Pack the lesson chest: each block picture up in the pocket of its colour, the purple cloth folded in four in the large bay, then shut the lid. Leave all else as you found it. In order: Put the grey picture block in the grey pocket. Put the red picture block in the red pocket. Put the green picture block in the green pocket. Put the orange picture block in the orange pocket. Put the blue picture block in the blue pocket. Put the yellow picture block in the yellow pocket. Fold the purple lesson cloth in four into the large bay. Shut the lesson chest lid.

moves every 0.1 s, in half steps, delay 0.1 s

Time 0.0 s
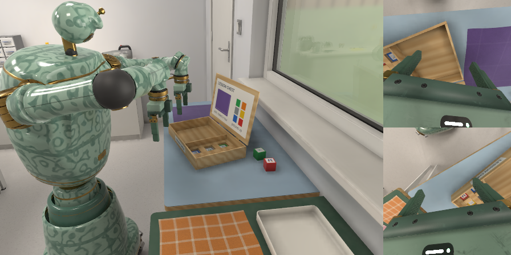C524 R472597464500600500520500598110e457533394 L487602538499600500520500598110e453562599

hold
R498500500
R496500502502502502500
R494502508506506504500e500504496 L498498500
R493502512510512507500e498500492
R489502517515518511500e497504490
R487502523519522513500e497508488
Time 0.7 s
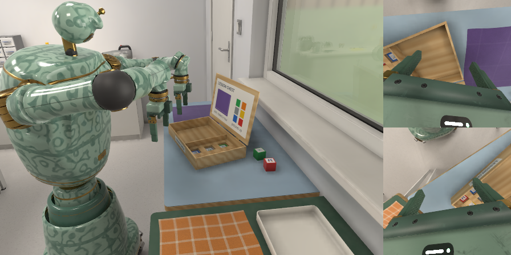C524 R471597466497600505526496596110e457534393 L487602538499600500520500598110e453562599

R485500529523528517500e497512486
R484496535527534523500e495510482
R484492541531540526500e495512480
R486486545534546530500e493512476
R490480549536554538500e493516474
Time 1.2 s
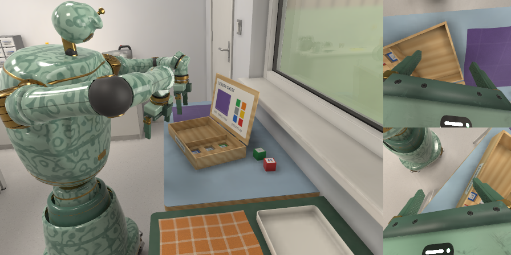C524 R467596476482592535560482578110e455537388 L487602538499600500520500598110e453562599

R499468552538562544500e491518472
R513460553541568550500e491522472
R529450551543574556500e488520471
R546444542543582564500e486522467
R568438531546586570500e484524465
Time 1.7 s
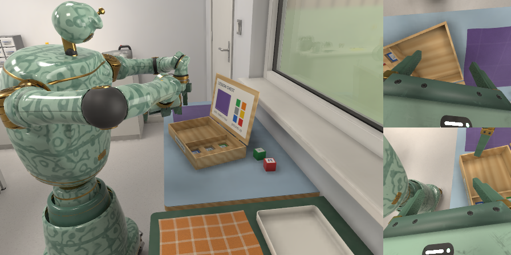C524 R471587489481566573596498528110e454540383 L487602538499600500520500598110e453562600

R589438514548590576500e482526465
R612446490550594582500e480526463
R630458463552598587500e480526465
R645476435555602591500
R651496404557604591500
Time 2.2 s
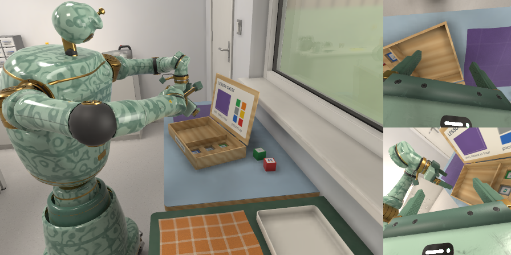C524 R503573484529524593556574463110e448547373 L487602538499600500520500598110e453562600

R648522370559606591500
R630552341561608589500
R609578318560612585500e472526467
R582590302556614577500e473522471
R562576293551612565500e475518475
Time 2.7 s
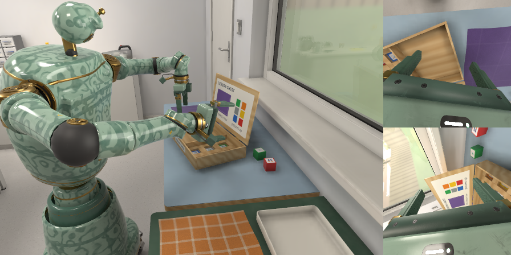C524 R533585447581528551467595500110e443552366 L487602538499600500520500598110e453562600

R542544300545604550500e477512477
R520526307540600544500e479510479
R495524322538592542500e479508481
R470528341536584542500e479508483
R449528360534576542500e479506483
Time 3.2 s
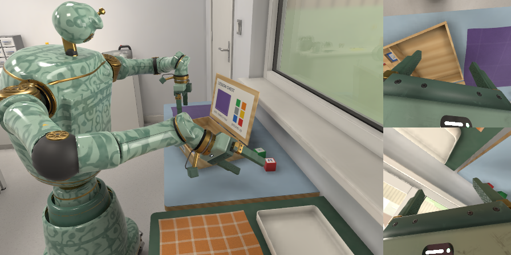C524 R538596397581558491464562570110e436555359 L487602538499600500520500598110e453562600

R434528385532568544500e481506485
R425526406530560543500e483508487
R420520424530554543500e481504487
R421514440528546541500e483502489
R424506454526538537500e485502489
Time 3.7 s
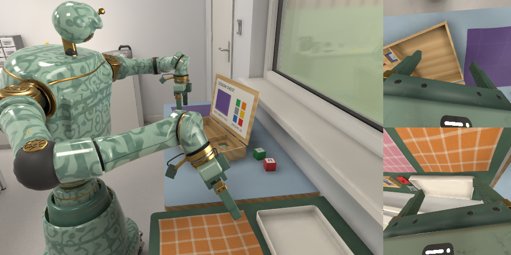C524 R520603371543587477495528596110e430557355 L487602538499600500520500598110e453562600

R428502466524530533500e485504489
R435496473522524531500e486502491
R441490479519520527500e488500493
R449488485517516523500e490500495
R457490486517512519500e490502495
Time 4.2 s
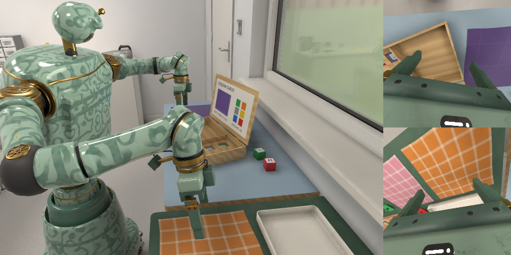C524 R502603364513599489513510599110e426558352 L487602538499600500520500598110e453562600

R463490490515508515500e492502494
R472490491511506511500e494500496
R478492495508504510500e496500498
R484494497506502508500
R490496497
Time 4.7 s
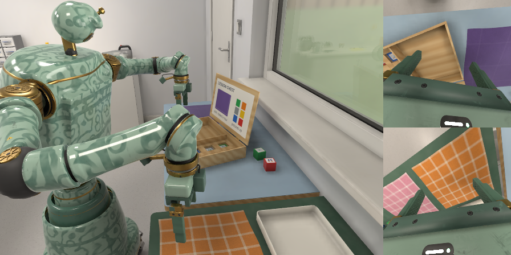C524 R495601361501600499519500598110e423558350 L487602538499600500520500598110e453562600

hold
hold
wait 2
L503490518
L508478538498498500500
L521466565496498498500
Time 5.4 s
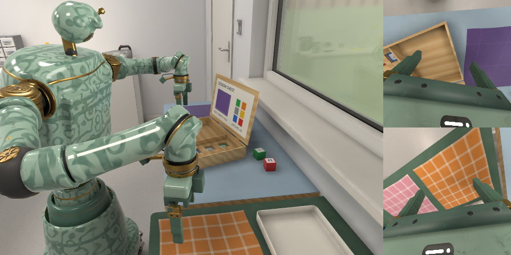C524 R494600361500600500519500598110e423558350 L488602539499600500520500598110e452561600

L534462582494500498492
L549466592494502498500
L563476589496506496485
R500500500 L576490580498508494500
L586502572498510494489
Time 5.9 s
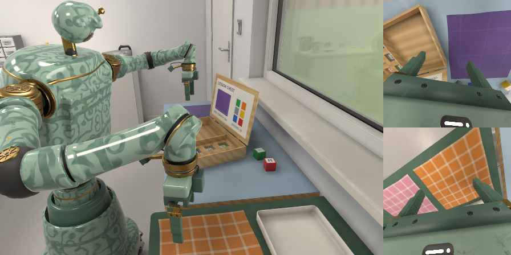C524 R494600361500600500519500598110e423558350 L500593561501600495522505597093e444556606

L593512563498514494500
L597518555498516492491
L601522551500516492500
L600526543499516490493
L604532529499518490500
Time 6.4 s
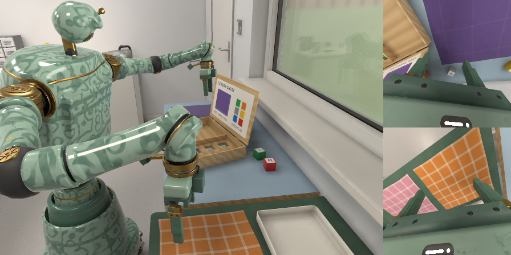C524 R494600361500600500519500598110e423558350 L523597575504600491533507594073e453561599

L605540513501520488500
L602546491503520488500
L595548475505520486500
L575538470505518488500
L551526473505512490497
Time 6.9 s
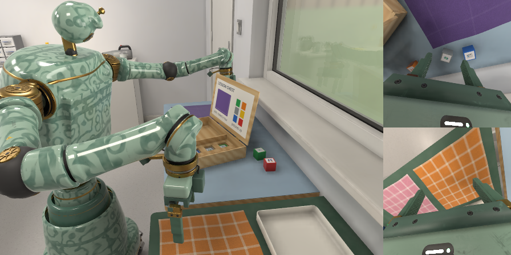C524 R494600361500600500519500598110e423558350 L551608577511599489552504586066e475565575

L525512485506506494500
L510504494504502496500
hold
hold
hold
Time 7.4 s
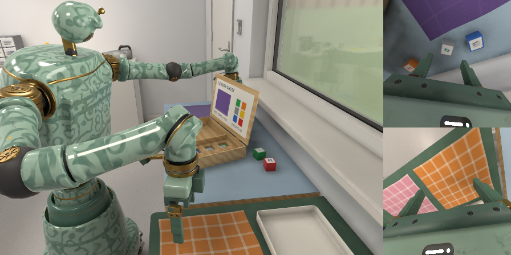C524 R494600361500600500519500598110e423558350 L556611574514599490555500583063e477564571

hold
L500512498
L502528496500498500495
L504548496
L504558496500498500500
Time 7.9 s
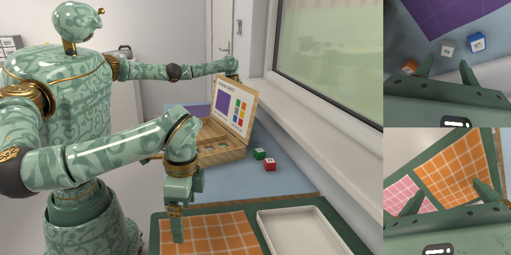C524 R494600361500600500519500598110e423558350 L557615573514599491555500584058e477565571

L502552496
L500540498
L500532500
L500526500
L500514500
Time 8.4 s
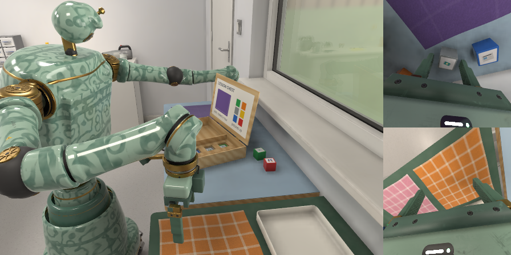C524 R494600361500600500519500598110e423558350 L557627573514599491554500584058e478569567

hold
hold
L498498500500500500460
L498498500500500500460
L500498500500500500460
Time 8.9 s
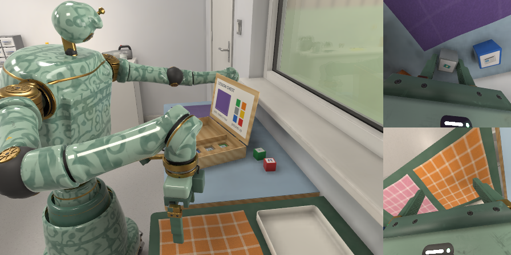C524 R494600361500600500519500598110e423558350 L557628573514599491554500584035e478569566

L500498500500500500490
L500498500500500500490
L498498500500500500490
hold
hold
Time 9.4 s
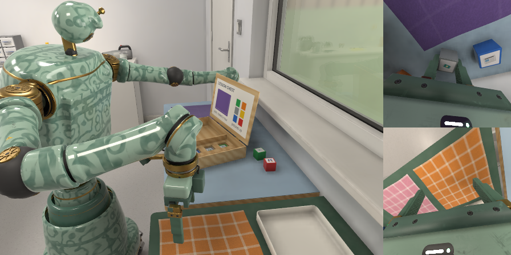C524 R494600361500600500519500598110e423558350 L557628573514599491554500584035e478569566

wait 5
L498496500
hold
hold
hold
L500478500
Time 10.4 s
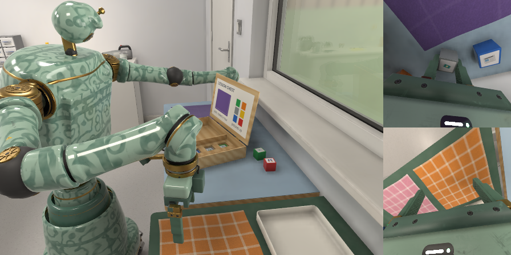C524 R494600361500600500519500598110e423558350 L557628573514599491554500584035e478569566

L498454500
L490426505
L477410511
L453410522498500500500
L430422532
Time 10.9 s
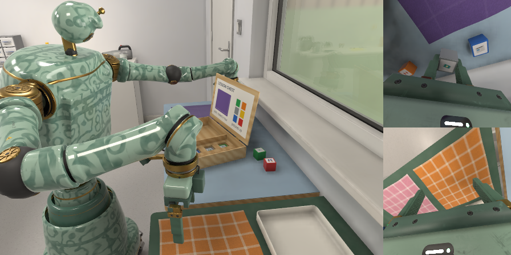C524 R494600361500600500519500598110e423558350 L555615574515599491554500584035e475568573

L415434526496498500500
L409436513494496502500
L407440487492492504500
L410446463488488507500
L413454440486486509500
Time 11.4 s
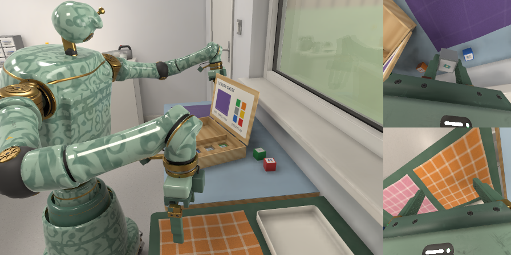C524 R494600361500600500519500598110e423558350 L534597577516598489551501586035e458567594

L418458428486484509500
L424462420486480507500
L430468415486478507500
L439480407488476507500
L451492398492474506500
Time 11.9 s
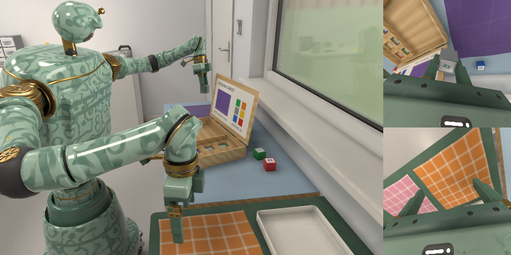C524 R494600361500600500519500598110e423558350 L512586557514597481533514593035e448559603

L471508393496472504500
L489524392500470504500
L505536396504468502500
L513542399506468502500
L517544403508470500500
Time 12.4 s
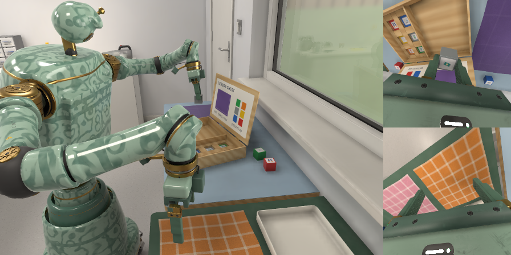C524 R494600361500600500519500598110e423558350 L507590532515598485509514599035e459562595

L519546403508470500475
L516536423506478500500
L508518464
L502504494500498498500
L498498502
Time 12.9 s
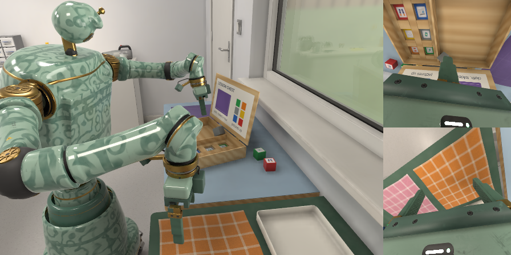C524 R494600361500600500519500598110e423558350 L511600512516598495488507599000e472565578

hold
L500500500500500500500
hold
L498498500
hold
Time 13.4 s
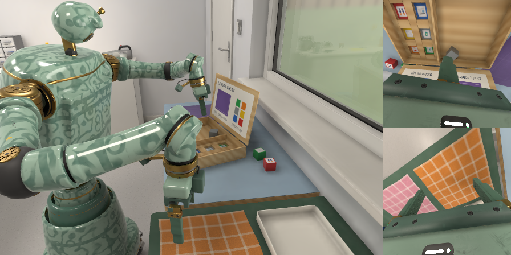C524 R494600361500600500519500598110e423558350 L511600512517598495488507599000e472565579

L500500500500502500500
L506508506502508500500
L514516509504516500524
L523526515504526500500
L529534519506534500540
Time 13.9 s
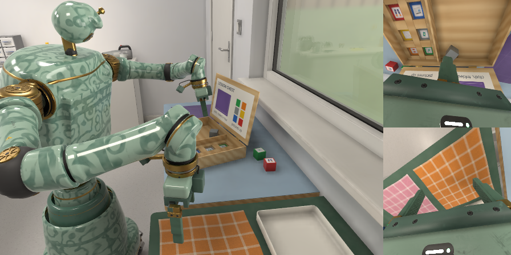C524 R494600361500600500519500598110e423558350 L514602513516599495496506600012e472567578

L533538520506538500523
L533536520508536500500
L525528517506528500500
L517518511504520498500
L508508506502510498500
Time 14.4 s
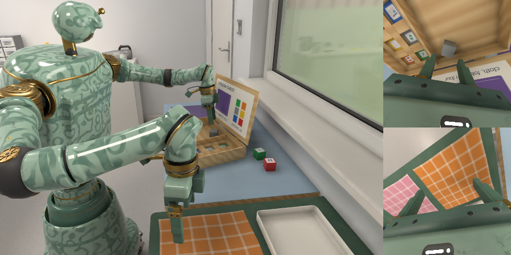C524 R494600361500600500519500598110e423558350 L522611518515599495527501596047e471574577

hold
hold
L498502500
L500514500
L502526498500498500500
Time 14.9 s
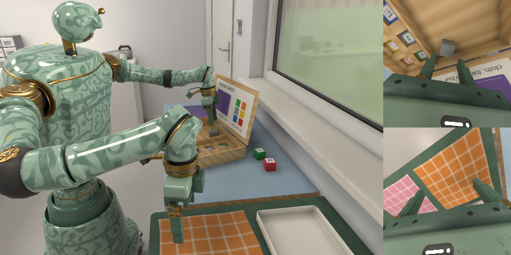C524 R494600361500600500519500598110e423558350 L522612518515599495528500596047e471574577

L502534498
L500536498e492528494
L498536500
L498536502
L498534502
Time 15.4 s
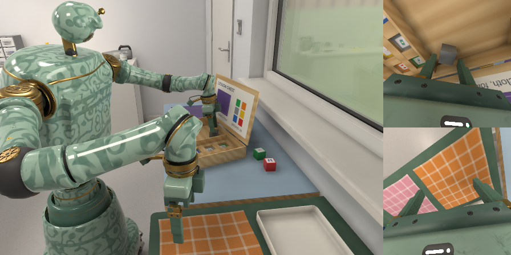C524 R494600361500600500519500598110e423558350 L522623518515599495528500596047e469581575

L500528500
L500516500
hold
L498500500
L498500500500500500460
L498500500500500500460
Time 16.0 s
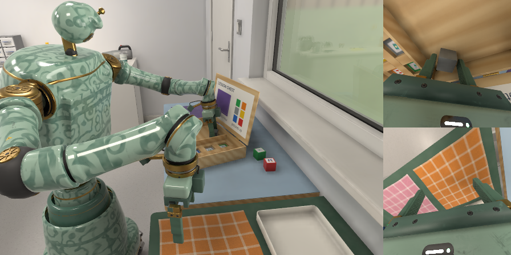C524 R494600361500600500519500598110e423558350 L522627518515599495528500596047e468583575

L498498500500500500460
L498498500500500500490
L500498500500500500490
L500498500500500500490
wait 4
L498480500
L498456500
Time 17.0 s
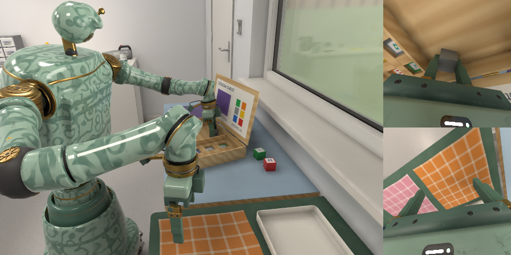C524 R494600361500600500519500598110e423558350 L522627518515599496528500596035e468583575

L500424498500502500500
L498406492500504500500
L497414476500516500500
L496434458500530500500
L495452446500538500500
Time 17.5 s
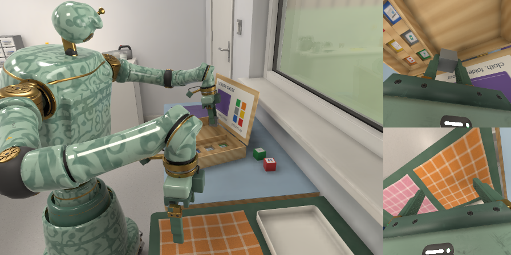C524 R494600361500600500519500598110e423558350 L522609516515599495533500595035e472573575

L493464444500538500500
L493468446500538500500e522494459
L493468446500538500500e520494457
L493470446500538500500e520492457
L493474446500538500500
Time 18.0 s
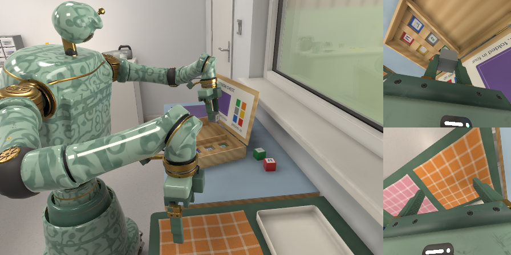C524 R494600361500600500519500598110e423558350 L521598500512599490566500575035e479569563

L493480446500538500500
L493484446500538500500
L491488446500538498500
L491494446498538498500
L493500448498538500500
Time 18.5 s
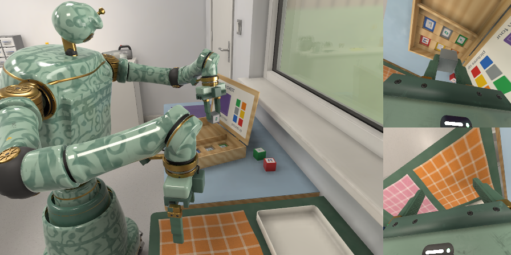C524 R494600361500600500519500598110e423558350 L519594488508599487586500551035e483568553

L493504448500536500500e503514446
L493506446500538500500
L491508446500538498500
L491512448500538498500
L493518448500538498500
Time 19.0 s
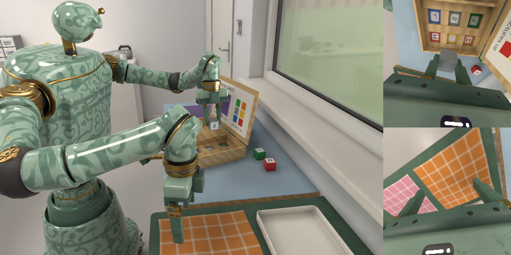C524 R494600361500600500519500598110e423558350 L518595472502599485599500515035e484571537

L493522448500538500500
L491526446500538500500e487522439
L491530448500538498500e483526437
L491538448500538498500
L493542448500536498500
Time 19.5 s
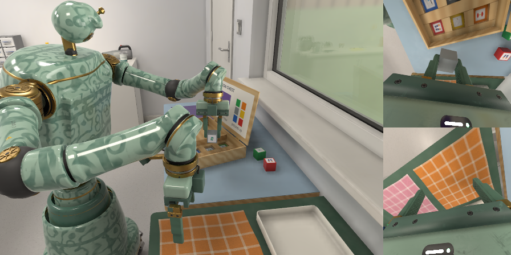C524 R494600361500600500519500598110e423558350 L516601459497599485599501483035e481575524

L493544448500538500500
L493546448498538498500
L493548448498538498500
L493546450500536498500
L494544454500534498500
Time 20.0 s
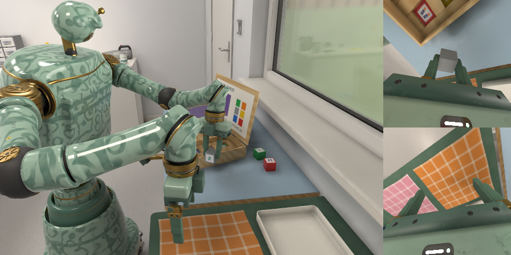C524 R494600361500600500519500598110e423558350 L514614446491599487587501450035e475578507

L496546466500526498500
L499546480498514498500
L499542490498506498500
L500536496
L500520500500500498500
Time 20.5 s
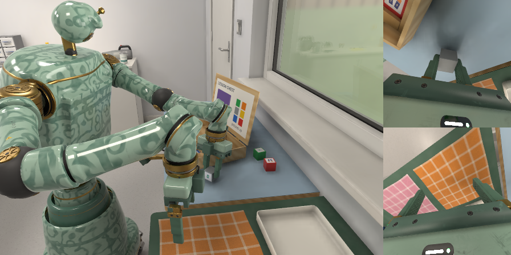C524 R494600361500600500519500598110e423558350 L513627437489599488575501434035e471576498

hold
hold
L500504502500500500522
hold
hold
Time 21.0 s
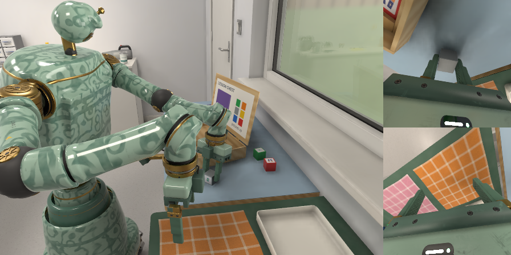C524 R494600361500600500519500598110e423558350 L513628437489599488575500433052e471577498

L500496500
hold
hold
hold
R505500510500494498500 L500478500
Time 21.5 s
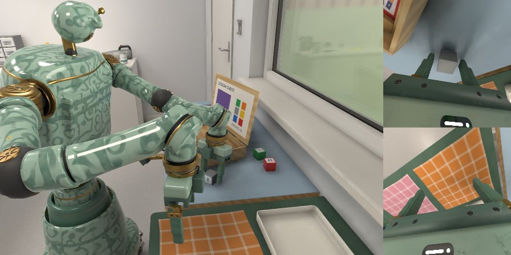C524 R494600361500600500519500598110e423558350 L514628437490599488575500433057e471577498

R513502521502488494500 L500454502
R522506539503480490500 L498426506500498500500
R529508551505474486500 L493412514502494502500
R535508556505470484500 L482424541502482502500e525510553
R535510556505468484500 L472450572502470502500e533530596
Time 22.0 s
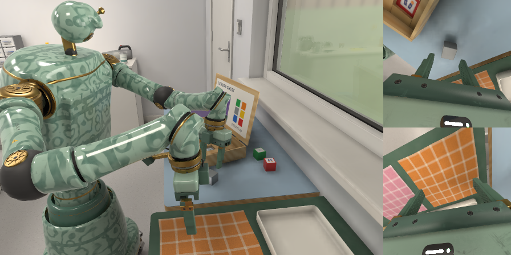C524 R499602370508600503503496600110e425560352 L513613439490599488577500436057e473574500

R537510560505468482500 L463476592504464502500e532532619
R535508560505468482500 L459486594504462504500
R533508560505468484500 L457490594504462504500
R535508560505470484497 L459490594504462504500
R535508558507470482500 L459490594504462506500
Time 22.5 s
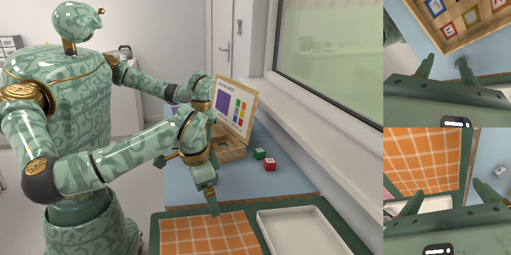C524 R509605385520597512473493596108e430567356 L503607463495599488593501464057e480580529

R535508558507470482492 L459490592504462506500
R533508558505468482500 L459490594504462504500e491482603
R533510560505468484486 L459490594504462504500e483482599
R533508560505470484500 L459490594504462504500e479478599
R533508560505470484485 L459490594504460504500e473474599
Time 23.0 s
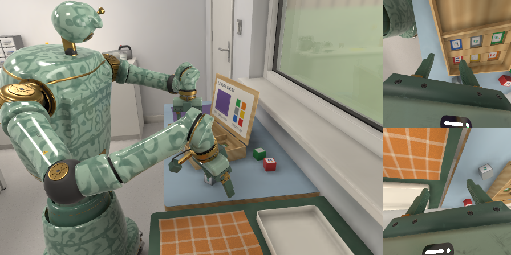C524 R519608401528593525446494584085e435573363 L493605487497599489600503498057e479576557

R533508558505470482500 L459490594504462504500e465472596
R531506555505472484494 L460490588504464504500e460472588
R522506543505478488500 L468492572502470504500
R516504529503484490500 L478494549502480504500
R509502514 L487496525502490502500
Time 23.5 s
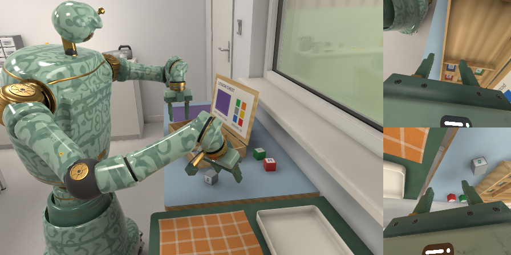C524 R526610414532587537427499568064e441578372 L484602509499600490596504529057e470570580

R502500504500498498500
hold
hold
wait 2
R498498498
R498496498
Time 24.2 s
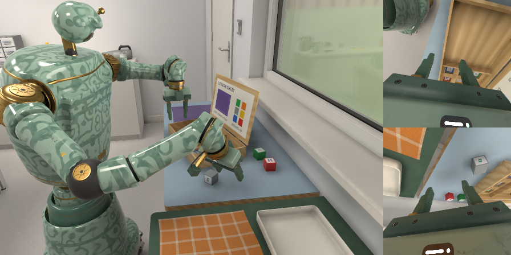C524 R527610416533587537425500566064e441579373 L483602511498600491595504531057e468569583

hold
hold
hold
R491500512504498498500
R481504529508496494500
R468508550513496489500
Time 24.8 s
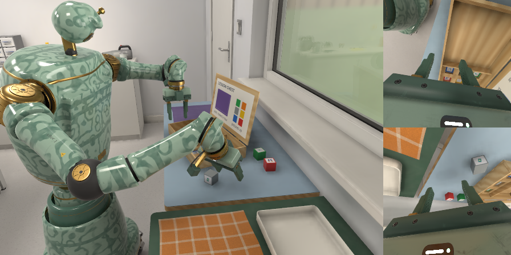C524 R526610416533586538425500566064e441579372 L483602511498600491595504531057e468568583

R459508564517494485500
R454510572519492485500
R456510570519492485500
R465508558515494487500
R474504539512494491500
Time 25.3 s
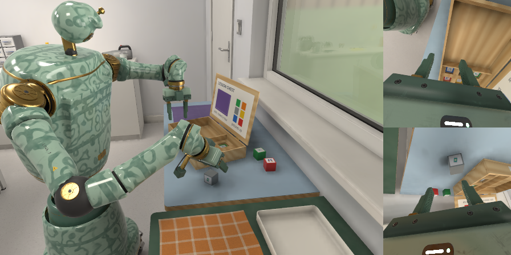C524 R516613434541574553421500561064e431592371 L483602511498600491595505531057e468569583

R487500519
R496500506
hold
hold
R494518500500504500500
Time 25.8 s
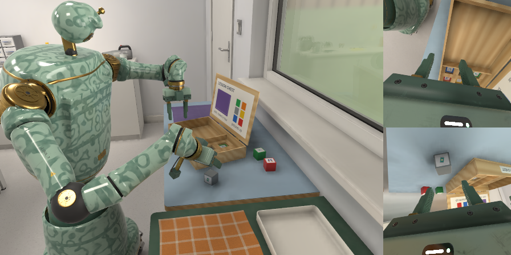C524 R513613438542571557420500560064e430593371 L483602511498600491595504531057e468569583

R492540498500508500500
R490552499500510500500
R492554498500508500500
R494548498
R498536500500502500500
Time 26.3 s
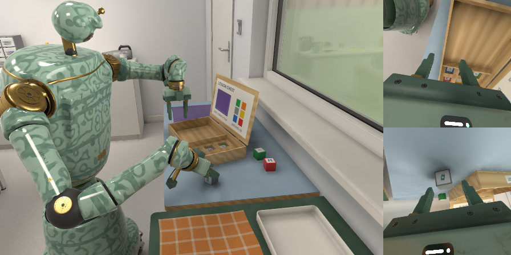C524 R512624437545571554423500564064e425598372 L483602511498600491595504531057e468569583

R498520500
hold
hold
R500498500500500500460
R500498500500500500460
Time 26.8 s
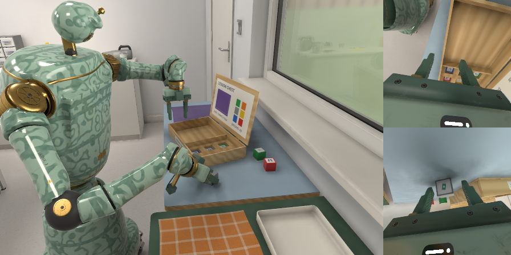C524 R511628437546571554424500565062e424600372 L483602510498600491595504531057e468568583

R500498500500500500460
R500500500500500500465
hold
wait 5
R498482500
R498462502498500500500
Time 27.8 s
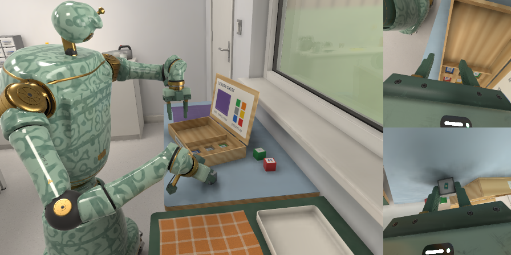C524 R511628437545571554424499565035e424600373 L483602511498600491595504531057e468569583

R492454502490502508500
R484460503483502517500
R480474503479504523500
R478486503475504527500
R478494501473504529500
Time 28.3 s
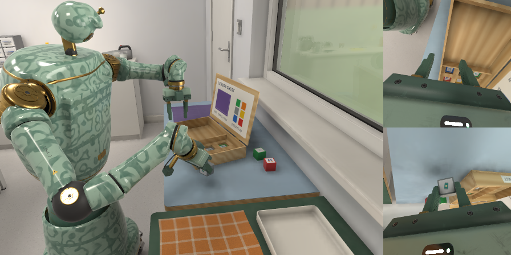C524 R508619438537582543426498567035e430592371 L483602510498600491595504531057e468568583

R478496501473504529500
R478496501473504527500
R476496501473504527500
R476498501473504529500
R476498499473504529500e540462534
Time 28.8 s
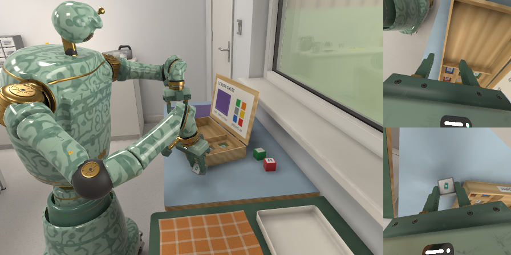C524 R503618438516597520429497570035e442581375 L483602511498600491595504531057e468568583

R476500501473502527500e538462536
R476500501473502527500e536458536
R476500501473504527500
R476500501473504527500
R474502501473504527500
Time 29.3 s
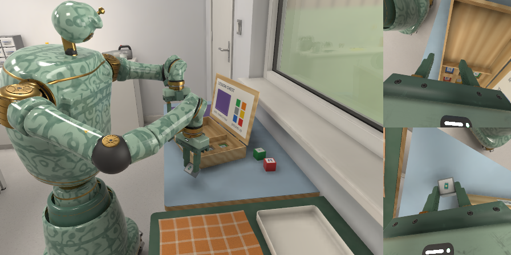C524 R497618438491600496432497574035e452570385 L483602510498600491595504531057e468568583

R476504501473504527500
R476504501473504529500
R476504501473504527500
R476506501475504527500
R478508503477504525500
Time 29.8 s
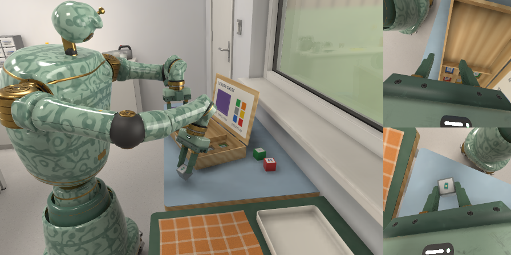C524 R491620438466590474436498577035e459561398 L483602511498600491595504531057e468568583

R484516503481504519500
R488528501487502513500
R492534500492500506500
R496534500
R498522500500500500500
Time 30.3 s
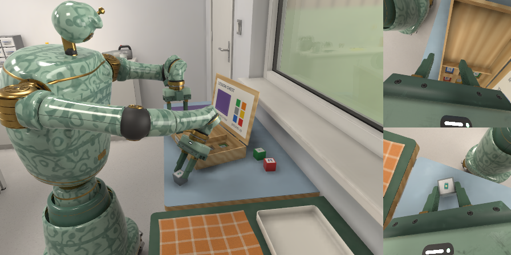C524 R488625438454581463438500578035e461562411 L483602511498600491595504531057e468568583

L500500500
hold
hold
R496514496500500500522
hold
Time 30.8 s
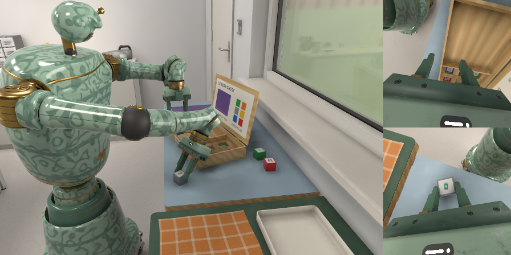C524 R488626439454581463438500578035e461562412 L483602511498600491595504531057e468569583

hold
hold
hold
hold
hold
R498496500506500494500 L503500518500494500500
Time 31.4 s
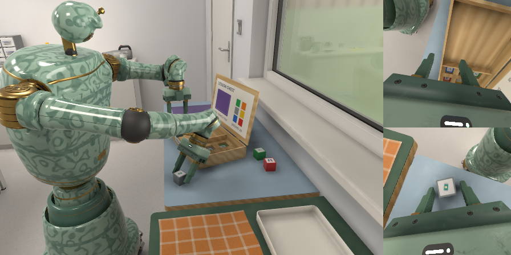C524 R487628438454581463438500578057e461564411 L483602511498600491595504531057e468568583

R498494500509500488500 L510498540500486500500
R498490500515500481500e489508440 L517498565502478500500
R496488502521500475500 L522500587502472500500
R498488500523502471500 L529500599502470502500
R498486500523502471500 L529498601504472502500
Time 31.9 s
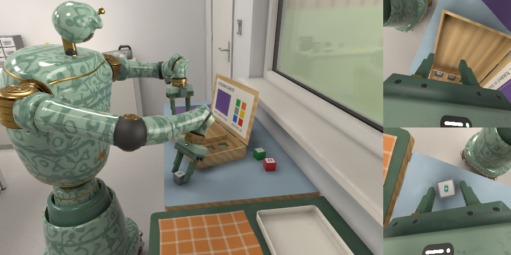C524 R487626438468591474438500578057e458565396 L487602526499600492588504547057e457565596

R498486500525500471500 L527498603504472502500
R498486500525500471504 L523498605504472500500
R498484500525500471500 L513500605504472500500
R498484500523500471500 L505500600504474500500
R496484500523500471500 L500498578502478500500
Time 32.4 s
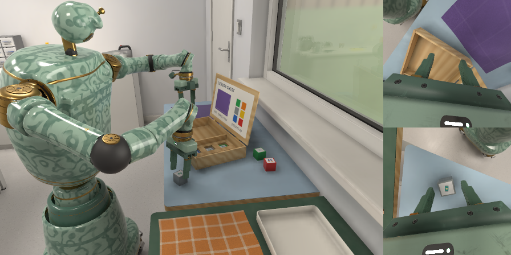C524 R487623438491599493438500578061e451570382 L493602550500600494575504566057e444558606

R498484500523500473503 L499498552502484500500
R498486500519500479500 L499498528
R498490500511500485500
R500494500506500492500
hold
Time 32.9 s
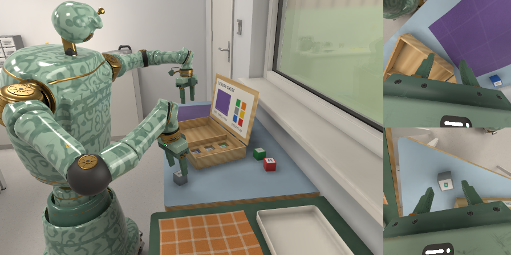C524 R487619439513599510438500578064e442575372 L493602563500600495566503575057e436553610

hold
R498510500500498502495 L498500500
R498520500500498502493
R498526500e490524505
R498526500
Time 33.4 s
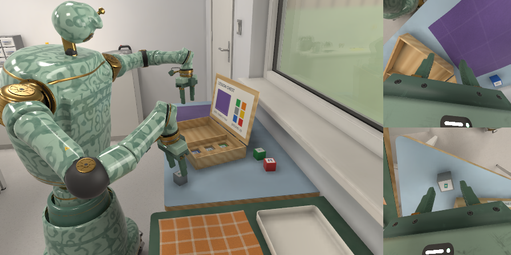C524 R486621439513599511437500578057e441577371 L493602563500600495566503575057e436553610

R498526500
R500522500
R500512500
hold
hold
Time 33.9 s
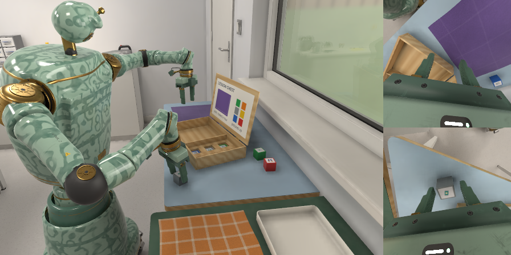C524 R487627439513599511437500578057e439582372 L493602562500600495566503575057e436553610

R498500500500500498460
R498500500500500498460
R498498500500500500460
R500498500500500500490
R500498500500500500490
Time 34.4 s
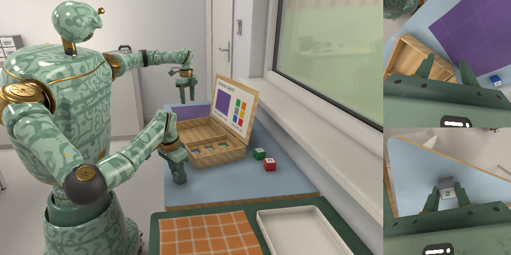C524 R486627439514598511437500578035e439582372 L493602562500600495566503575057e436553610

R500500500500500500490
hold
hold
R498498500
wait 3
R500480500
R500458500
R502432508
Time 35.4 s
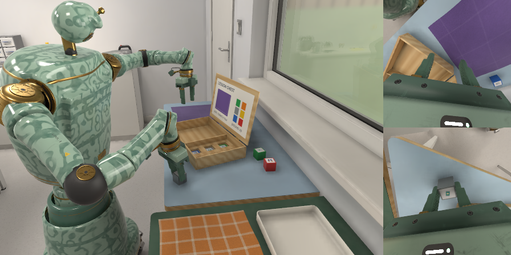C524 R486626439514598511437500578035e439581372 L493602562500600495566503575057e436553610

R509416520500502500500
R522418545500508500500
R536434568500512502500
R544450582500514502500e558462579
R546462586500516500500e550472588
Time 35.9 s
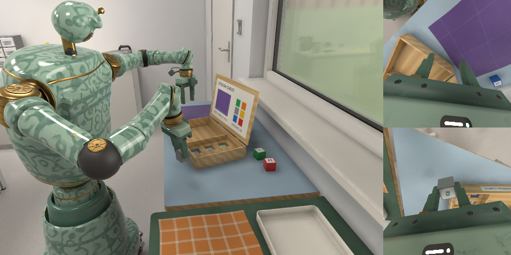C524 R492606450513599510442500582035e453565383 L493602563500600495566503575057e436553610

R549474592502516498500
R551488594502516498500
R551504594502516498500
R551518592500516498500
R549530590500516498500
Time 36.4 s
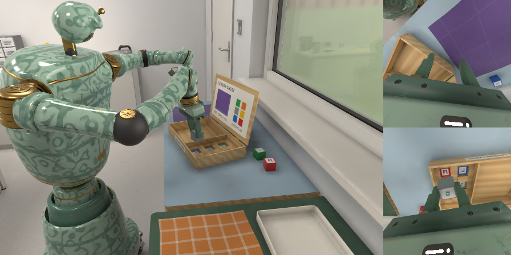C524 R504602471514599508453500588035e461561404 L493602563500600495566503575057e436553610

R544538584502516498500
R535534564502512496500
R524524543502508496500
R511512521
hold
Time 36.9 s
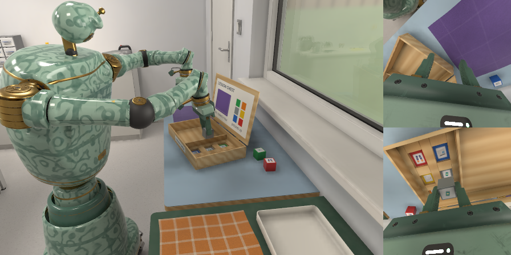C524 R515610490516599506465500594035e461562431 L493602563500600495566503575057e436553610

hold
hold
hold
R502514498
R506530494
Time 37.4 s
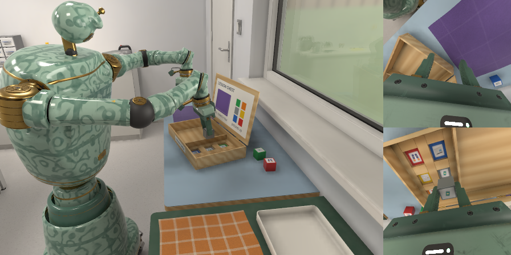C524 R515611491516598506464500593035e461562430 L493602563500600495566503575057e436553610

R506546494
R504554496
R502548498
R500534498
R498522500
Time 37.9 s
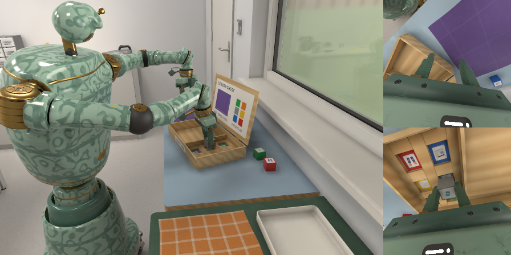C524 R516622490516599506464500593035e459568431 L493602563500600495566503575057e436553610

R498518500
R500510500
hold
hold
R500504500500500502510
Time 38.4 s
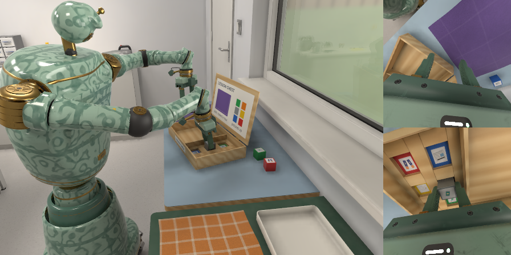C524 R516626490517598506464500593035e459570432 L493602563500600495566503575057e436553610

R500504500500500500507
hold
hold
hold
hold
R498478498
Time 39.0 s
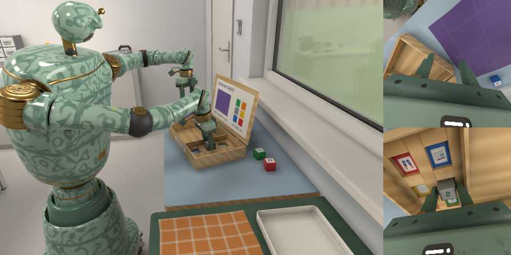C524 R516626490517598506464500593042e459570432 L493602562500600495566503575057e436553610

R498452498
R494424492500502502500
R485410479500504502500
R465430450500510504500
R446460421498516506500
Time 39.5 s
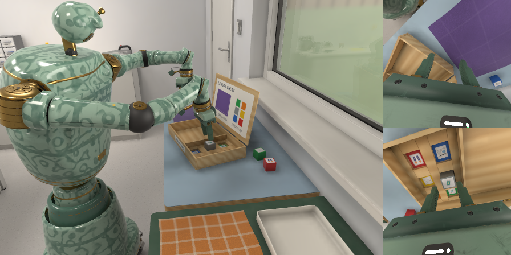C524 R515613488516598506466500594042e461564427 L493602563500600495566503575057e436553610

R435480405498520508500
R433486403498520508500
R431490403499520510500
R431492401499520510500
R431490401499520510500
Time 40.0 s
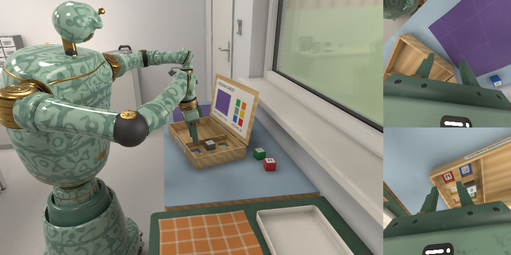C524 R498606463512599504483499599042e458560393 L493602563500600495566503575057e436553610

R429490401499520510500
R431490403498520508500e453480408
R431490403498520508500e445484411
R431490405499522510500e440482415
R431490403499522510500e432480417
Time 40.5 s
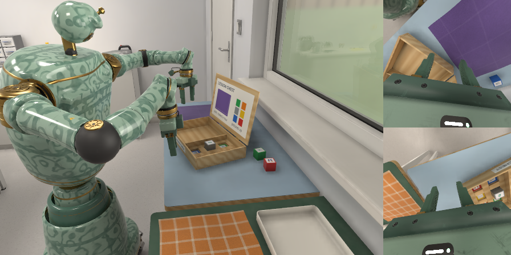C524 R480603437507600502502498600042e444555368 L493602563500600495566503575057e436553610

R433490405499520510500e426482422
R435490409498518508500e420484428
R448492427498516506500e431488445
R463494450498512506500
R479498473
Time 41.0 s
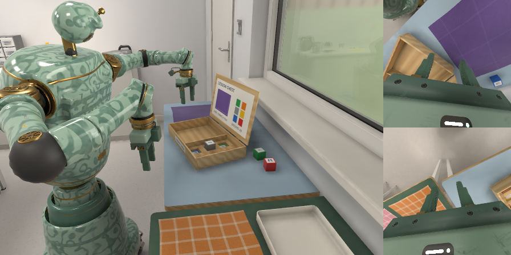C524 R465600415502600501518499598042e426552352 L493602562500600495566503575057e436553610

hold
hold
hold
B501501500
B504505500
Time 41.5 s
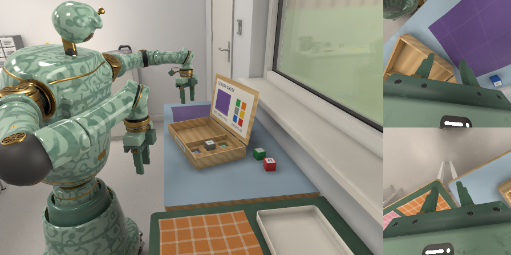C524 R463600413500600500519500598042e425552351 L493602562500600495566503575057e436553610

B507511501
B511516502
B515521502
B519526502
B522530502
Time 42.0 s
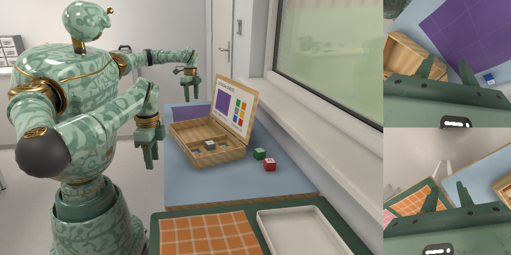C524 R470600420500600500519500598042e432552357 L500602569500600495566503575057e441553615

B523533502
B524535503
B526536503
B526536503
B525535503
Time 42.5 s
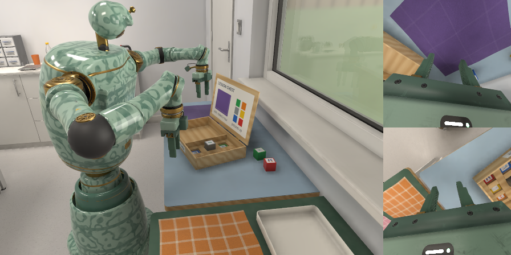C524 R487600436500600500518500598042e448552372 L515602586500600495565503576057e456553630

B524533503
B522531502
B519527502
B516522502
B513518502
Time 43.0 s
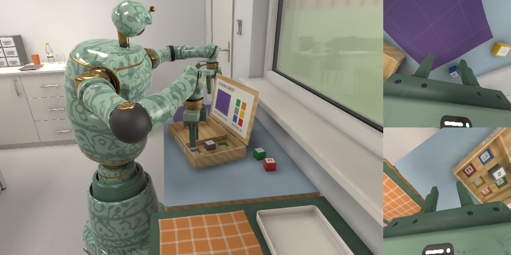C524 R502600451500600500517500599042e464552387 L529603601500600495565504576057e469553645

B509512501
B504506500
hold
hold
hold
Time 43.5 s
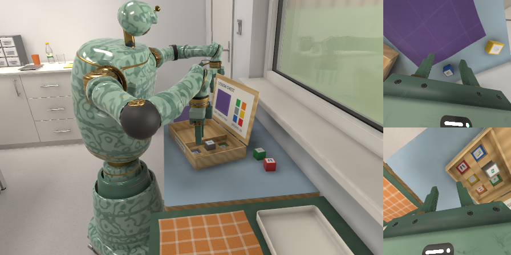C524 R506600455500600500517500599042e470552392 L532602605500600495564503576057e474553650

hold
hold
R502500500
R516502499500498498500
R536506500500496496500
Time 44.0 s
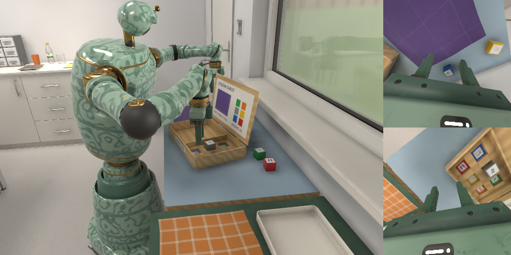C524 R507600455500600500516500599042e470552392 L532602605500600495564503576057e474553650

R564510501500494494500
R586512500500494494506
R598514499500492492500
R604516499499490490510
R604516499499490488500
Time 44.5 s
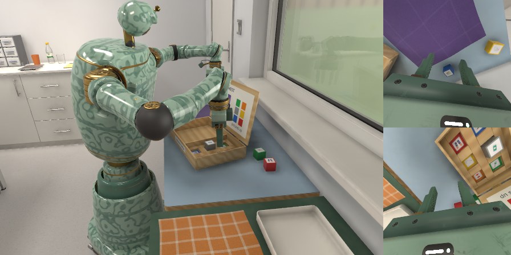C524 R526604455505600500511499599058e477555397 L532602605500600495564503576057e474553650

R604516499499492488505e540532544
R604516499499492490500
R604516499499490490500
R602516499499490488500
R598514499499492488500
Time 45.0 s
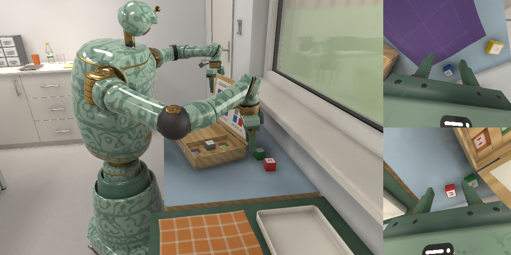C524 R556609454513599501501499600063e490563413 L532602605500600495564503576057e474554650

R576512500499494490500
R552506499498496492500
R528502499
R510498499500500496500
hold
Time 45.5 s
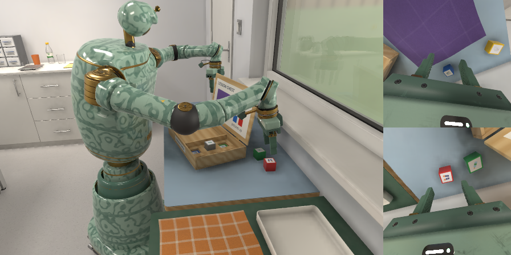C524 R568611454516599500498500600063e495564421 L532602605500600495564503576057e474554650

hold
hold
hold
R500498500
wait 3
R500512502
R498528502500500500495
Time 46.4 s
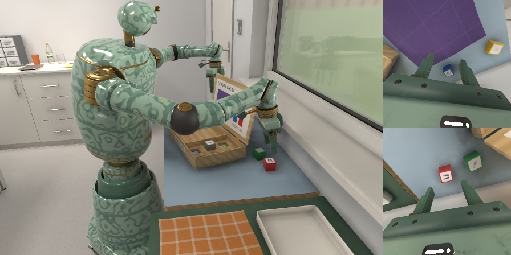C524 R569611454517598500498500600063e495564421 L532602605500600495564503576057e474554650

R498548500
R498558500
R498552500
R498540500
R498532500
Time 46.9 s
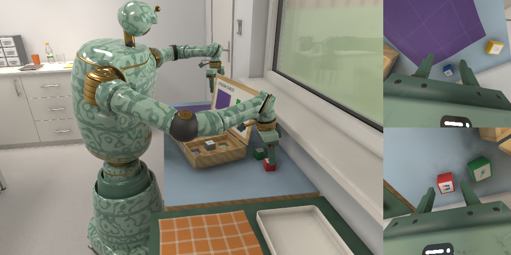C524 R568623454517599500498500600058e494571422 L532602605500600495564503576057e474554650

R498526500
R500514500
hold
hold
R498498500500500500460
R498500500500500500460
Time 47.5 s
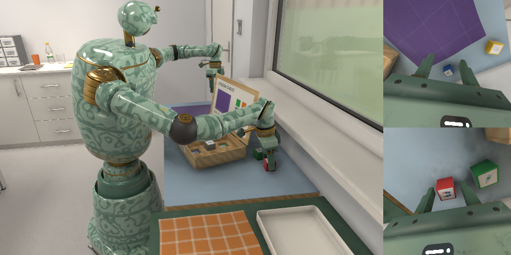C524 R568628454517599500498500600058e493573423 L532602605500600495564503576057e474554650

R500500500500500500460
R500500500500500500490
R500500500500500500490
R498500500500500500490
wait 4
R500480500
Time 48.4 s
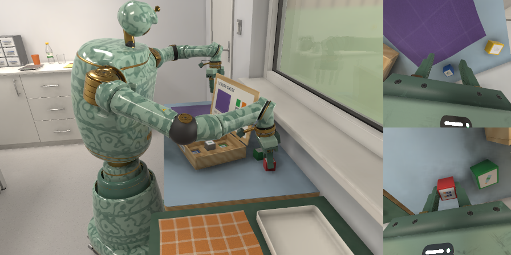C524 R568628454517599500498500600035e493573423 L532602605500600495564503576057e474554650

R498456500
R488426503500498500500
R472410505500496500500
R443416513500492500500
R417434518500486500500
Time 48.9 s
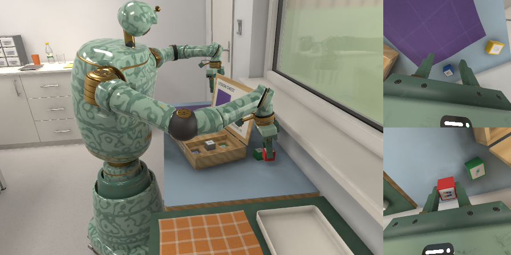C524 R565612455518598501496500600035e492566416 L532602605500600495564503576057e474554650

R401452523500484502500
R393464525500484504500
R389476526500482504500
R387490526500482504500
R389504526500482502500
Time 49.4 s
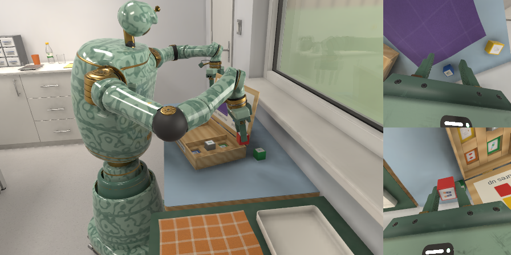C524 R541603461518598503483500599035e484561405 L532602605500600495564503576057e474554650

R389518526500482502500
R391530526500484502500e471518479
R401536523500486502500e475526485
R421534520500488502500
R447524513500490502500
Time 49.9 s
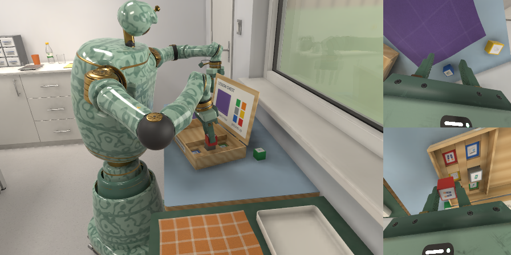C524 R512609468517598506467500595035e475565398 L532602605500600495564503576057e474553650

R470512508
R488504503
hold
hold
R500514500
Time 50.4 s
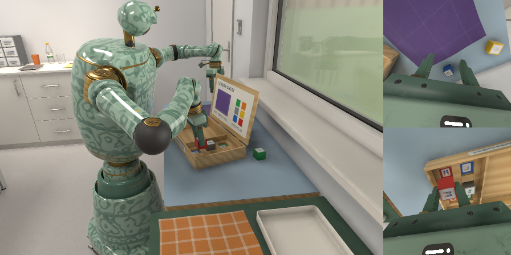C524 R507611469516598506464500593035e475566398 L532602605500600495564503576057e474553650

R502532500
R502550500
R502556500
R500548500
R500534500
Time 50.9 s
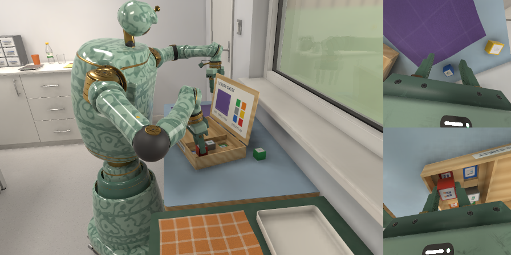C524 R507622469516599506464500593035e472574398 L532602605500600495564503576057e474553650

R500524500
R500518500
R498510500
R498504500
hold
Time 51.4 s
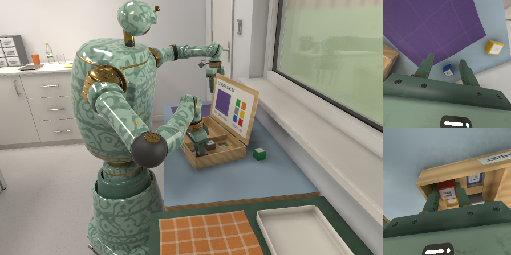C524 R507627469517598506464500593035e471576399 L532602605500600495564503576057e474553650

hold
R498504500500500500510
R498504500500500500507
hold
hold
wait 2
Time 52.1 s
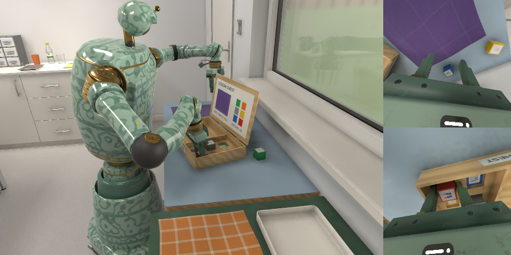C524 R507627469517598506464500593042e471577399 L532602605500600495564503576057e474553650

R500480500
R500458500
R502430500
R506412500502496500500
R522408501504486498500e514452497
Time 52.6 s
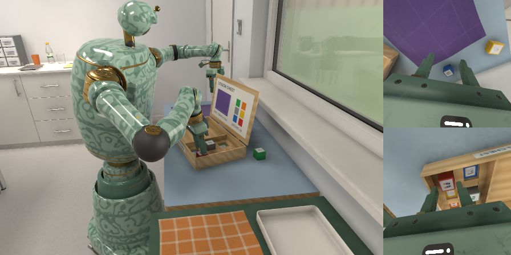C524 R508614470517598507463500593042e474568398 L532602605500600495564503576057e474553650

R540416502508476496500
R552430505510468494500
R560438505512466491503
R560446507512466491500
R558454505512466491504
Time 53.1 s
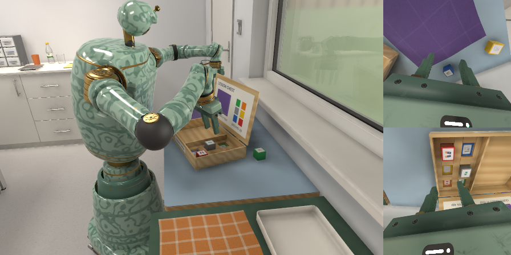C524 R521596471518596520440495580045e477563398 L532602605500600495564503576057e474553650

R558464505512466491500
R558474505511466489507
R556484505511466489500
R556494505512466491505
R556504503512466491500e517536529
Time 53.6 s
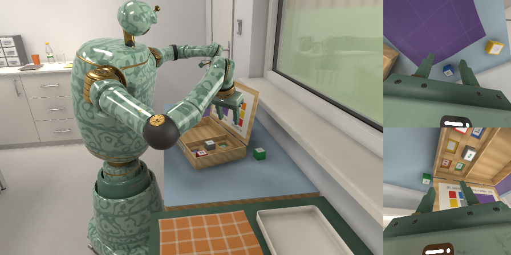C524 R535590472517592534419493559060e480565402 L532602605500600495564503576057e474553650

R556514503511466489503
R556526505511468489500
R556532505511468489500
R556542503512468491500
R558552503512466491500
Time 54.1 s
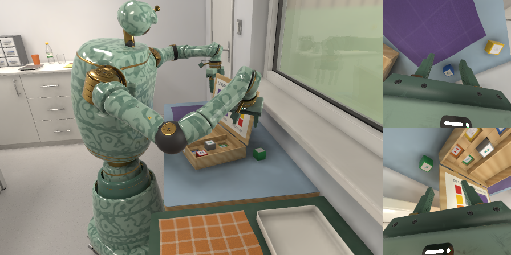C524 R550596473510587549405494530063e485574411 L532602605500600495564503576057e474553650

R556558503509466490500
R552558503509470490500
R540546502508476492500
R526532501504484494500
R514518501502492496500
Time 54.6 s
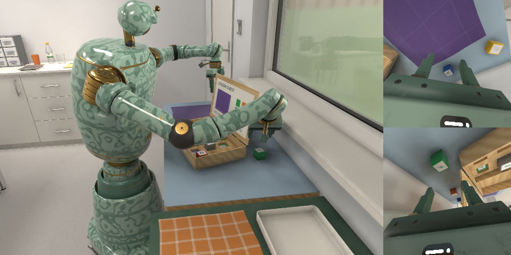C524 R563609474500581559400499502063e492578425 L532602605500600495564503576057e474553650

hold
hold
hold
R498514498
R498530498
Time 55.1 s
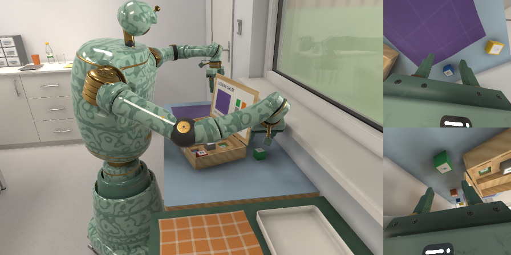C524 R564611474500581559400500500063e493578428 L532602605500600495564503576057e474553650

R498546498500502500500
R498556498
R498554498
R498542500
R498532500
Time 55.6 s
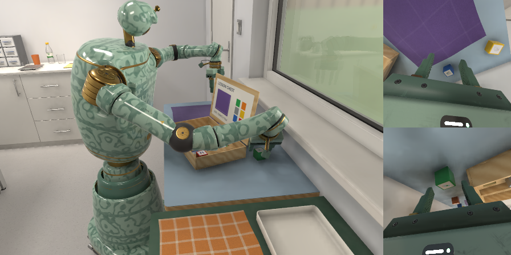C524 R564623473500581559400500501063e492583429 L532602605500600495564503576057e474553650

R498526500
R500514500
hold
hold
R498498498500500500460
R498500498500500500460
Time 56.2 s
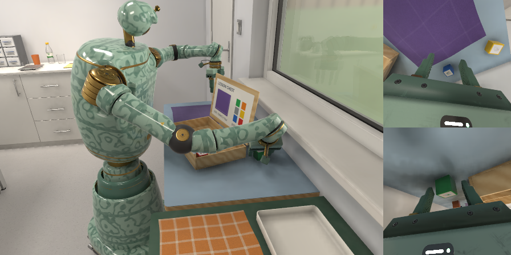C524 R563628474501581559400500501063e491585431 L532602605500600495564503576057e474553650

R500500500500500500460
R500500500500500500465
hold
hold
R498480500
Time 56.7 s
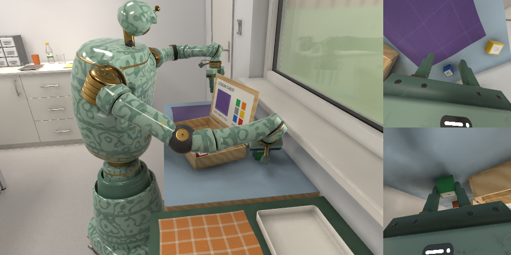C524 R563628473500581559400500501035e491585431 L532602605500600495564503576057e474553650

R498458500
R496428494500504498500
R491410488500510498500
R483420477500522498500
R474438469500532498500
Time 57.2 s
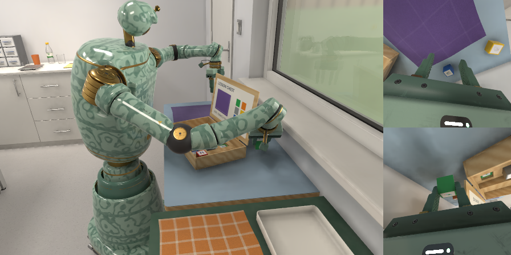C524 R563612472505581558400502507035e490582425 L532602605500600495564503576057e474553650

R463446474500536500500
R453444484498536502500
R448444495498536502500
R446448503498536502500
R447462515498536504500
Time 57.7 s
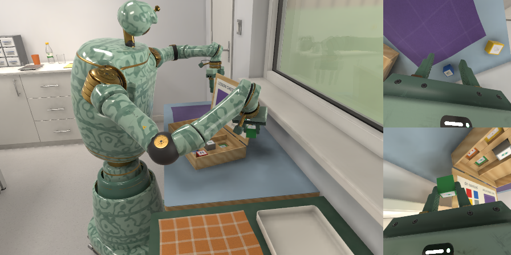C524 R552598467525582551408503539035e480581409 L532602605500600495564503576057e474553650

R451478525500536504500
R460500536502536502500
R464516546502536500500
R467530554502538500500e501526516
R469536558502538500500
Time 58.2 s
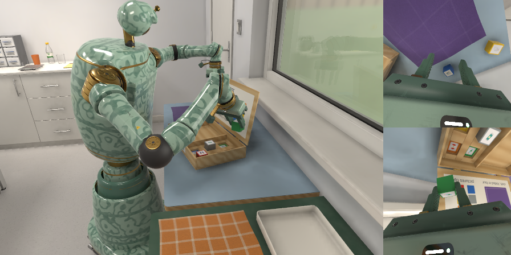C524 R541597475539583540426502568035e475580403 L532602605500600495564503576057e474553650

R471540560504536500500
R469540560504536500500
R469538558504536500500
R471536554502536500500
R478528543502528500500
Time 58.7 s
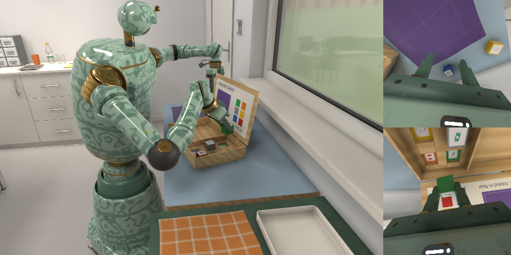C524 R534607491551581527453500588035e478588412 L532602605500600495564503576057e474553650

R484518531502520498500
R491508514
hold
hold
hold
R500514498
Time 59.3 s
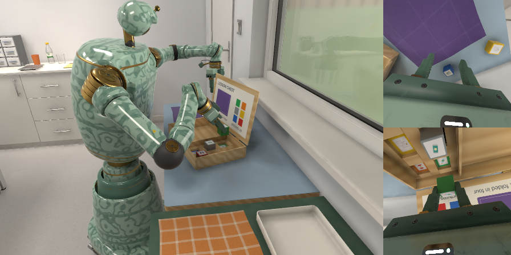C524 R531611496555581521464500593035e481592419 L532602605500600495564503576057e474553650

R500532498
R500548498
R500554498
R500546500
R500534500
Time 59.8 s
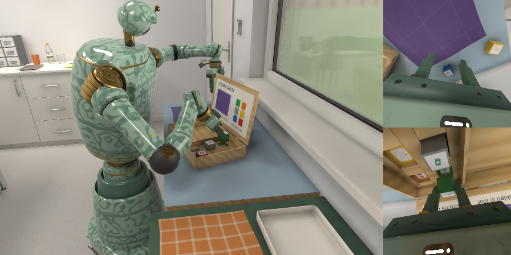C524 R531621496555581521464500593035e476597419 L532602605500600495564503576057e474553650

R498524500
R498518500
R498510500
hold
R500502500
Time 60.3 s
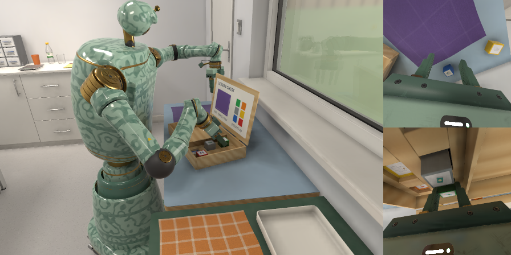C524 R531626496555581521464500593035e474599419 L532602605500600495564503576057e474553650

hold
R500502500500500502510
R500502500500500502507
hold
hold
hold
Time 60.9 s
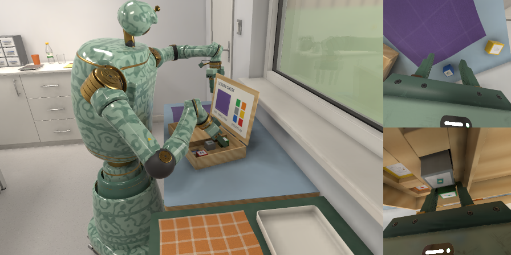C524 R531627496555581521464500593042e474599419 L532602605500600495564503576057e474553650

hold
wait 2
R498478500 L507500486
R498452498 L518502467498502500500
R496424492500502502500 L535504442496506498500
R491410478500504504500 L544506422494508496500
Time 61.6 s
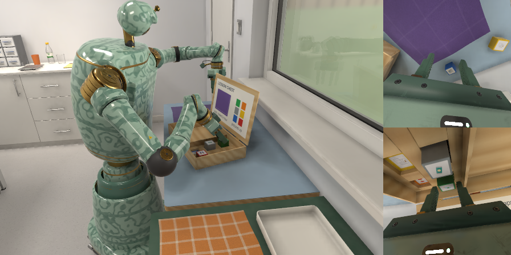C524 R531617495555581521464500593042e477595419 L536603598501600494566504575057e480558647

R477430445499510514500 L549506409492508494500
R463462412497518522500 L549508405490510491503
R454482392497522526500 L547510403485512485500
R454490388495522526500 L541512404483514481500
R452494386495522528500 L539514402479516477503
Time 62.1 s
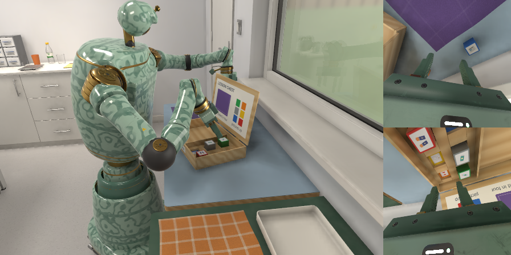C524 R523607476544589514477496597042e476584407 L547605576507598484572506569060e494566637

R452494388497522528500e436452429 L537514402479514475504
R450494386497522528500e429454438 L537514400479514477500
R452492386495524528500 L537512398481514479500
R452492386495524528500 L537512400483512481500
R450492388497522528500 L533512406485510483500
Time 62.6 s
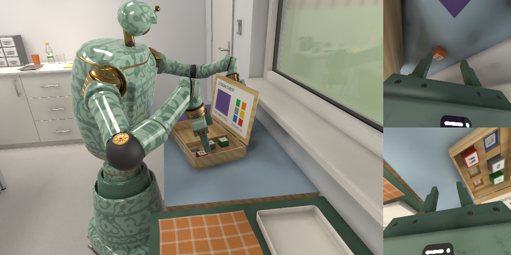C524 R511605447524597504498496600042e459571389 L557609550522591466582502558064e502579625

R450492390497522528500 L526508427489508489500
R455490396497522526500 L518504451494506492500e510526463
R464492414497518522500 L509502476496502494500
R473494439497512516500
R484498467499506510500
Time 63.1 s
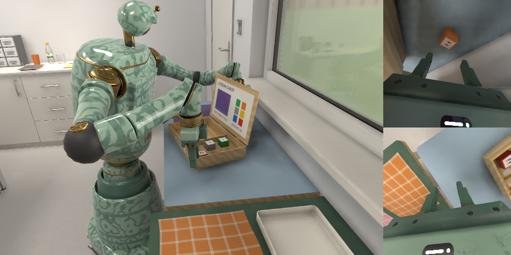C524 R500603421502600501516499599042e439559381 L562611535527587458585500553064e507586613

hold
R498500498
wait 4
L500500502
hold
hold
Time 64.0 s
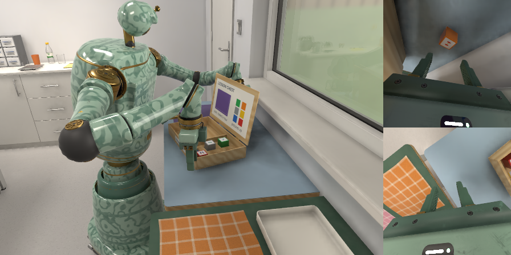C524 R499603419500600500517500598042e438558380 L563611535527587458585500553064e506586613

hold
L498512500500504500500
L498528498500506500500
L496544496500506500500
L496554496500508500500
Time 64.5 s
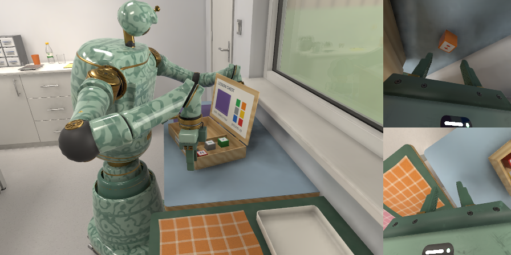C524 R499603419500600500517500598042e438558380 L562615535526587457586500551064e506588613

L496550498
L498538498500504500500
L498530500
L498526500
L498516500
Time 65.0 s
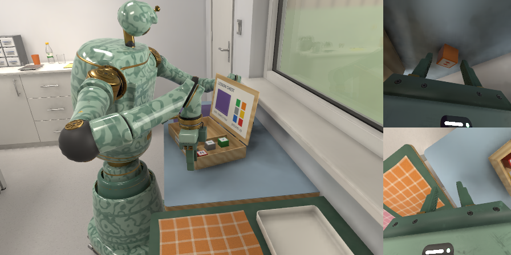C524 R499603419500600500517500598042e438558380 L562627535523587456588500548064e502594612

hold
hold
L500498500500500500460
L500498502500500500460
L498498502500500500460
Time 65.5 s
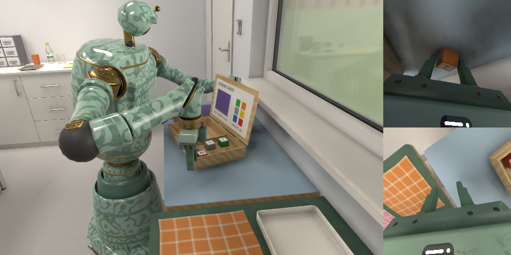C524 R499603419500600500517500598042e438558380 L562627535524587456588500548035e502594612

L498498500500500500490
L500500500500500500490
L500500500500500498490
hold
L498498500500500500500
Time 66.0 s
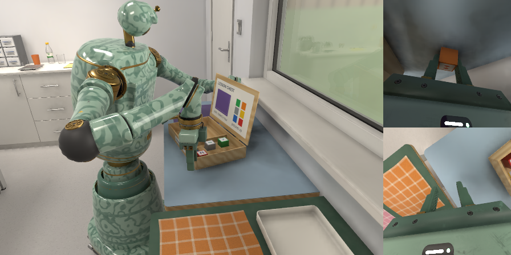C524 R499603419500600500517500598042e438558380 L562627535524587456588500548035e502594612

hold
hold
hold
L500476500
L500452500
L500420500498498500500
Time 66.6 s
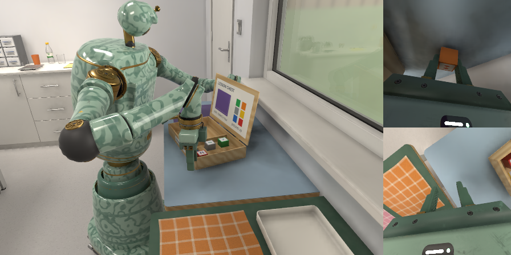C524 R499603419500600500517500598042e438558380 L562623535524587456588500548035e503592613

L500398500
L504384498498494500500
L506382498498490502500
L508382498496490502500
L508384498496490500500e531440488
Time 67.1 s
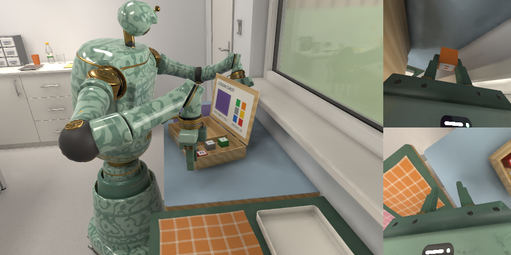C524 R499603419500600500517500598042e438558380 L563597534526586456585501553035e510580613

L506382496496488500500
L501384490496484500500
L491388474496480502500
L478396459498476502500
L463412444500472500500
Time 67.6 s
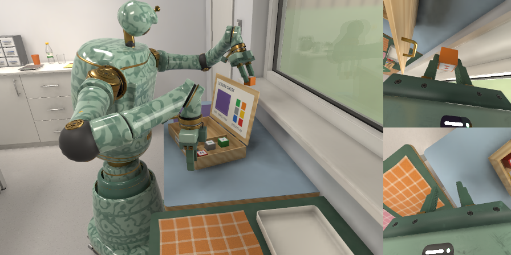C524 R499603419500600500517500598042e438558380 L562565530533585459575503567035e519557608

L452430430502468500500
L444448423502464500500
L442466419502464500500e514422423
L444490423502462500500e508434421
L450510426502462502500e504444420
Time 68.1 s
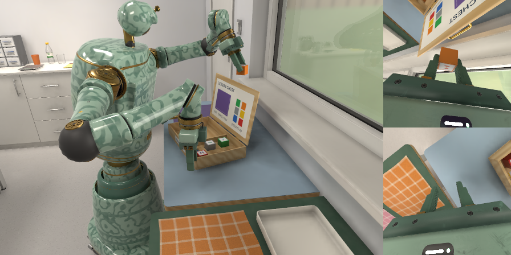C524 R499603419500600500517500598042e438558380 L550554512543586472553501585035e523539595

L459534434500460502500
L469554443500460500500
L477576451500462500500
L482592457500462500500
L484602461498462502500e501524432
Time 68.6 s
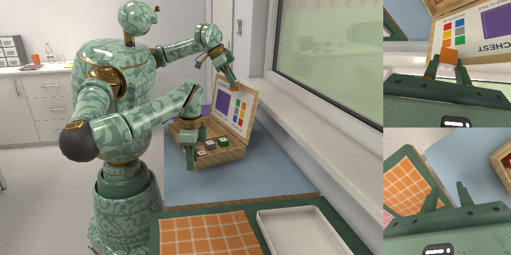C524 R499603419500600500517500598042e438559380 L541570496550586493515499599035e523530571

L486604463498462502500e498534430
L486606465498462500500e494538424
L486606465498462500500e490542424
L486606465498462502500e486550425
L486600465498464502500e482554427
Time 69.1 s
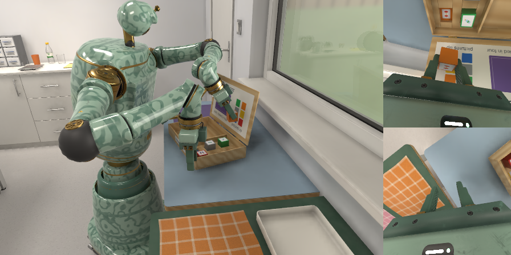C524 R499603419500600500517500598042e438558380 L538595487550586509483500599035e522537555

L489582473498472500500e483546445
L491556482498480500500e486534461
L494528492
L496510498500496500500
hold
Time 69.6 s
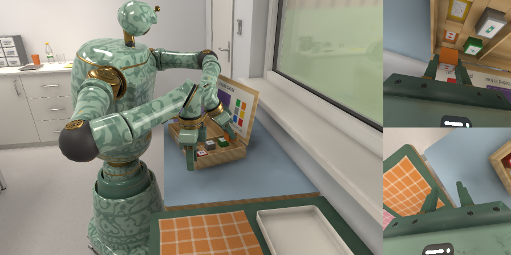C524 R499603419500600500517500598042e438558380 L536611482547586518464500593035e518547542

hold
L498512500
L498528498
L498546498
L498554500
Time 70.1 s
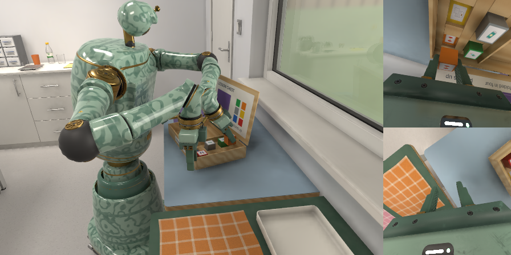C524 R499603419500600500517500598042e438558380 L536615481547586518464500593035e518549541

L498546500
L498532500
L498522500
L498518500
L498516502
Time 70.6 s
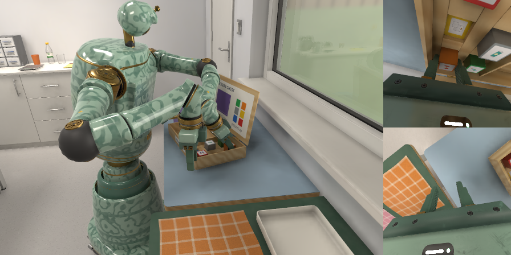C524 R499603419500600500517500598042e438558380 L536624481547586518464500593035e517556540

hold
hold
hold
L498504502
L498496502
L500496504
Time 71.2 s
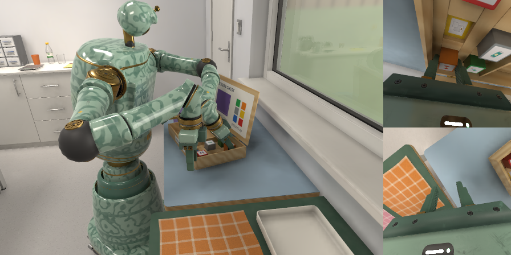C524 R499603419500600501517500598042e438559380 L536624481547586518464500593035e517556541

L504498504
L504504504
L502510502
L500512500
L498512500
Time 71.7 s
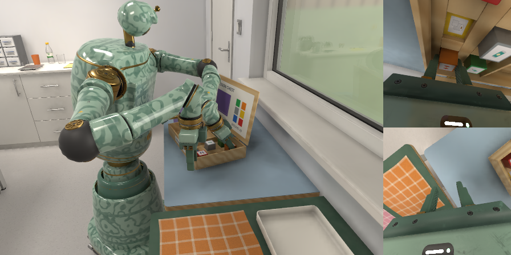C524 R499603419500600500517500598042e438558380 L537626482547586518464500593035e517557541

L498506500
hold
hold
L498502500500500502510
L498502500500500502507
hold
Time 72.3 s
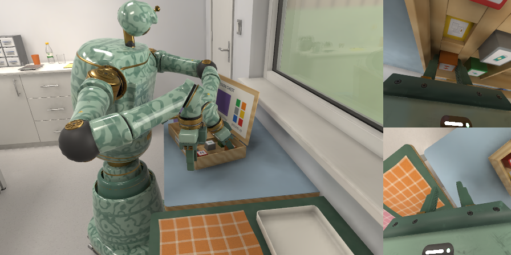C524 R499603419500600500517500598042e438558380 L537627482547587518464500593045e517558541

hold
hold
hold
L498478500
L498452500
L500422502
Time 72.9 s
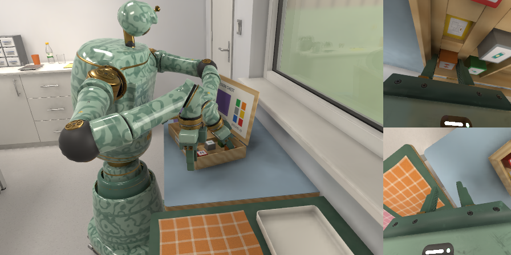C524 R499603419500600501517500598042e438558380 L536624482546587518464500593042e517557541

L502402508
L503388520
L504388532e508424534
L508392540502500502500e506430542
L508392546504502502500e502426548
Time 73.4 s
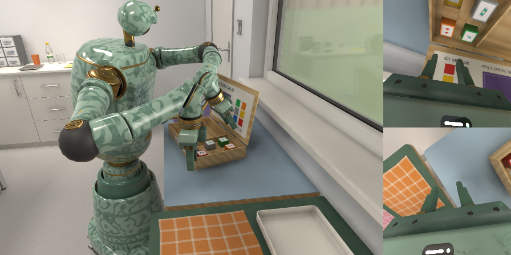C524 R499603419500600501517499598042e438558380 L538595488546587518464500593042e520536549

L509396552e499426550
L507398558502502502503e497432556
L505406568502502502500e495436566
L504414578502502500504e490438579
L503430592504504500500e487444591
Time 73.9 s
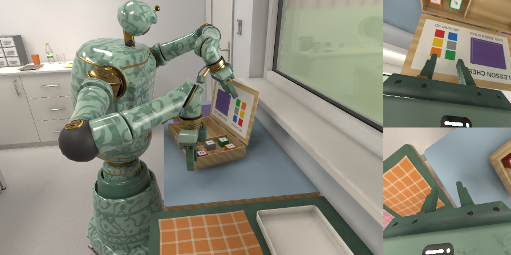C524 R499603419500600501517499598042e438558380 L539572501546587518466498594049e519522562

L501446602504504502505e489464601
L500460610502504502500
L498472612500506500504
L498486614502506500500
L500494616502506502504e476522619
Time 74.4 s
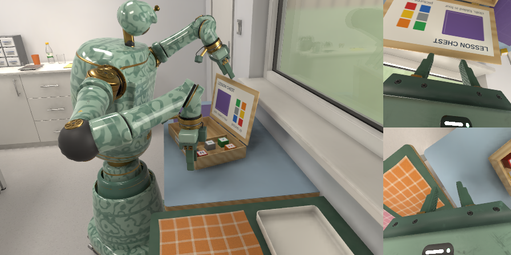C524 R499603419500600501517499598042e438558380 L539561531547587516472498596058e515514595

L506510616500506506500e476544615
L512526612500506508500e474560611
L517544605501506510500
L523558597499508512500
L528572587499508512500
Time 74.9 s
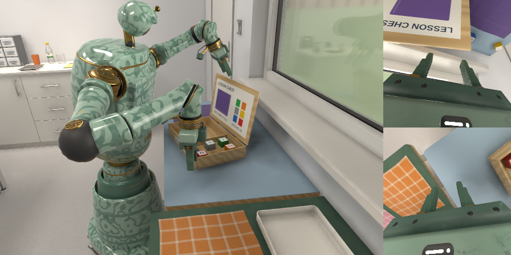C524 R499603419500600501517499598042e438559380 L542567557542590512478497598062e509526618

L530580577499508514500
L532584570497508514500
L532584570497506514500
L532584570497506514500
L532584568497508514500
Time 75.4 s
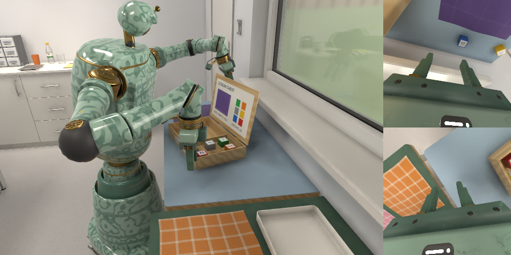C524 R499603419500600501517500598042e438558380 L551591578529595506487498599062e498548636

L532584568497508516500
L529580567497508514500
L523564553497506510500
L516544537496504506500
L507520518
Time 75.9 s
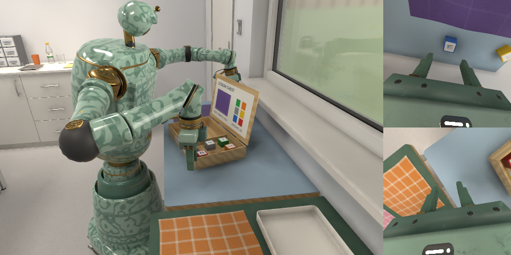C524 R499603419500600500517500598042e438559380 L558609592518598502493500600062e494554640

L502504504500500500500
L500500500
hold
L498502500
L498512498
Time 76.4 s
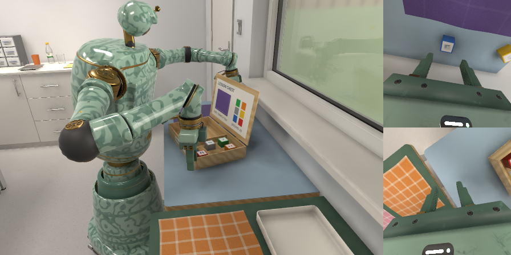C524 R499603419500600500517500598042e438558380 L559611593518598501493500600062e494555640

L498528498500500500496
L498548496
L498560498
L500554498
L500540498
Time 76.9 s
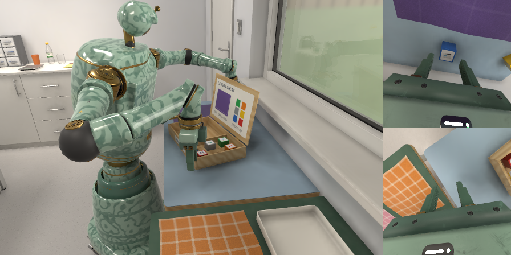C524 R499603419500600500517500598042e438559380 L558622593517598501493500600058e494558639

L498532500
L498528500
L498516500
hold
hold
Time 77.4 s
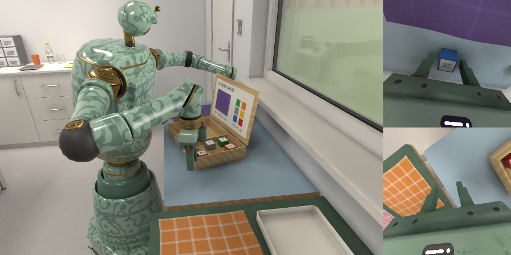C524 R499603419500600500517500598042e438559380 L558628592518598501493500600058e494561638

L500498500500500500460
L500498500500500500460
L500498500500500500460
L498500500500500500490
L498500500500500500490
L498498500500500500490
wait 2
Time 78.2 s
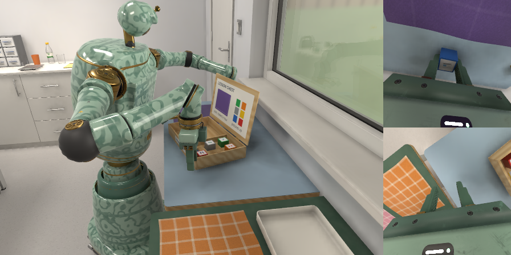C524 R499603419500600500517500598042e438559380 L558628592517598501493500600035e494561638

L500500500
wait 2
L500478500
L498454498
L496424494
L491404488
L483398471498500500500
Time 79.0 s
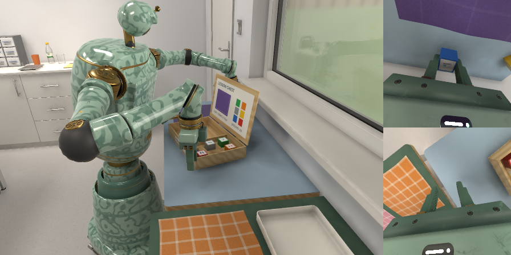C524 R499603419500600500517500598042e438559380 L558617591518598501493500600035e494559639

L474402455496502500500
L467402446494502502500
L465404444494502502500
L467406444
L467406444496502500500
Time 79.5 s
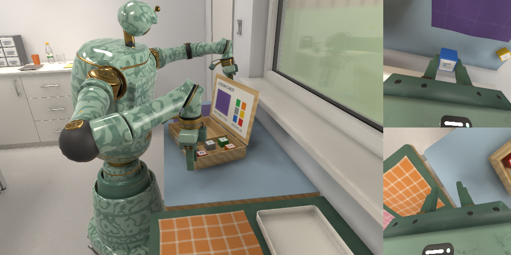C524 R499603419500600500517500598042e438559380 L550592580518598497494504600035e496550638

L465404444494502500500
L465406444494502502500
L465406442494502502500
L465408442
L461414436496500500500
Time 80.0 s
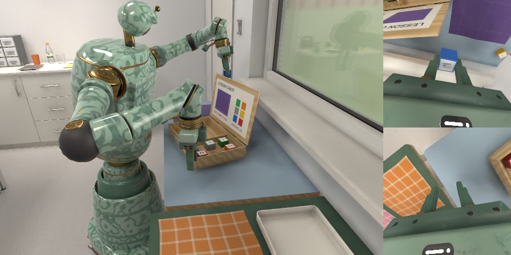C524 R499603419500600500517500598042e438559380 L541565564518598493496508600035e503534630

L456426426
L452456414498496498500
L449488406500492498500
L451522406500490498500
L455544412502490498500
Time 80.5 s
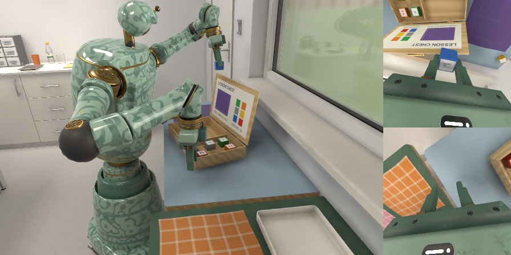C524 R499603419500600500517500598042e438559380 L530556544519598494492508599035e508522618

L458560418502488498500
L458566418504488498500
L458568420504488498500e536504412
L458568420502488498500
L458568420502488498500
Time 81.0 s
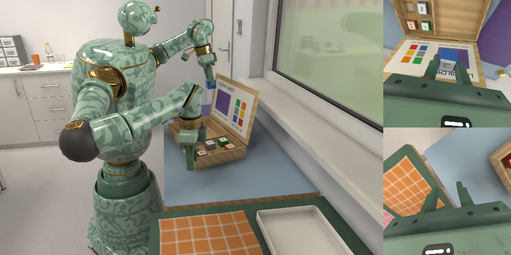C524 R499603419500600500517500598042e438559380 L519572523522598500481504598035e516518597

L458570420504488500500
L460570420502488500500e507504392
L462572422500490500500e495496396
L462576424500490502500e491506396
L462578426498492504500e487514403
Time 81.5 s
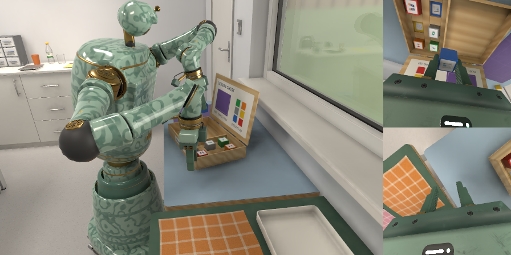C524 R499603419500600500517500598042e438558380 L508592501522597507469500595035e518519563

L466582428496492506500e485528411
L469580434496494508500e488538421
L475564449496496506500e495546444
L482546465496496504500
L491522482
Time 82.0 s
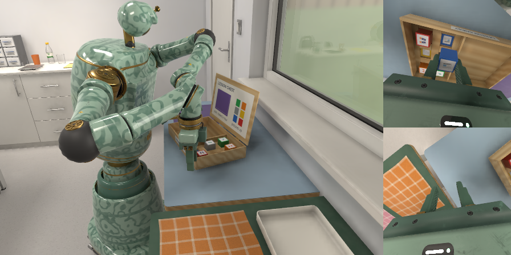C524 R499603419500600500517500598042e438559380 L501609487517598507464499593035e516526546

L496506494
hold
hold
L500514502500502500500
L500530504
L502548504500502500500
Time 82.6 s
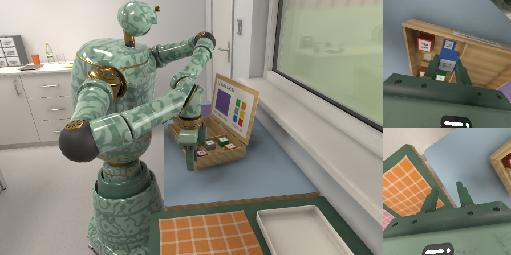C524 R499603419500600500517500598042e438559380 L501613485517598506464500593035e516530543

L502554502500502500500
L500548502
L498532502
L498522502
L500518500
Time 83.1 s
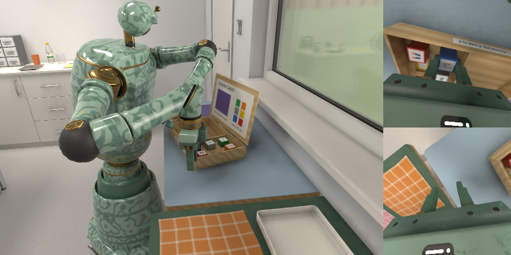C524 R499603419500600500517500598042e438559380 L501624486516598507465500594035e517537542

L500512500
hold
hold
L498500500500500500510
L498500500500500500507
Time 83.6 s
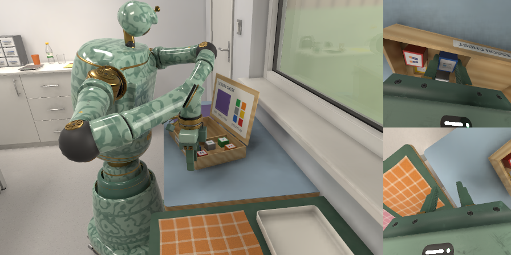C524 R499603419500600500517500598042e438559380 L501627486517598506465500594035e517539541

hold
hold
hold
hold
L500478502
L500452502
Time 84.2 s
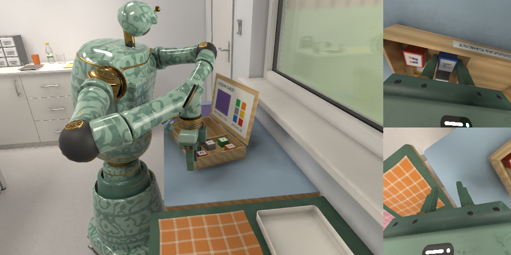C524 R499603419500600500517500598042e438559380 L501627486517598506465500594042e517539541

L500422504
L503404512498500500500e500438536
L512400535496500500500e507440562
L523412559494500502500
L530420575492500502500
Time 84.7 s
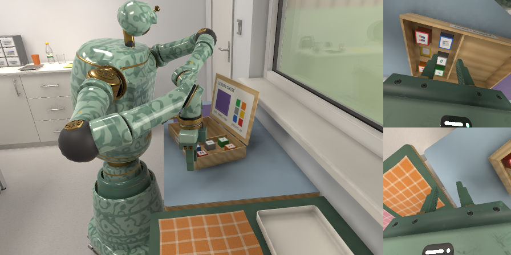C524 R499603419500600501517499598042e438558380 L503603492516599503465503594042e518523555

L532424582492500500500
L530426585492500500500
L530426585492500500500
L530426585492500502500
L532426584492500502500
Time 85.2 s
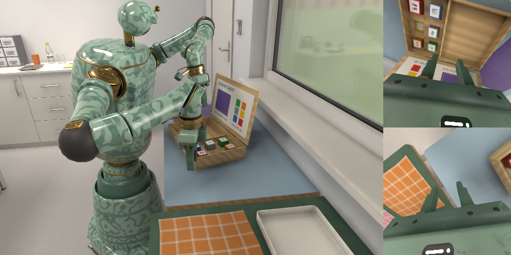C524 R499603419500600501517499598042e438558380 L512583514515599494465511593042e516514587

L530428583494500500500e470496612
L530428585494498500500
L532434586494498502500
L535438592494498502503
L537452600498496502500
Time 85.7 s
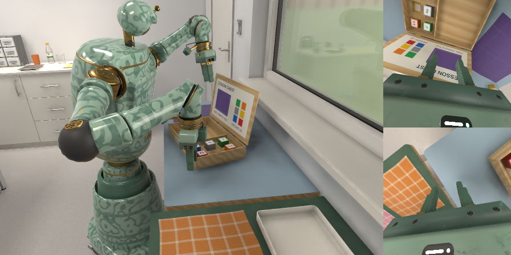C524 R499603419500600501517499598042e438558380 L520565536514598487464518592045e506515615

L537468606502494504500
L540486608504490506500
L540500610506490506504
L540514612510488507500
L538526610512488507503
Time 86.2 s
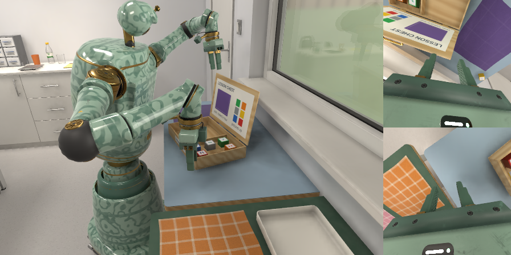C524 R499603419500600501517499598042e438558380 L529562561511599489458515590049e496521631

L538532610512486507500
L538532612512486507503
L538532612512486507500
L538532610514488505500
L536532608514488505500
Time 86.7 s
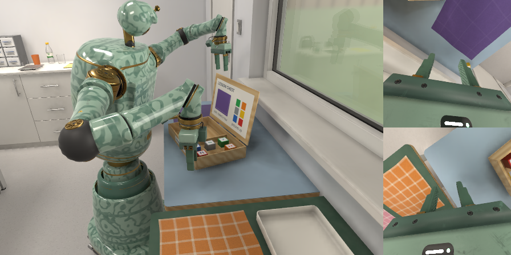C524 R499603419500600501517500598042e438558380 L540570591505600501447502585055e488531641

L536532610512486507505
L536532610512486507500
L536536610512486505500
L531546607512486503500
L527556601510486499504
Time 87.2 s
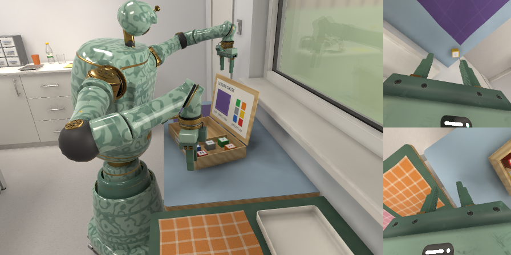C524 R499603419500600500517500598042e438558380 L550579619498599510438491578060e486537644

L521572591508486494500
L512586579505488490500
L503596562503488484500
L496598548501488482500
L494582532501492484500
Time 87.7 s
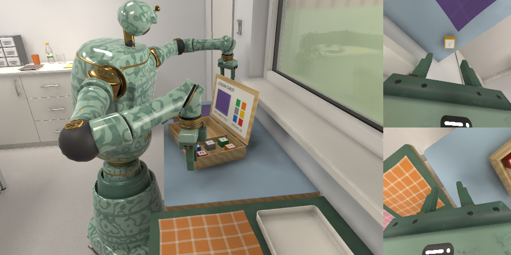C524 R499603419500600501517500598042e438558380 L553599636505599513429494570064e481545647

L495558518499496486500
L496530508
L496510504500498496500
hold
hold
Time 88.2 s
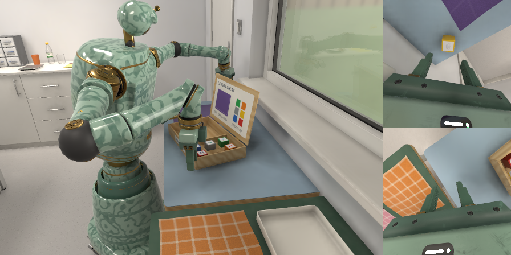C524 R499603419500600500517500598042e438558380 L552610640512598513427500568064e475549650

L498514500
L498532498
L498550496
L496560496
L496554498
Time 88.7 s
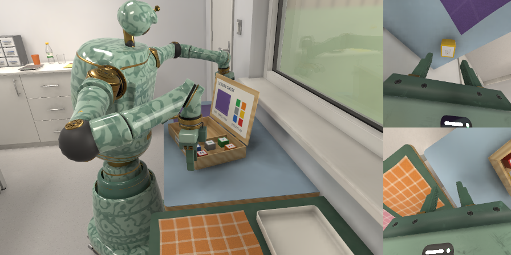C524 R499603419500600500517500598042e438558380 L552617639512598513426500568064e476550650

L498540500
L498532500
L498526500500502500500
L500516500
hold
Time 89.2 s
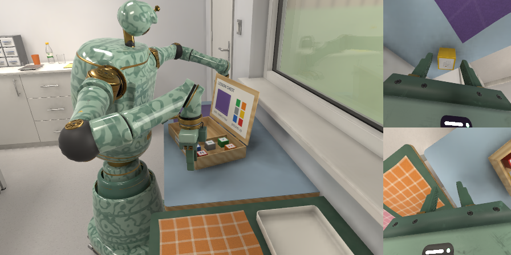C524 R499603419500600500517500598042e438558380 L551627639512598513427500568064e477551649

hold
L498498500500500500460
L498498500500500500460
L500498500500500500460
L500498500500500500490
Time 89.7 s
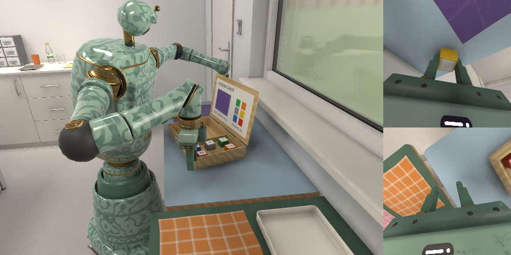C524 R499603419500600500517500598042e438558380 L551628639512598513427500568035e478551649

L500498498500500500490
L498498500500500500490
hold
hold
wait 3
L500480498
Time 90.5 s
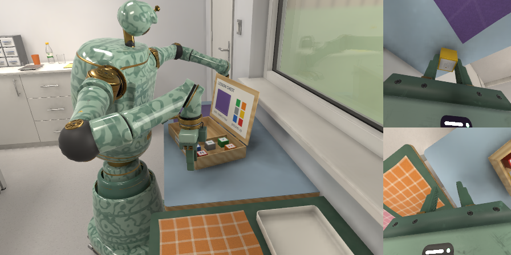C524 R499603419500600500517500598042e438558380 L551628639512598513427500568035e478551649

L500456498
L500426492500498500500
L499410482500496500500
L502406458498494498500
L505414436498492498500
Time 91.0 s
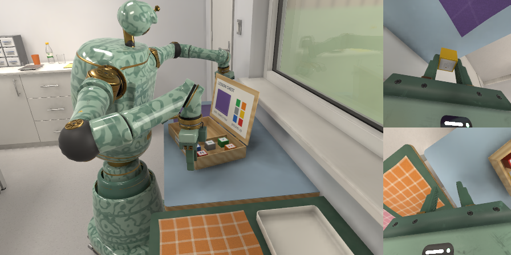C524 R499603419500600500517500598042e438558380 L551609634513598513425501567035e476549650

L506418422498490500500e531474488
L506420418496490500500e537466484
L506422420496490498500
L506422420498490498500
L504424416498492498500
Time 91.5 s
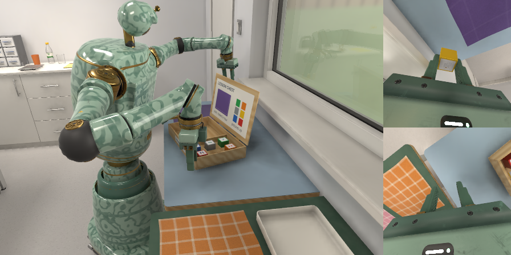C524 R499603419500600500517500598042e438558380 L553591616513598512420503560035e482543647

L500426412498494498500
L493432410
L487438409502502500500
L483442405504506498500
L479446403504510498500
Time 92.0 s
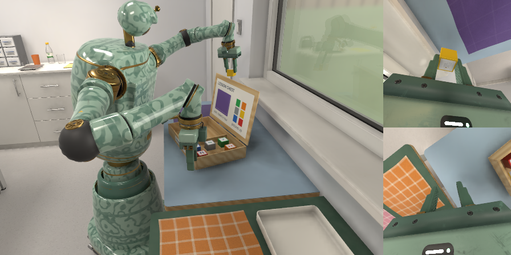C524 R499603419500600500517500598042e438558380 L552573593514598513419504558035e493532638

L473452403504514498500
L469458403506516498500
L467460402508516498500
L469460401508516500500
L467460402506518500500
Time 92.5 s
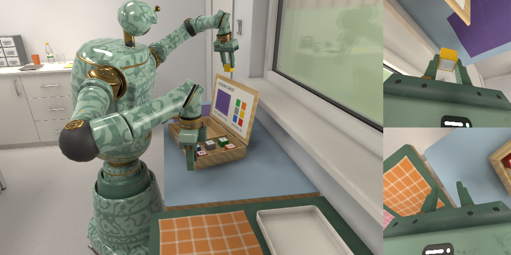C524 R499603419500600500517500598042e438558380 L544560565519597518428501569035e502514620

L467464400506518498500
L467476398506518498500
L469490395504518500500
L469510395502516502500
L473528399500516502500e518486417
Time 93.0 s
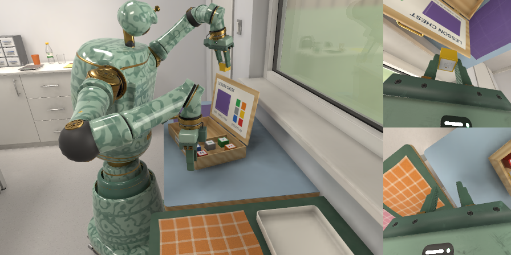C524 R499603419500600500517500598042e438558380 L535556538522595520440497580035e507503598

L475548405498514502500
L479562411496512502500
L482572417494512504500
L482578421494512504500
L484580423494510504500
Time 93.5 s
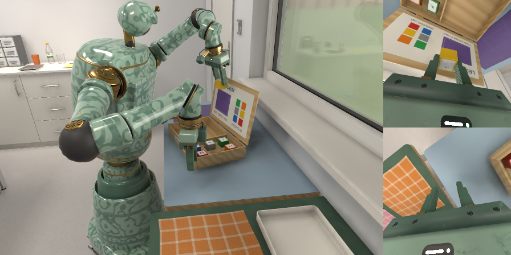C524 R499603419500600500517500598042e438559380 L530572515521596516449497586035e514508578

L484580421494510504500e531558434
L484578423494510502500e527564431
L482578423494510502500
L484580423494510504500
L484580421494510504500
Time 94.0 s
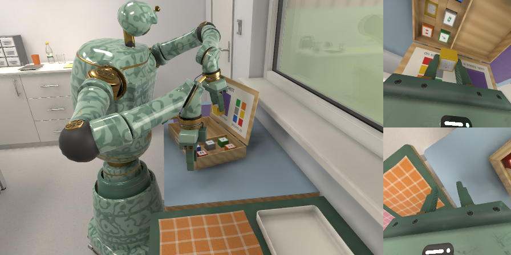C524 R499603419500600500517500598042e438559380 L525593494519598511457498590035e519523559

L484578423494510502500
L484574427494510502500
L489558442496508502500
L492542460496506502500
L497522482
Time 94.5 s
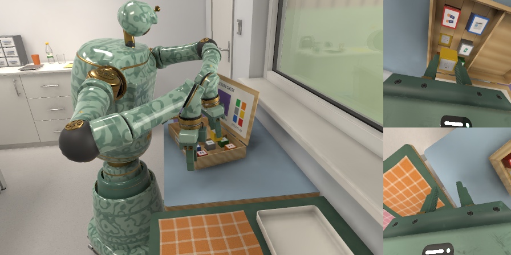C524 R499603419500600500517500598042e438559380 L522609478516598507463499593035e518535545

hold
hold
hold
L500514498
L500530498
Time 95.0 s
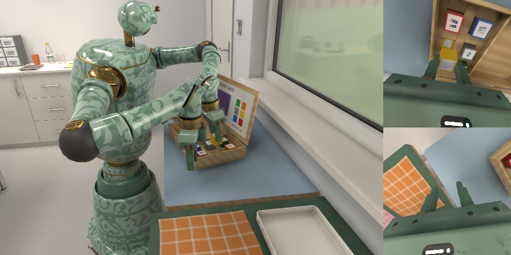C524 R499603419500600500517500598042e438558380 L521611477516598506464500593035e518538544

L500548498
L500556500
L500548500
L500532500
L500522500
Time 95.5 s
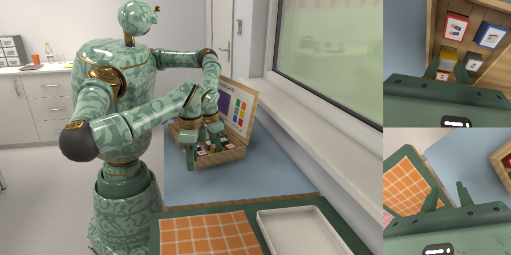C524 R499603419500600500517500598042e438559380 L521623476516598506464500593035e518546542

L500518500
L498512500
hold
hold
L498500502500498500510
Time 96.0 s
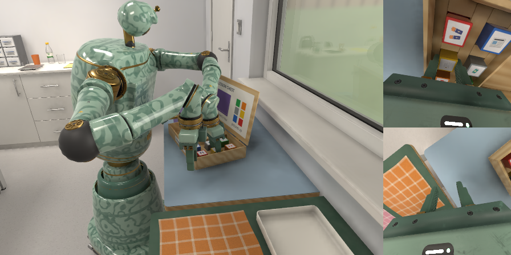C524 R499603419500600500517500598042e438558380 L521626476517598506464500593035e518548541

L500500502500498500507
L500498500
L500498500
hold
hold
L498478500
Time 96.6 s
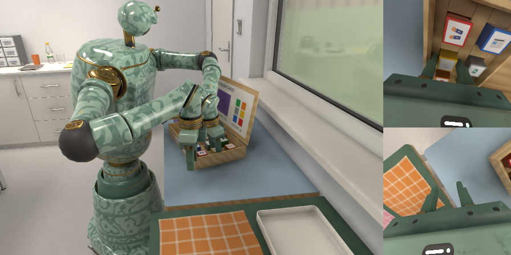C524 R499603419500600500517500598042e438559380 L521626476517598506464500593042e518548541

L498454500
L498424504500502500500
L499404512
L498402534500508500500
L495408556500514500500e513440565
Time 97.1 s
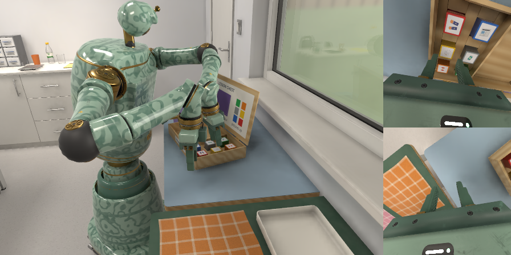C524 R499603419500600501517500598042e438558380 L521612477517598506464500593042e518539544

L492414575500516500500e514444583
L492422581500516500500e510452586
L492422584500518500500
L492422584502518500500
L492422584502518498500
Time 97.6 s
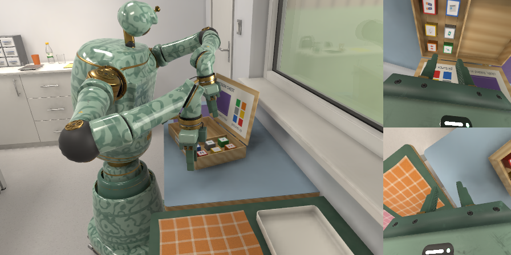C524 R499603419500600501517499598042e438559380 L520590495518598502478502598042e521524565

L492424584502518498500
L494428588502520500500
L497434592502522502500
L499442598502524502500e473494605
L503452604504524502500e471508606
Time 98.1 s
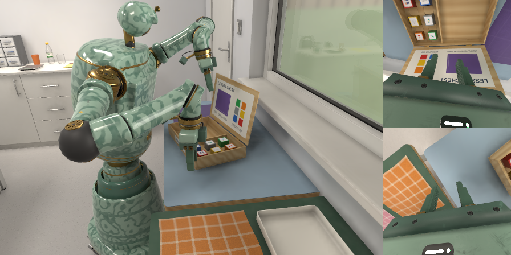C524 R499603419500600501517499598042e438559380 L519571518519598498496502600042e516515591

L508466610506526504500e467518602
L512478612508530504500e463528602
L514490613508532504500e459538598
L518500613508532506500e457546590
L518514613508532506500
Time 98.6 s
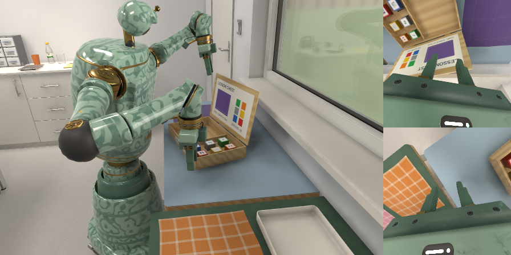C524 R499603419500600501517499598042e438559380 L521563549516599497524499597042e505523623

L520530609508530506500
L519548601508530504500
L519564591508528502500
L516582577506524502500
L515594563504522502500
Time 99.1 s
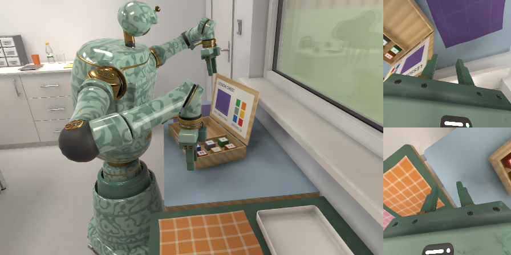C524 R499603419500600501517499598042e438559380 L527574574512599498549496587042e491540641

L513598551504520502500
L512596545504516500500
L508580536502512500500
L505556524500510500500
L503528512
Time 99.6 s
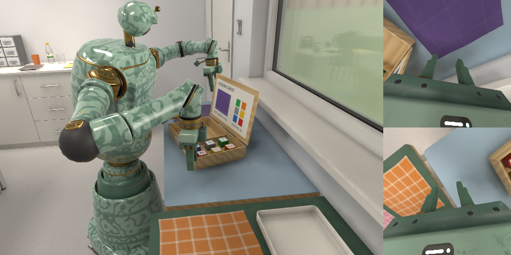C524 R499603419500600501517500598042e438559380 L529596585510600498561495579042e484549646

hold
hold
hold
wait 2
B499503501
B496508504
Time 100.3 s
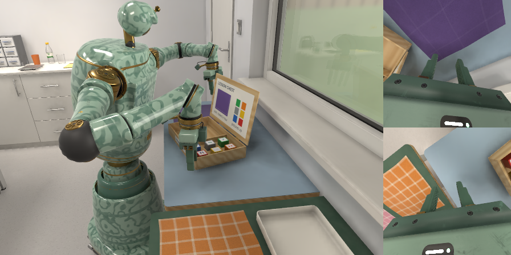C524 R499603419500600500517500598042e438559381 L530599587510600498563495578042e482550647

B492514507
L498500504 B488520509
B485526511
B483531514
B481535516
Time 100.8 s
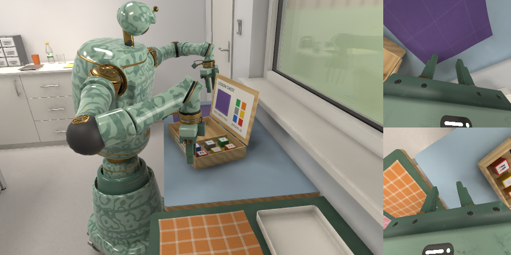C524 R498603433500600501514499599042e439559394 L524599601510600498560495579042e473550662

B478539518
B475543520
B473546521
B473547521
B472549522
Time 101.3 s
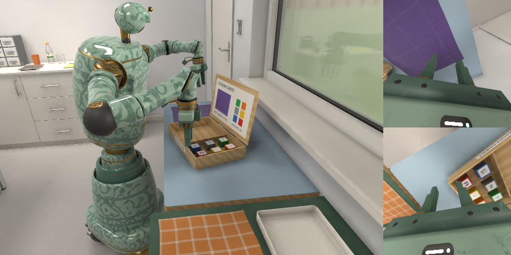C524 R495603463500600500507500600042e439559421 L509599633510600499555495584042e454550691

B472549523
B472548522
B473547522
B474546521
B475544520
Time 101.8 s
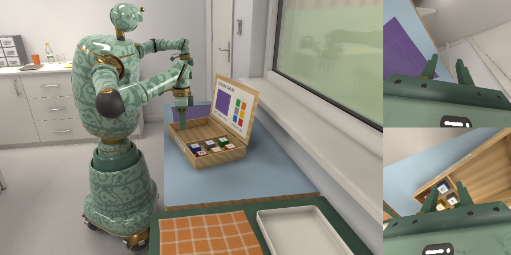C524 R490603494500600500500500600042e437559445 L491599664510599500548495587042e434550715

B477540518
B479536516
L500498498502500500500 B482532515
B485527513
B488521510
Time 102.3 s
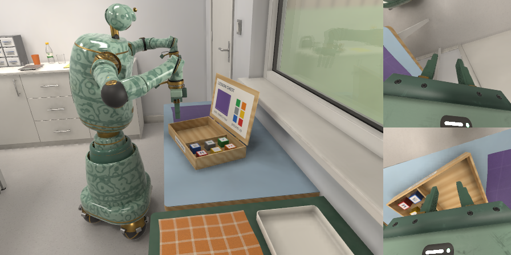C524 R483603523500600500493500600042e433559472 L472599693510599501542495591042e411550741

B491515506
L500498496 B495509504
hold
hold
hold
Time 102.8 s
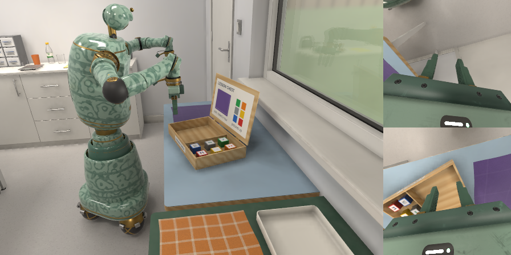C524 R480603531500600500491500600042e432559477 L467599700510599501541495591042e406550746

hold
hold
hold
R504492504498494502500 L507502484500506500500
R509484512496486502500 L518506465500514502500
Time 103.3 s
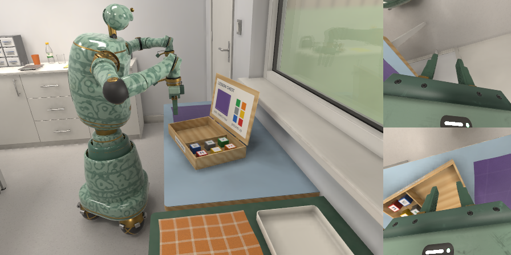C524 R481603530499600500491500600042e433559477 L467599700510599501541495591042e407550745

R515474517494476504500 L533512444502524502500
R519468523492470506500 L542516426502532502500
R523464527490466506500 L546516414500534502500
R525462527490464506500 L546516412500536504500
R523464527490464508500e554468535 L546518412500536504500
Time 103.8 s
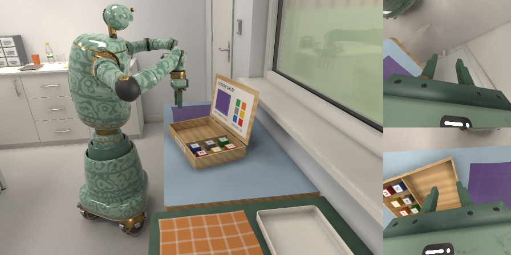C524 R485596535496600494470504595042e443558483 L476603684508600500560495580042e424552739

R523470529490464508500e548462534 L548518411502538502500
R523476529490464506500e544464536 L548516411502536502500
R523482529490464506500e540468536 L548516411500536502500
R523488527492466506500e536472536 L548518411500536502500
R523494527492466506500e534478538 L548518413500538502503
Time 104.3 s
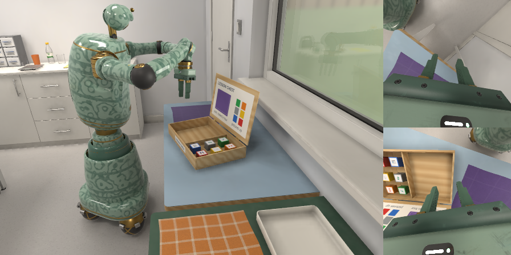C524 R492589543492598482437509577042e458548494 L490608659504600500585497553042e451556718

R525500527490464506500e534482540 L548516411500538502500
R525506529490464506500e532486540 L548516411500536502500
R525512529492464506500e530492541 L546516416500536500500
R525518529492464506500e528498541 L544516418500534500500
R525524527490466506500e526508539 L535514436502528500500
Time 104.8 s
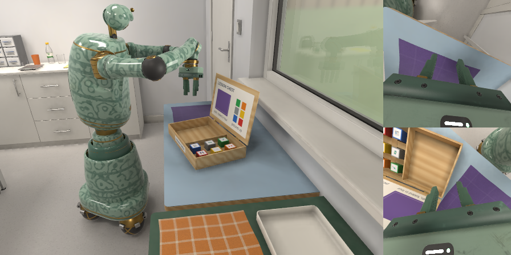C524 R499590551493596472415509552042e466545505 L502613636500600500598500522045e464562695

R525530527490466506500e526510543 L524508457500520500500
R525536529492464506500e524512541 L513502477
R523542529492464506500e522514541
R525548529492464506500e520518541
R527552529492464506500e518522543
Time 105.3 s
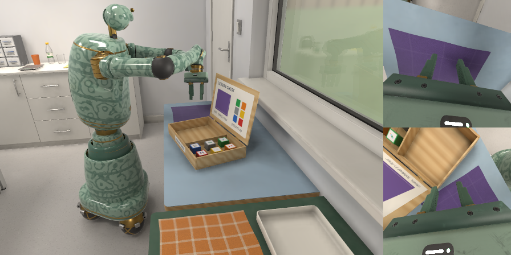C524 R506600558497592462402505522042e473548517 L507614628500600500599500510045e466563688

R527554529492464504500
R525550527492466504500
R519542521494474504500
R513528513496482502500
R506514506498490500500
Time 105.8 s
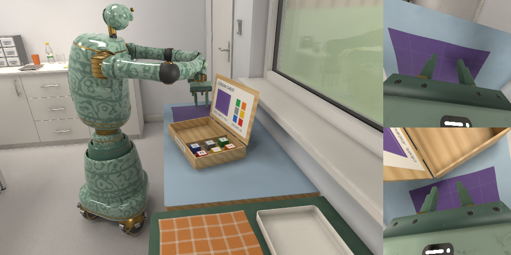C524 R512612564502590456400500495042e476556525 L507615628500600500599500510045e465563688

hold
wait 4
R498498500
hold
hold
R498514500 L498514500
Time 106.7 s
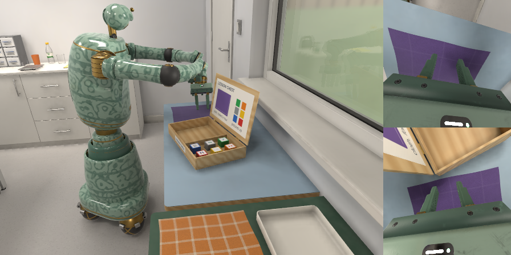C524 R513614565504589455400500490042e476558526 L507614628500600500599500510045e465563688

R498530498 L496530498
R500554498 L494550496
R502566496 L494562494
R500564496 L494558496
R500548498 L496544498
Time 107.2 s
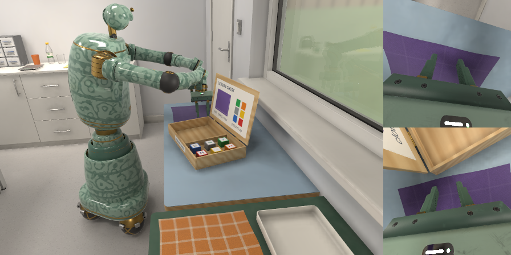C524 R513627564504589455400499490042e474568527 L506627627500600500599500510045e464571686

R500532500 L498530500
R498522500 L500520500
R498512500500500498503 L500512500502500500500
R498512500500500500503
L500502500500500500497
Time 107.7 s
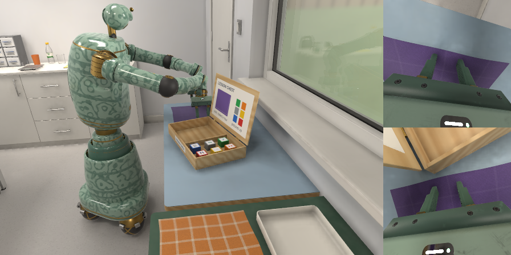C524 R514631564505589454401500490044e474571528 L505632627500600500599500510045e463573685

hold
hold
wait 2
R496510498502500500497 L500504500
R496508498502500500490 L500506500500500500490
R498508498502500502490 L500508500500500500490
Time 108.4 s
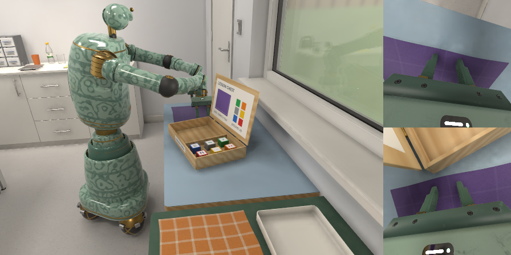C524 R513631564505589455401500490035e474571528 L505632627500600500599500510042e463573686

R500508498500500500490 L500508502500500500490
R500508496500500500490 L500508502500500500490
R500508496500500500490 L500508504500500500490
R500508494500502500490 L500508504500500500490
R500508494500502500493 L500508506500500500490
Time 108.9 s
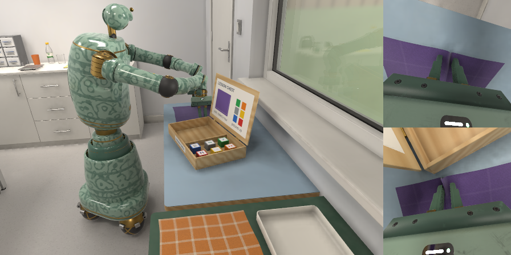C524 R513631564505589455401500489014e474571527 L505632627500600500599500510014e463574686

R500508494500500500493 L498508506500500500493
R500508492 L498508506500500500493
hold
hold
hold
R502486502498500502500 L499486512502498500500
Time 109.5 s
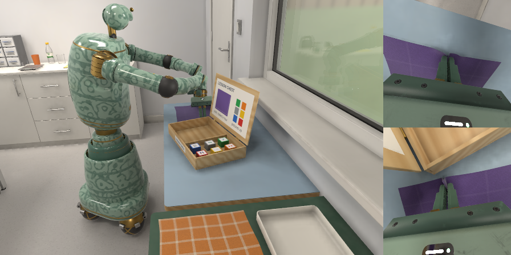C524 R513631564505589455401501489005e473571527 L505632627500600499599500510004e463574687

R503460512498496502500e508480508 L495460520502496500500
R507430526500492500495 L489430527500492500495
R510412534500488500500 L484412531500488500500
R524404533500482500500 L483404525500482502500
R540406532500476500500 L485402517500476502500
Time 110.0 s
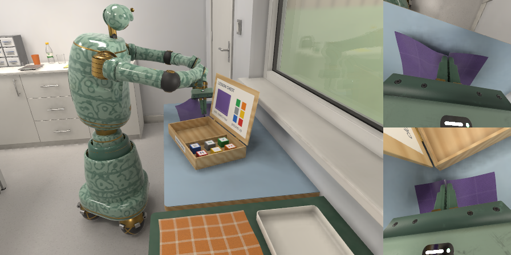C524 R516616569508589456402500483002e477560531 L503617633501600499598499517002e463562695

R554408531500470500500e512444535 L487404511500470502500
R564412537500468498500 L491410512502468500500
R573426552502468496500 L505426522502468500500
R579448564502470494500 L520446535502470498500
R584468574502474492500 L530468547502474496500
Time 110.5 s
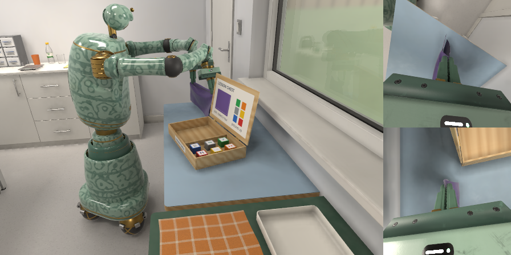C524 R530595578518590459408500460002e479551541 L501597637501600501591499540002e463548698

R576488572503478490500 L532486548502478494500
R545508550505482486500 L516506531505484490500
R513524521509486482500 L490524506511488485500
R482536491511492481500 L467536482513494483500
R461544472511498483500 L456542470511498485500
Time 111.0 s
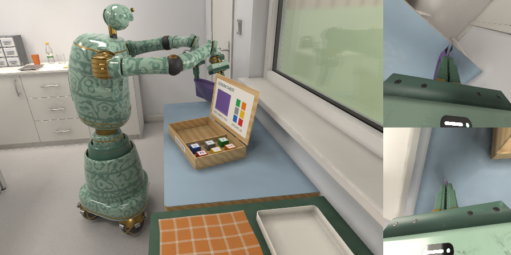C524 R544594593534588468418511444002e479557552 L505596645510599507582488557002e461546702

R446548463509500488500 L448546465507500488500
R444550461508500492500 L446548463506500492500
R444552461506500494500 L446550461506500492500
R444554461506502496500 L446550461506500494500
R444552461506502494500 L446550461506500494500e512524469
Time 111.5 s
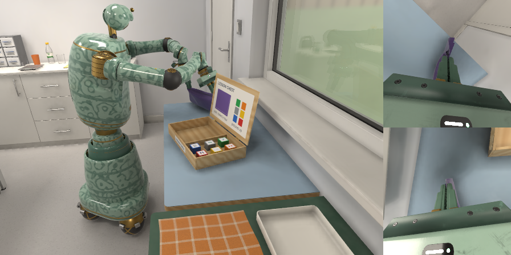C524 R532605584544586475421523444002e476566533 L493607637519597513580477556002e463549699

R444550461506502494500e469544439 L446550463506500492500
R444550461506500494500 L446550463506500492500
R444552461506500494500 L446550463506500492500
R446550463506500492500 L446548463504500494500
R448548465504502492500 L446548463504500494500
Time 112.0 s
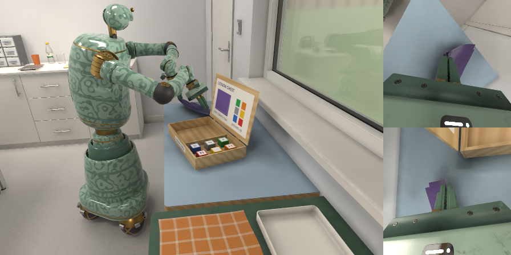C524 R518619574549585479422532446002e468576517 L479621627526595518578468554002e466554688

R454542470504502494500 L454540468504500494500
R465532476504500496500 L465530476504500496500
R479518487 L481516487
L494506496
R498500500
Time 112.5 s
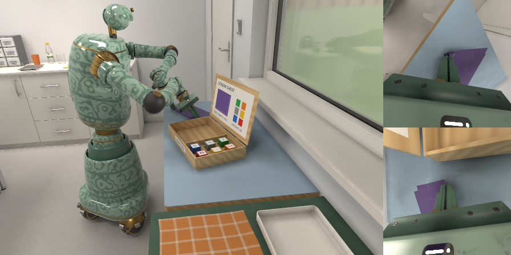C524 R507629567553583482424538447002e460581507 L469630620530593521576463553002e468558676

L500498500500500498500
L498498500
hold
hold
R500498500500500500522 L498498500500500500522
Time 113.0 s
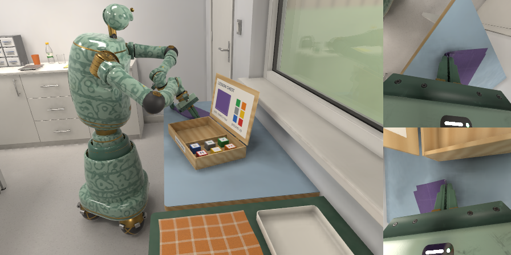C524 R507629567553583482424537447002e460581507 L469630620531593521576462553002e468558676

R498496498 L498496498
L498496498
R496496498 L496496496
R488496493 L486496491
R477494485 L477494485
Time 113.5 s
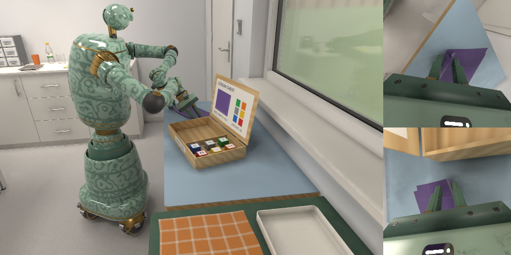C524 R507628567553583482424537447024e460581506 L469630620531593521576463553024e468558676

R473484481496500504500 L475484483496500504500e501496490
R477470485493500510500 L477470485493500510500e500492506
R488452493487500517500 L488452493489500519500e500484530
R496442498485500521500 L496442498485502521500
R502448502487500519500 L500450502487500519500
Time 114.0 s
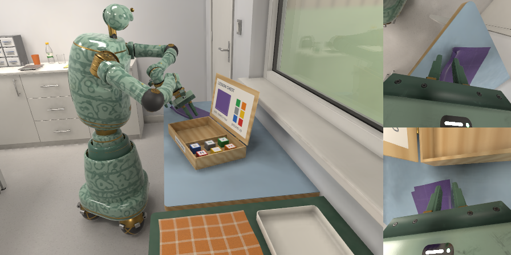C524 R502620563546586477421527445024e463574506 L464622616522596516579473555024e468554678

R502462502491500514500 L500466502491500512500
R500480500 L500482500496500506500
hold
R498498500498500500500
L500498500500500500500
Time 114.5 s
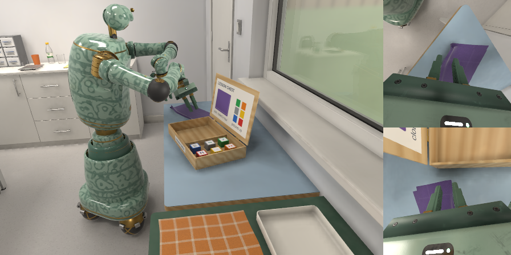C524 R502614564539588472419518444024e466569508 L464616617515598510581482556024e468552682

L500498500
R500498500
R500486500 L506500508498506502500
R500468500 L517500519496514502500
R498444500 L528500535494522502500
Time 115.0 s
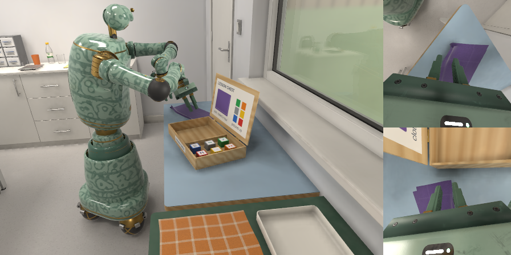C524 R502613564539588472419517444024e466568508 L464615617514599509582483555024e468552683

R498426500 L534498542492530504500
R498418500 L540498548490534505500
R498420500 L543498550490534505500
R500436500 L541498550490534505500
R500456500 L540498548490536505500
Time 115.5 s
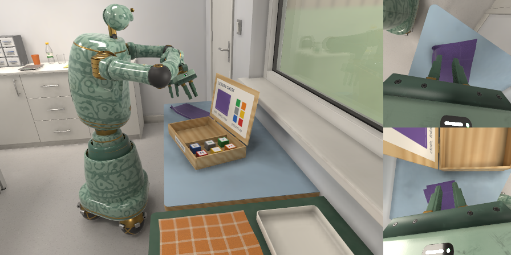C524 R502595564539588472419518444024e468552508 L474615628511599498594491533024e461561701

R500478500 L541498550490536505500e464532548
L541498550490534503500
L541498550490534503500
L541498550490536505500
L538498548490536505500
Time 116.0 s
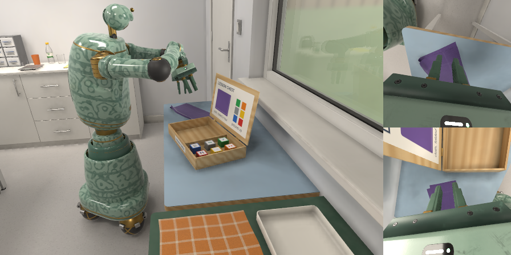C524 R502589564539588472419517444024e468548508 L486615642503599485600497498024e451568715

L538498548490536505500
R498498500 L539498550490536505500
L541496550490536505500
L539498550490534505500
L539498550490534505500
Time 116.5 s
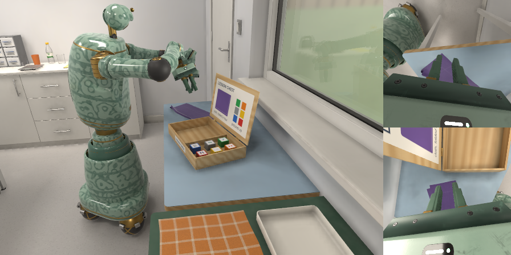C524 R502589564539588472419518444024e468547508 L496614653492597477595500469024e449570717

L537496550490534503500
L534496546492534502500
L528498537494526502500
L519498525496518502500
L509498514
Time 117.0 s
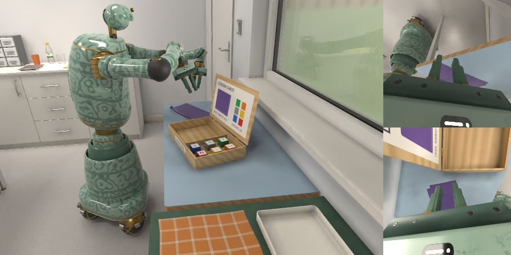C524 R502589564539588472419517444024e468547508 L506614666480594472581500442024e452569713

L502498504500504500500
hold
hold
hold
hold
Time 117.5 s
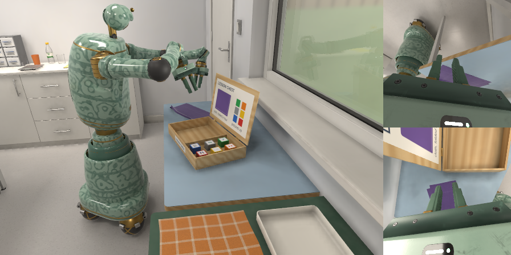C524 R502589564539588472419517444024e468547508 L507614667479594473580500439024e453569713

B499498495
B497492482
B494483465
B490476450
B488472441
L498498500 B488471438
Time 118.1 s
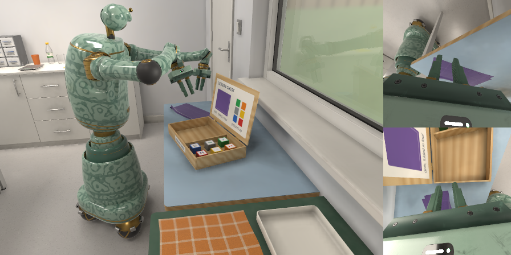C524 R494589541535588467413517453024e451547486 L510614643476594475572500431024e463569690

B490474444
B492480457
B495488475
hold
hold
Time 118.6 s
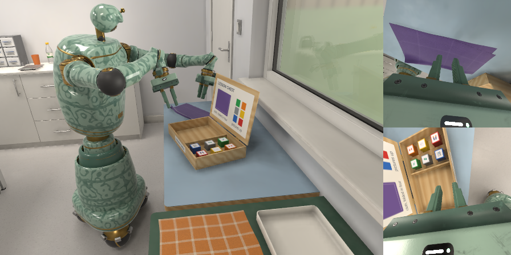C524 R479589512530588463407518467024e432548467 L511614611473594480561501421024e470569669

hold
hold
hold
hold
hold
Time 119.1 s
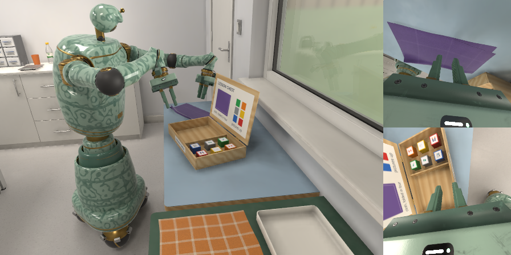C524 R479589512530588462407518467024e431547467 L511614611472594479561500421024e470569669

hold
hold
R501504516502506500500 L498498502500500500520
R502510536506514500500
R503518558512524501500 L500498502
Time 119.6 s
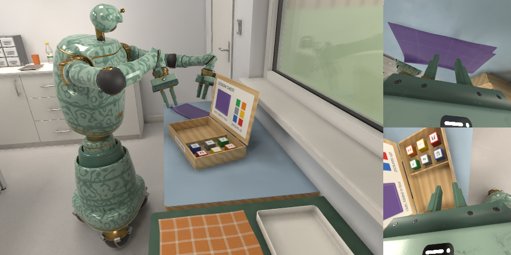C524 R479590516528588463406518472024e434546470 L511614611472594479561500421044e470569669

R506522576514532501500
R506526586516536501500
R506526588518536501504e545502566
R506526588518536501500e541510568
R506526588518536501506e535512566
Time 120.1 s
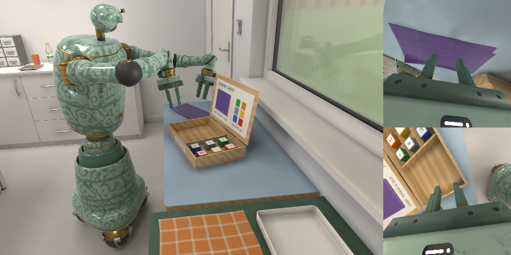C524 R482597537516593468402519505028e446545487 L511614611472594479561500421044e470569669

R506526588518536501500e531512564
R507526590518536501506e527516565
R507526590518536501500e523518563
R509524590518536501503e519520563
R507526590518536501500
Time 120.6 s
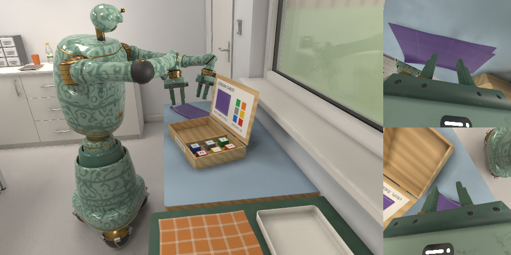C524 R483603558507597477408515536043e452547501 L511614611472594479561500421044e470569669

R509526590518536501500
R509526590518536499500
R509526592518536499500
R510524588518536501500
R510524584518534501500
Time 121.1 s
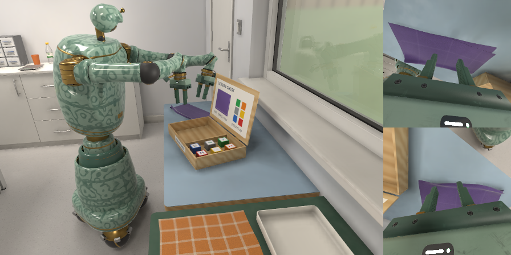C524 R486611582501600491425507566043e456553518 L511614611472594479561500421044e470569669

R507518568514528499500
R504512548510520499500
R503506526
hold
R498500500502500498500
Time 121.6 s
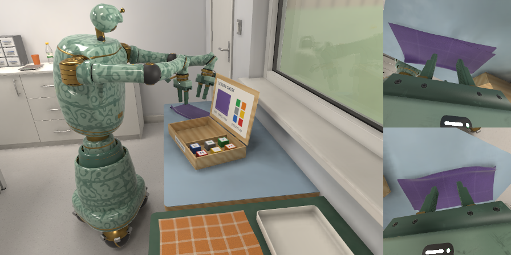C524 R488614595499600499439500579043e455556530 L511614611472594479561500421044e470569669

hold
hold
R500498500
hold
hold
L498498498
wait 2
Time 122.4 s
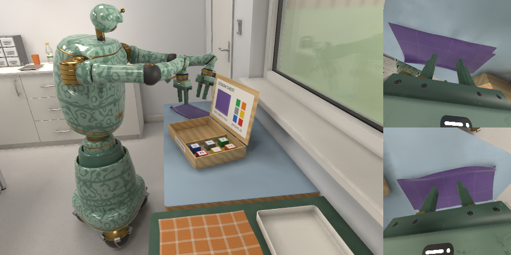C524 R487614595500600500439500579043e455557529 L511614611472594479561500421044e470569669

L498498500
hold
R502506502
R506520504
R510540505
R514558509500502500500
R512562507
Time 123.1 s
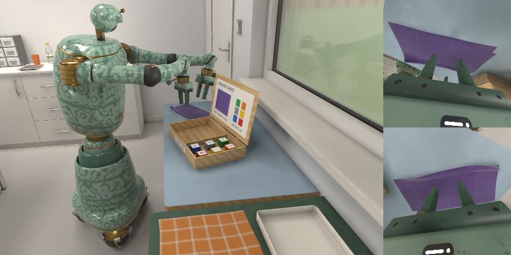C524 R489619595500600500439500579043e455560531 L511614611472594479561500421044e470569669

R506552506
R502540502
R500528500
R498518498
R496506496500496500500
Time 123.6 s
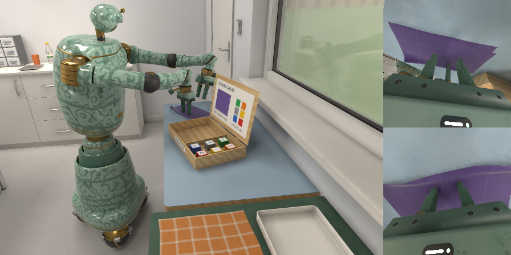C524 R491632597500600500439500580043e453567535 L511614611472594479561500421044e470569669

R492504494500494500500
R490504493502494500500
R492504492
R494504494500498502500
hold
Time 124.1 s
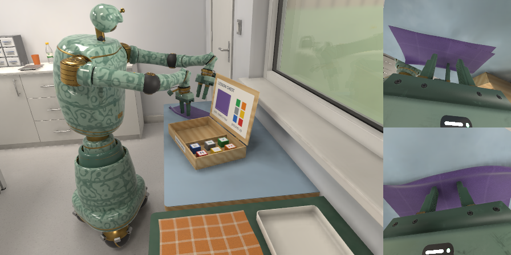C524 R489632595501600500436501577043e453568532 L510614611472594479561500421044e470569669

hold
R498492500 L498512500500498498500
R496480498 L496530500
R486476491 L494550500500498500500
R475482481 L492560498500496500500
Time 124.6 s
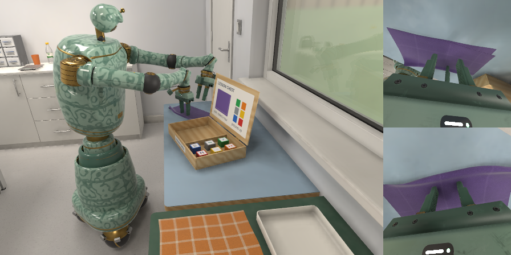C524 R489630595500600500436500577043e454567532 L510617611473594479562500421044e470571669

R477498481 L494558498
R483510489 L496546498
R492520496 L498532500
R498520498 L498520500
R498512500 L498510500
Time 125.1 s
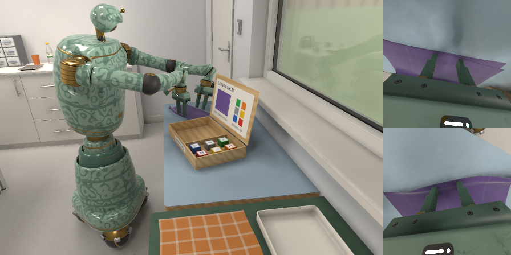C524 R485631592500600500436500577043e454568527 L509630611473594478563500422044e467579668

hold
L500502500
hold
L500502500500500500497
R500504500 L500504500500500500496
R500506500 L498506500
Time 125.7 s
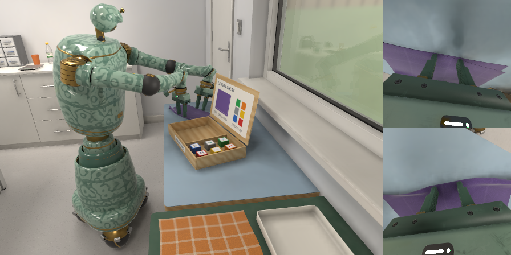C524 R485632592500600500436501577043e454568527 L509631611473594479563500422040e467579668

hold
L500506500
R498506500502500500490 L500506500500500500490
R498506500502500500490 L500506500500500500490
R500506500500500502490 L500506500500500500497
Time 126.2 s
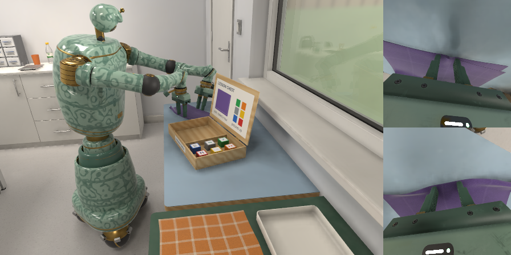C524 R485632592501600500436501577036e454568527 L509631611473594479563500422030e467579668

hold
hold
hold
R500506500502500502490 L500506500498500500490
R500506500502500502490
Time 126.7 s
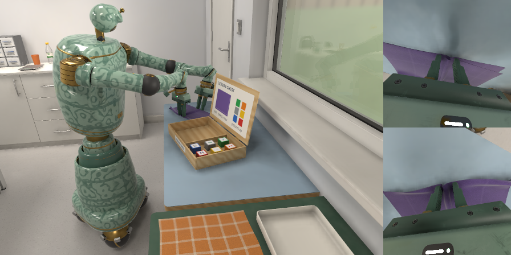C524 R485632592500600499436501577026e454568527 L509631611473594479563501422028e468579668

L498506500
R498506500500500500500
R498506500500500500492 L498506500502500500491
hold
L500506500
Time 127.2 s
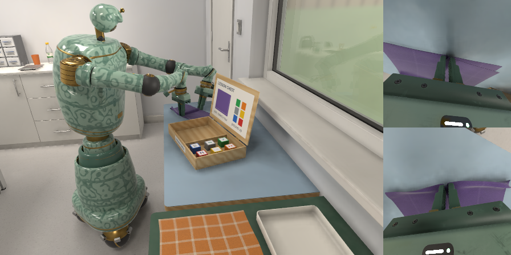C524 R485632592501600500436501577009e454568527 L509631611473594479563500422009e467579668

hold
L500506500500500500495
hold
hold
hold
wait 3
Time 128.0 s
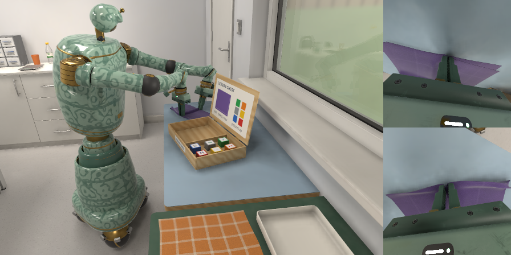C524 R485632592501600500436500577009e454568526 L509631611473594479563500422003e468579668

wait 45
R497482490500494502500 L494482496500494500500
R497458480500488502500 L488456491500488500500
R496428468500480500500 L483426483500480498500
R494410460500474500500 L477410479500474498500
R494404454500472500500 L473402477500472500500
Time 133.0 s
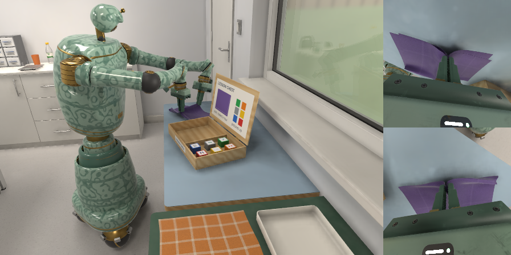C524 R484619586500600500427500568007e455560519 L506618608477594475573500431003e468573673

R496404454500472500495 L473400475498472502500
R496404454498472500500e498450460 L473402473498472502500
R496404454498470500500 L471404473500470502500
R493410448498470502500 L464408466500470502500
R487418441498468502500 L458414456498470500500
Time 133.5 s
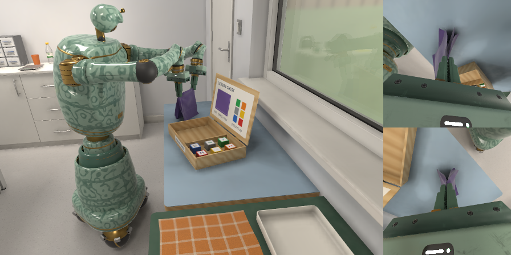C524 R483594574500600500411500546003e454546507 L498593601484594470588500453003e469559676

R478436427500468500500 L447432443498468500500
R470454417500468500500 L436452429500466502500
R463476410498468500500 L432474419500468502500
R459490408498470500500 L430488415500472502500
R459498408498472502500e456518418 L428496414498472502500
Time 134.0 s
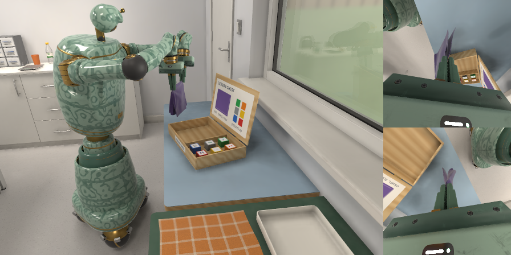C524 R476584552501600501402501519003e446542486 L483583582493594467598500480003e473550669

R457500410498472502500 L428496414498472500500
R457502412498472502500 L428498414498474500500
R457502412498472500500 L426498414498474500500
R459502412498474500500 L428498414498472502500
R459502412498472502500 L427498412500472502500e503466396
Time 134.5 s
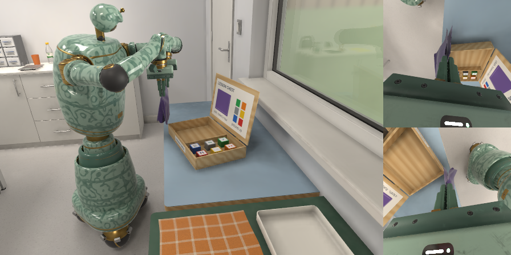C524 R466583531501600500400501496003e434545470 L466583562501594466600500502003e476544654

R465506412498472502500 L435502407500474500500
R475510411498474500500 L447508407498474500500
R494520414500478500500e440536463 L469518409498478500500
R512526419500482500500 L492526414498482500500
R526534423498486500500 L510534419498484500500
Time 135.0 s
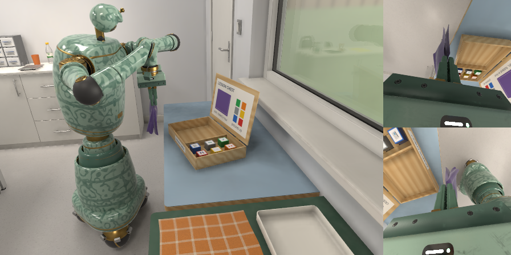C524 R460586509500600501404500474003e416551456 L453585539509594468597500525003e474536627

R537536430498488498500 L522536427498486500500
R552538449500490498500 L541536446500490498500
R567536473500492496500 L561536471500494496500
R576532502 L574534502500496496500
R579528524500500494500 L579530524500498496500
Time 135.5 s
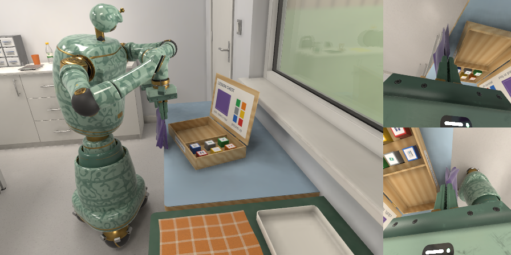C524 R475597495500600501407501464003e416562457 L465596525513594469594498534003e471544613

R580530534502500492500 L582530532502500494500
R580534534503500490500e551546550 L578534532504500492500
R578538532503500488500e545550552 L576538530503500490500
R576540532503502488500e541548552 L574540530503500488500
R574540532503502486500 L572540530503500488500
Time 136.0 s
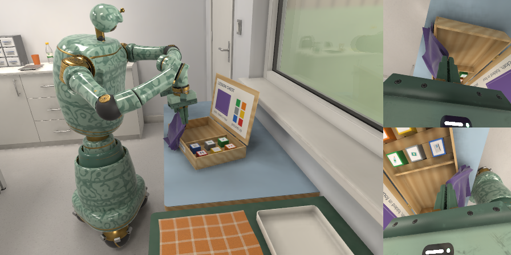C524 R493605502506600503407507464003e427570467 L483604532518594471594492534003e474550620

R574540530503500486500 L572540530503498490500
R572540528503500486500 L567540527503498490500
R566540529503502486500 L563540525503500488500
R559540527503502486500 L557540523505500488500
R555538523503500488500 L551540523505500490500
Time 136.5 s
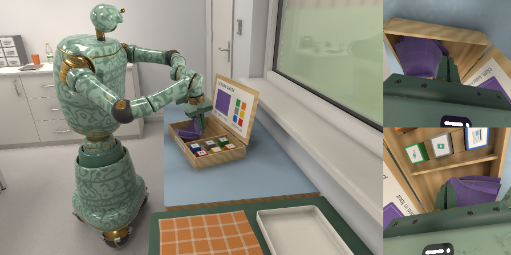C524 R511616509516598506408517465003e436580480 L501615539527593474592482534003e475557624

R553540523505500488500 L549538520503500490500
R549540522503500488500 L545540520501498490500
R537536516 L533538514502498492500
R523530511502502494500 L518532509
R510518505 L508516504
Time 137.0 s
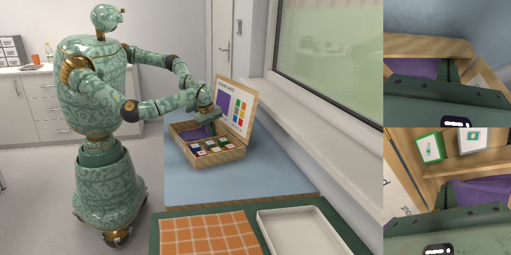C524 R523627514523597509410525465003e440583490 L513626543534591477591474534003e474564625

R502506504500500498500
hold
L498500500
R500500502500500500514 L500500500500500500514
L500498500
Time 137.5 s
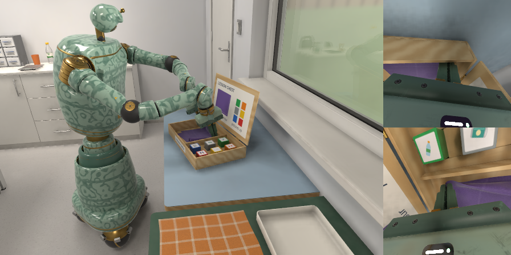C524 R524629514524597509410526465017e440584492 L513627543535591477591474534017e474565625

R502496502 L500496500
L500494500
R500492500 L500492502
R498482500 L498482500
R496468498 L494468498
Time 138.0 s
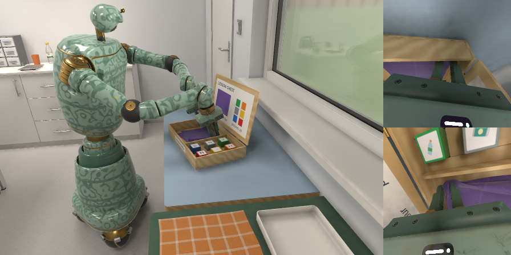C524 R524628514524597509410526465017e441584492 L513626544535591477591474534017e474565625

R486446495 L486446495
R476430491 L476430491
R459426486 L459428484
R447440483 L449440481
R453456482 L455454482
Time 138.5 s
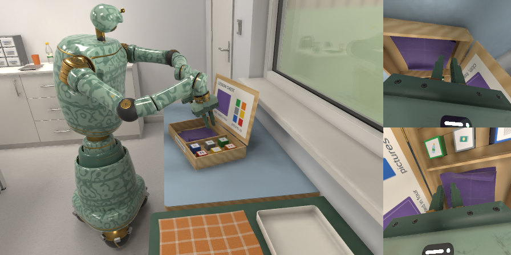C524 R516611511525596509410526466017e437580483 L506610541535591477590474534017e475555625

R467470488 L467470488
R482486495 L484486495
L494494498
R498498500
hold
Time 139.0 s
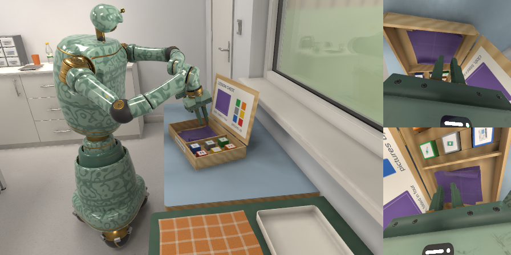C524 R512608510524597509410526466017e435579479 L501606539535591477591474534017e475553624

hold
hold
R490496501500506500500 L491494518500494502500
R480492499502516502500 L482488543500488506500
R468488500502526504500 L472480572501480510500
R460484500502532504500 L465474592501472512500
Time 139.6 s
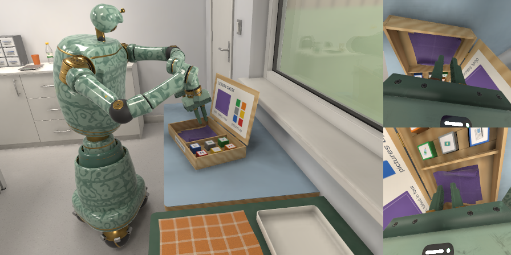C524 R510607510524597509408526471017e434578478 L500605543534592478590476537017e476551627

R454482500504536504500 L459472602501468514500
R452480498504538506500 L455470606501466516500
R452482498504538508500 L455470606501468516500
R452482498504540506500 L455470606503466516500
R450482499504538506500 L455472606503466516500
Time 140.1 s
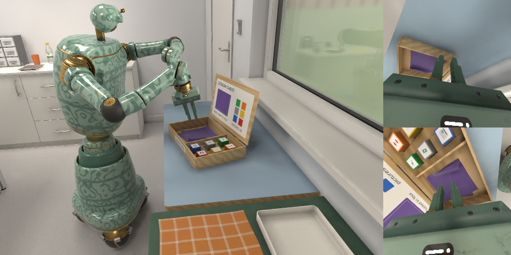C524 R499602509523597504403523503017e429574470 L490598569528595486578486561017e477541649

R450482499504538506500 L455470606503466516500
R452482500504538506500 L455470606503468516500
R452480500504540506500 L455470608503468516500
R452480498504538508500e485472481 L455472606503466516500
R452482498504538508500 L455472606503466516500
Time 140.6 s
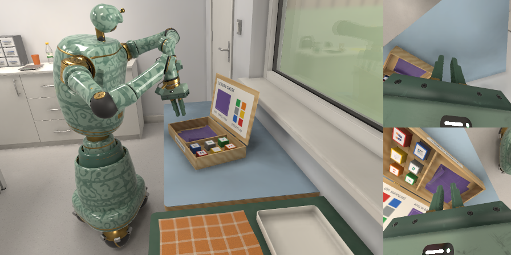C524 R485597509520598499410518541017e423565462 L477590599517598495556495583017e467530677

R452482500504538506500 L455470606503466516500
R450482501504540506500 L453470606503466516500
R450482499504538506500 L453470605503468516500
R452482498504538506500 L457472600501470516500
R452480500504540506500 L466478580501474512500
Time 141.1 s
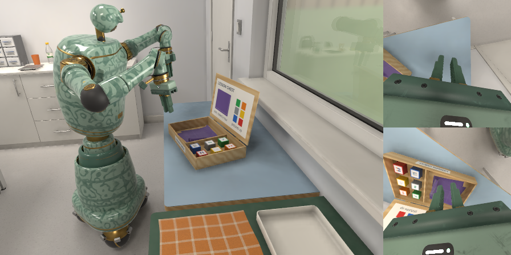C524 R474593509515599497427513567017e419558458 L467583624507600499532499595017e452528696

R452480500504540506500 L475484555502482508500
R450482499504538508500 L485490529504490506500
R450482499504538508500 L495496510
R452482500504538506500
R452482500504538506500 L498500502500500500500
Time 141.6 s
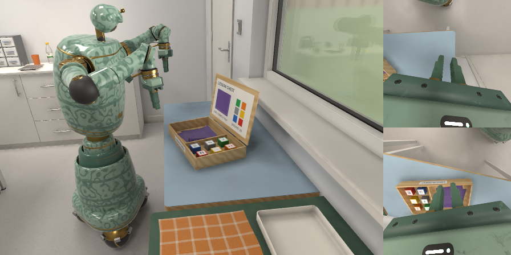C524 R462588508509599496454508589017e413550454 L462579636500600500518500598017e441530706

R452482500504540506500
R452482500504538506500
R452482500504538506500
R452482500504538506500
R452482500504538506500
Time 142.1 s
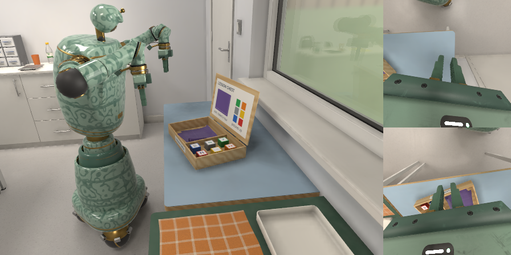C524 R448583509504600498491502600017e405542451 L462579636500600500518500598017e441530706

R454482500504536506500
R464486500502528504500
R476490501502520504500
R488494501
R494498500500504502500
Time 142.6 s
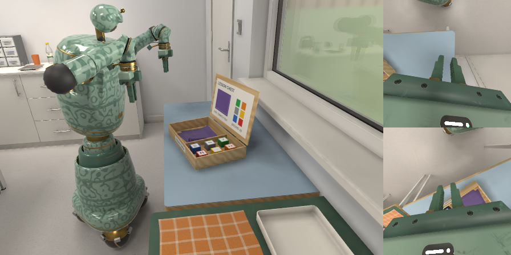C524 R439580509500600500517500598017e399539449 L462579636500600500518500598017e441530706

hold
hold
B500499501
B503495510
B509489526
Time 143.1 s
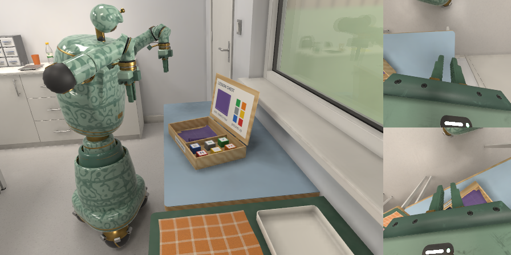C524 R439579509500600500517500599017e401539449 L461579637500600500517500599017e440530706

R502500498 L502500498 B516482543
B521476556
B522474561
B521475559
R498498502 B517479549
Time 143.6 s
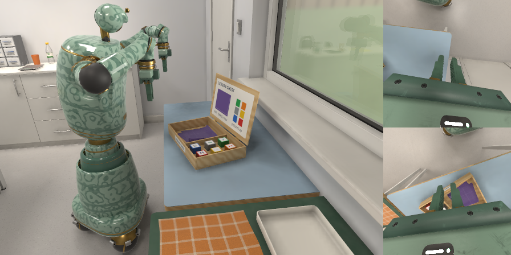C524 R462580512500600500498500600017e435539446 L459579642500600500498500600017e425530706

B512485534
B506493516
hold
hold
hold
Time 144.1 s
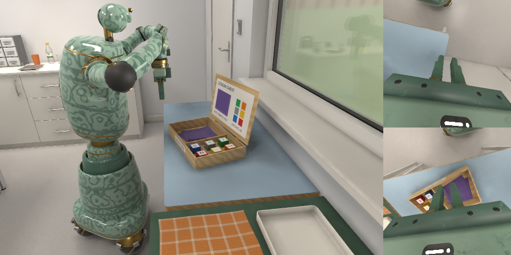C524 R469579514500600500492500600017e446539447 L458579644500600500492500600017e420530705

hold
hold
hold
R516492507500500498500
R541484514502500498500
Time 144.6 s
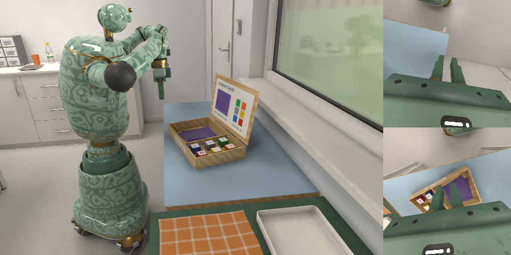C524 R469579514500600500492500600017e446539447 L458579643500600500492500600017e420530705

R567474523502500496500
R588466530504500494500
R600462533504500492500
R604464535503500490497
R604466535503500490497
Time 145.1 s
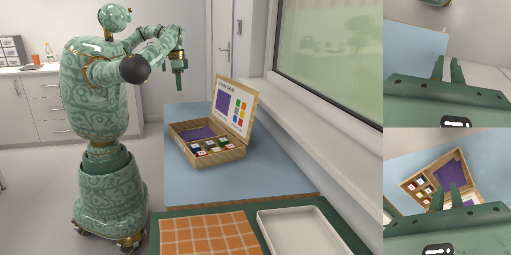C524 R493571522505600502492498600014e459535458 L458579643500600500492500600017e420530705

R606468537503500490500
R608472537503500490500e549500560
R606476535503500490500e549506566
R608478537503500490500e548506572
R608480537503500490500e544506576
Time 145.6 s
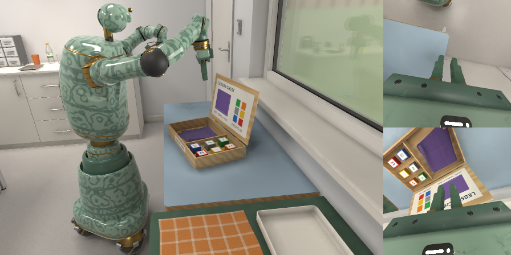C524 R518565530511599505492496600014e470534471 L458579643500600500492500600017e420530705

R610484536503500488500
R608492537503500488500
R592516531503500490500
R569544525502500492500
R541554512
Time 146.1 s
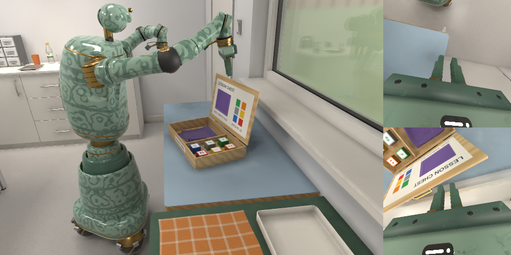C524 R544565539517598507491494599014e480536492 L458579644500600500492500600017e420530705

R514548503
R502528500
R498510500
hold
hold
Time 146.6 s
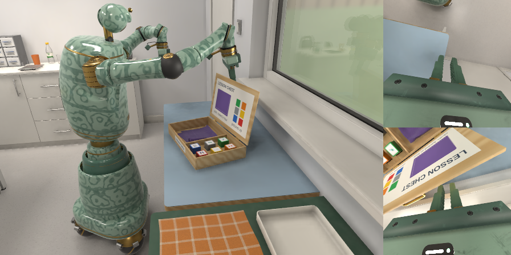C524 R547574540519598507491495599014e482542495 L458579643500600500492500600017e420530705

R480494491
R457490482
R435486473500500502500
R418486468498500504500
R410492467498500504500
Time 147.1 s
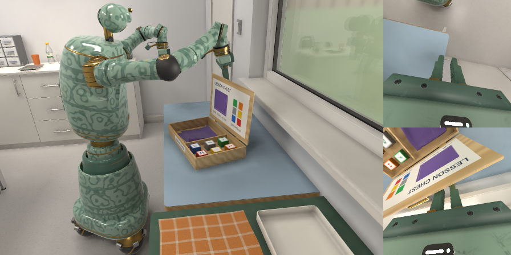C524 R535571536519598507491495599014e477541482 L458579643500600500492500600017e420530705

R408500465498500506500
R410508465498500508500
R410516465498500508500
R412526466498500506500e461512444
R414536468498500506500e461520448
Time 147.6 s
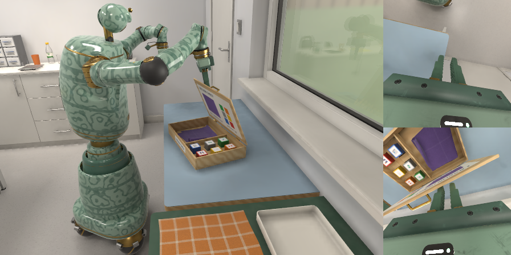C524 R515574528516599506492495600014e469540468 L458579643500600500492500600017e420530705

R420548470496500508500
R426554472
R431562473498500506500
R439566477498500506500
R447574481498500506500
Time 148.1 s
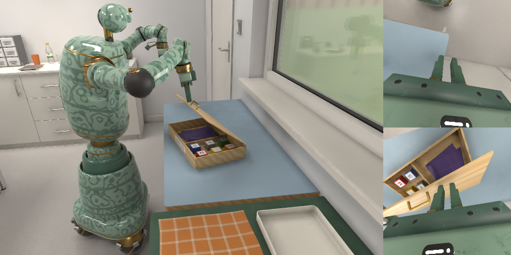C524 R494590520511599504492497600014e457548453 L458579643500600500492500600017e420530705

R455578482498500506500
R461580486
R471574489
R482560493
R488544497
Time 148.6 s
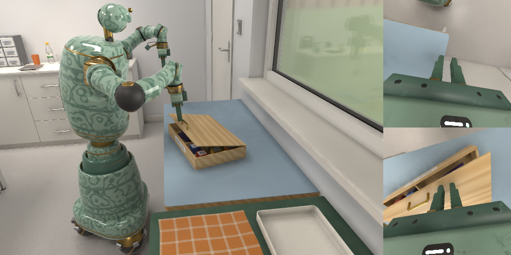C524 R486608517509600503492498600014e451556449 L458579643500600500492500600017e420530705

R494534498
R496530498
R496530498
R496526498
R498516500
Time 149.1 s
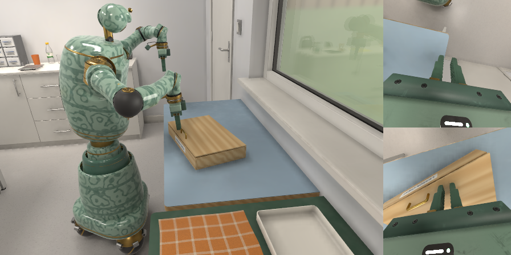C524 R484618516509600503492498600014e449561448 L458579643500600500492500600017e420530705

hold
hold
hold
R500486500
R500462496500500502512
R501430480
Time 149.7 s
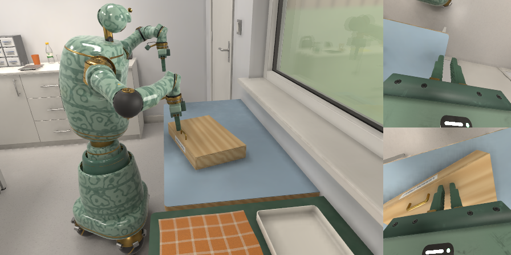C524 R484617516508600503492498600014e449561448 L458579643500600500492500600017e420530705

R502412458500500500525
R505416434
R508428414500500500525
R507434406
R505438410500500500512
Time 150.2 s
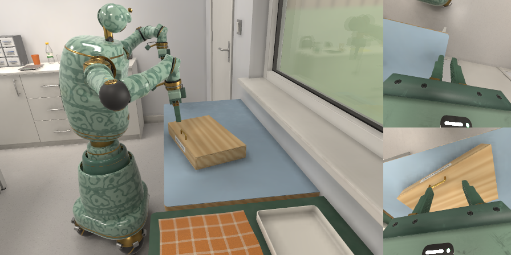C524 R486596500508600503492497600076e436550440 L458579643500600500492500600017e420530705

R506450426
R505464448498500500500
R503480472
hold
hold
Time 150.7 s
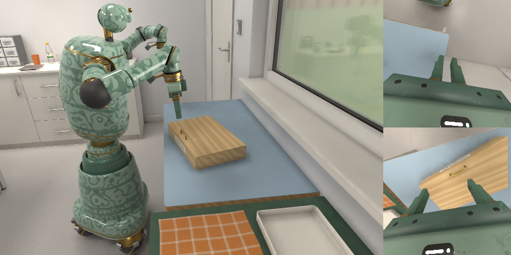C524 R487586486508600503492497600088e429549438 L458579643500600500492500600017e420530705

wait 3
R500500500
hold
hold
R500500500
hold
L500500500500500500540
L500500500500500500540
L498498500500500500540
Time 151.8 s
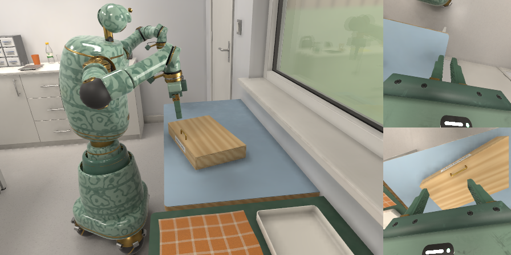C524 R487586486508600503492498600088e429549438 L458579643500600500492500600018e420530705

L498498500500500500539
hold
hold
hold
hold
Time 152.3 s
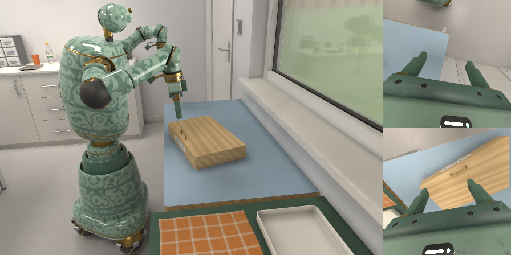C524 R487586486508600503492498600088e429549438 L458579643500600500492500600088e420530705

hold
hold
hold
hold
hold
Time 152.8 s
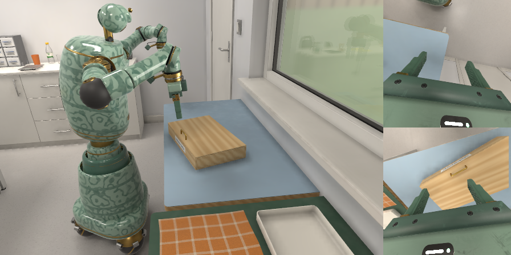C524 R487586486508600503492498600088e429549438 L458579643500600500492500600088e420530705

done
